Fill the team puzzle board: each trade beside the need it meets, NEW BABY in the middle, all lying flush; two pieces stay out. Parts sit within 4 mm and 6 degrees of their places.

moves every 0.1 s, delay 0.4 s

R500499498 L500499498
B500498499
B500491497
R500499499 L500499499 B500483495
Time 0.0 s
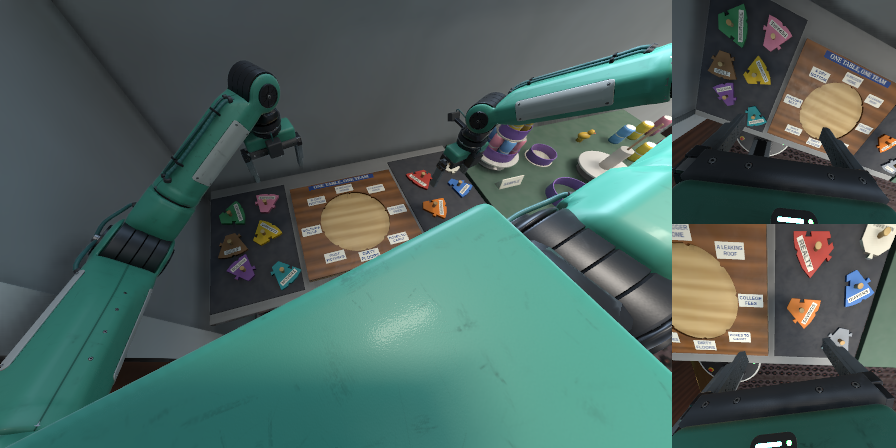C559 R588639374500600500588500547110e635526317 L464616359501600500588499547110e410599292 E472559

R502500500 B500474492
B500466489
B500459487
B500453486
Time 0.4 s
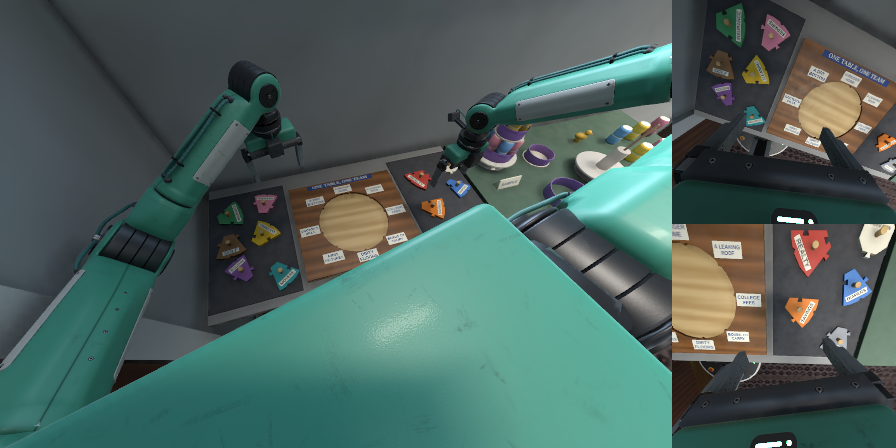C559 R589638375500600500588500547110e637527318 L465616360501600500588499547110e412599293 E472559

B500448484
B499444482
B499441481
B499439481
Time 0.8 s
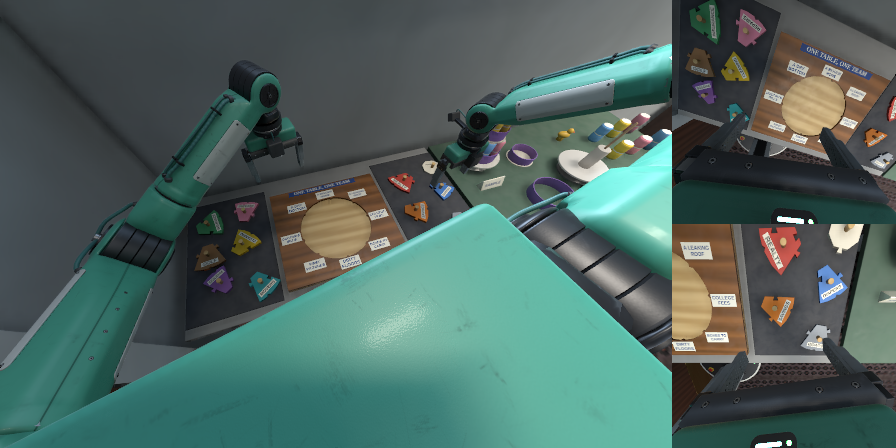C559 R589639374500600500588500547110e636527317 L464616359501600500588499547110e411599292 E472559

B500438481
B500439480
B500442481
B499446483
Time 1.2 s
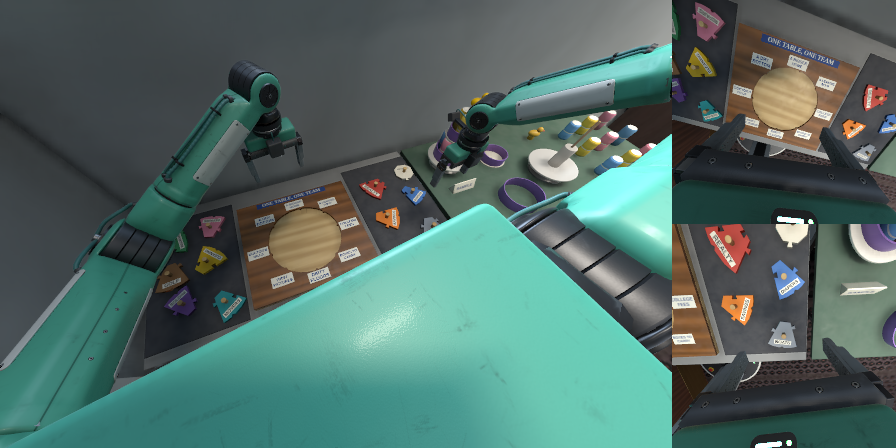C559 R589639374500600500588500547110e635526317 L464616359501600500588499547110e411599292 E472559

B499450484
B500455486
B500462488
B500470490
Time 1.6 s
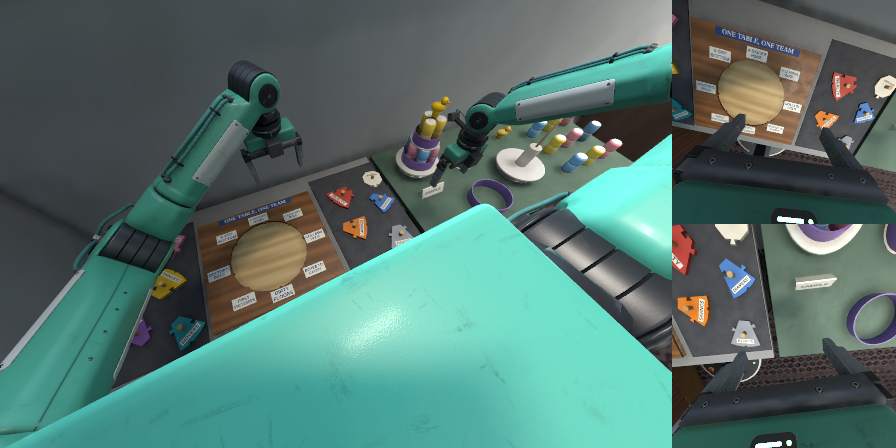C559 R588639374500600500588500547110e632526316 L464616359501600500588500547110e407599289 E472559

B500478493
B500486496
hold
hold
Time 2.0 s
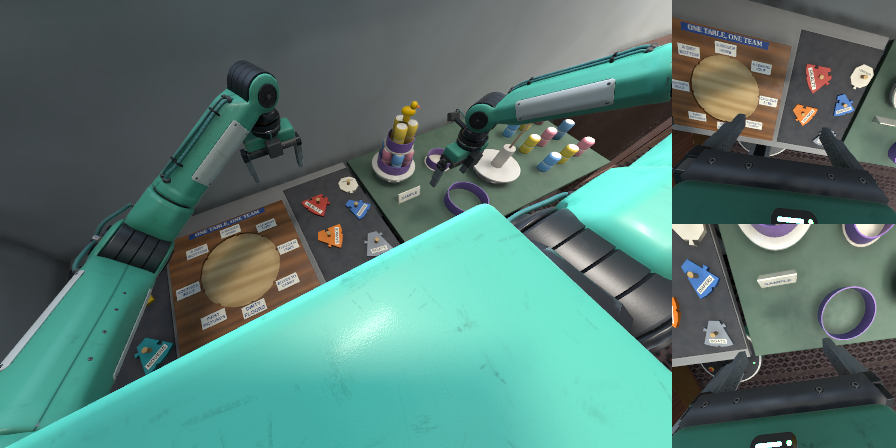C559 R588639374499600500588501547110e634526316 L463616359500600500588500547110e409599291 E472559

hold
hold
hold
hold
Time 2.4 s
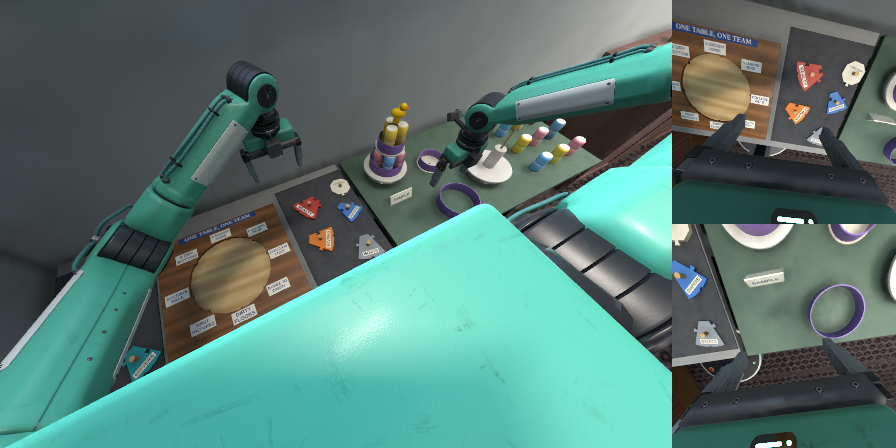C559 R588639374500600500588500547110e635526317 L463616359501600500588499547110e410599291 E472559

hold
hold
hold
hold
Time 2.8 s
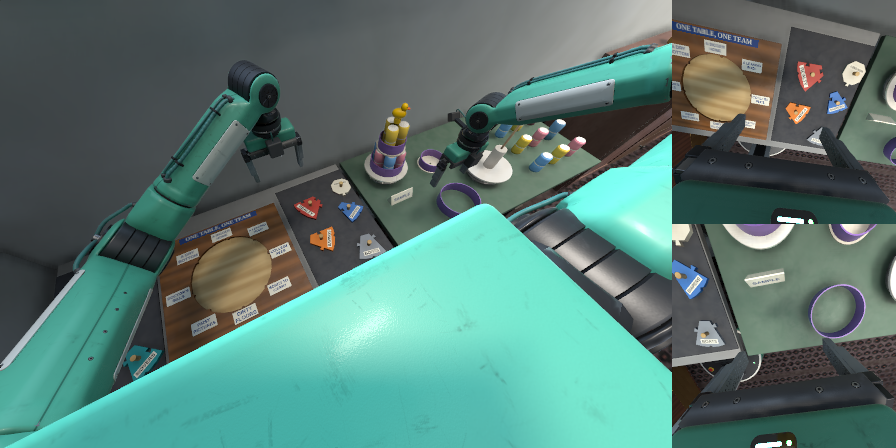C559 R588639374500600500588500547110e635527317 L464616359501600500588500547110e410599292 E472559

E502500
E518503
E544507
E567510
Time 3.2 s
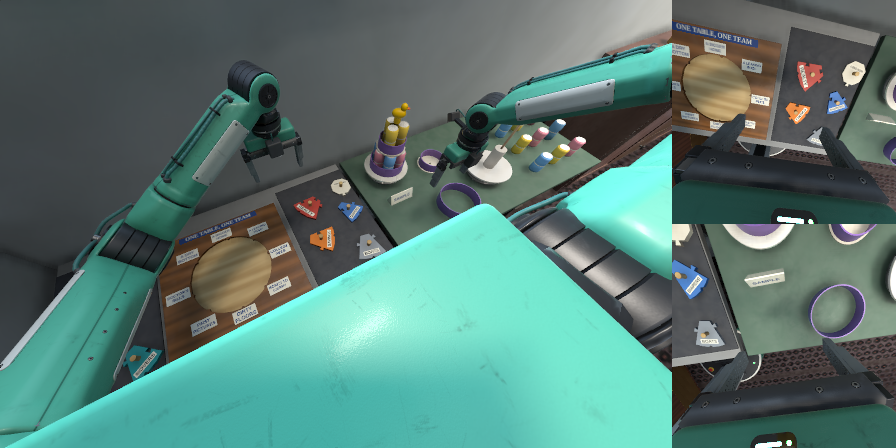C559 R588639374500600500588500547110e635527317 L464616359501600500588499547110e411599292 E472559

E573510
E556508
hold
hold
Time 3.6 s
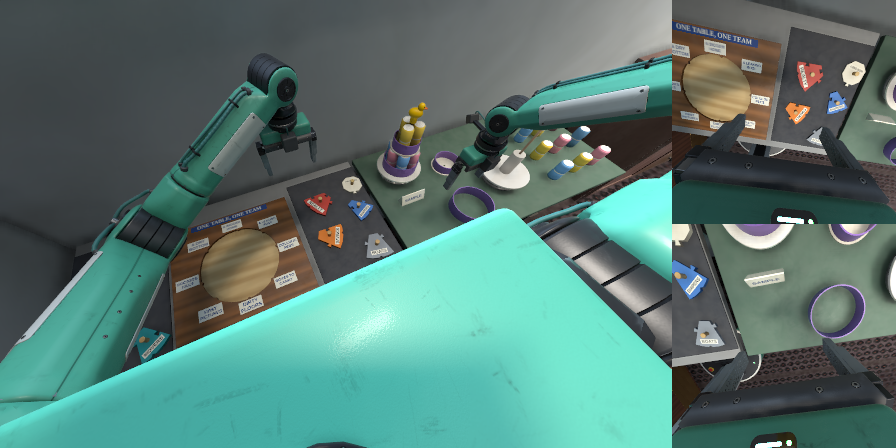C560 R608638361500600500594500534110e646526297 L482616364501600500594499533110e420599305 E481560

hold
hold
hold
hold
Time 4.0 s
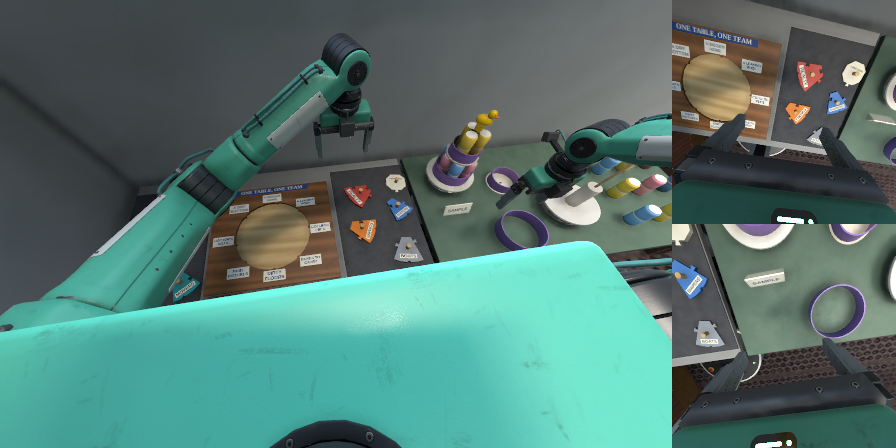C562 R630638339500600500599500515110e655526269 L507616365501600500599499515110e435598319 E492562

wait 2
R499499498500501500500
R500501497500503501500e503508498
R500502496500505501500e505511494
R500503495500507501500e505513494
R498505495500509501500e506515493
R497507495500510502500e506519494
R496508495499511503500e506522495
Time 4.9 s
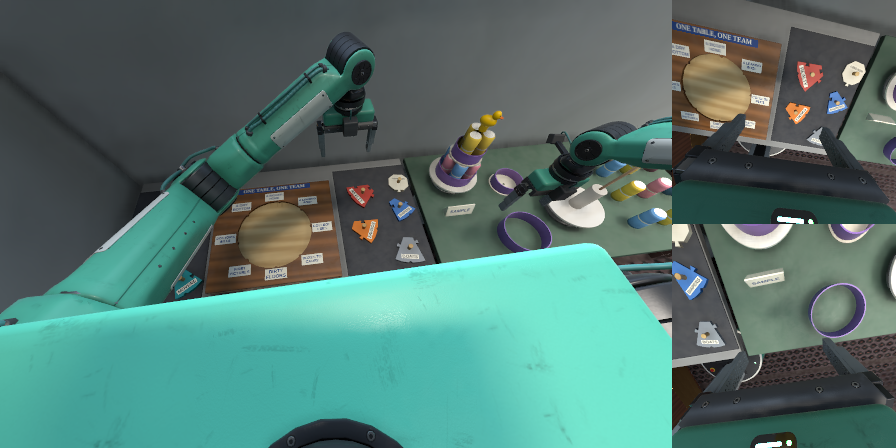C562 R631639338499600500599501512110e656527267 L508616365501600500599499514110e435598320 E492562

R494509496499512503500e507525493
R491510496499513503500e506527495
R488512497498514503500e505529498
R485513499498514503500e505531498
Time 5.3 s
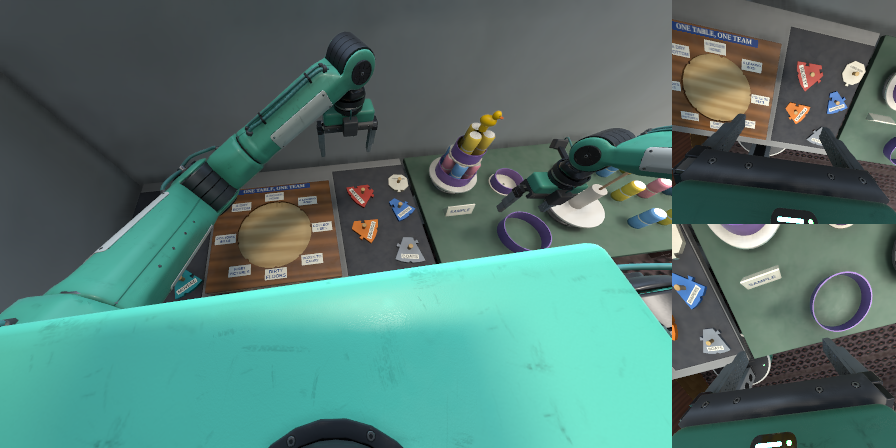C562 R630641336496600500600504498110e658533264 L508616365501600500599499514110e435598320 E492562

R481513501498514504500e503532502
R477513503497513504500e502532506
R474513505497513503500e500532510
R472511508497512502500
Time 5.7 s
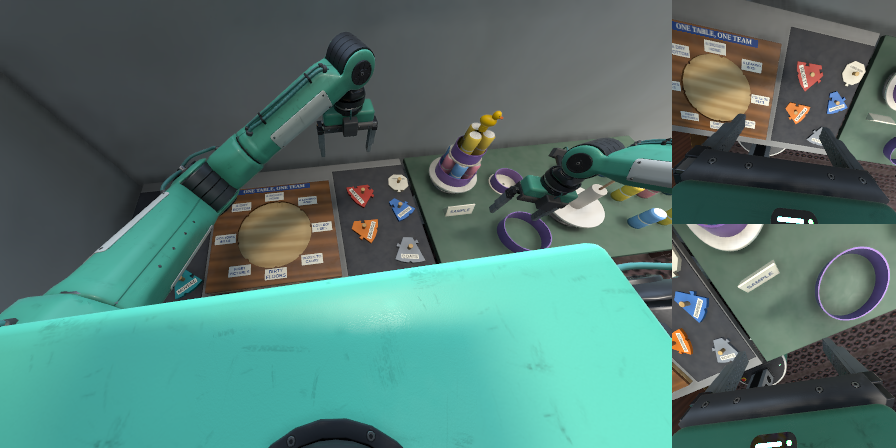C562 R626647335491600499597508477110e661545262 L508616366501600500599499514110e435598320 E492562

R470510509497512502500
R468507511497511502500e495529519
R467505512497510501500e493522524
R464502516498510500500e491520528
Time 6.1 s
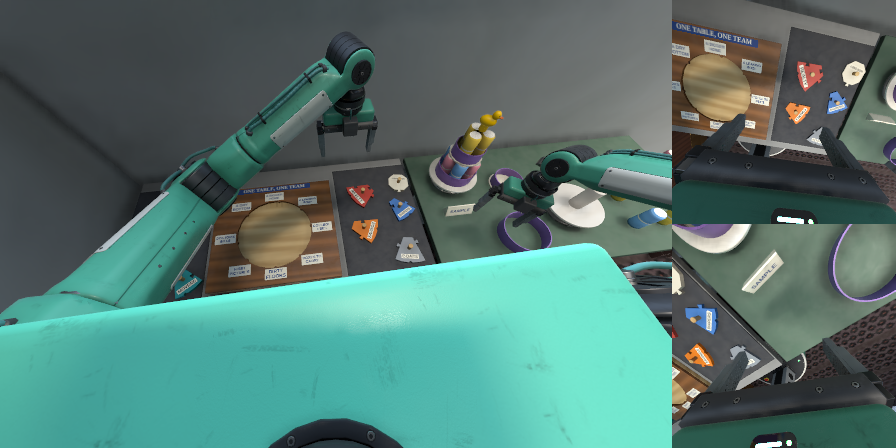C562 R616653337485599497590512458110e661558266 L508616366501600500599499514110e435598320 E492562

R464500517498509498500e489518531
R467498516498507498500e488515530
R470495516499507497500e488510529
R472493515500507496500e488506528
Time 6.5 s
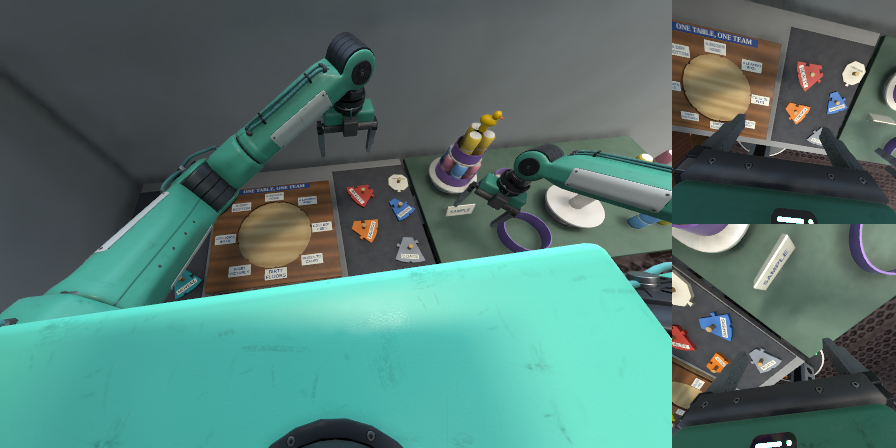C562 R601656343483598495580511442110e658567274 L508615365501600500599499514110e435598320 E492562

R475491515501506496500e487503528
R478491514501505496500e486500528
R481490514501505495500e487497526
R483490513501505495500e487495525
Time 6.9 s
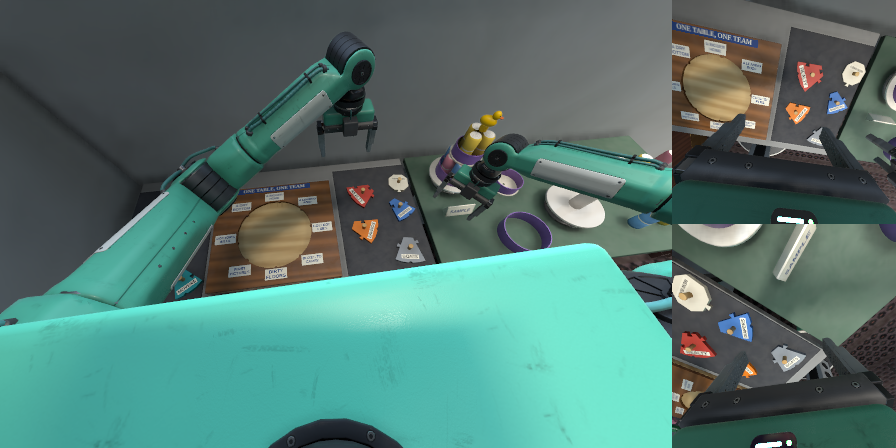C562 R590656350486599494575507434110e653572287 L508616365501600500599499514110e435598320 E492562

R486490511502504495500e488494522
R488490510502503496500e490496517
R490491508502503497500e491495515
R493492506502503497500e492494513
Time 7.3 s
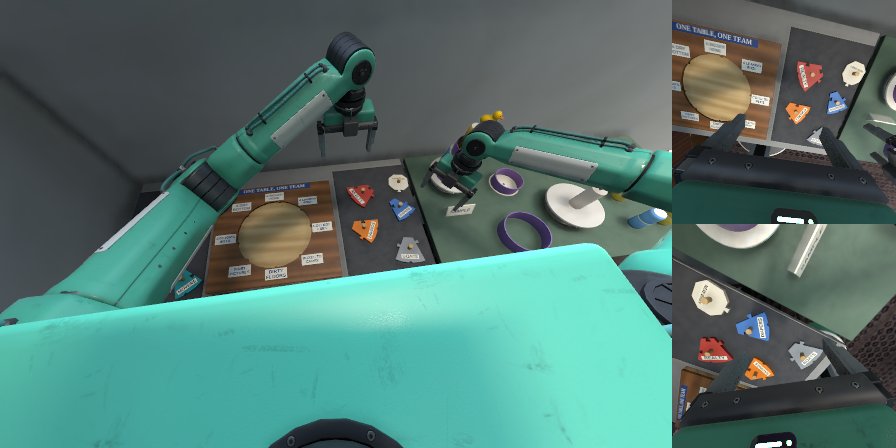C562 R581652356492600496569502428110e648571297 L508616365501600500599499514110e435598320 E492562

R495493505
R496496503501501498500
hold
R499498499
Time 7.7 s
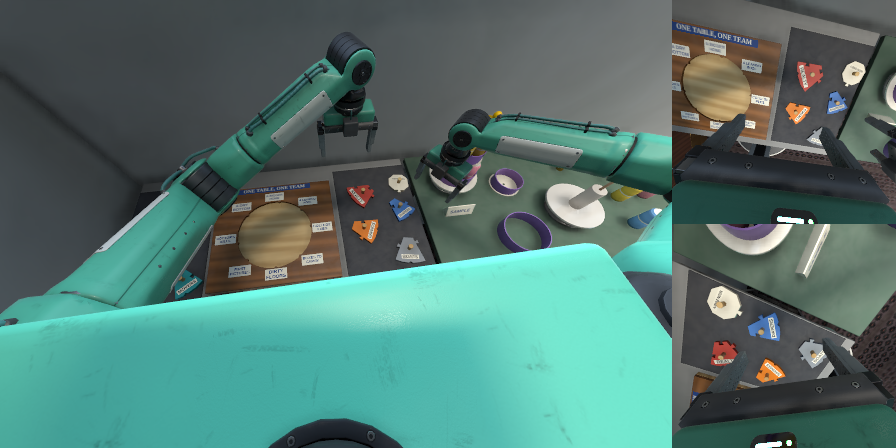C562 R576648361498600499565501424110e645567303 L508615365501600500599499514110e436598320 E492562

hold
hold
hold
hold
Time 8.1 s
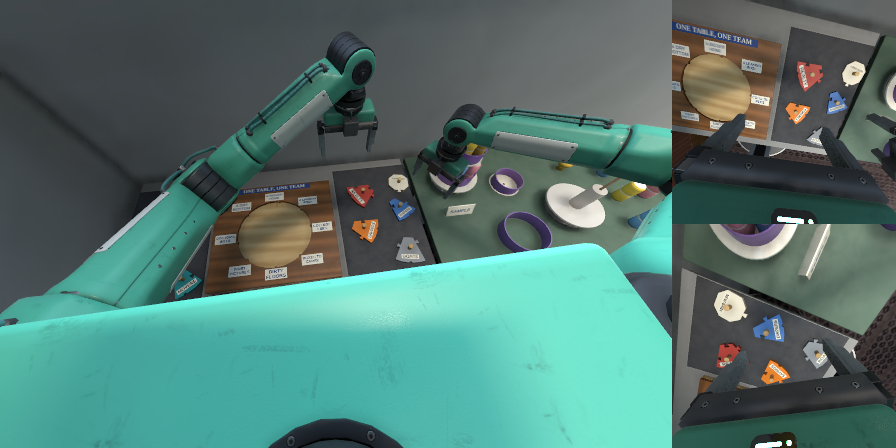C562 R575647362500600500564500423110e644567305 L508615365501600500599499514110e436598320 E492562

hold
R498498498
R498498497
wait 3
R497503506500502500460 L489502499500499500460e488496501
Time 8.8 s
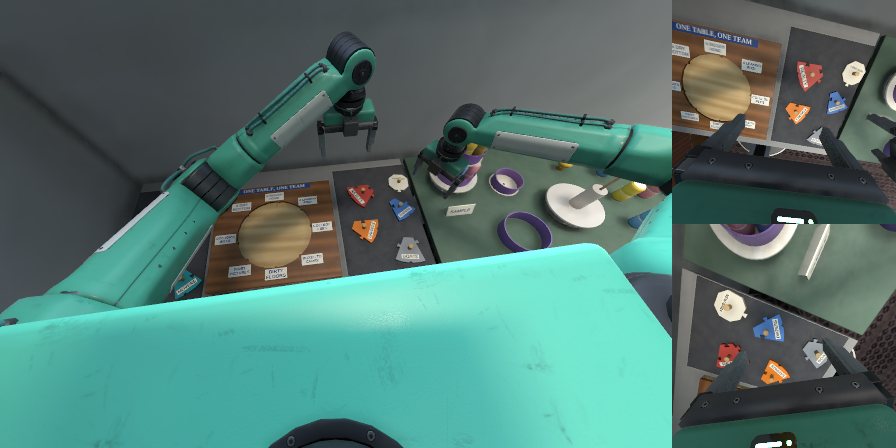C562 R575647362500600500564500423110e644567305 L508616365501600500599499514110e436598320 E492562

R495508515500505500460 L477507499500497500460e473493501
R491514525500508500460 L462512501500496500460e458489500
R488519533500511500462 L452515501500495500460e446485497
R487522537500512500500 L447516501500494500500e442480494
R487522538501513500500 L446516501500494500500e445479491
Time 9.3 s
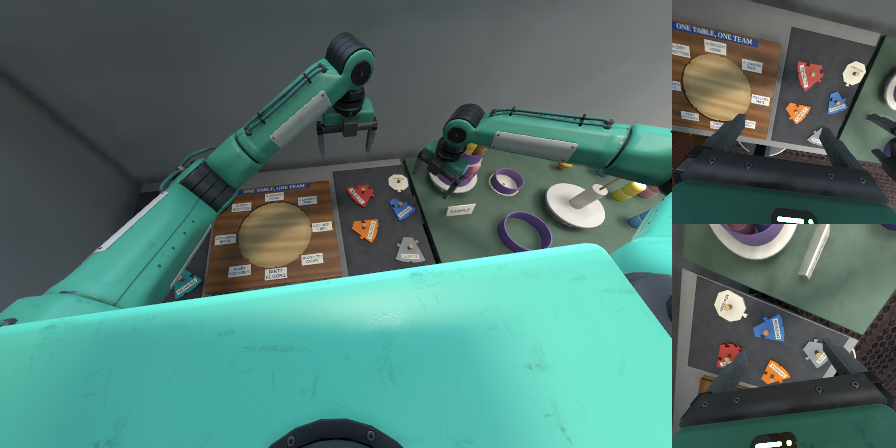C562 R574648364500600500563500422093e641568307 L505617365500600500599500516095e429597320 E492562

R488523538501513500500 L447517500500494500500e452489486
R489526537501513500500 L447517500500494500500e459501481
R489528534501513499500 L447517500500494500500e463506478
R490528529501512499500 L446518500500494500500e465506477
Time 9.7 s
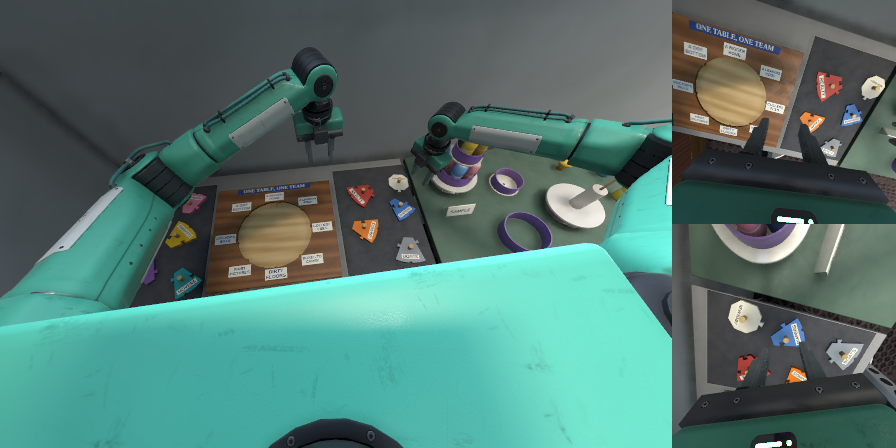C562 R570657379500600499549499413044e631574318 L485624366500600500597500524044e406589317 E492562

R493525518501509500500 L446518501500494500500
R497519509501506500500 L446517501500493500500
R500509502501504500500 L447516500500494500500
R500501499 L447517500500494500500
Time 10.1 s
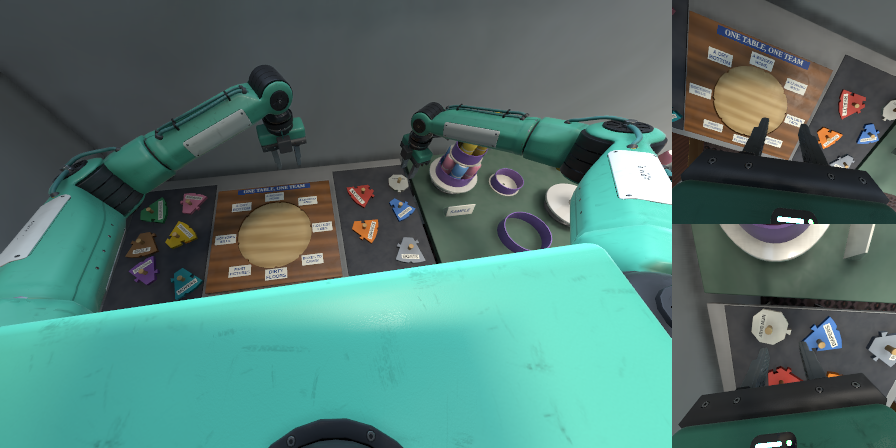C562 R565669395500600499531499405044e617582327 L462632366500600500595500533044e388591307 E492562

R500499499 L447518500500494500500
L447517501500494500500e480499480
L447517501500494501500e482497482
L447518501500493501500e486503482
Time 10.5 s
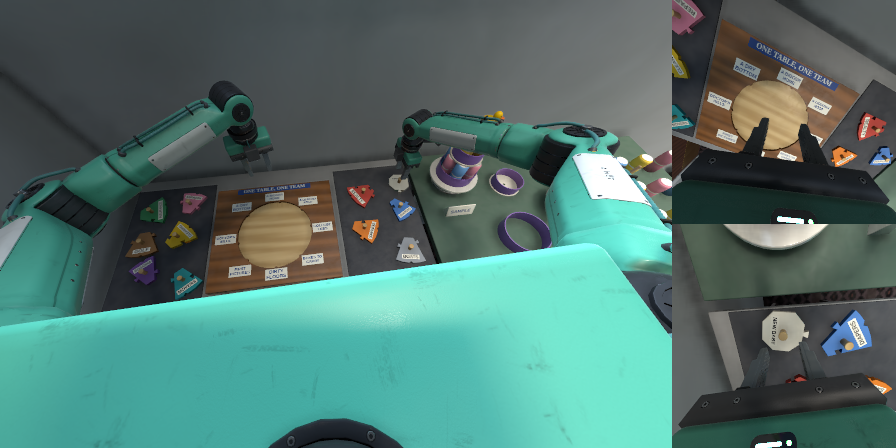C562 R564676399500600500522500403044e614585328 L436640367501600500590499543044e375592296 E492562

L448518500500494500500e489506483
L447517500500494500500
L447517501500494501500
L448517501500494501500
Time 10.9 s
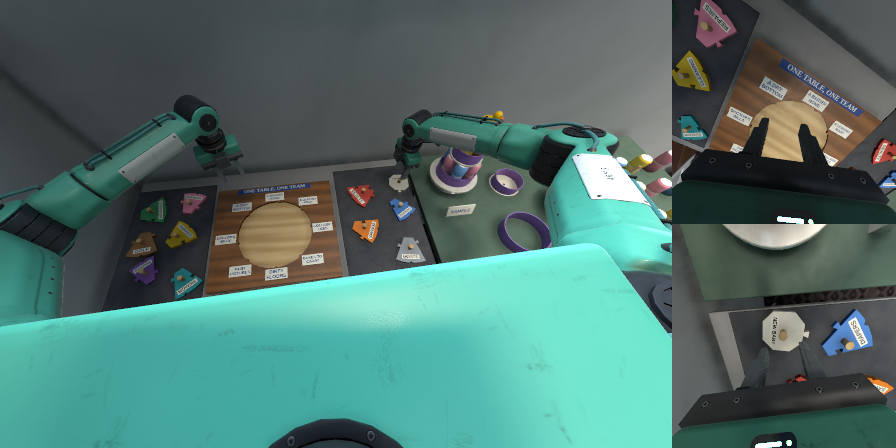C562 R564676399500600500523500403044e614585328 L416647368500600500587500550044e367592287 E492562

L448518501500494500500
L448519501501494500500
L452522500501494501500
L458525500500494501500
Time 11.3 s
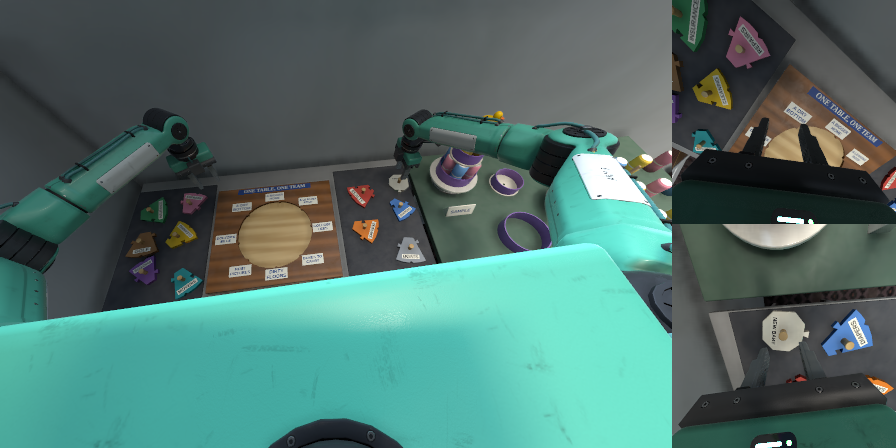C562 R564676399500600500523500403044e614585329 L392656369500600500582500558044e362593280 E492562

L471525500500495500500e506505506
L485521500501497500500
L495511500
hold
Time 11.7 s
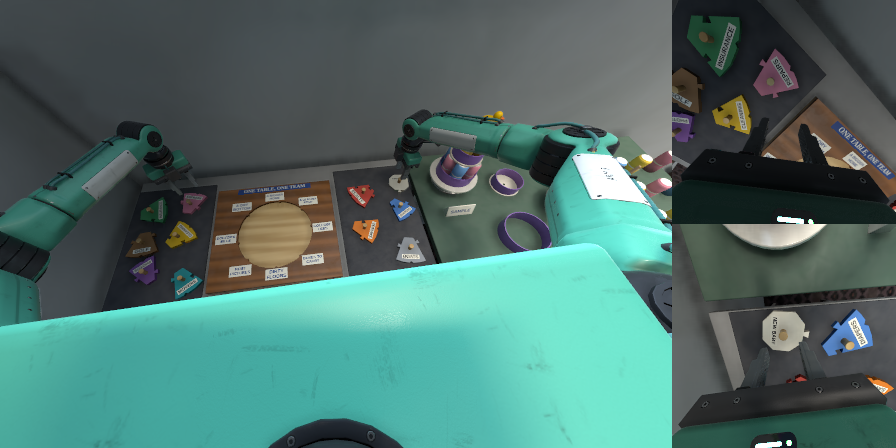C562 R564676399500600500523500403044e614585329 L370665370500600500576500565044e362595278 E492562

L501498499500500501500
hold
hold
hold
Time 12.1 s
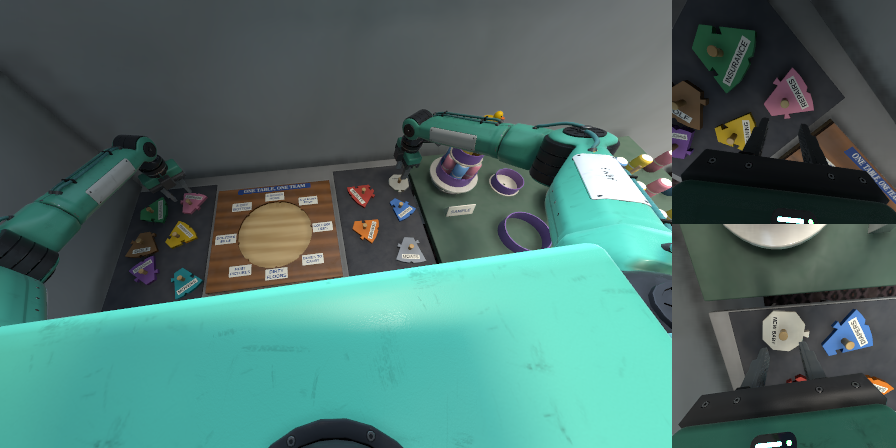C562 R564676399500600500523500403044e614585328 L364673370500600500573499568044e363596278 E492562

R501499499 L501498498
hold
L501498499
hold
hold
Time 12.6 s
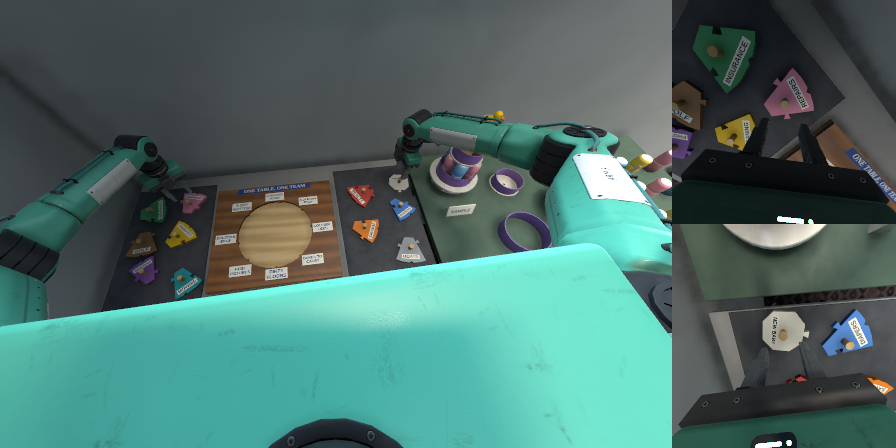C562 R564676399500600500523500403044e614585328 L364673370500600500573500568044e363596278 E492562

hold
L495502503
L490508507
L492522507
L497534504
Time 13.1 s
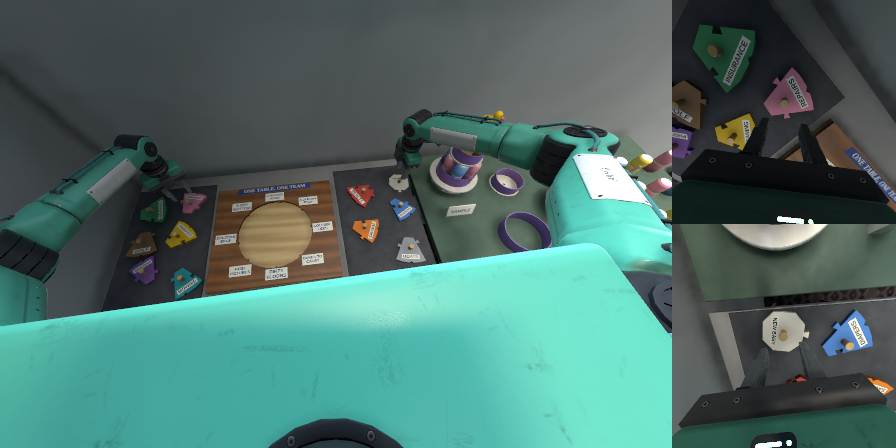C562 R564676399500600500523500403044e614585328 L364672370500600500573500568044e363596278 E492562

L499533500
L500523498
L501510498
L501502499
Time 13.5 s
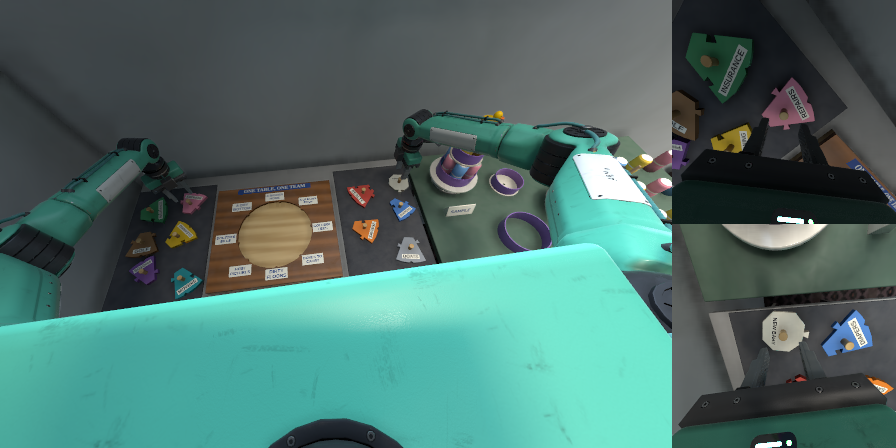C562 R564676399500600500523500403044e614585328 L361682373500600500573500568044e368600283 E492562

hold
L501499499500500500460
L501499499500500500460
L500498499500500500464
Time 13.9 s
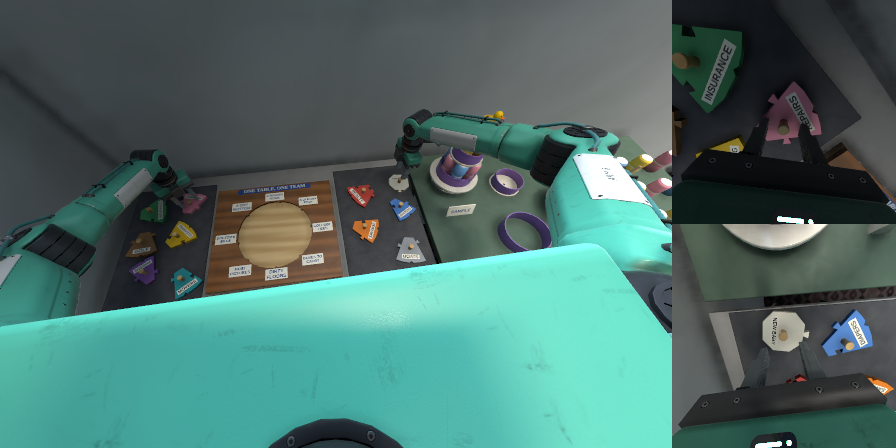C562 R564676399500600500523500403044e614585328 L361688373500600500573500568044e371603284 E492562

L500498499
hold
hold
L501488499
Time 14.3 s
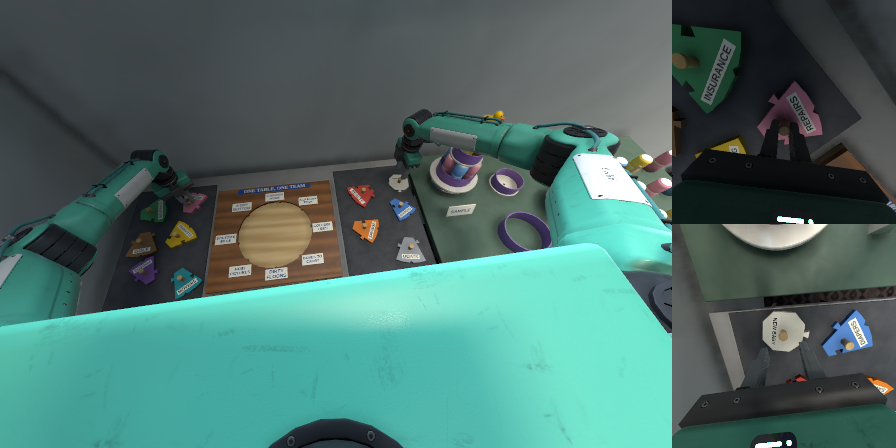C562 R564676399500600500523500403044e614585328 L361688373500600500573500568015e371603285 E492562

L503477499500501500500
L512467497500504500500
L523463495500506500500e487486493
L537472494500508500500e492491495
R501500499 L549486492500508499500e499499499
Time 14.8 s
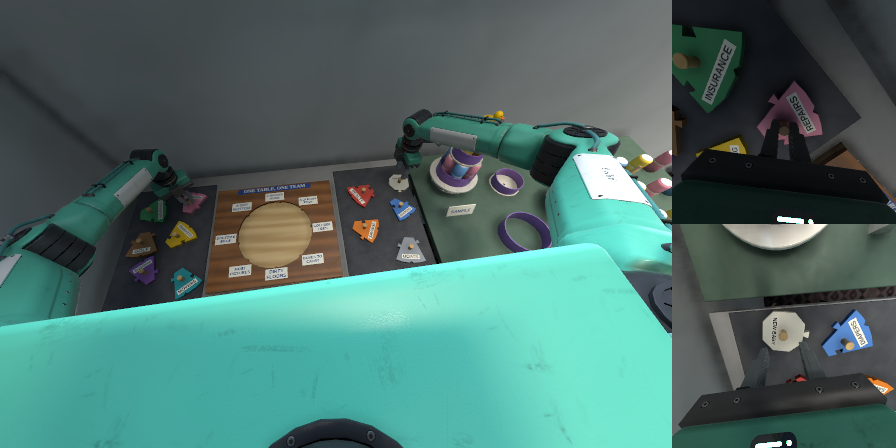C562 R564676399500600500523500403044e614585328 L361685373500600500573500568015e369601283 E492562

L554495491500508499500
L554498491500508500500
L554499491500509500500
L554498492500509499500
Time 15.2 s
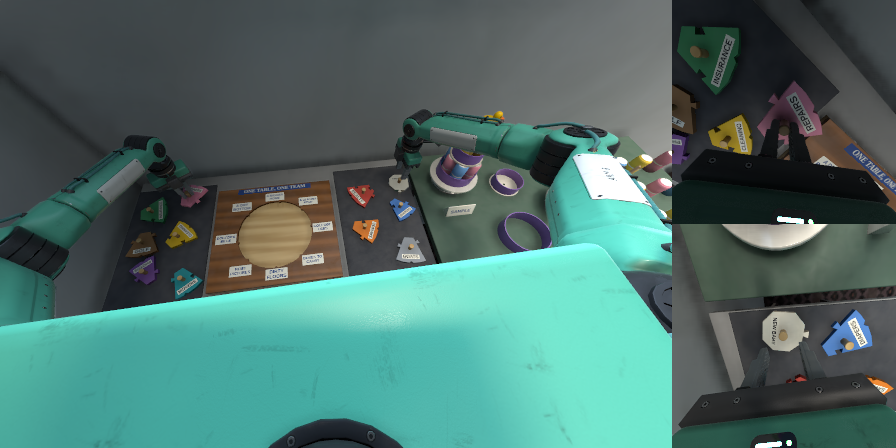C562 R564676399500600500523500403044e614585329 L374673371500600500580500560015e364598280 E492562

L554498491500508499500e512507511
L554499491500508500500e514507513
L554499492500508500500e516508514
L554499492500508499500e519509515
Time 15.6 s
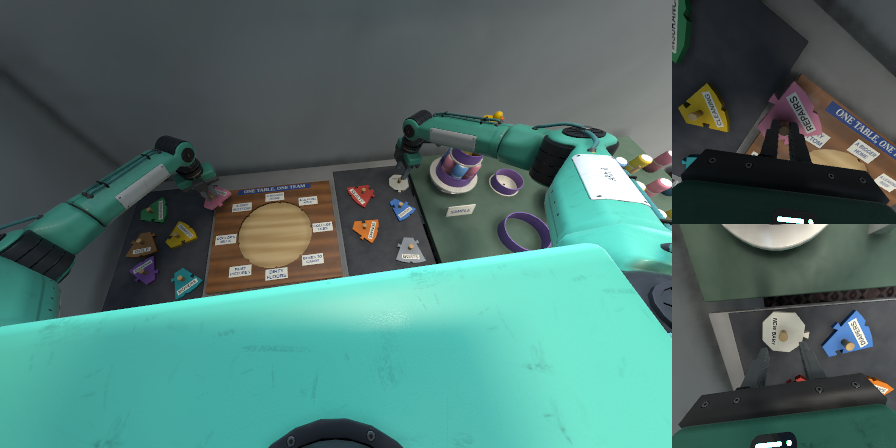C562 R564677399500600500523500403044e614585328 L397673368500600500587500550015e367601281 E492562

L553499491500508500500e521509516
L553498491500508500500e523509517
L553498491500508499500e524509517
L552500492500508499500e526509517
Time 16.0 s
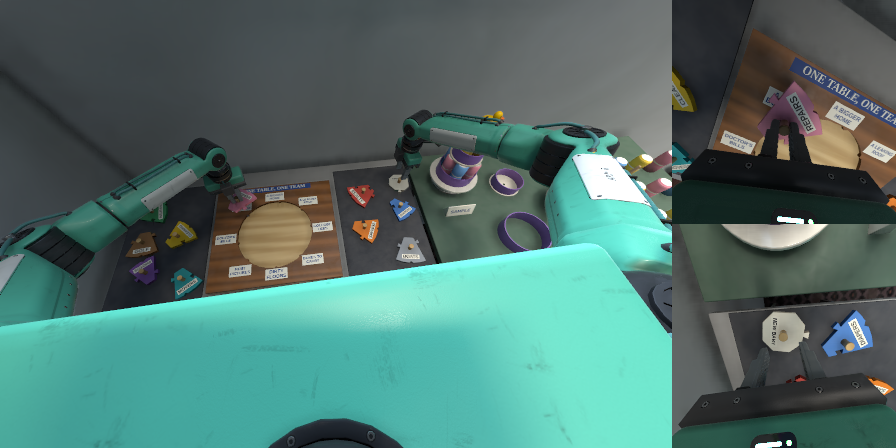C562 R564677399500600500523500403044e614585328 L421673364500600500592500539015e373604286 E492562

L550507492500508500500e528510516
L544513492500508500500
L527518494
L510519497
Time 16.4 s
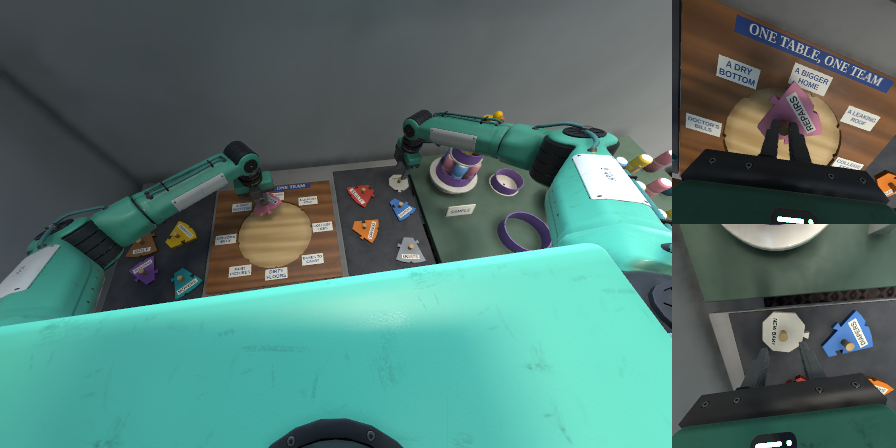C562 R564677399500600500523500403044e613585328 L444673361500600500596500527015e383608293 E492562

L501512499
L499503499
hold
hold
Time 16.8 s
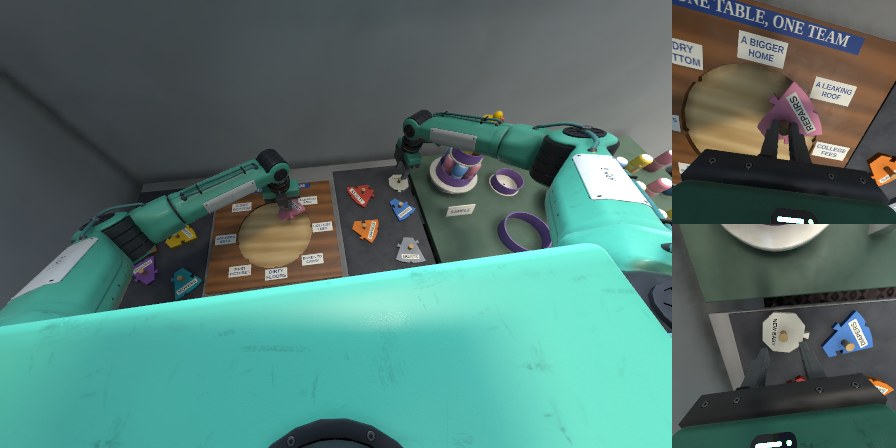C562 R564677399500600500523500403044e613585328 L459679359500600500598500519015e391612296 E492562

hold
hold
L499499499
L498499499
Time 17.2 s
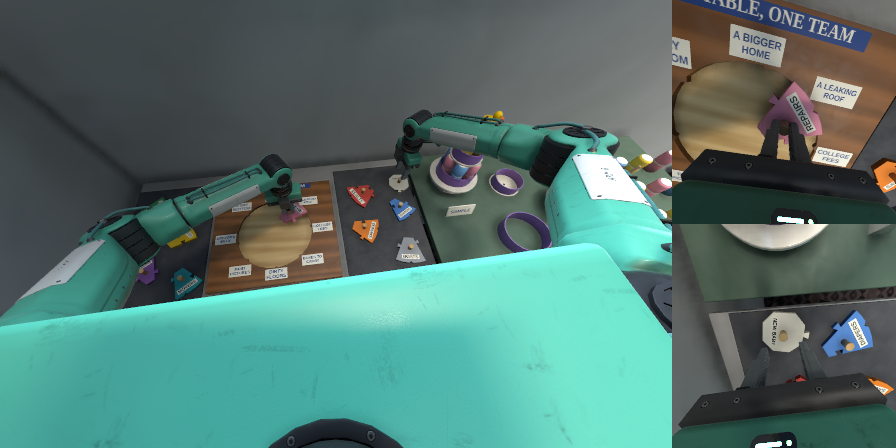C562 R564677399500600500523500403044e613585328 L459682359500600500598500519015e392613296 E492562

hold
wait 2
R500500499 L500500498
R500502499 L500501496500501500500
R500504499 L500501495
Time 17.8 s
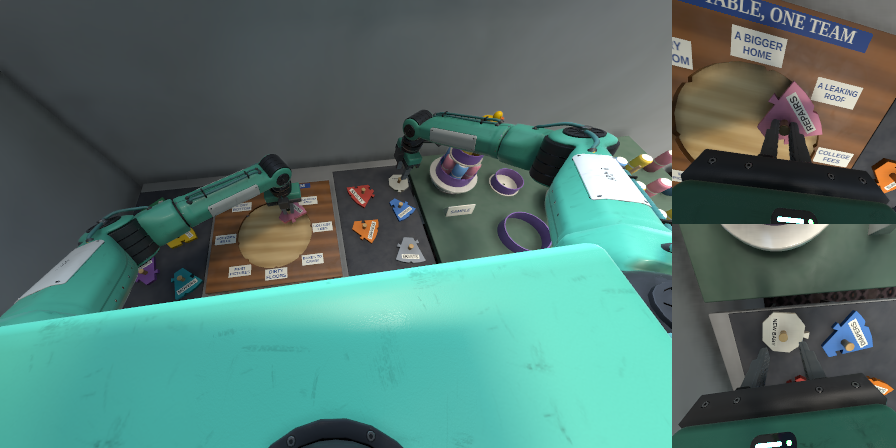C562 R564677399500600500523500403044e613585328 L459682359500600500598500519015e391613296 E492562

R500504499 L501501496
R501504499 L501501496
R501504499 L500501497
R500504499 L499501499
R500504499 L499501499
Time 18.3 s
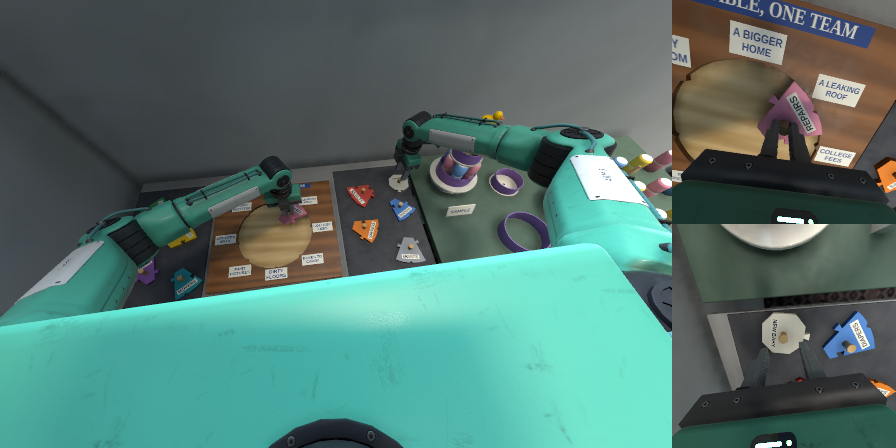C562 R564679399500600500523500403044e613586328 L459683358500600500598500518015e391613295 E492562

R500504499 L500501499
R500504499 L500501499
R500504499 L500501499
R500505499 L499501499
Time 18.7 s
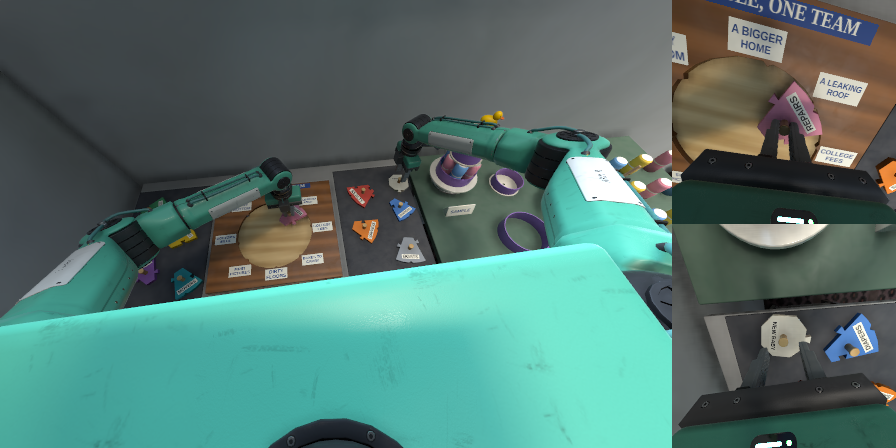C562 R565681399500600500523500403044e612588328 L459684357500600500598500518015e391614295 E492562

R500505499 L499501499
R500504499e495501502 L500501499
R500504499e495500502 L500501499
R500504499
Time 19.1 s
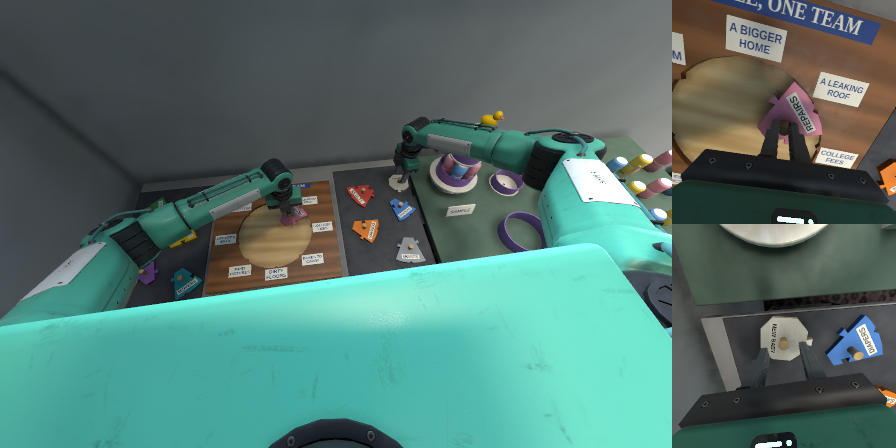C562 R565684399500600500523500403044e611589328 L459684357500600500598500518015e392614295 E492562

R501504498 L499501499
R500504499 L500501499
R500504499 L500501499
R499504499 L500501500
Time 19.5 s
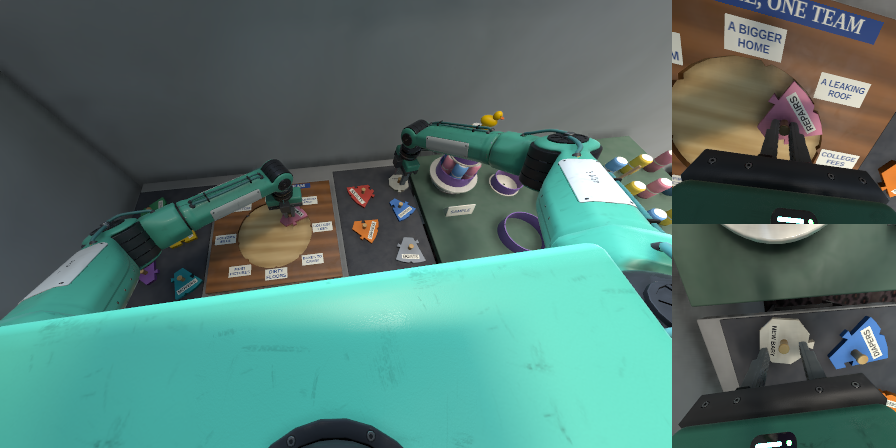C562 R565686399500600500523500403044e610589329 L459685357500600500598500518015e392614295 E492562

R499502499 L500501499
hold
R500499499
hold
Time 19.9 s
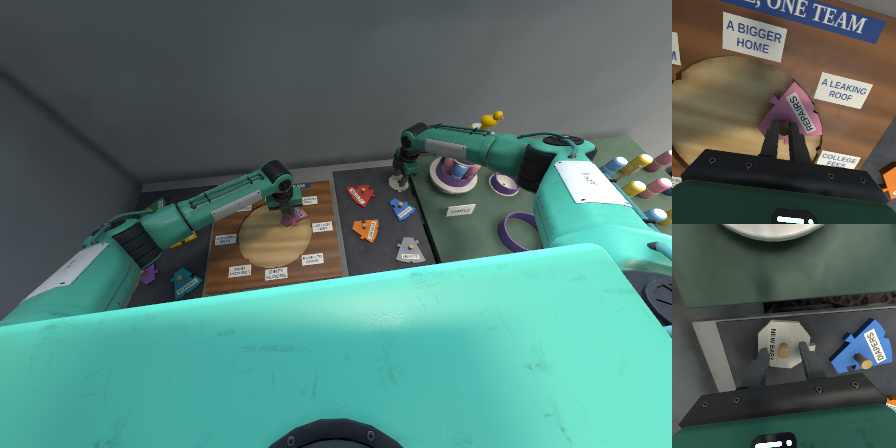C562 R565688399500600500523500403044e609591329 L459686357500600500598500518015e392615295 E492562

R500499499500500500460
R499499498500500500460 L499499500
R499499498500500500460
hold
L500499499501500500529
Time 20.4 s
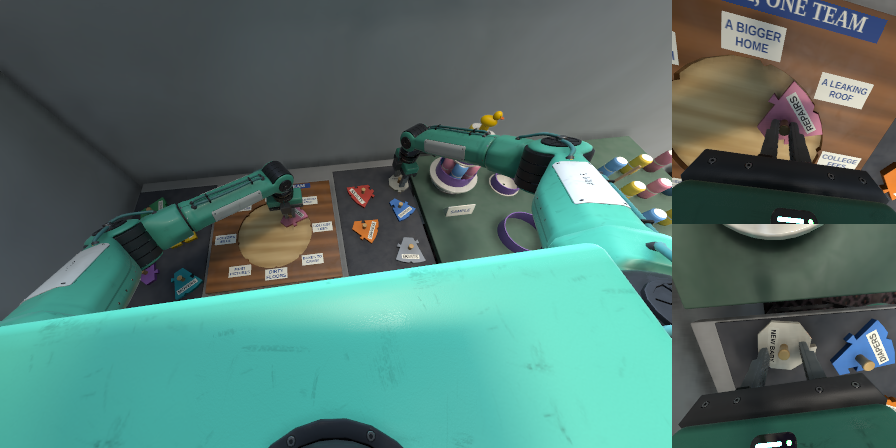C562 R566689399500600500523500403040e609591329 L460687357500600500598500518015e392615294 E492562

hold
hold
hold
R500498499 L499499499
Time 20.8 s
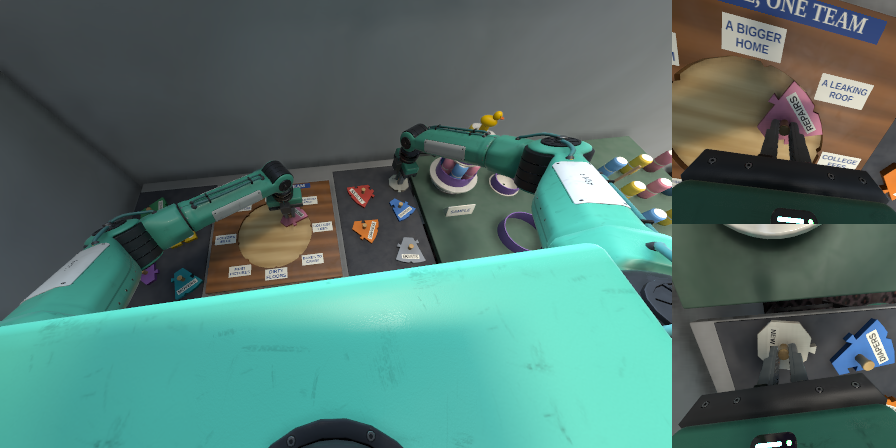C562 R565689399500600500523500403014e609591329 L459687358500600500598500518019e392615295 E492562

R500491499500498500500 L499491499
R499481499500496500500 L497482500
R494471497501487500500 L482479500500494500500
R487465493500477500500 L464482500500487500500e477489491
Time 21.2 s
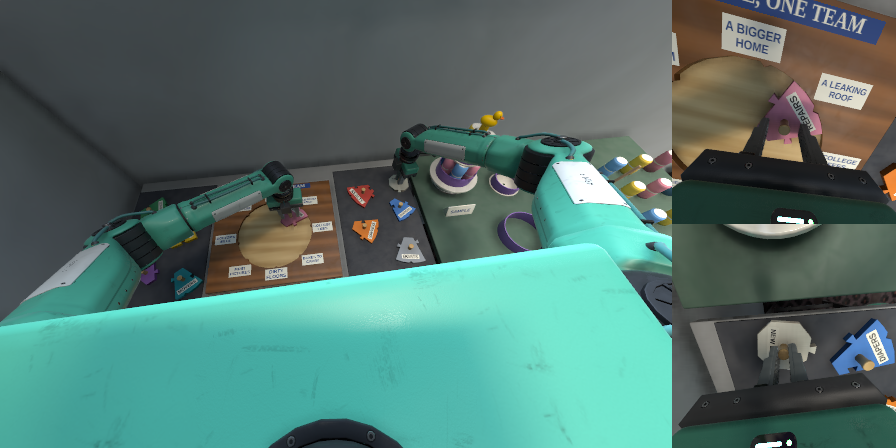C562 R565689399500600500523500403014e609591329 L459687357500600500598500518044e392615294 E492562

R475470487499472500500 L451488501500484500500e472489486
R465480483500470500500 L446495502500483500500e473492483
R460490481500469500500 L445499502500482500500e476494482
R460495480499469500500 L446500502500482500500e478493482
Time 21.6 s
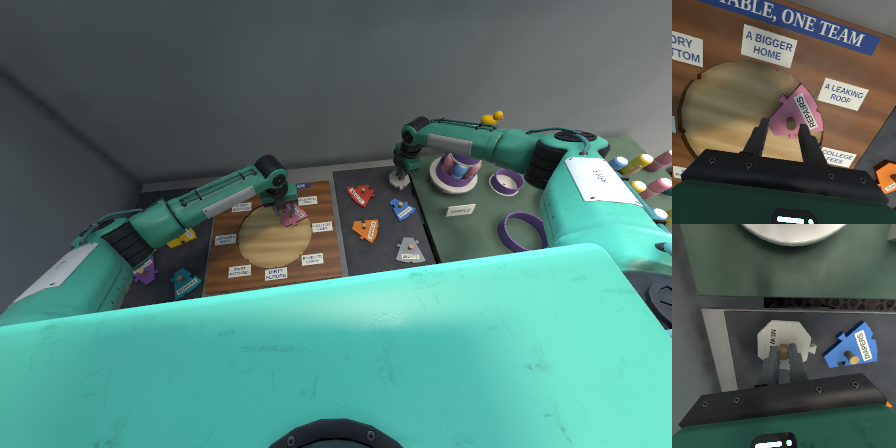C562 R563678398500600500542500409014e613586328 L451679358500600500596500527044e385612292 E492562

R459498479499469500500 L446500502500482500500e480492483
R459499479500469500500 L446499502500483500500
R459499479500469500500e478500511 L446499501500483500500
R459499479500469501500e477500511 L446499501500482500500
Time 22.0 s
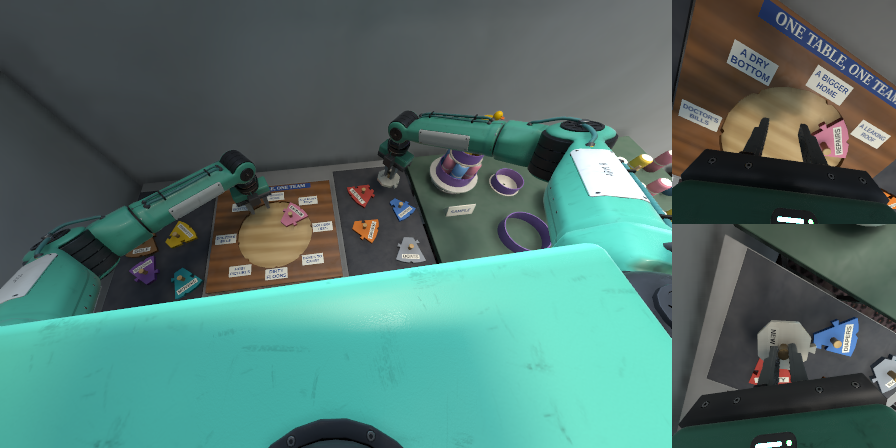C562 R547673390500600500578500437014e610583331 L428678359500600500586500552044e374608284 E492562

R459499480500469501500e474502511 L446500502500482501500
R459499480500469500500 L446499502500483501500
R460499479500469500500 L446499502500482501500
R460499479500469500500 L447499502501482500500
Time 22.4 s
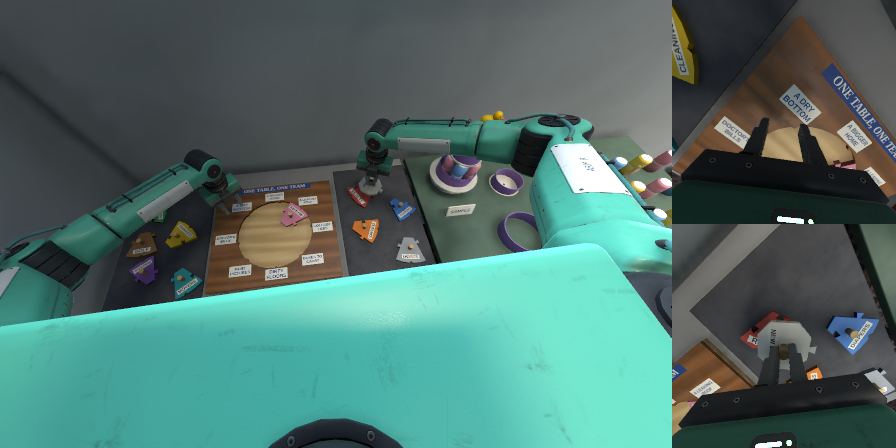C562 R529673382500600500598500480014e602583335 L405678360501600500569500573044e366605276 E492562

R460499479500469500500 L447499502501483500500
R460498480500469500500e467500508 L447499501500483501500e496493501
R460498480499469501500e466499508 L447498502500482501500
R460499480499470501500e465501506 L447498503500482501500
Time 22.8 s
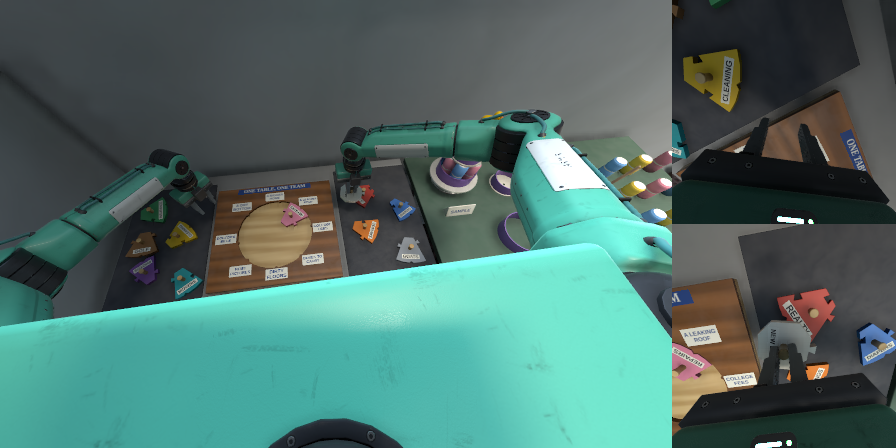C562 R511673373500600500596500527014e591584339 L381678361500600500546500589044e362602272 E492562

R460499479500470500500e464502504 L447499502500483501500
R461499479501469500500e463502503 L448498502501483501500
R461499480500469500500e463502501 L449499502501483501500
R461498480500469501500e462502500 L451501501500483501500
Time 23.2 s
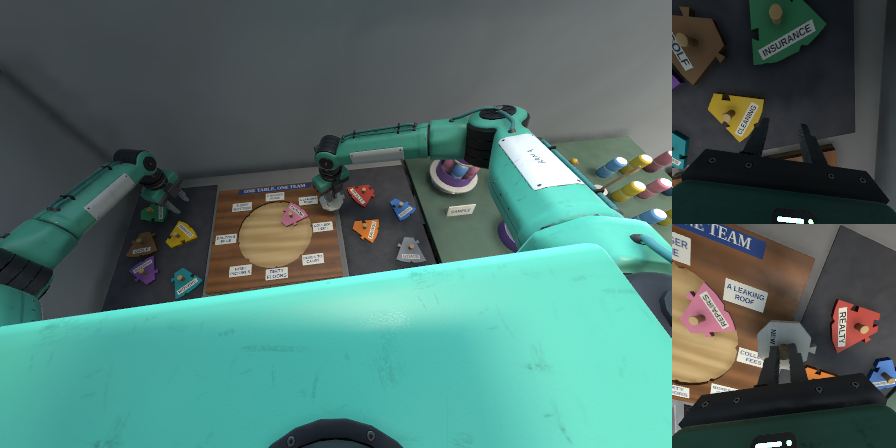C562 R493673364500600499573501568014e577584342 L357678363500600500521500598044e361599272 E492562

R460499479500469501500e462503498 L462505501500486501500
R461499480500469500500e459501497 L477510500500491501500
R461499479500469500500 L491507500500495501500
R460499479500469501500
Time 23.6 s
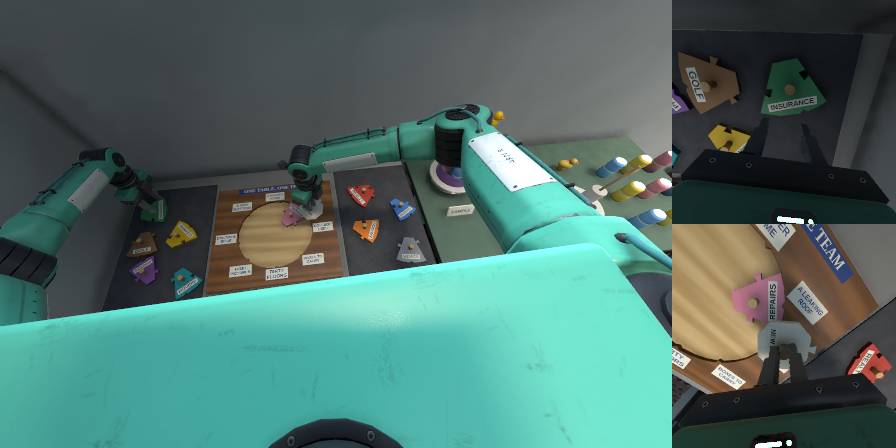C562 R476673356500600500534500594014e562585343 L334679364500600500495500600044e364598279 E492562

R462504480500470501500 L501498498
R466511482501471500500
R478517488501481500500
R491519495500493501500
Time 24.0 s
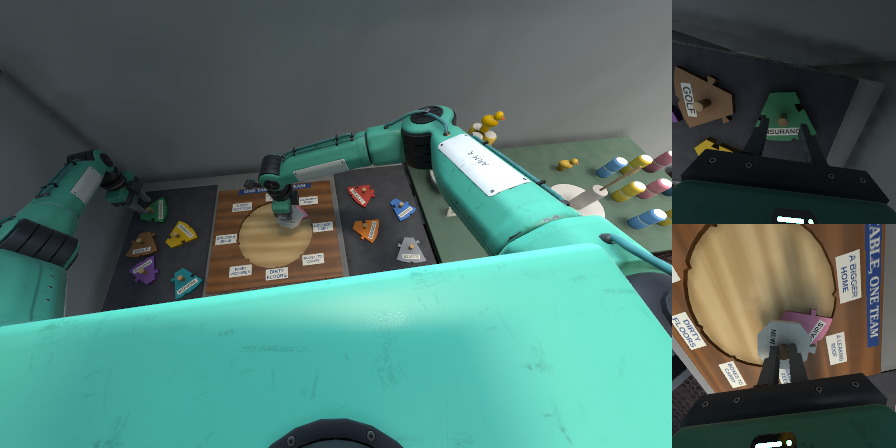C562 R458673347500600499487501599014e545585341 L327682364500600500485500599044e369598284 E492562

R500513499
R502504499
hold
L502498498
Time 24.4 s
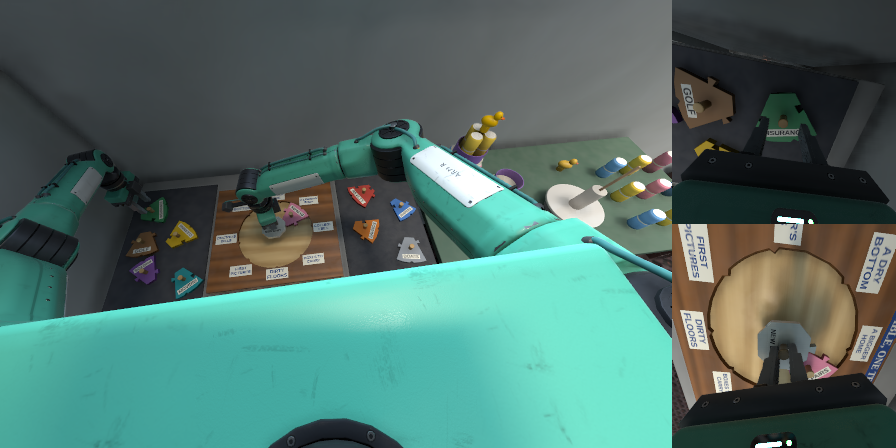C562 R448680342500600500460500591014e534590336 L328682364500600500486500599044e369598285 E492562

hold
R501500499 L502500498
R501502499e495501498 L502502498
R501503499e494500498 L502503498
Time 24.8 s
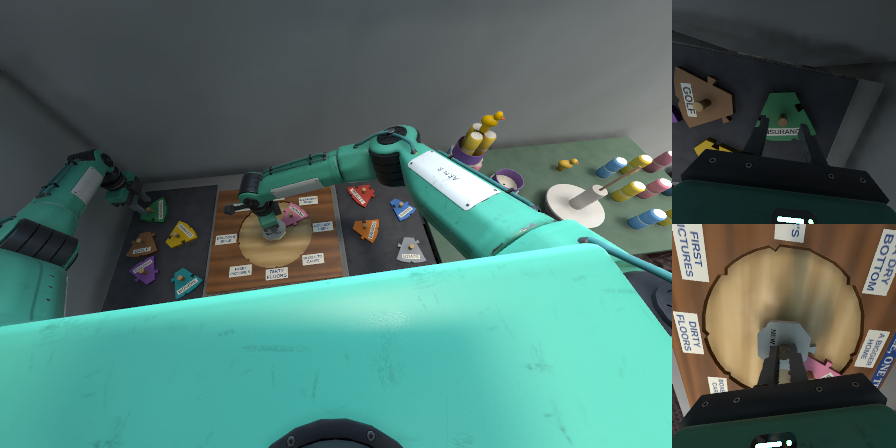C562 R448682342500600500460500592014e534591336 L327682364500600500486500599044e369598285 E492562

R501503499 L502503498
R502503499 L502503498
R502502499 L502503498
R501502499 L502503498
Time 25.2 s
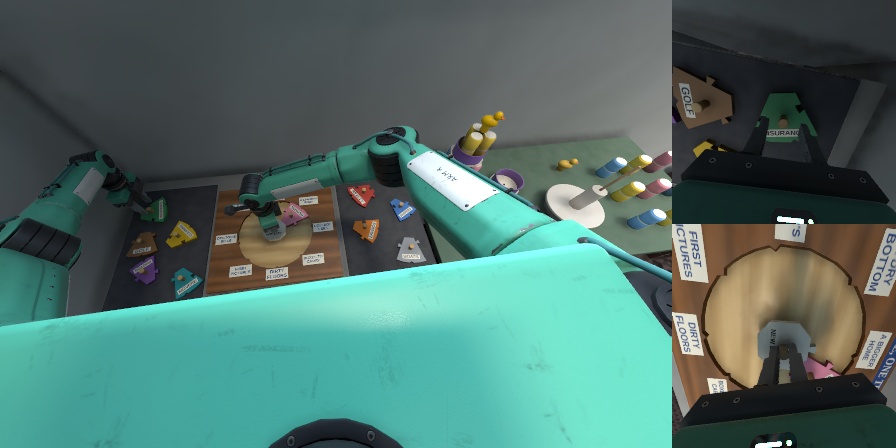C562 R448683341500600500460500592014e533591335 L328684364500600500486500599044e370598285 E492562

R501503499 L502503498
R501503499 L502503498
R501502500 L502503498
R501502500 L502503498
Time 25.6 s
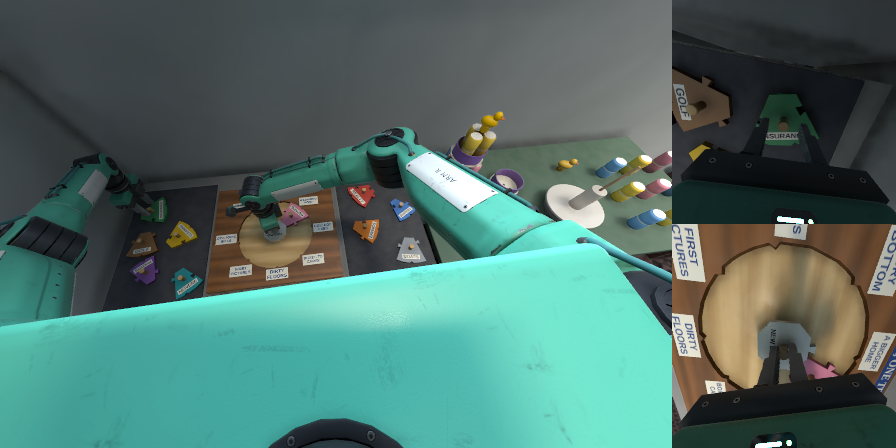C562 R448685341500600500460500592014e533592335 L328686364500600500486500599044e371599287 E492562

R502502499 L503502498
hold
hold
hold
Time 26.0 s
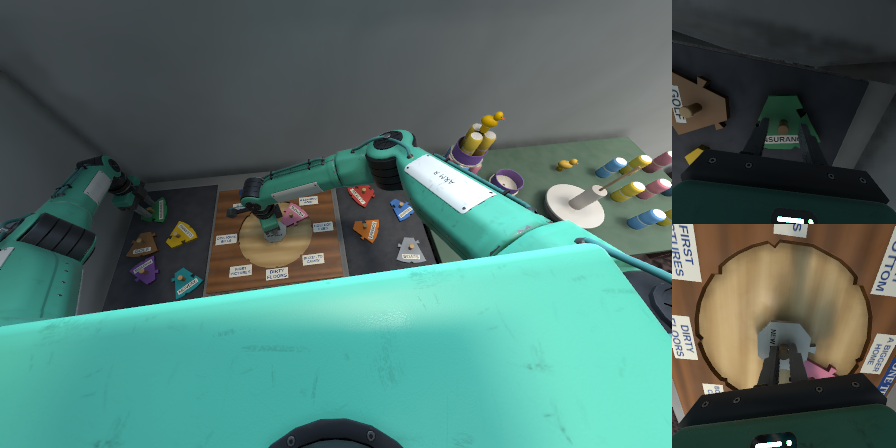C562 R448687342500600500460500592014e533593334 L328689364500600500486500599044e374600289 E492562

L502497497
L502497497
hold
hold
R501498500500500500530 L502497498500500500460
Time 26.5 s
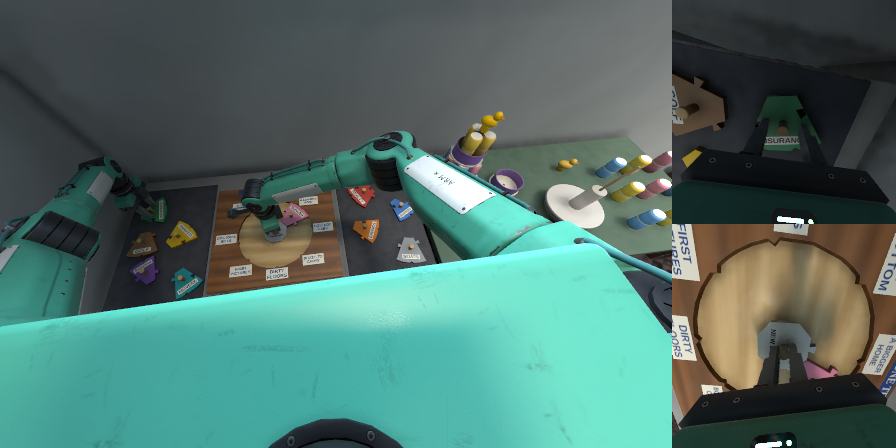C562 R448687341500600500460500592014e533594334 L328689364499600500486500599044e374600290 E492562

L502497498500500500460
R501499499 L503497498500500500460
L503498497500500500480
hold
hold
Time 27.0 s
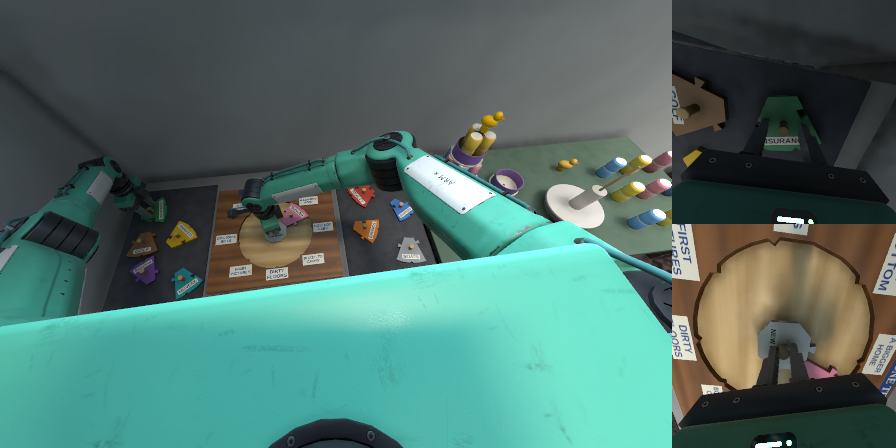C562 R448687342500600499460500592038e533593334 L327689364500600500486500599031e375600290 E492562

R502495499 L502494498501501500500
R502486499 L502485498501503500500
R509480501 L504476497500509500500
R526480505500502500500 L510469496500520500500
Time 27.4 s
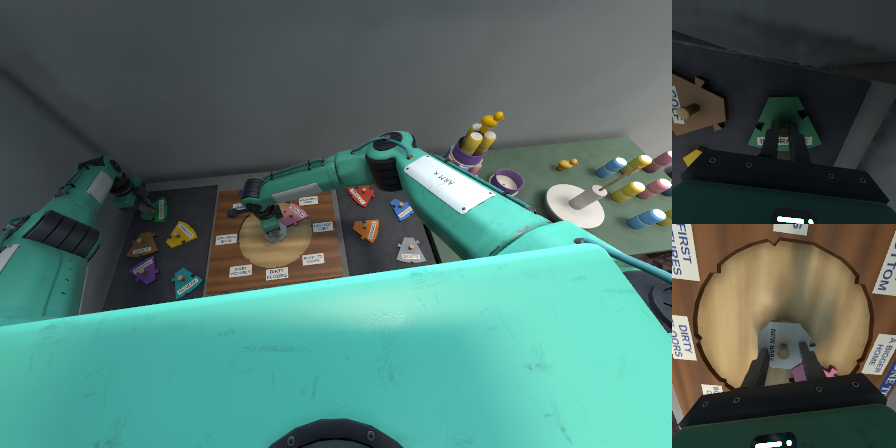C562 R448687342500600499460500592044e533594334 L328689364500600500486500599015e374600290 E492562

R543485509500504500500e538487515 L518468494500529500500
R551491512500505500500e544487514 L528475492500532499500
R553497511500505500500 L534484491500533499500
R553499511500504499500 L537492490500533499500
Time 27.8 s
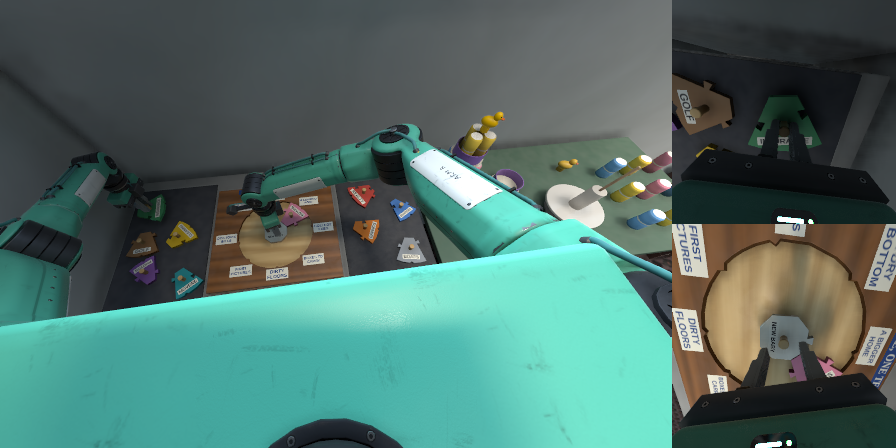C562 R453680343500600500461500592044e540590338 L330681364499600500502500600015e367598281 E492562

R552499511500504499500 L538496490499533499500e494498488
R552500512500505500500 L538499489499533499500e495497491
R553500512500505500500 L538498490500533499500
R554499511499504500500 L539498490500533500500
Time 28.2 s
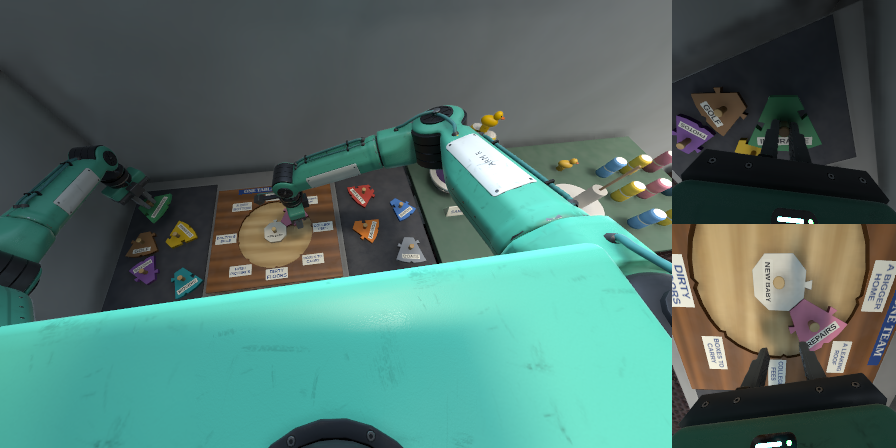C562 R475678348500600500467500595044e560585343 L342673360499600501549500587015e358596270 E492562

R554499511499504500500e543491495 L539498489500533500500
R553500512500505500500 L538499489499533499500
R553499511500505499500 L537499490499533499500
R553499511500504499500 L537499490500533500500
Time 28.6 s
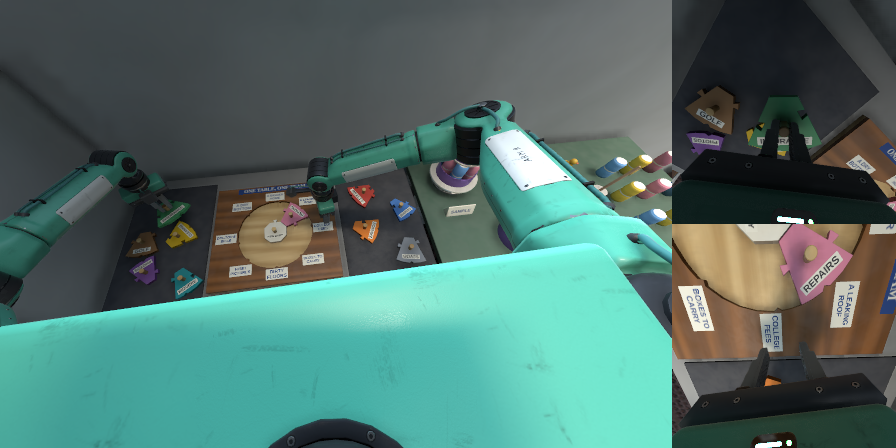C562 R498678353500600500474500597044e581582342 L359673356499600501585500552015e355595265 E492562

R553499512500504500500e538492487 L538498489500533500500
R553499511500505500500e535492486 L538498489500533499500
R553499511500505500500e533492485 L538498490499532499500
R553500511500504500500 L538499490499532500500
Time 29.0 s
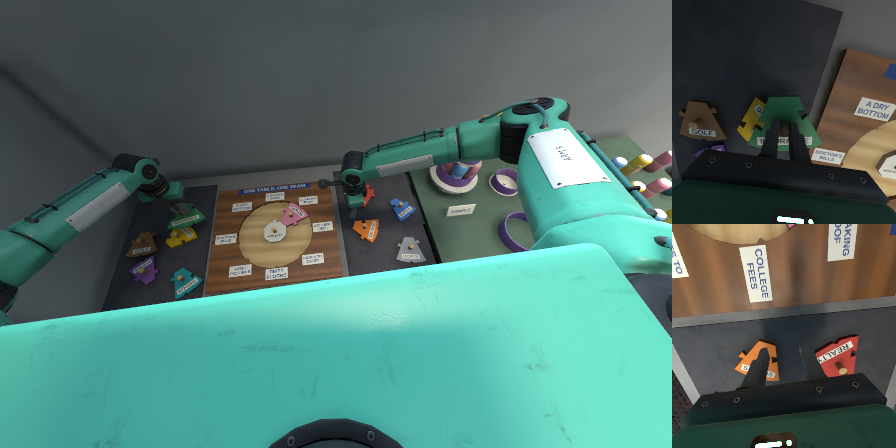C562 R521678359501600500481500598044e599578338 L375673352500600501600500504015e355595263 E492562

R552501512500504500500 L538499491500533500500
R551502511500505500500 L538498490500533500500e505501510
R544504509501504499500 L538498490500533499500e506501512
R531508506501503499500 L537499490500533499500e507503512
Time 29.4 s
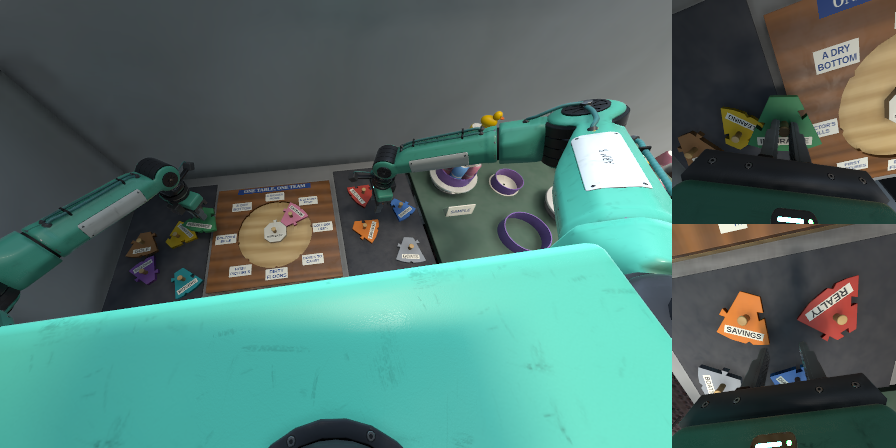C562 R543678364500600500487500599044e615575331 L391673348500600500590500456015e355596264 E492562

R517510503 L536500490500532500500
R507505501 L536500490499532500500
L536502489499533500500
L534508490500533500500
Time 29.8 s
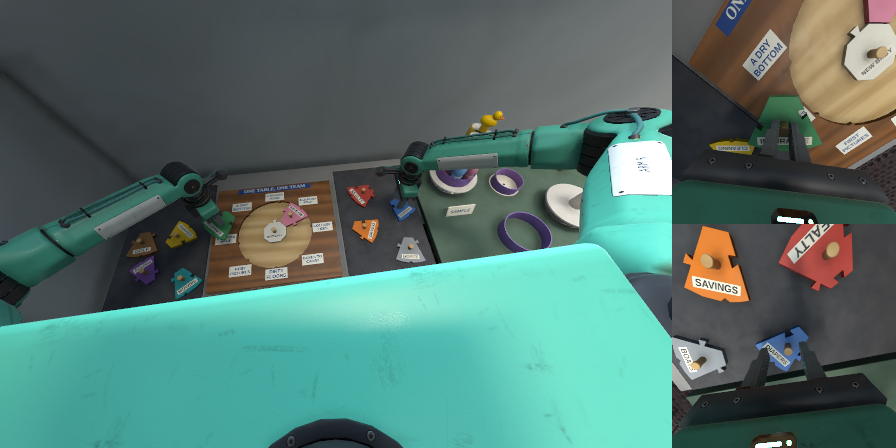C562 R561680369500600500494500600044e624574324 L407673344500600500557500418015e357597268 E492562

R499499499 L527515492500527499500
L516520495500515499500
L505518497
L501510498
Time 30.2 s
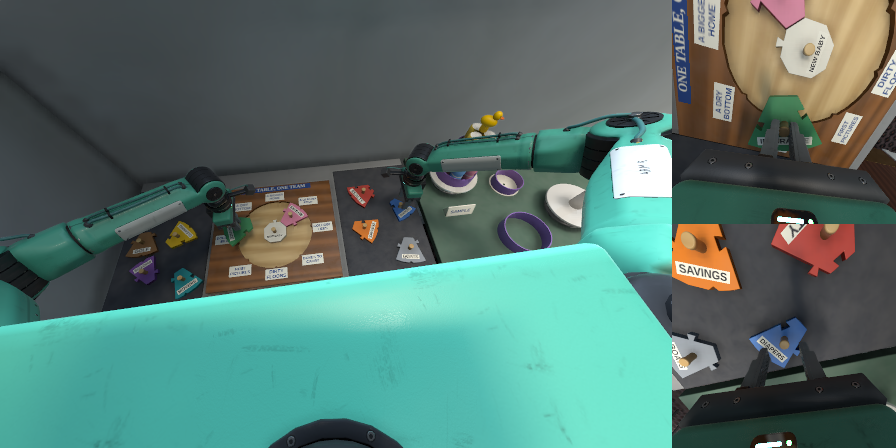C562 R563682369501600500494500600044e625574324 L423675339500600500510500401015e361599273 E492562

L500502499500500500500
hold
L500498499
hold
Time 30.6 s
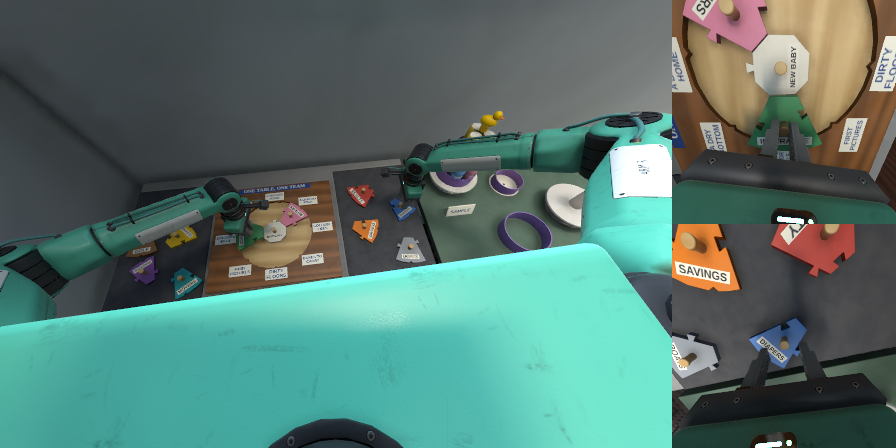C562 R563682369501600500494500600044e625575324 L427683338500600500497500400015e364603274 E492562

hold
R499499499
hold
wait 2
R500501499 L499500500501499500500
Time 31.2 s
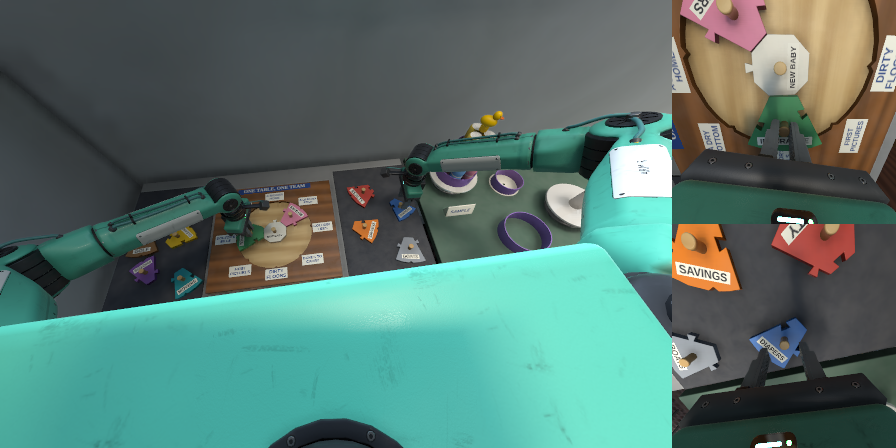C562 R563682369501600500494500600044e625575324 L427682338500600500497500400015e364603275 E492562

R500504499 L498502500502498499500
R500505499 L498503500502499499500
R500504499 L499503500
R500505499 L500503499
R501505499 L500503499
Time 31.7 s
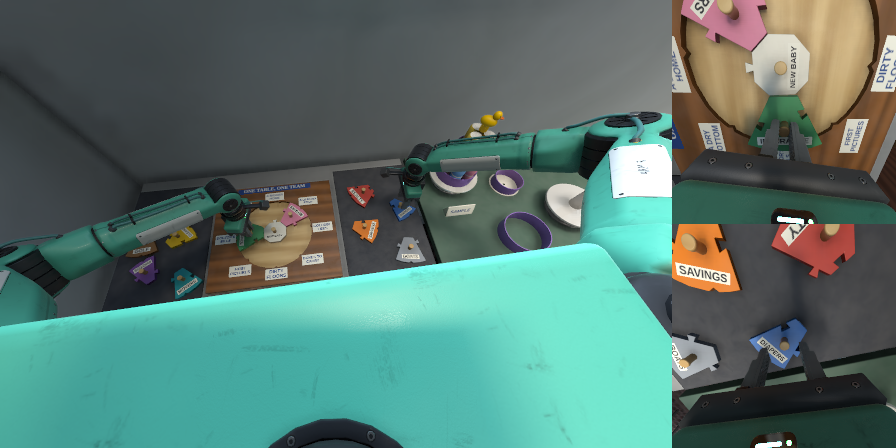C562 R563683369501600500494500600044e624575324 L427683339501600500498500400015e363603274 E492562

R501505499 L500502499
R500504499 L500502499
R500504499 L500503499
R500505499 L500503499
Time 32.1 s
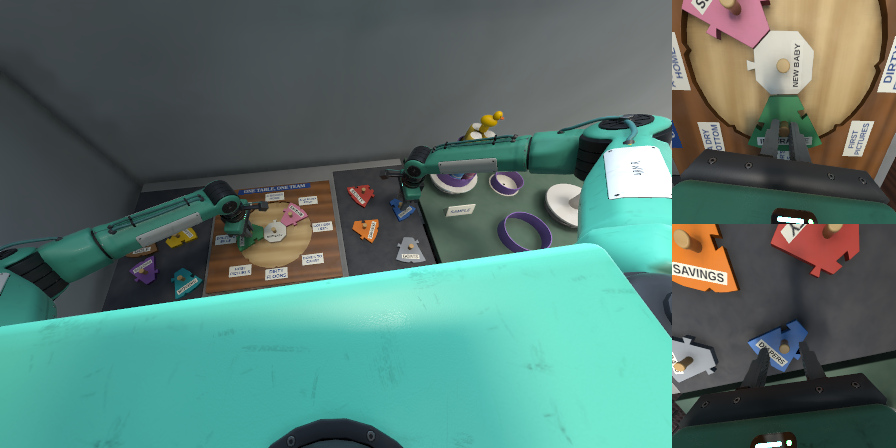C562 R563685369501600500494500600044e624577324 L426684339501600502498502400015e364603274 E492562

R500505499 L500503499
R500504499 L500502499
L500501499
hold
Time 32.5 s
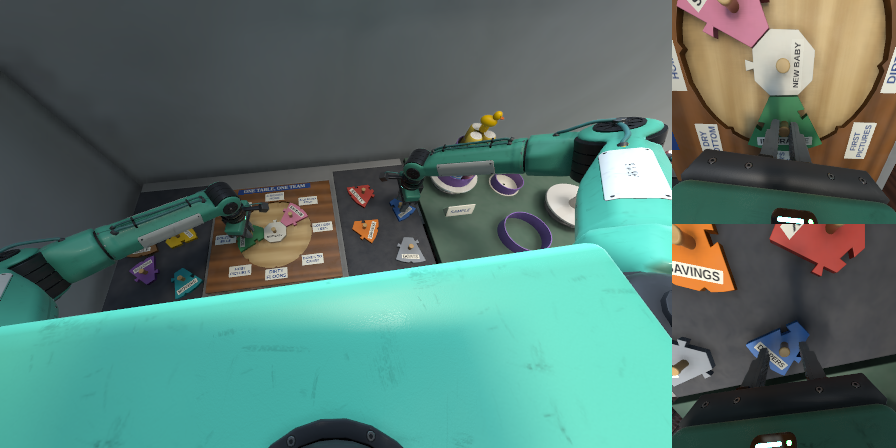C562 R563687369501600500494500600044e623578324 L426686339501600502498502400015e364604274 E492562

hold
R500499500500500500460 L500500499500500500529
R500499500500500500460
R500499499500500500460
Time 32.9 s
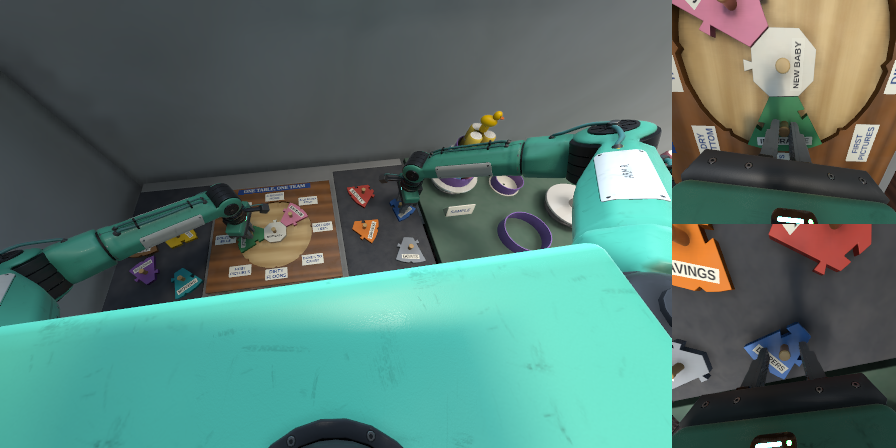C562 R563689369501600500494500600044e623579325 L426687339501600502498502400015e364604274 E492562

R500499499500500500479 L500499499
hold
hold
R500495499500501500500 L499495499
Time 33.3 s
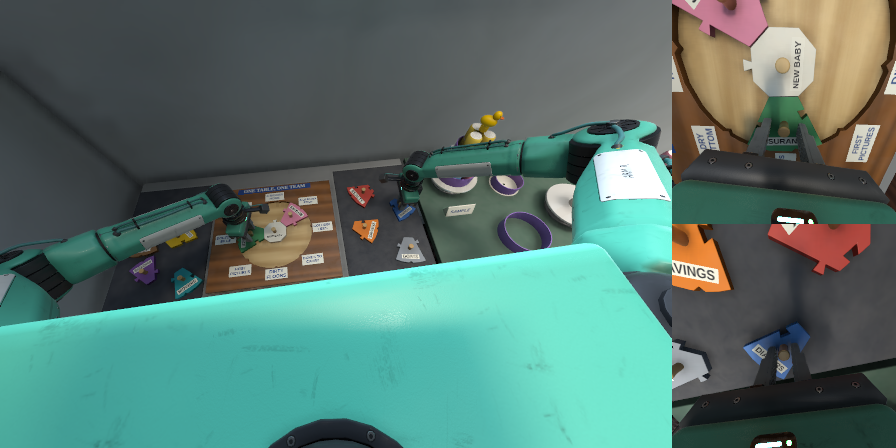C562 R563689370501600500494500600014e623579325 L426687339502600502498502400044e364604273 E492562

R499486499500503500500e502491501 L499485499
R495476498500508500500e503487501 L491478496500499500500
R485467497500518500500e500487503 L473480488500496500500
R472466496500526500500e494490507 L457485481500495500500
R458476494500530500500e482498514 L450492478500494500500
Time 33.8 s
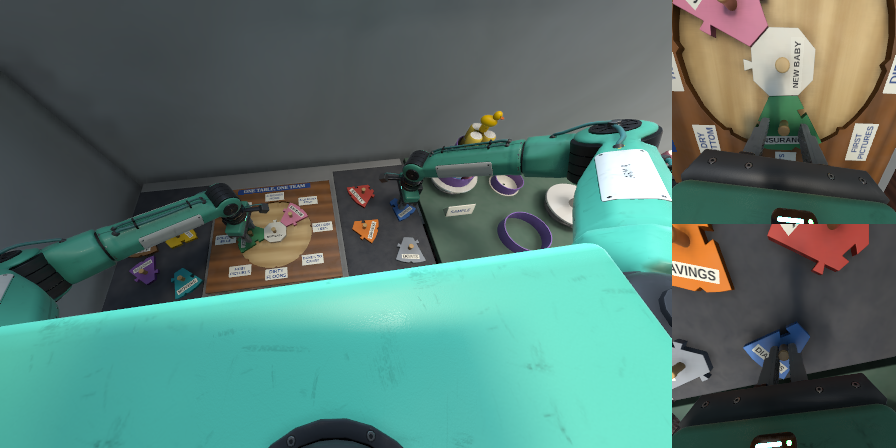C562 R563687369501600500496500600014e623577324 L426684339501600502498502400044e363603273 E492562

R450489493500532500500e471506519 L448498478499494500500
R447496494500532500500 L447500479499494500500
R447499494500531500500 L447500479499494500500
R447500492500531500500 L448499478500494500500
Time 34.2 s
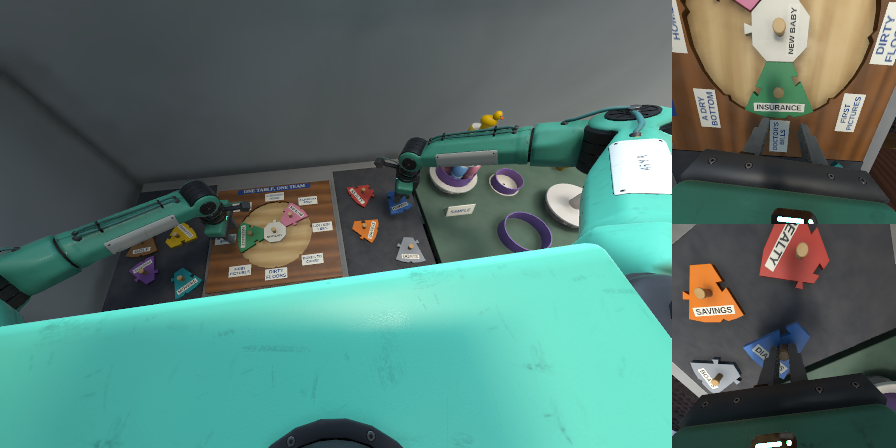C562 R552674368500600500531500595014e621573328 L410678332501600502505502400044e353595262 E492562

R447499492501531500500e460512516 L449499477500494500500e487476472
R447499493501532500500e459511514 L449499477499494500500
R447499493501532501500e457513512 L448499478499494501500
R448500493501531501500e457514509 L449499478500494501500
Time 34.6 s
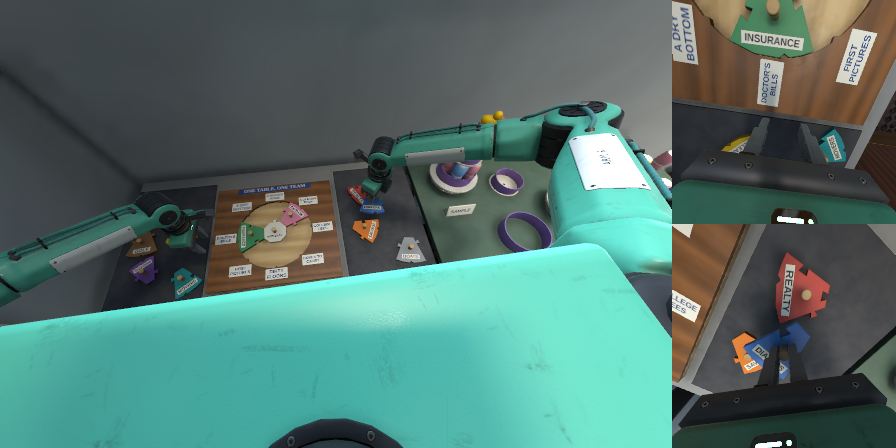C562 R528674365501600499571500571014e606578335 L387678323501600501514501401044e346586247 E492562

R448499493500531500500e455514507 L449499478500495501500
R448499493500532500500e453514505 L450500479499495500500
R448499493501532501500e453513503 L456504481499495500500
R447499493501531501500e452512500 L469509486500496501500
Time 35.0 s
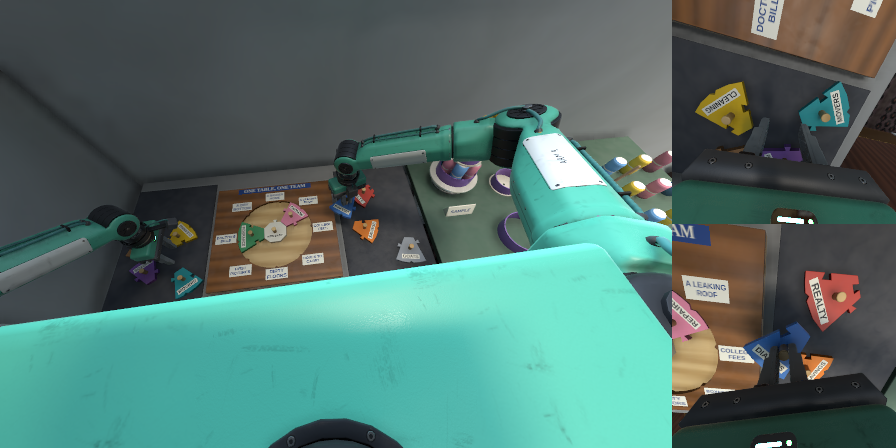C562 R505674363501600500595499530014e588583340 L364678313501600501523501403044e342576236 E492562

R448499493501531501500e451512497 L484510492500497501500
R448498493501532501500e450511495 L494505496
R449498493501532500500e449510492
R448499493501531500500e447509489
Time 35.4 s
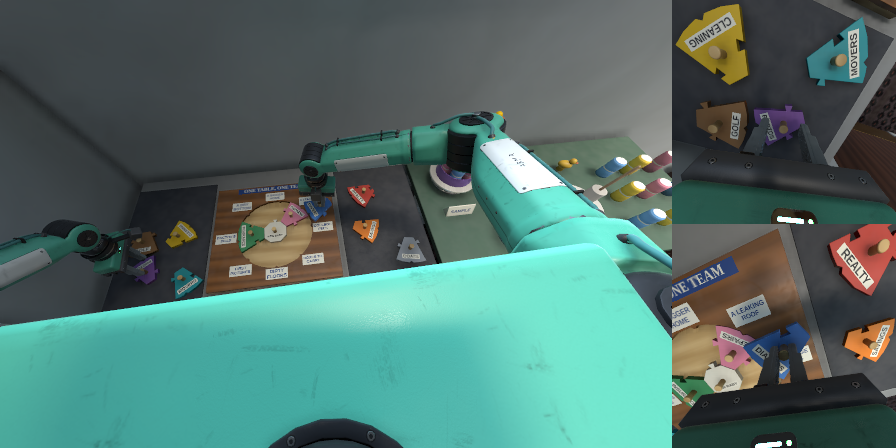C562 R479674360501600499597499477014e568589342 L345682306500600500531500405044e342572230 E492562

R448498493501531501500e446507486
R448498493501531501500e446506482
R449501493501531501500e444506477
R453509494501530501500e444507472
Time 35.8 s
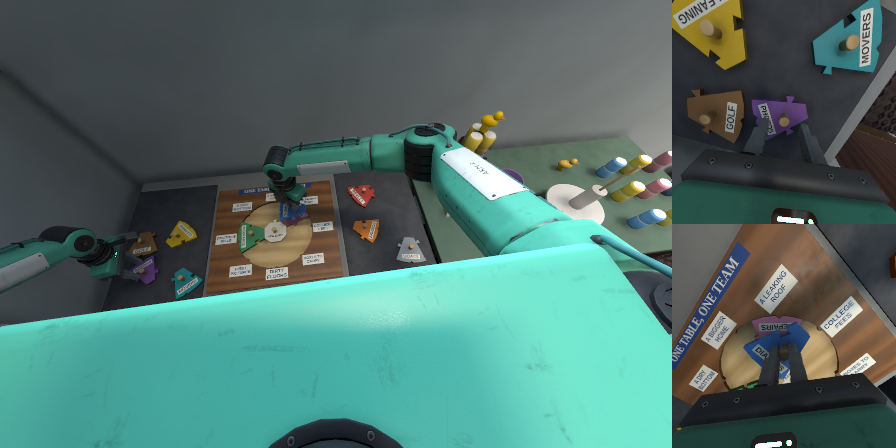C562 R459674357501600499579499439014e546593338 L344682305500600500531500405044e342572230 E492562

R463515495501525501500
R481519497501514501500
R495517499
R502509501501500500500
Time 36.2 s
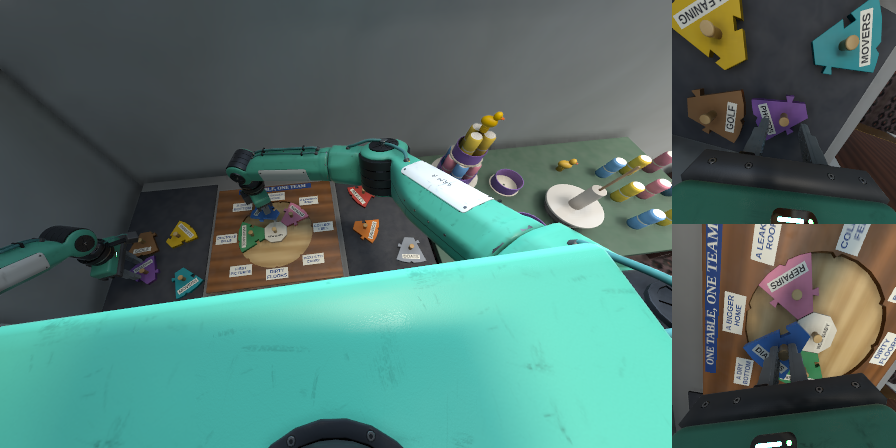C562 R436676355501600499543499410014e522596329 L344683305500600500531500405044e342572230 E492562

hold
hold
hold
hold
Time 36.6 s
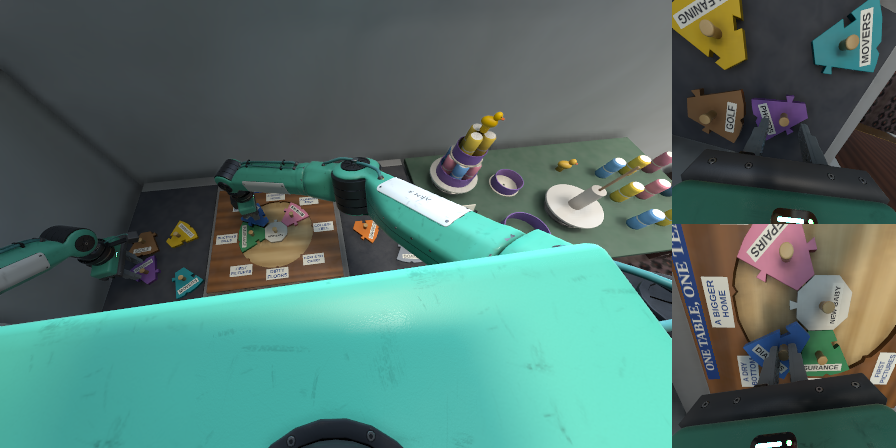C562 R431683354500600500532500405014e514599322 L344683305500600500531500405044e342572230 E492562

hold
R503498499 L503498500
hold
hold
L501499499
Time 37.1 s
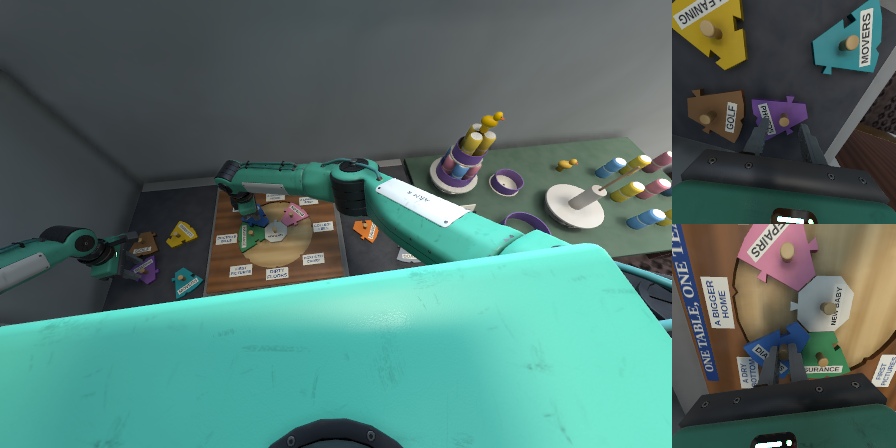C562 R431683354500600500532500405014e514599322 L344683305500600500531500405044e342572230 E492562

hold
hold
R501500499 L501500499
R501502499 L501503499
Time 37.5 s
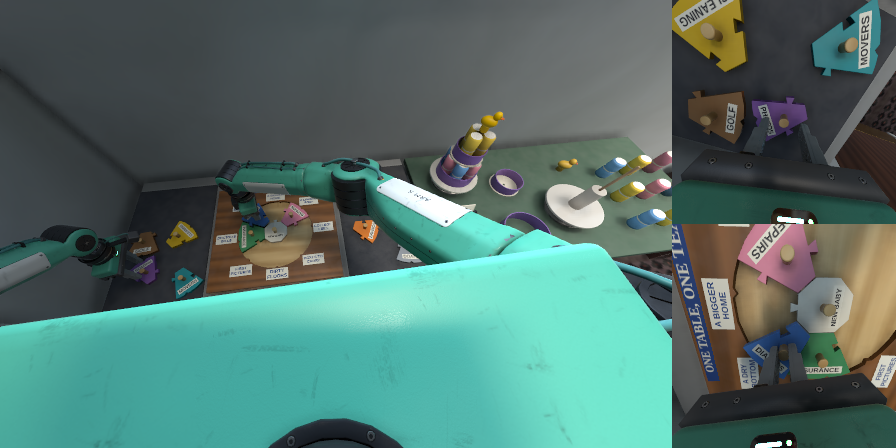C562 R431683354500600500532500405014e514599323 L345683305500600500531500405044e342572230 E492562

R501502498500501500500 L501505499
R501502498 L501505499
R502502499 L501504500
R502502500 L500504500
R502502500 L500504499
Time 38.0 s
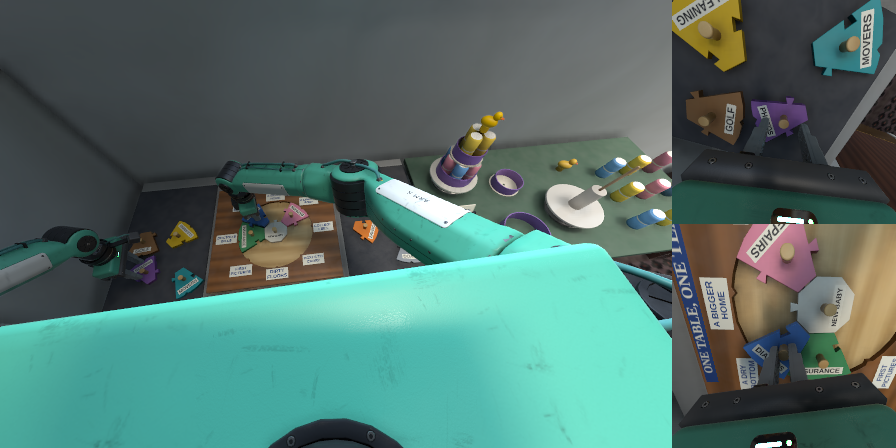C562 R431684354501600500531500405014e514600322 L345684305500600500531500405044e342573231 E492562

R501503499 L501504499
L501504499
L501504499
L501504500
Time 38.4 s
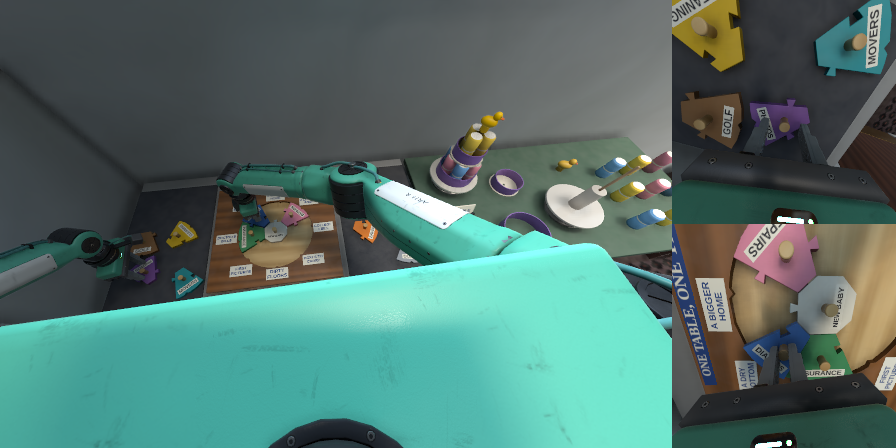C562 R431686354501600500531500405014e513600321 L344687305500600500531500405044e342574232 E492562

R502499499 L501502500
hold
hold
hold
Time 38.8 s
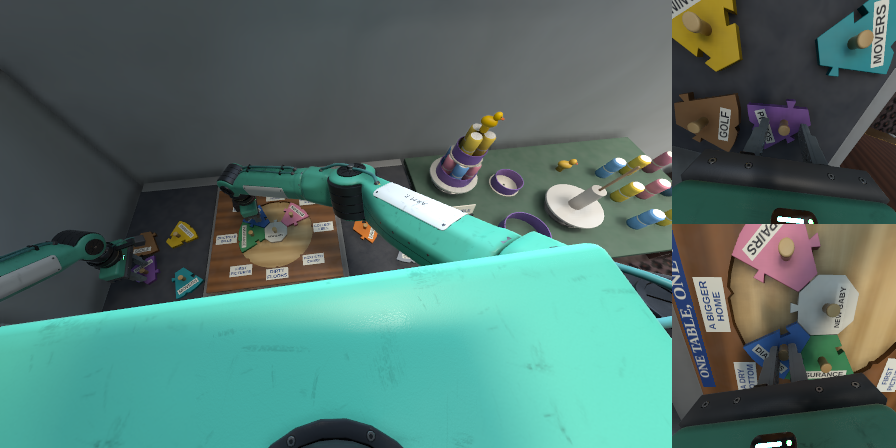C562 R431687354501600500531500405014e513601321 L344689305500600500531500405044e343576232 E492562

hold
R501499499
hold
R501499498
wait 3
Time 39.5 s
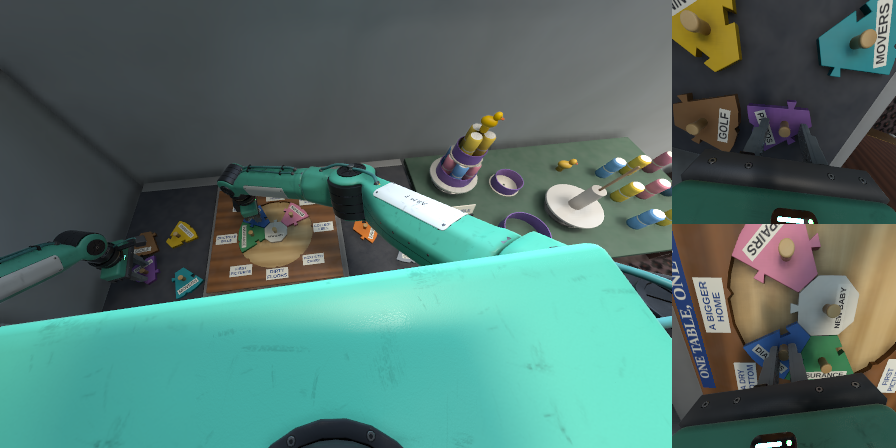C562 R431687354501600500531500405014e512601320 L344689305500600500531500405044e343576233 E492562

R502499499 L501499499500500500460
R502501499500500500530 L501499499500500500460
L501498499500500500469
hold
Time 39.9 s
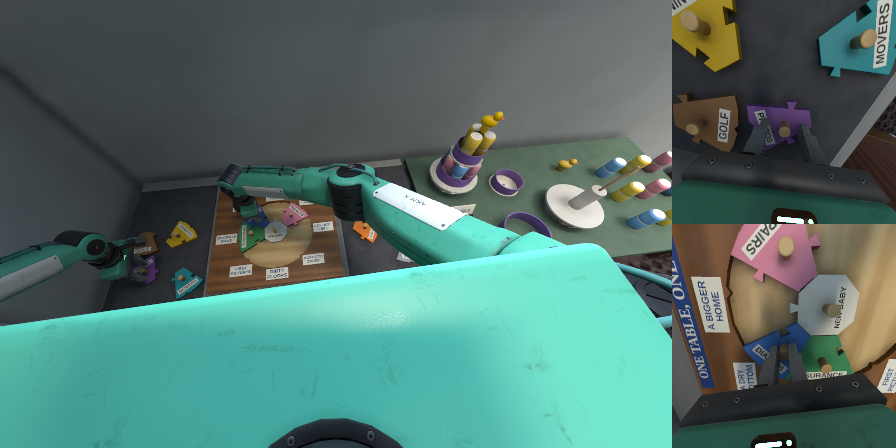C562 R431687354501600500531500405014e513601320 L344689305500600500531500405044e343576233 E492562

hold
R501497499 L501497500
R502489499 L501489500500499500500
R506480499500498501500 L503480500500496500500
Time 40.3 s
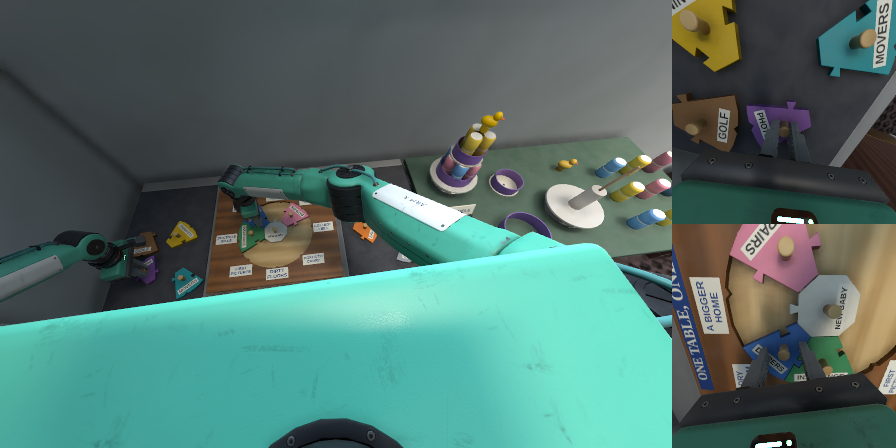C562 R431688354501600500531499405044e512601320 L344689305500600500531500405015e343576233 E492562

R523479498500492501500e533493525 L511469501501488500500
R542484496500486500500e550494530 L522464504500479501500
R553491495500484500500e556497527 L536472507500475501500
R555497495499483500500e555499520 L546484510500474500500
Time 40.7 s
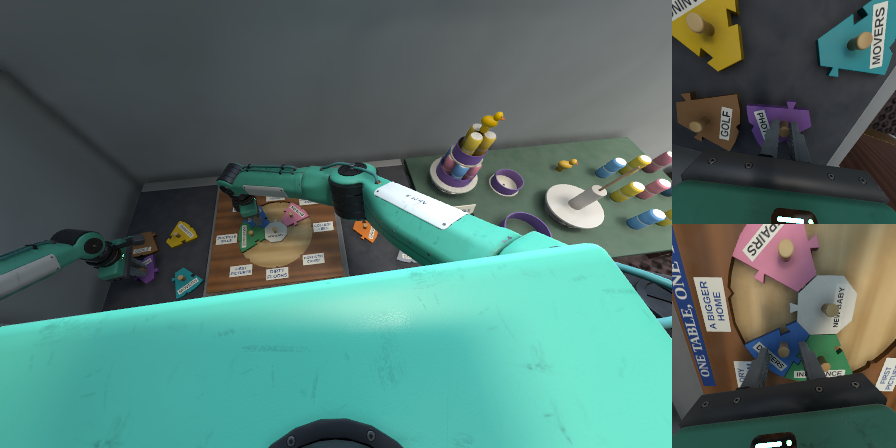C562 R432683354500600500532500405044e516600323 L345686306500600500534500406015e343574231 E492562

R556500495499482500500e554498516 L550494510500473500500
R555500495499482500500e552494513 L550498510500473500500
R556500495499482499500 L551499510501473500500
R557500495499482499500 L552499510501473500500
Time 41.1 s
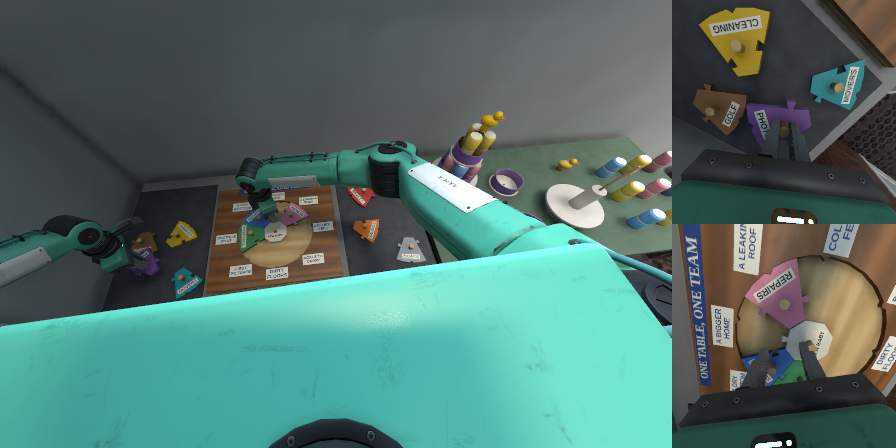C562 R452679352500600501553501415044e539598335 L358674309500600500564500423015e341571230 E492562

R557500495500482500500 L552499510500473500500
R556500495500482500500e550490501 L552498510500473500500
R555499495499482500500e547487499 L551498510500473500500
R555499495499482500500e547488496 L550499510501473500500
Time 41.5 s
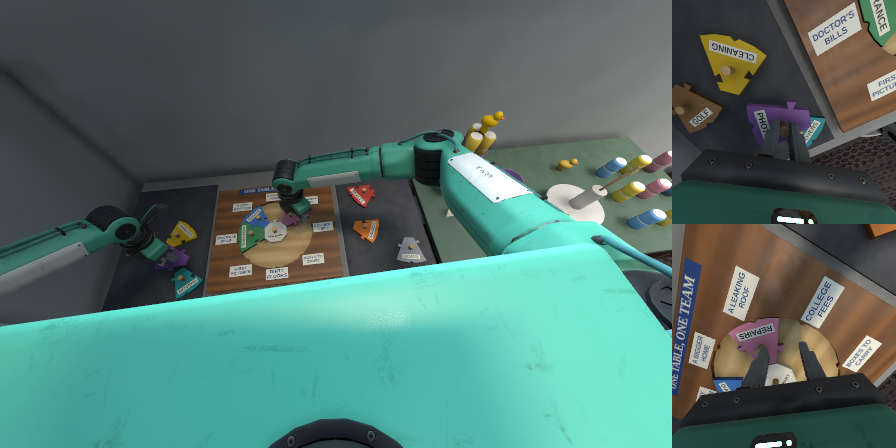C562 R476679351500600500574500433044e563595339 L380674313500600500589500455015e343579238 E492562

R555500495499482500500e547488493 L551499510501473500500
R556500495500482499500e546488490 L552499510500473500500
R554501495500483500500e543488488 L552499510500473500500
R551504495499484500500e539489487 L551501510501473500500
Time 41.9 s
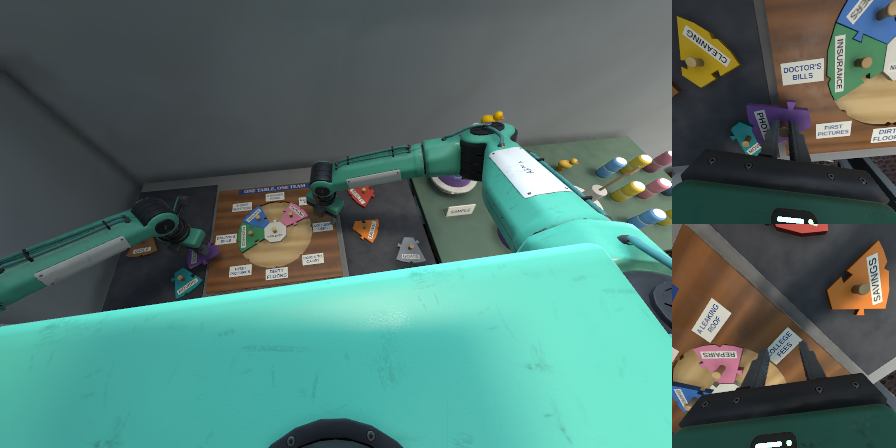C562 R502679348499600500591501458044e586590339 L405674319500600500600500499015e348589248 E492562

R537508497499487500500 L547507509501474500500
R522510498500491500500 L540515508500476500500e527527523
R510507498 L524519504500486500500
R503502499 L508518501
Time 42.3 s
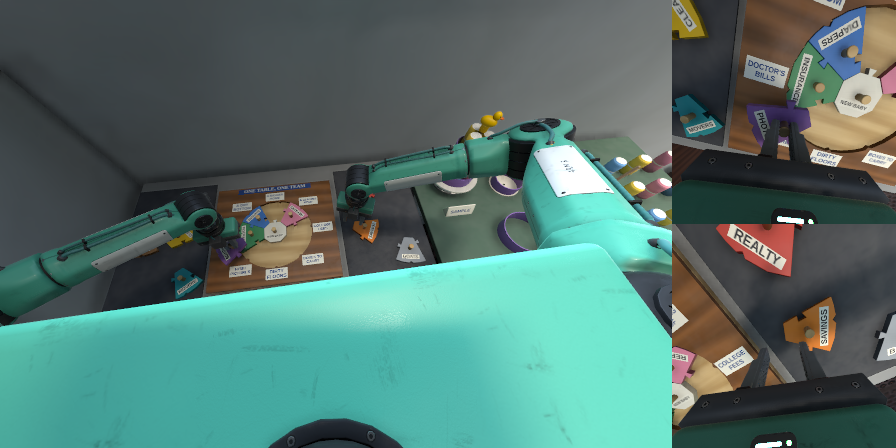C562 R522680347499600500598501480044e605585334 L424674323500600500594500534015e357602261 E492562

L501511499
hold
hold
L500499499500499500500
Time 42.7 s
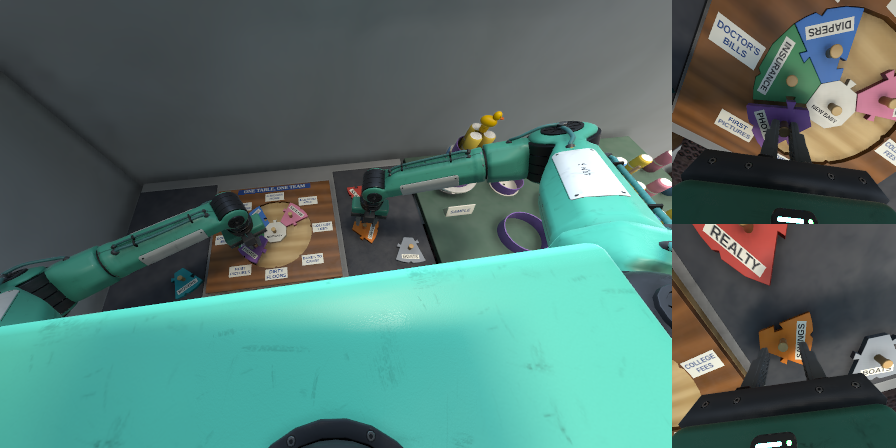C562 R528683347499600500599501488044e609585331 L435682325500600500584501554015e365611267 E492562

hold
hold
hold
hold
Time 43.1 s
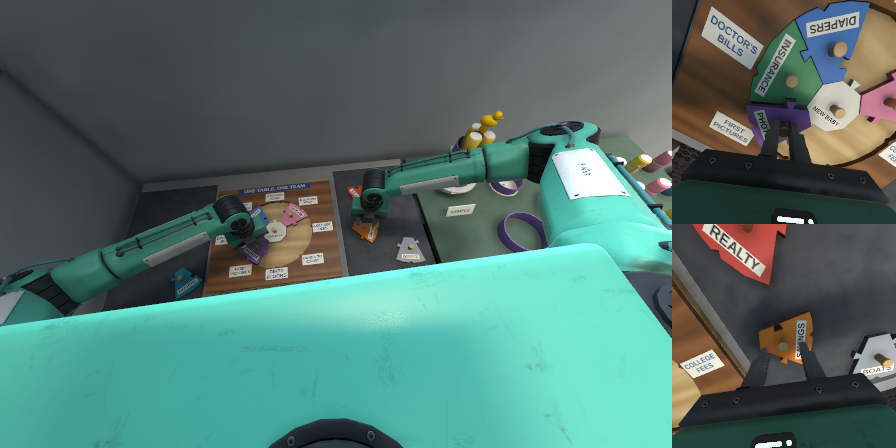C562 R528683347499600500599501488044e609585332 L435683325500600500584500554015e365611267 E492562

R499499499 L500500499
R499500499 L499500499
hold
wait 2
R500500499 L501499499
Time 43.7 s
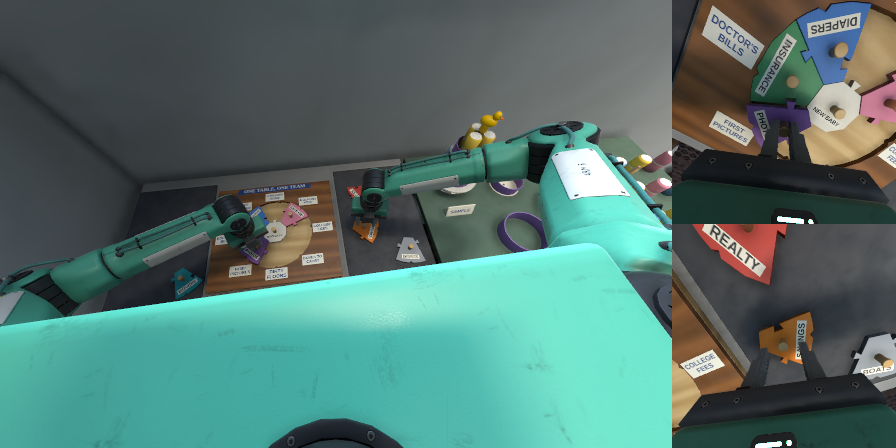C562 R528683347499600500599501488044e609585332 L435683325500600500584500555015e365611266 E492562

R500502499 L502501499500500499500
R500505499 L502502498500501498500
R501505499 L501503499
R501505499 L500503499
R501505499 L500503499
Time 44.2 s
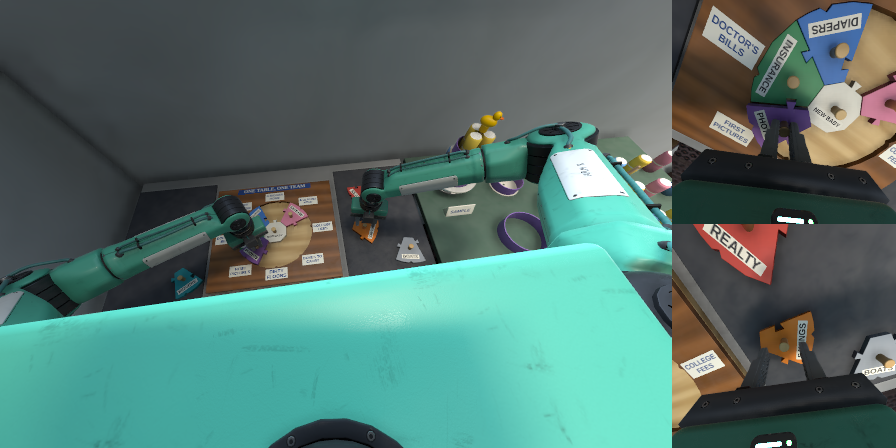C562 R527684347499600500599501488044e608585332 L435684325500600500584500555015e365612266 E492562

R501505499 L501503499
R501505500 L501504499
R500505500 L500504499
R500504499 L500503499
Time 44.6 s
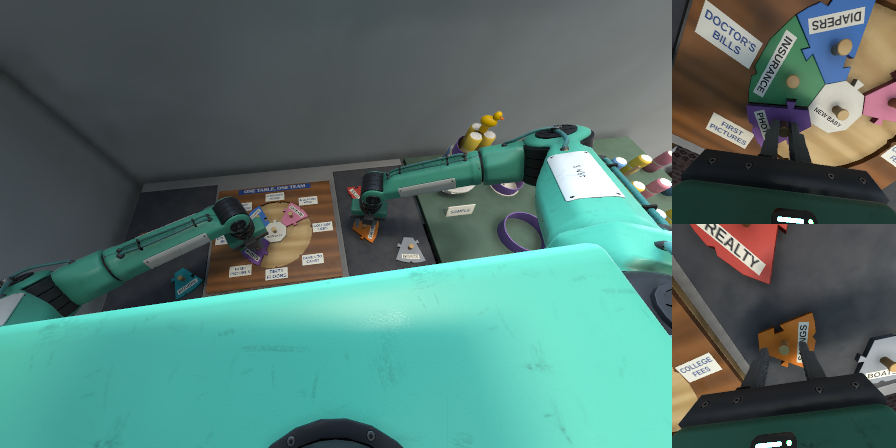C562 R528687346499600500599501488044e608587331 L435685325502600500584499554015e365612266 E492562

R500502499
hold
hold
R500499499500499500460 L500499500
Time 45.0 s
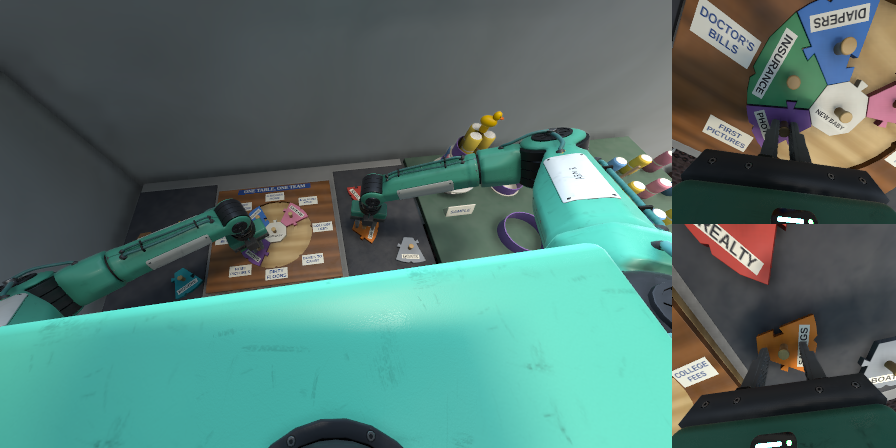C562 R528689347499600500599501488044e607588331 L435687325502600500584499554015e366613265 E492562

R500499499500499500460
R500499499500500500469 L500499500
L500499500500500500529
hold
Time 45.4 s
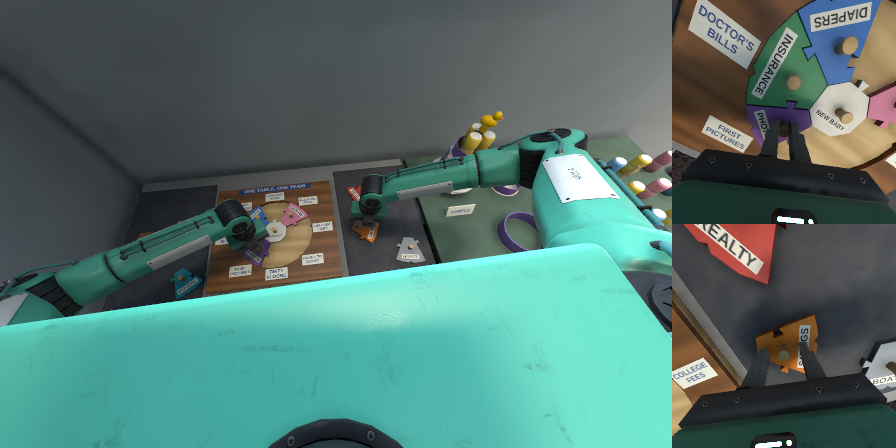C562 R528689347499600500599501488031e607589331 L435688325502600500584499554015e366613266 E492562

hold
hold
R501498499 L500498499
R501490499 L500489498
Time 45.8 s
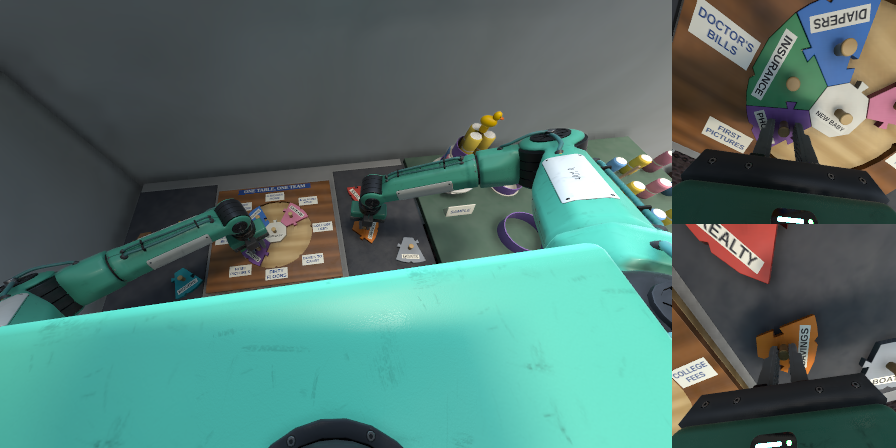C562 R528689347499600499599501488015e607589331 L435688325502600500584499554044e366613266 E492562

R499480499500499500500 L496480497
R489470499500496500500e496484508 L479478490
R478464499500493499500 L462482483
R464472497501491499500 L452490478500499500500
R453485496500490500500 L448496477e473469466
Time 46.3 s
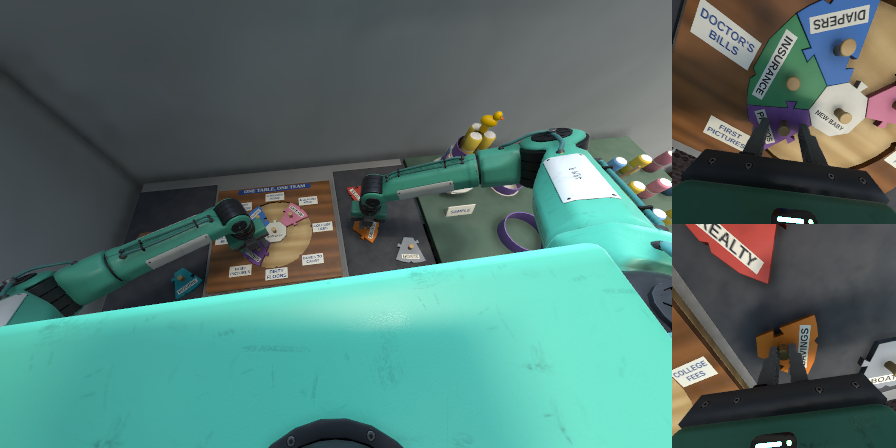C562 R528686347499600500599501489015e608587331 L435685325502600500584499554044e364611265 E492562

R449494497500491500500 L448499477e476467467
R449498498500491500500 L449499477
R449500497501491500500e450506511 L450499477
R448499497501491501500e450506508 L449499477500500501500
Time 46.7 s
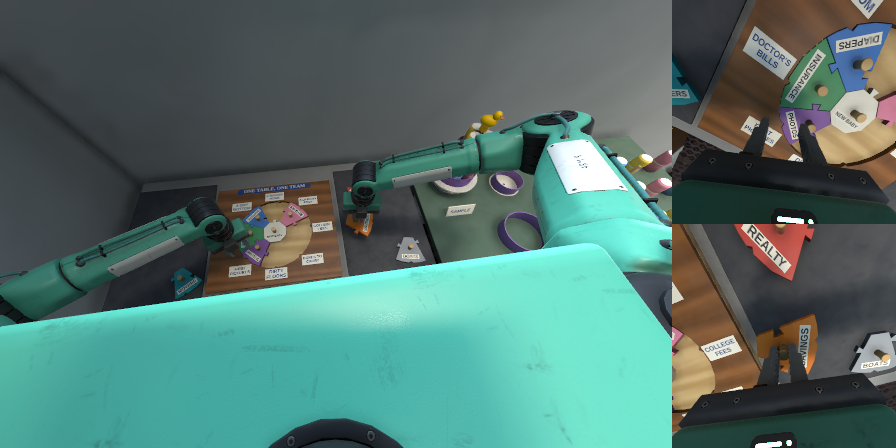C562 R516674346500600500600500500015e598582338 L418678318502600500584499554044e352599252 E492562

R449498497500491501500e450505505 L450501477
R450500497500491500500e449505502 L454503478
R454508498501491500500e451509498 L466507484
R460515498501492500500 L480511490
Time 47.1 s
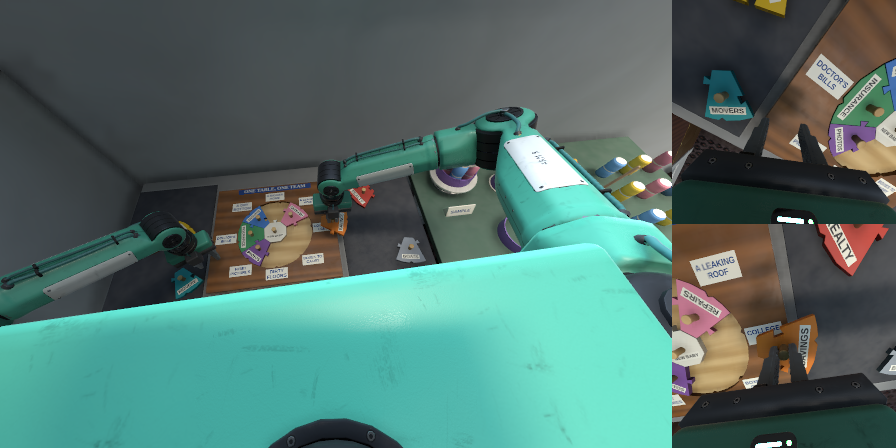C562 R493674345500600500599500514015e577585342 L396678308502600500584499555044e344585237 E492562

R477519499500495501500 L492508495
R492519499500498501500
R501511499
hold
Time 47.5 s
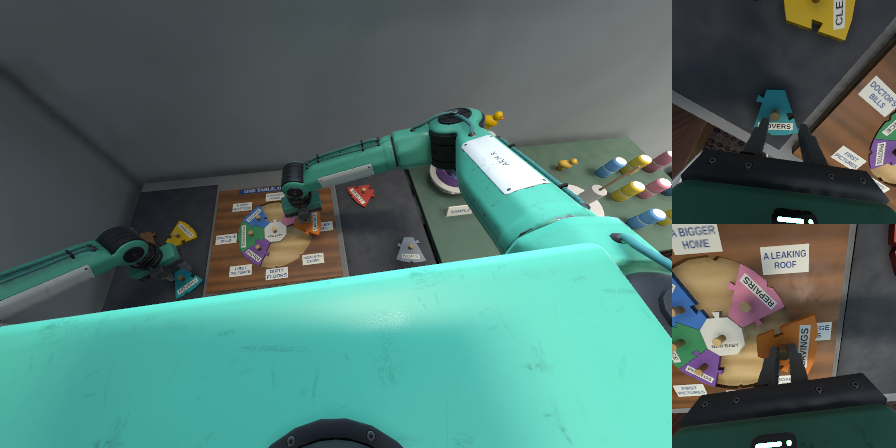C562 R472676344501600500596499527015e556589342 L378681301501600500584499555044e343577230 E492562

hold
R501499500 L500499499
L500500499
R501500499 L501501499
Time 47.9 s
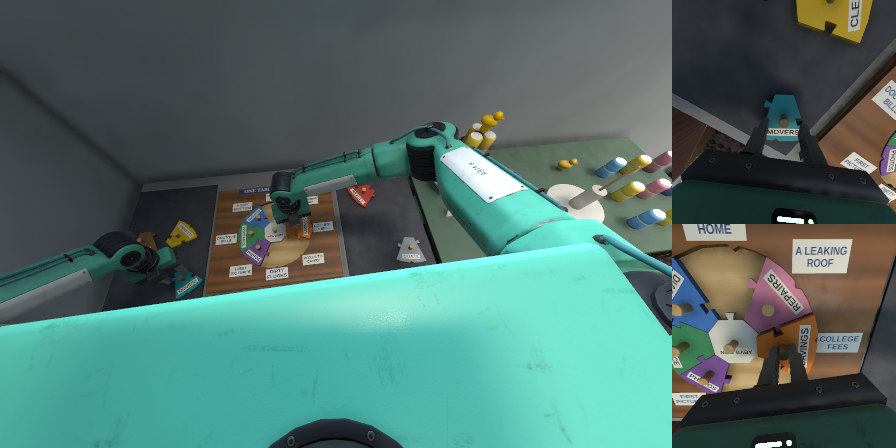C562 R468683344500600500595500530015e553592340 L377682300501600500584499555044e342577229 E492562

R501501499 L502503499
R501502500 L502505499
R501502500 L501505499
R501502499 L501505499
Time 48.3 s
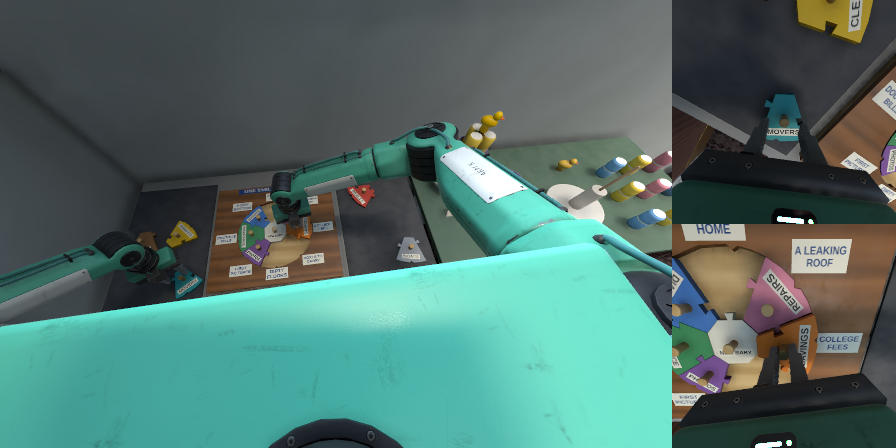C562 R468683344500600500595500530015e554592340 L377683300501600500584499555044e343577229 E492562

R501502499 L501504499
R501502499 L501504499
R501502499 L501504499
R501502499 L501505499
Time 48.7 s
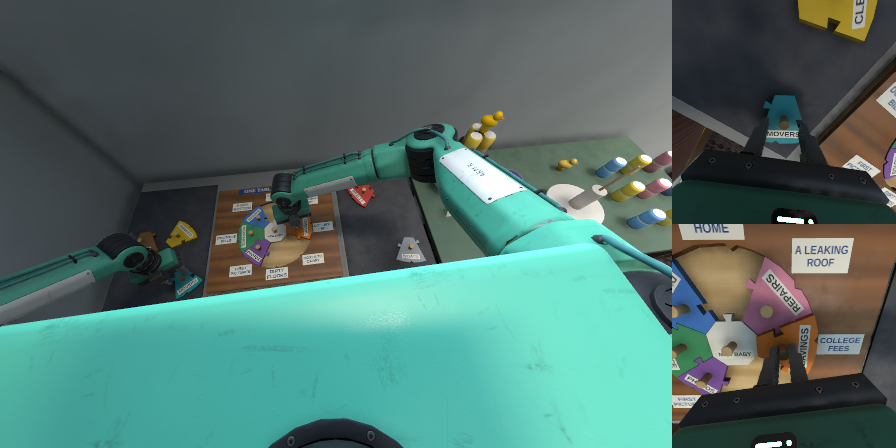C562 R468684344500600500595500530015e553593340 L377685300501600500584499555044e343579230 E492562

R501502499 L501505499
R501503499 L501504499
L501502499
hold
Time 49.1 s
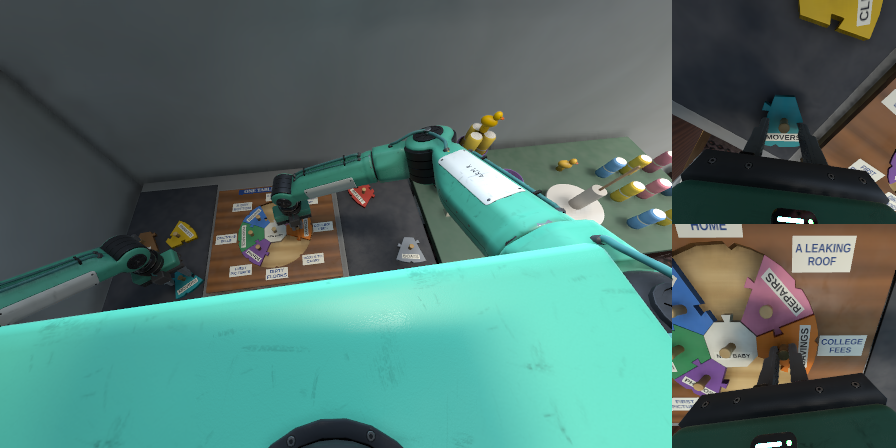C562 R468686344500600500595500530015e553594339 L377688300501600500584499555044e343580231 E492562

L501498500
hold
hold
L501499499
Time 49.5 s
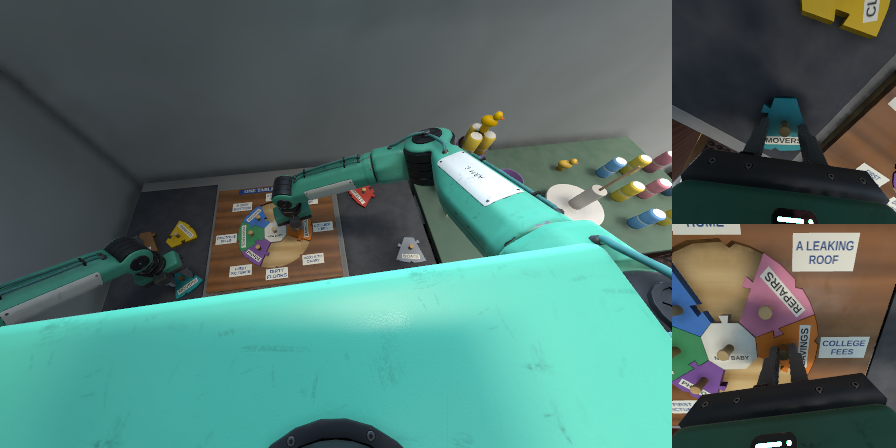C562 R468687344500600500595500530015e553595339 L377690300501600500584499555044e343581231 E492562

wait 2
R502499499 L501499499500500501460
L501499500500500501460
L502499500500500500467
R501499500500499500529 L501498499
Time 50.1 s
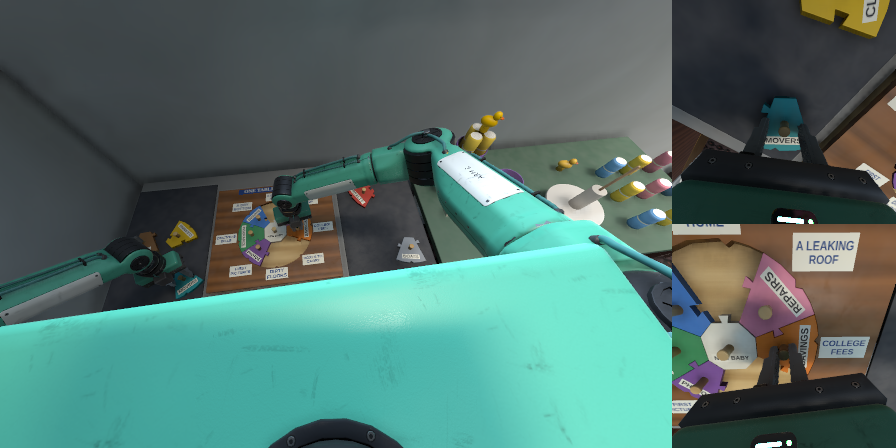C562 R468687344500600500595500530015e553595339 L377689300501600500584499555044e343581231 E492562

hold
hold
hold
R501497499 L501497500
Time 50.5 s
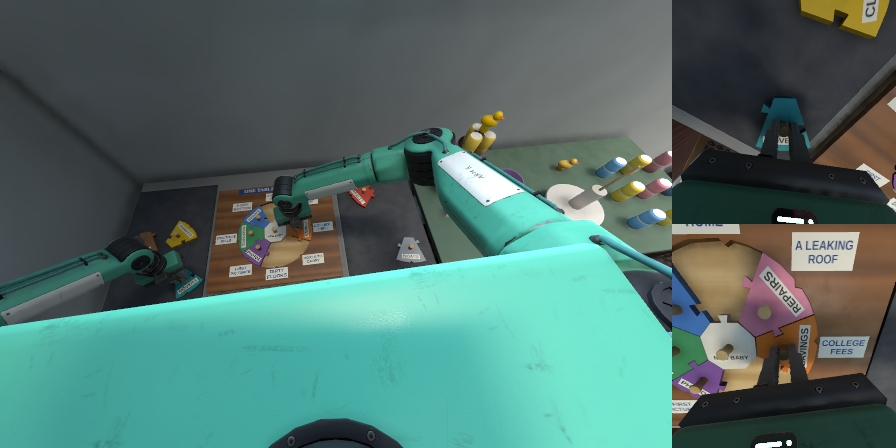C562 R468687344500600500595500530019e553595339 L377689300500600500584500555015e343581231 E492562

R502489499 L501488500
R505481502 L503477500500499500500
R519479512500496500500 L514467503500498500500
R535483522500493500500 L526463508500497500500
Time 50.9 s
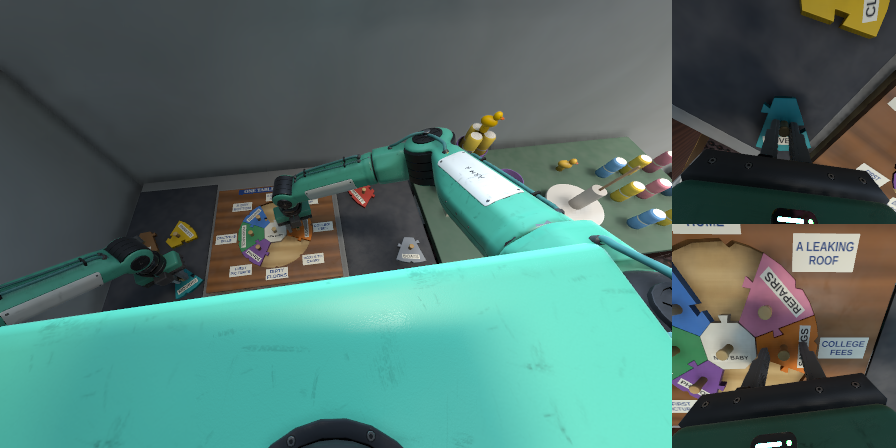C562 R468687344500600500595500531044e553595339 L377689300500600500584500555015e343581231 E492562

R544490528500492500500e535486506 L540473514500496501500
R546496530500491500500e536488503 L550486517500496501500
R545499530500490500500e532491501 L553495518500497500500
R546500530500490500500e532492499 L553498519500497500500
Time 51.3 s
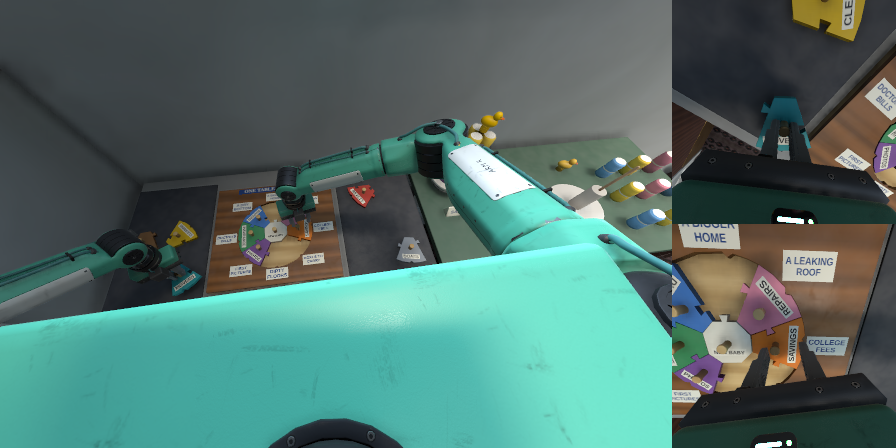C562 R476679350500600500593500536044e562590342 L383677302501600500582499557015e343577230 E492562

R547499530500491500500e531492498 L554500518500496500500
R547499530500491500500 L555499518501496500500
R546499530500491500500 L554499517501497500500
R546500529500491500500 L554499518500497500500e528530539
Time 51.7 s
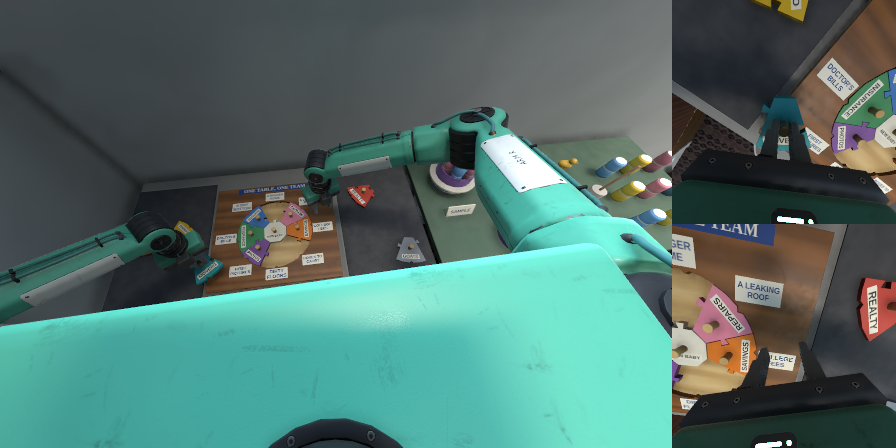C562 R495678363500600500587500549044e577585342 L404674309500600500579500561015e347590242 E492562

R545501529500491500500 L554499518500496500500e532528541
R542503528501491500500 L554499518500496500500e535527539
R531507520501493500500 L554498518500497500500e538526537
R519510511500496499500 L552500517501497500500e540523535
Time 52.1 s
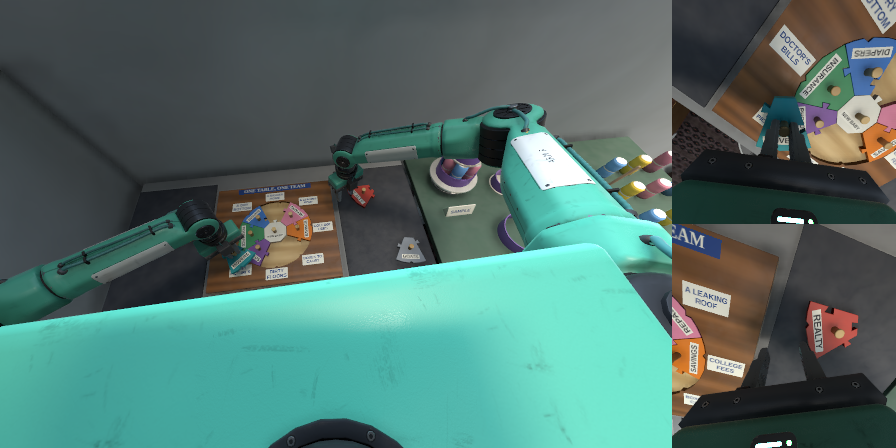C562 R515678376500600500580500560044e590582340 L428674318500600500576500566015e358605258 E492562

R508507504500498499500 L550506516501496500500e541521531
R502502500 L545513514500497499500e540519525
L528519509e527514513
L511521502e513509503
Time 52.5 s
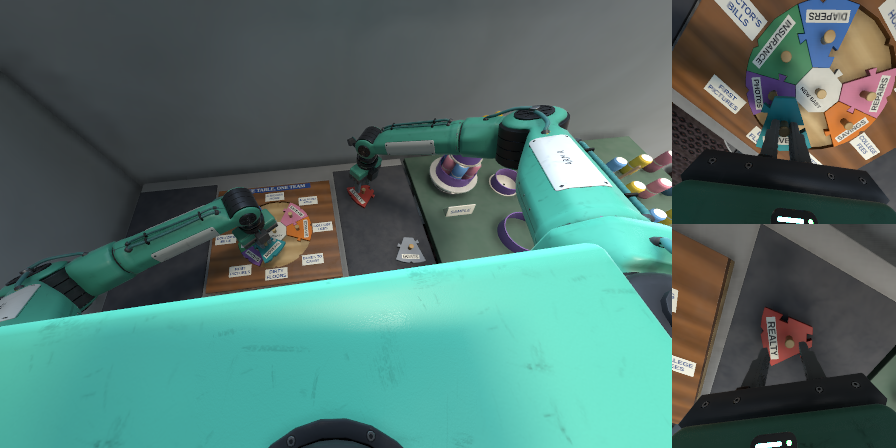C562 R528681386500600500573500568044e595582338 L451674326499600500572501570015e373616274 E492562

L501513499501500500500
hold
R500499499 L499499499
hold
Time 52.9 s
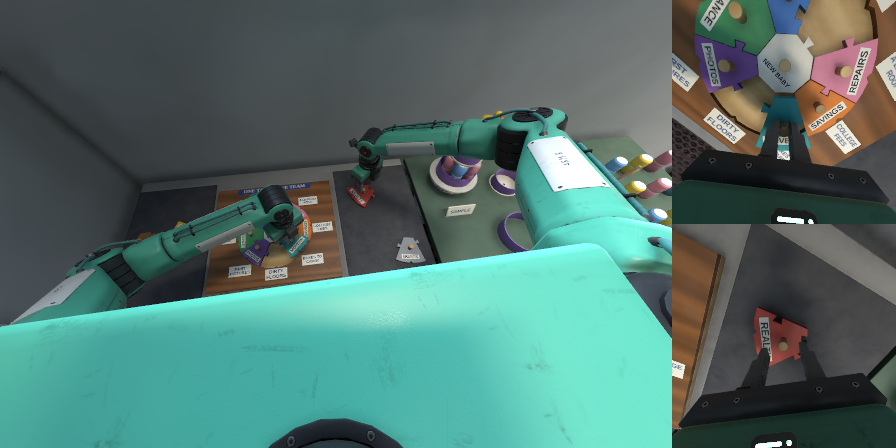C562 R529682386500600500572500569044e595583338 L464682330500600499570501572015e385622281 E492562

R500500499
R500501499 L499501499
R499503499 L499502499
R499505499 L499503498
R499505499 L499503499
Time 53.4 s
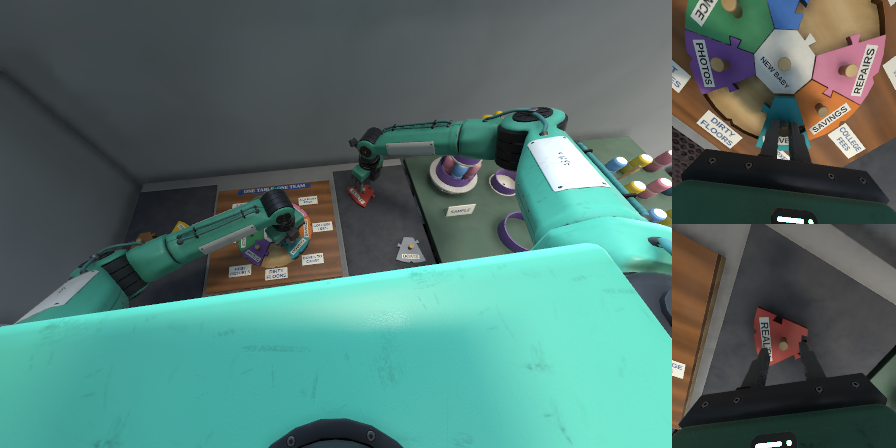C562 R529682386500600500573500569044e595583338 L464683330500600500570500572015e385623280 E492562

R500504499 L499503499
R500504499 L500502499
R500505499 L500502499
R499505499 L500503499
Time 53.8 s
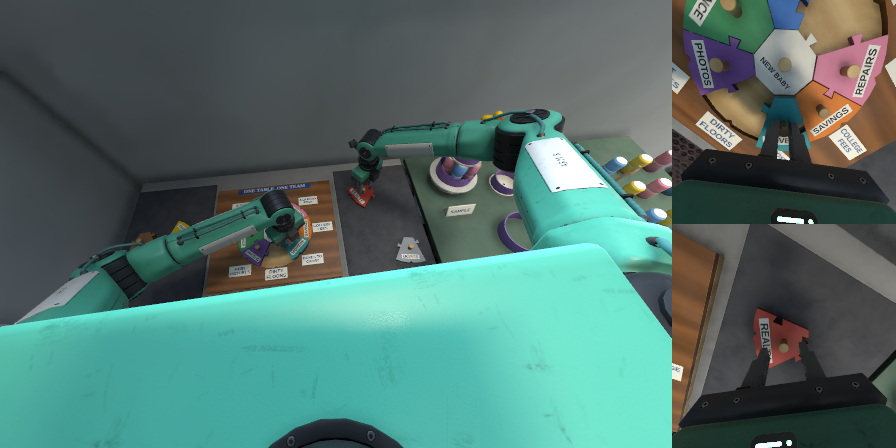C562 R529684386500600500573500569044e594584338 L463684330500600500570500572015e385623280 E492562

R500505499 L500503499
R500504499 L501503499
R500504499 L501503499
R500502499
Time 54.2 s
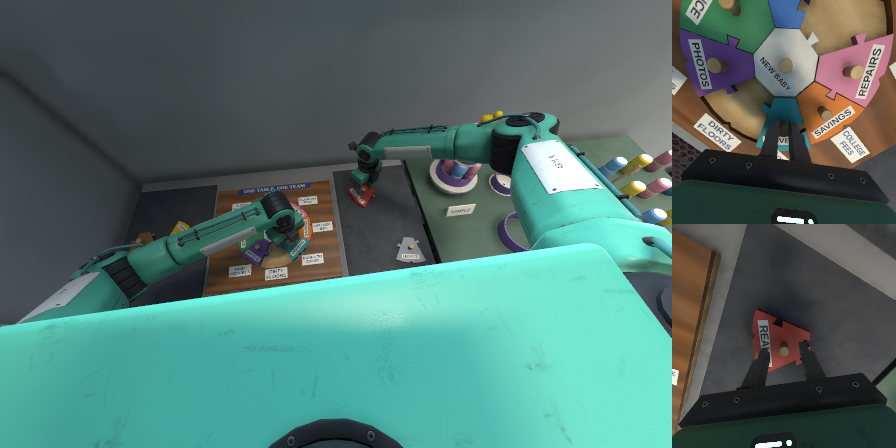C562 R528687386500600500573500569044e593586338 L463686330500600500570500572015e386624279 E492562

hold
hold
R500499499500500500460 L500499499500499500529
R500499499500500500460
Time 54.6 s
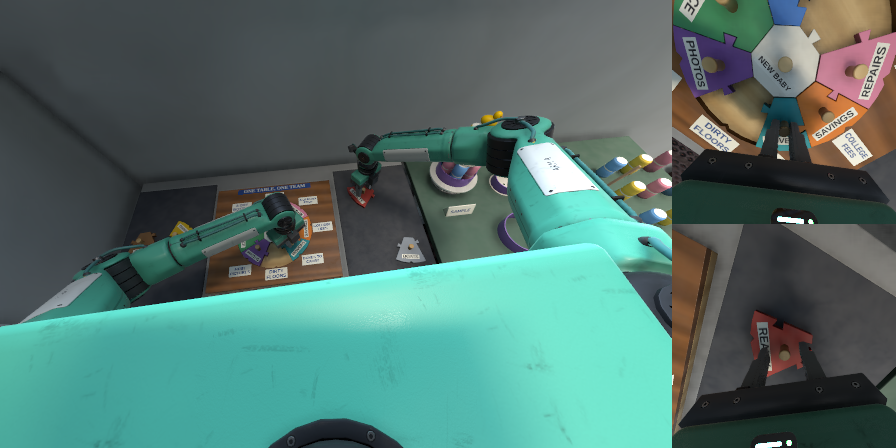C562 R528689386500600500573500569044e593587338 L463687330500600500570500572015e386624279 E492562

R500499499500500500471 L500499499500500500500
hold
R500495499500501500500 L499496499
R500485499500503500500e502491502 L499487499
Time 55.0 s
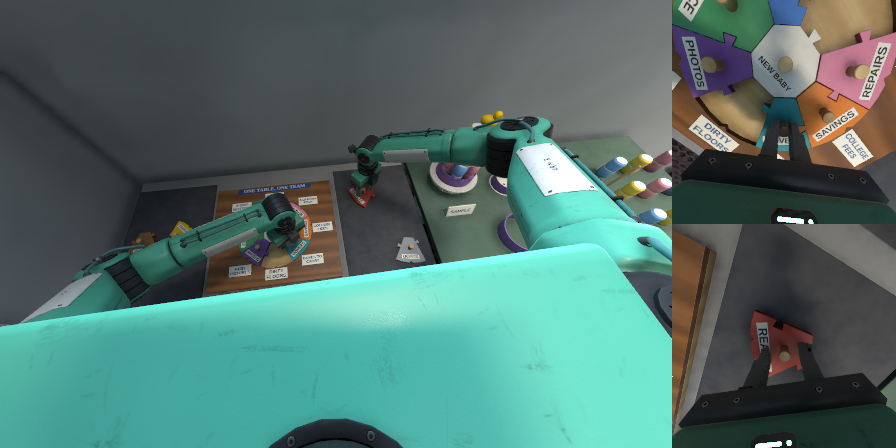C562 R528689386500600500573500569018e593587338 L463687330500600500569500572032e386624279 E492562

R495474498501509500500e502486504 L493480500
R484465495500520500500e500484504 L476479501500498500500
R471466491500528500500e489488507 L460484502500497500500
R458478487500532500500e477495508 L451491503500497500500
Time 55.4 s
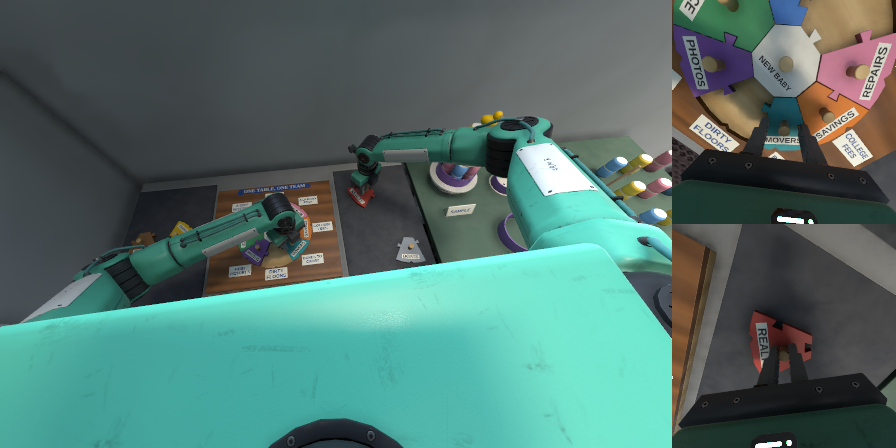C562 R528688386500600500573500568015e593585338 L463686330500600500569500572044e385623279 E492562

R451490485500533500500e467503508 L448497504500497500500
R448497484500533500500e463509506 L448499504500497500500
R449499484501533501500e461510505 L448499503500497500500
R449499484501533501500e460509503 L449500503500497500500
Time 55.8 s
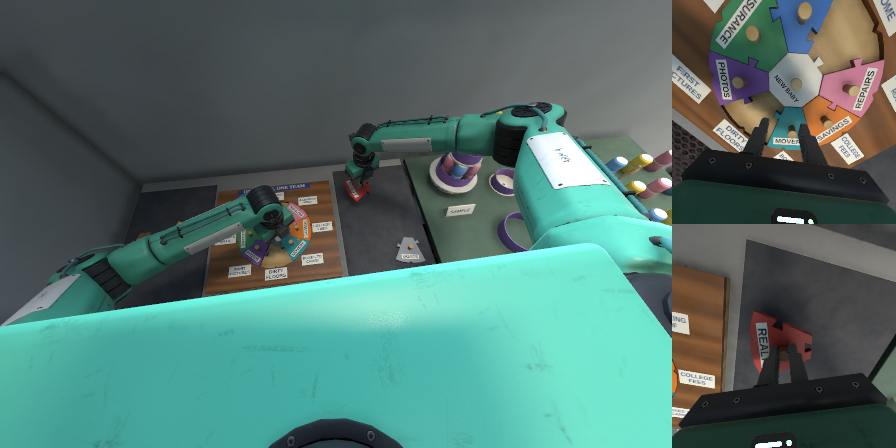C562 R519675384500600501591500541015e589580341 L451679331500600500567500574044e374617275 E492562

R449497485500534501500e457509502 L448499503500497500500
R449498484500534500500e456510499 L449499503500497500500
R449499484501533500500e455510497 L448499504500497501500
R449499484501533501500e454510495 L449500503500497501500
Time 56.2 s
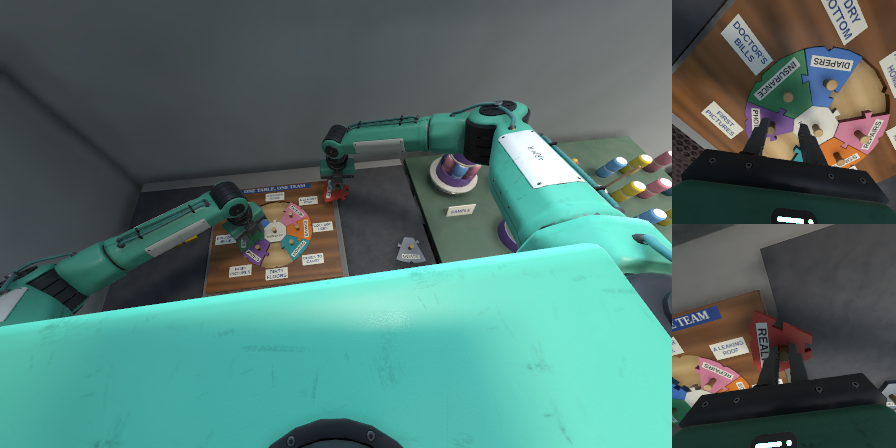C562 R497674377500600501600500492015e574583343 L428678333500600500564500577044e363609265 E492562

R450499485501533501500e454509492 L450499503500497500500
R451498485500533501500e451509490 L449499503500497500500
R451501485500533501500e451510486 L449499503500497500500
R453508486501533501500e450511482 L449499504500497501500
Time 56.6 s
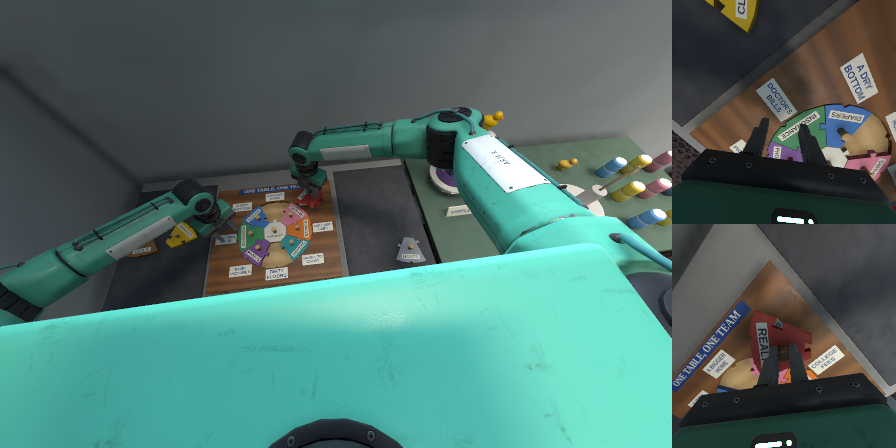C562 R475674370501600500583499445015e555587342 L406678335500600500560500580044e356601257 E492562

R462514488501528500500e455514479 L449499504500497501500
R480519492501515500500e470515482 L452501503500497500500
R494519497501505501500e485512488 L458504503500497500500
R501510499 L472508502
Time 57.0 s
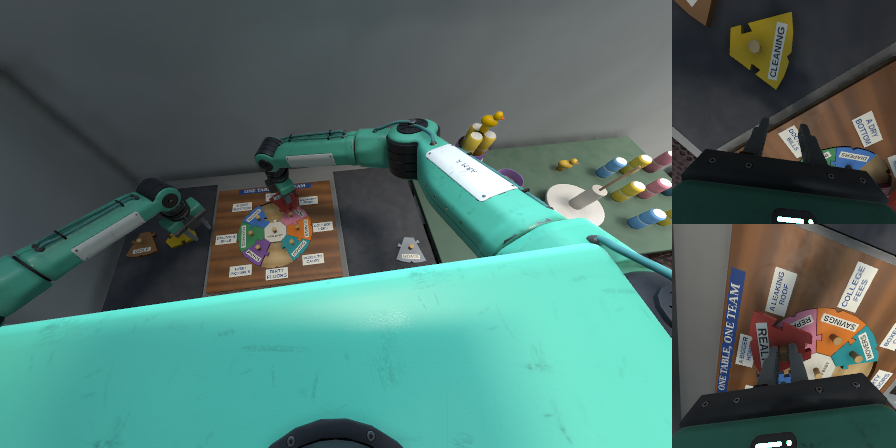C562 R453675364500600499546499411015e534591336 L383678336500600500556500583044e351596252 E492562

L486509501500499501500
L495505499
hold
hold
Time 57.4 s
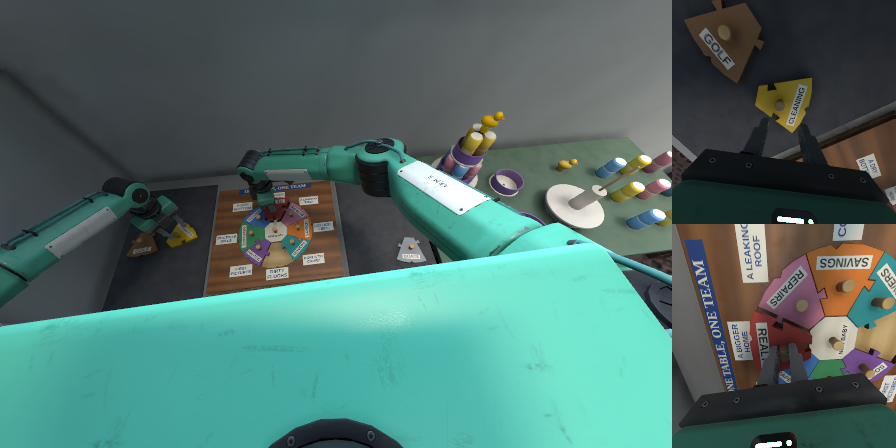C562 R445683362500600500527500404015e527596331 L363680338501600500553500585044e351594251 E492562

hold
hold
hold
R502498500 L502498500
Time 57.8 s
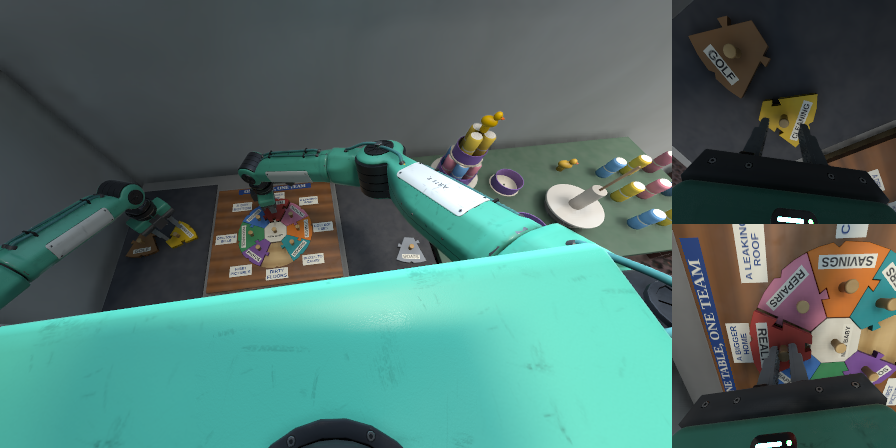C562 R445683362500600500527500404015e527596331 L360683338500600500552500585044e351595251 E492562

hold
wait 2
R502499499 L501499499
R502501498500501500500 L502502499
R502502498 L502504499
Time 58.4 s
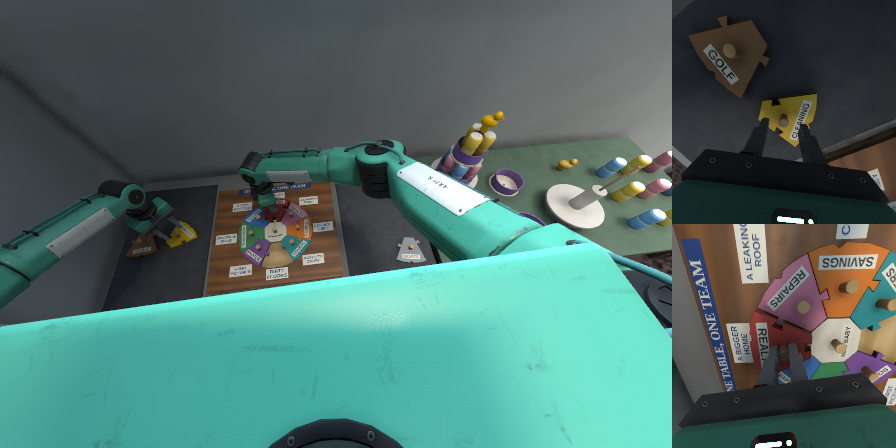C562 R445683362500600500527500404015e527596331 L361682338500600500552500585044e351595251 E492562

R501502498 L501504499
R501502499 L501504499
R501502499 L501504499
R502502499 L501504499
R502502499 L501504499
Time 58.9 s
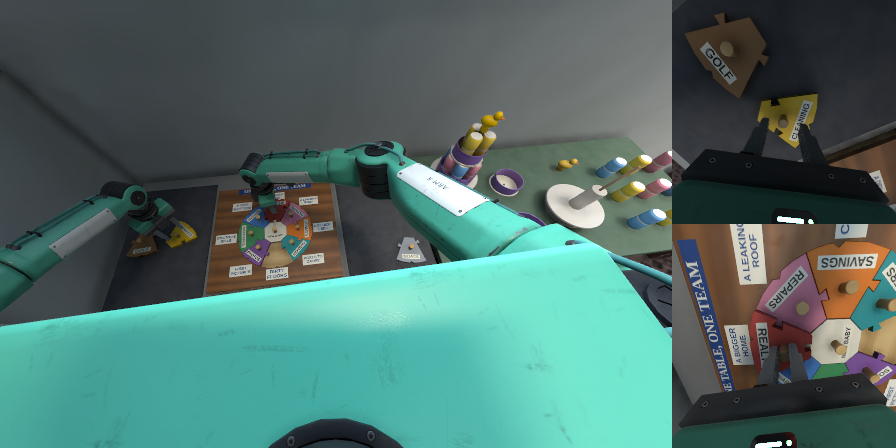C562 R445684362500600500526500404015e527596331 L361684338500600500552500585044e351596252 E492562

R501502499 L501504499
R501502499 L501504499
R501502499 L502504500
L502502500
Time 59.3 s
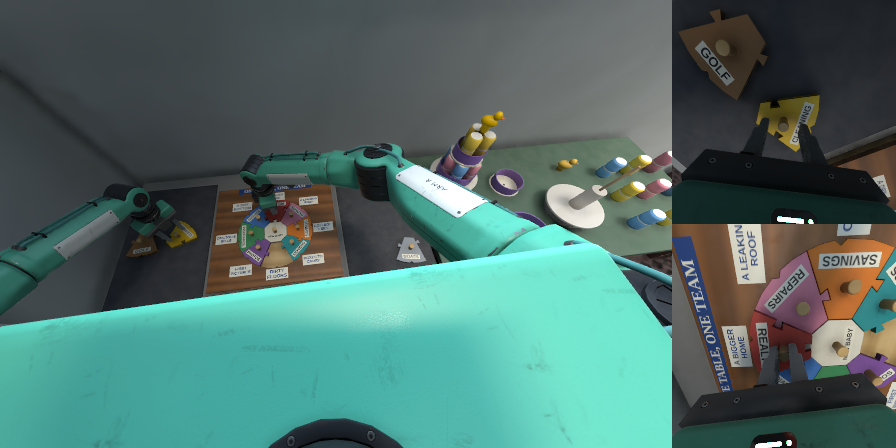C562 R445686362500600500526500404015e527597330 L361687338500600500552500585044e352597252 E492562

L501500499
hold
hold
hold
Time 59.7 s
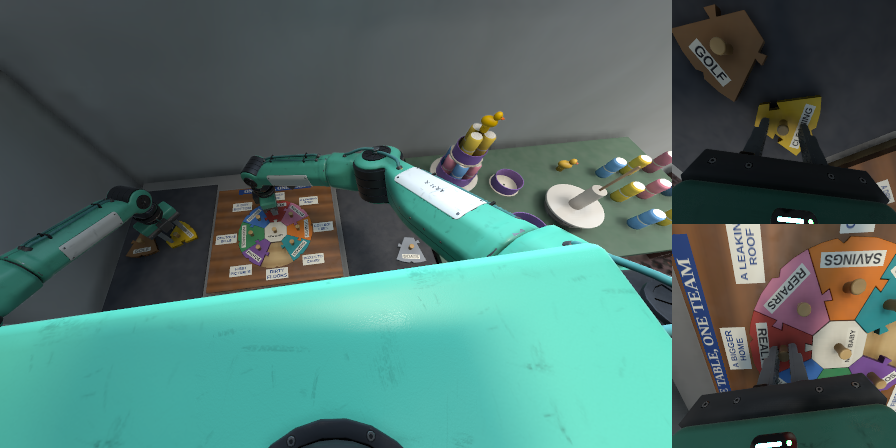C562 R445687362500600500526500404015e526598329 L361689339500600500552500585044e353598253 E492562

R501499499
R501499499500500500529 L501498499500500500460
L501499499500500500460
L501499500500500500469
hold
R501494499 L501495499
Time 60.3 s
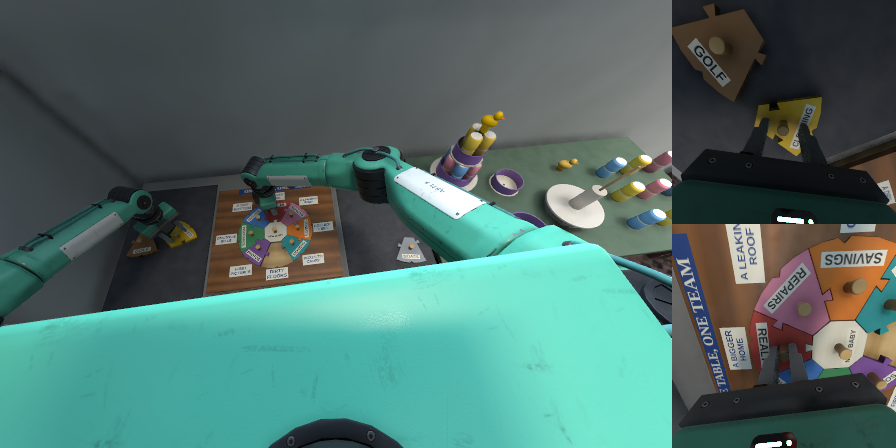C562 R445687362500600500526500404030e526598329 L361689338500600500552500585020e353598253 E492562

R502484499 L501486499500502500500
R503471499 L504476499500508500500
R506457499e512477516 L512467498500518500500
R513450499500500500540 L522467495500526500500
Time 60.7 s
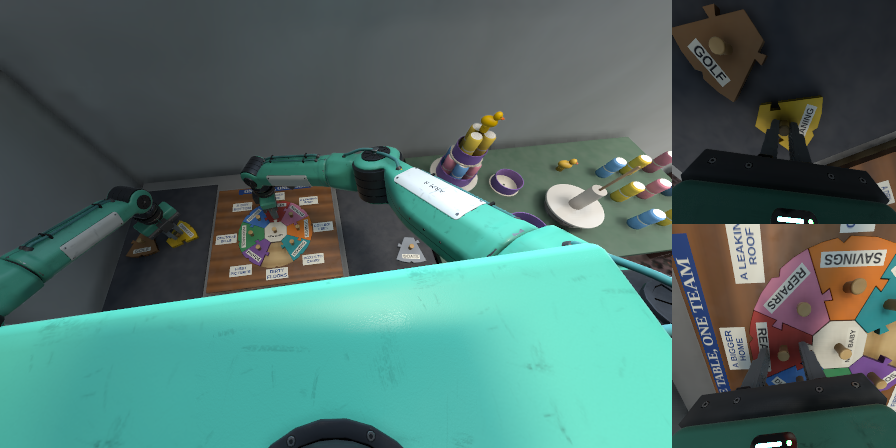C562 R445687362500600500526500404044e526598330 L361689338500600499552500585015e353598253 E492562

R524451499500500500540 L534476493500530500500
R536462499499500500540 L542486492500531499500
R548478499499500500538e548488514 L545494491500530499500
R556491498e553490511 L545498491500530500500
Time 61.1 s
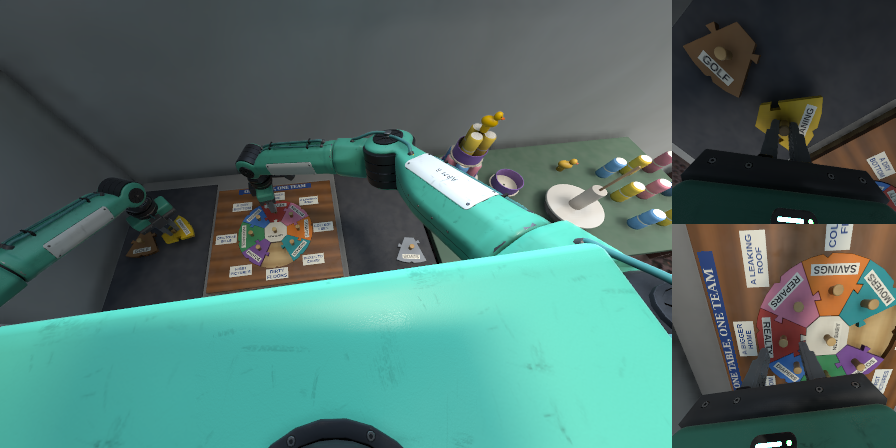C562 R448670362500600500527500404050e534589337 L366677338500600500572500570015e350592250 E492562

R558498498 L546499491499530500500
R558500498 L545499491499530500500e506506513
R558500498 L545499491500530499500e506505514
R558499498 L545498491500530499500
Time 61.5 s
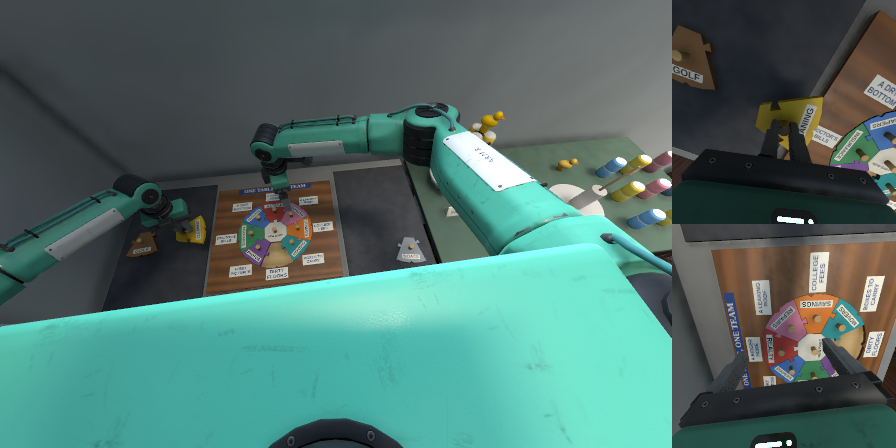C562 R466659361500600500527500404109e555582343 L384674334500600500595500530015e350593251 E492562

R558500498 L545498491500530500500
R558500498e550494490 L545498491500530500500
R557500498e548491488 L545498491500530499500
R557499498e547491485 L545499491500531499500
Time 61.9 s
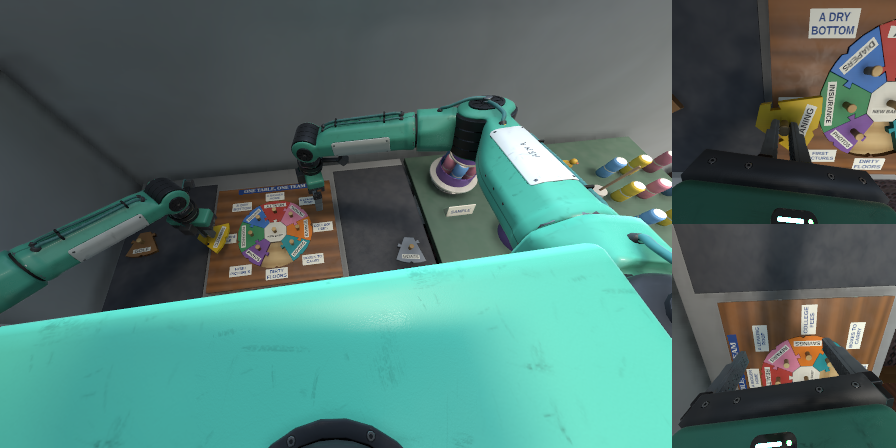C562 R494659361500600500527500404109e579580343 L406673330500600500598500478015e352595256 E492562

R556499498 L545499491500531500500
R550499498 L545499491500530500500
R538500498 L545499491500530499500
R524499499 L543503491500530499500
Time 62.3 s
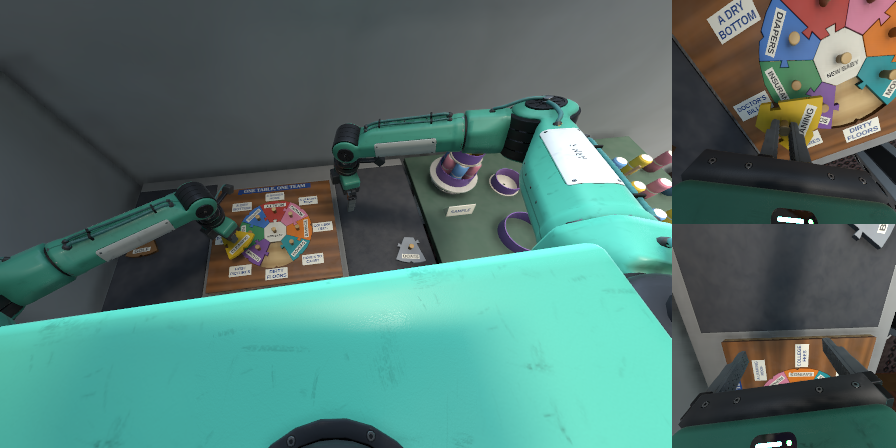C562 R516659360500600500527500404109e601577337 L423674327500600500581500441015e357600264 E492562

R510499500 L539511492500529500500
L529517494500522500500
L515520496500511500500
L505517498
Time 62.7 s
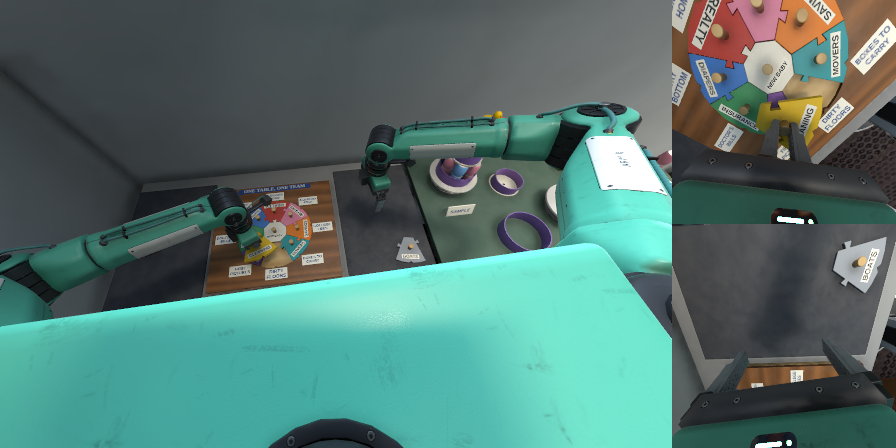C562 R532659360500600500527500404109e615576331 L442674323500600500546500411015e364605274 E492562

R500499498
hold
L499499499
hold
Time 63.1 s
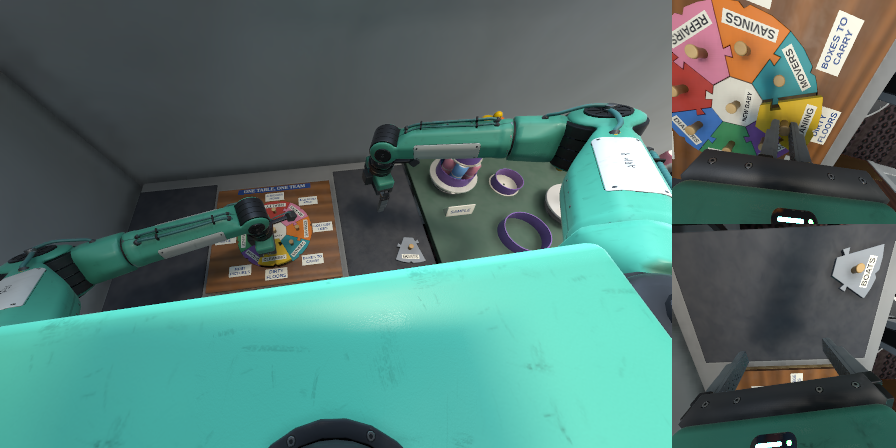C562 R533659360500600500527500404109e615575330 L450682322500600500527500404015e370610277 E492562

hold
hold
R499499499 L499499498
hold
R499499499 L499500499
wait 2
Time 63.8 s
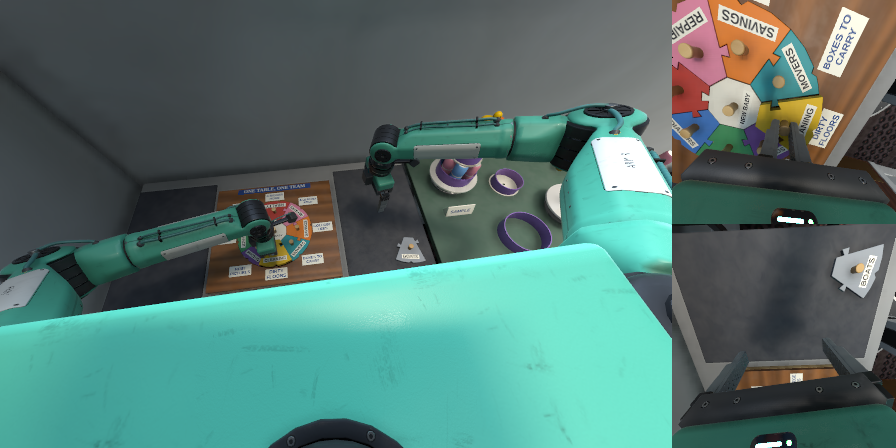C562 R533659360500600500527500404109e615576330 L450683322500600500527500404015e370610277 E492562

hold
L500500499501500500500
L501501500502500500500
L501503499
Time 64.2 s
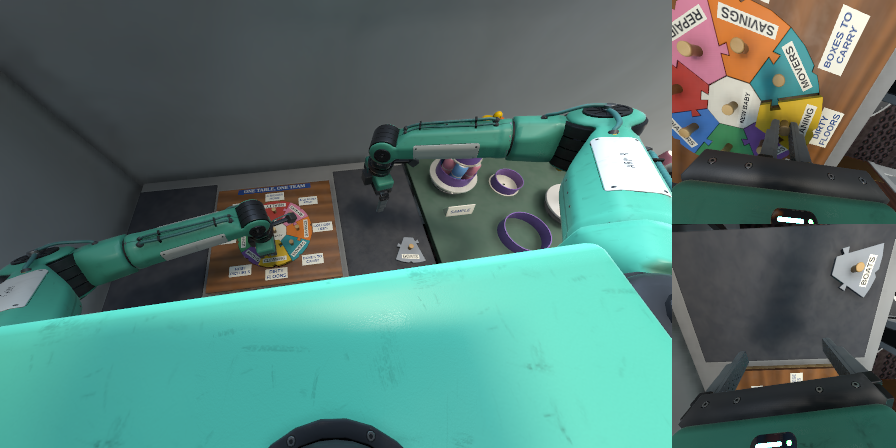C562 R532659360500600500527500404109e615576330 L449683322500600500527500404015e370610277 E492562

L500504499
L500504500
L500504500
L500504499
L500504499
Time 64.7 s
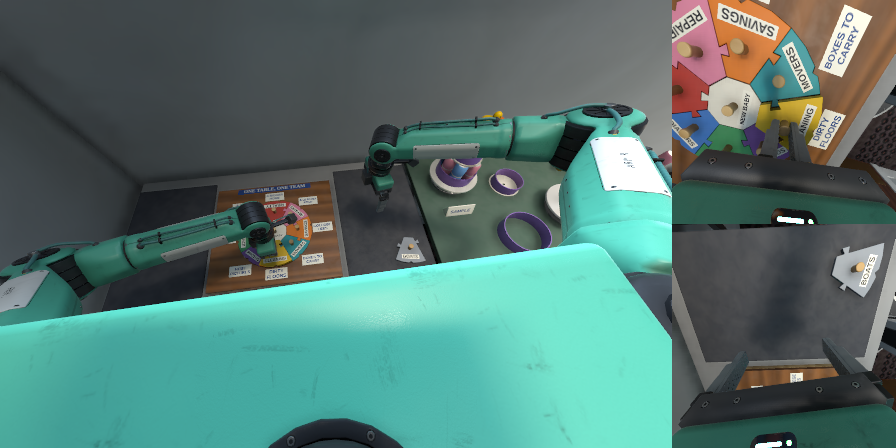C562 R532659360500600500527500404109e615576330 L450685322500600501527501404015e370610277 E492562

hold
hold
hold
L500499499500500500529
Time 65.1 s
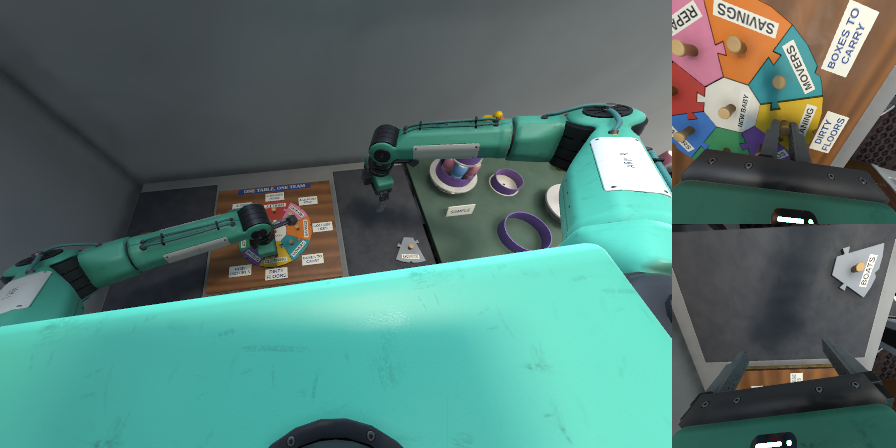C562 R532659360500600500527500404109e615576330 L450687322500600501527501404015e371611276 E492562

hold
hold
hold
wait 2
L500495499
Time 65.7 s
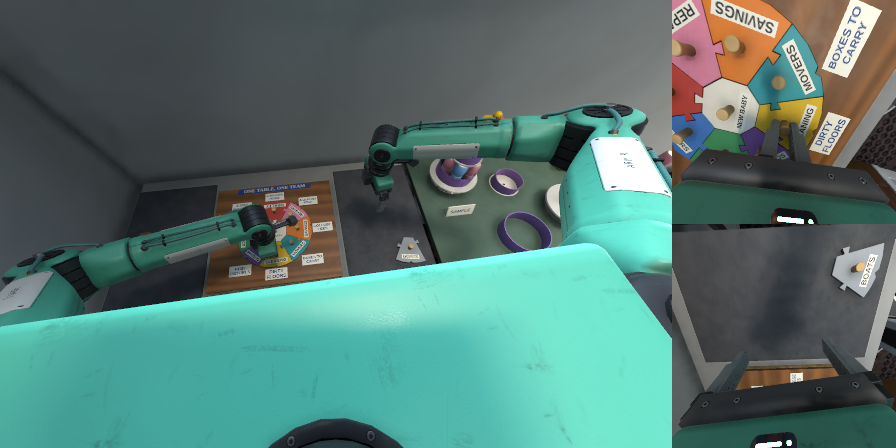C562 R532659360500600500527500404109e615576330 L450687322500600501527501404016e371611276 E492562

L500486499
L499473499e494487505
L497460499
L491453498500500500540
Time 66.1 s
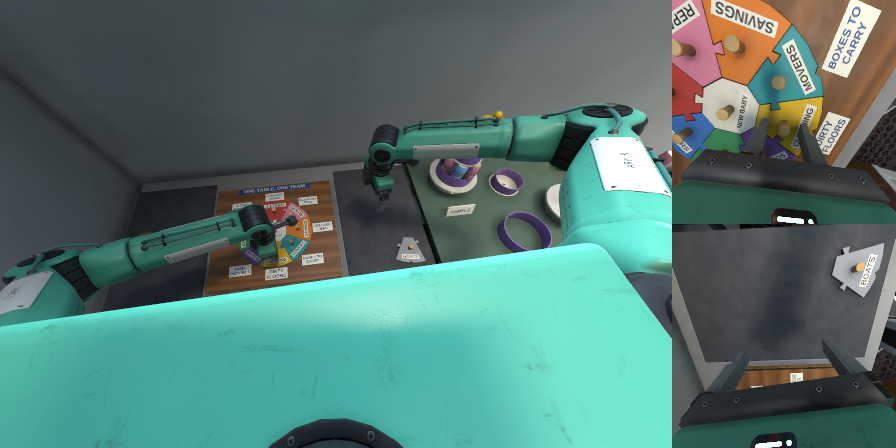C562 R532659360500600500527500404109e615576330 L450687322500600501527501404044e371611276 E492562

L481453497500500500540
L469461496500500500540
L457476495500500500540
L450489494500500500526
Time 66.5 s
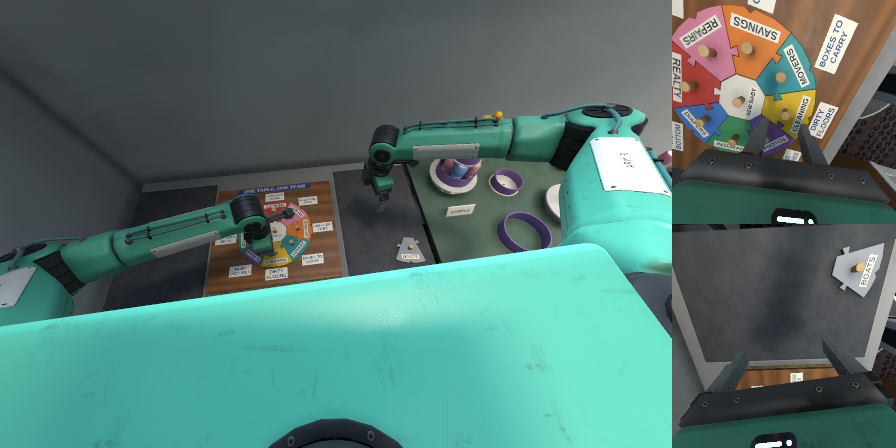C562 R532659360500600500527500404109e615576330 L448671322500600502527502404044e366604277 E492562

L448496493
L454499493
L466500495
L480499497
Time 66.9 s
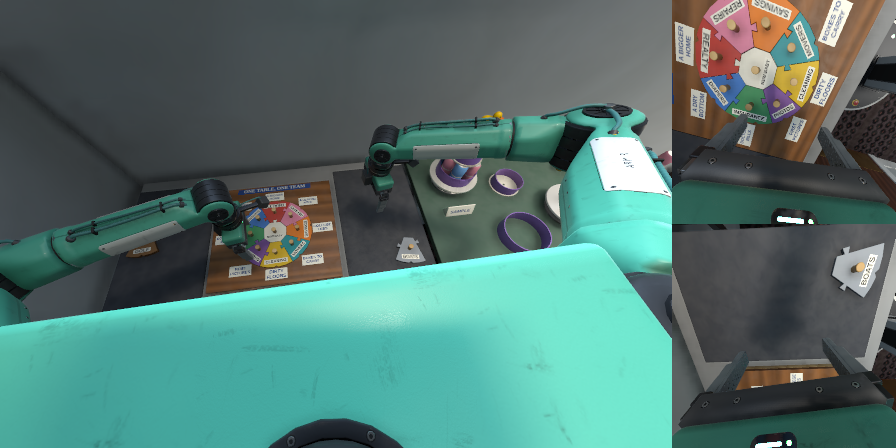C562 R532659360500600500527500404109e615576330 L431660320500600502527502404110e355593266 E492562

L491499499
hold
hold
hold
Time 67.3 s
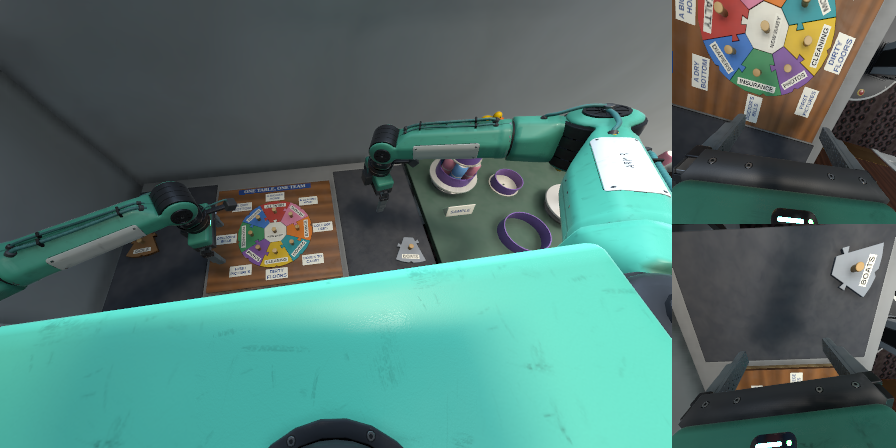C562 R532659361500600500527500404109e616576331 L415659318501600502527502404110e348586255 E492562

hold
hold
L502499499
hold
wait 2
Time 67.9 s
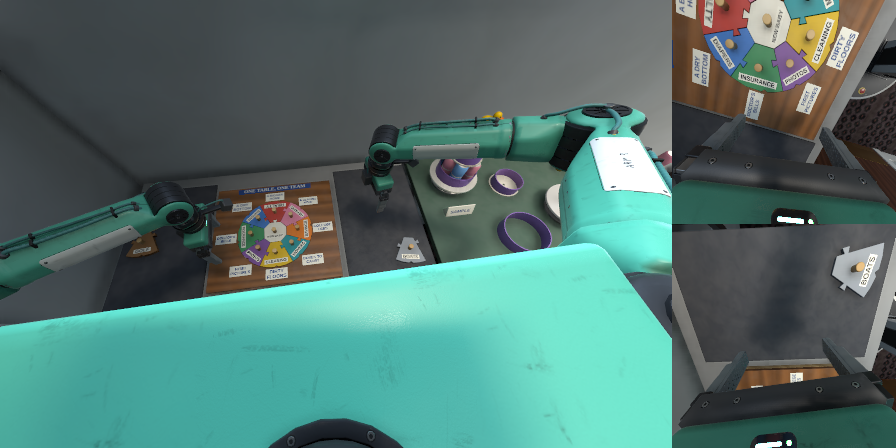C562 R532659360500600500527500404109e615576331 L415659318500600502527502404110e348586255 E492562

hold
hold
hold
hold
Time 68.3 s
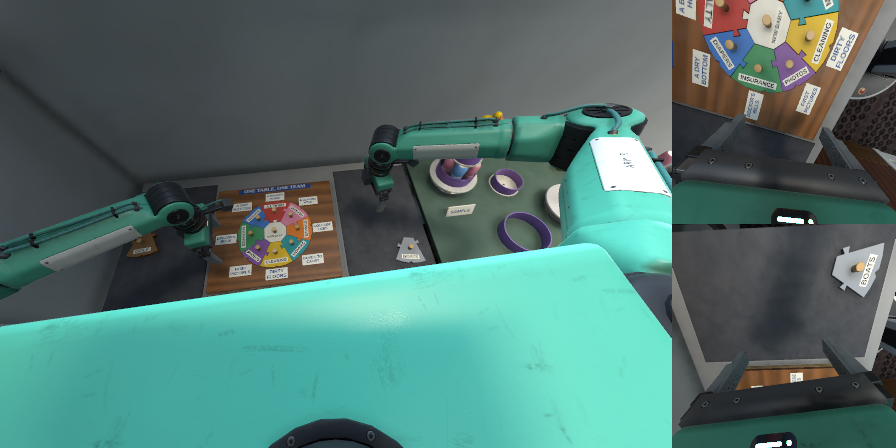C562 R532659360500600500527500404109e615576331 L415659318500600502527502404110e348586255 E492562

hold
hold
hold
hold
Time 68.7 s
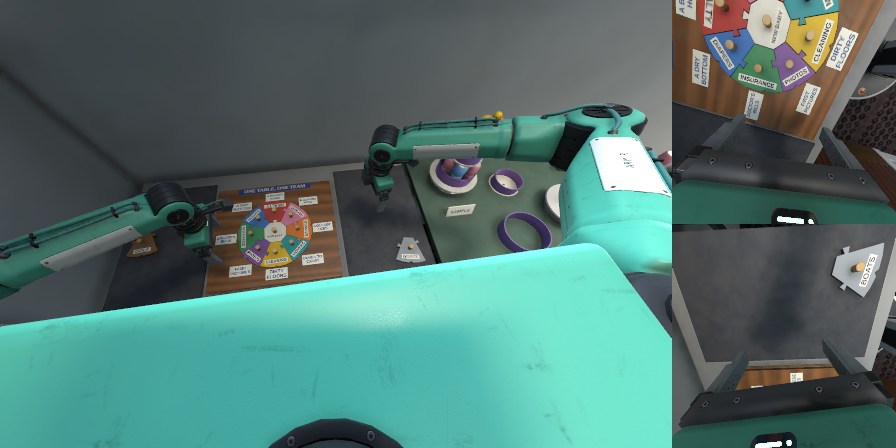C562 R532659360500600500527500404109e615576331 L415659318500600502527502404110e348586255 E492562

hold
hold
hold
hold
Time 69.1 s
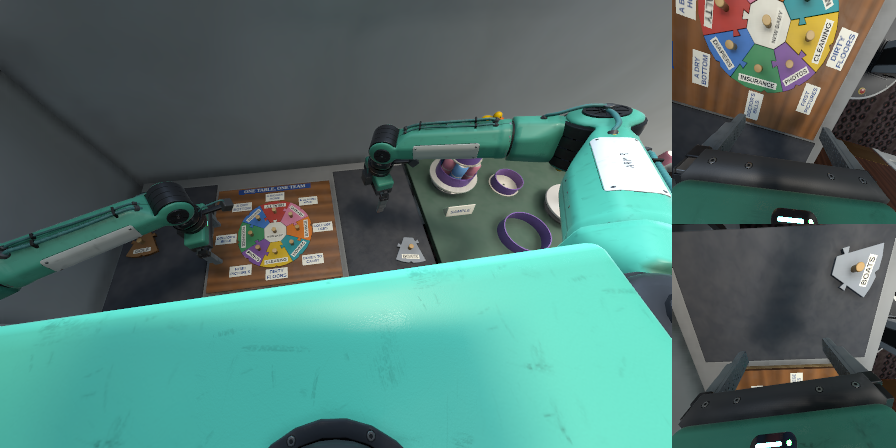C562 R532659360500600500527500404109e615576331 L415659318500600502527502404110e348586255 E492562

done
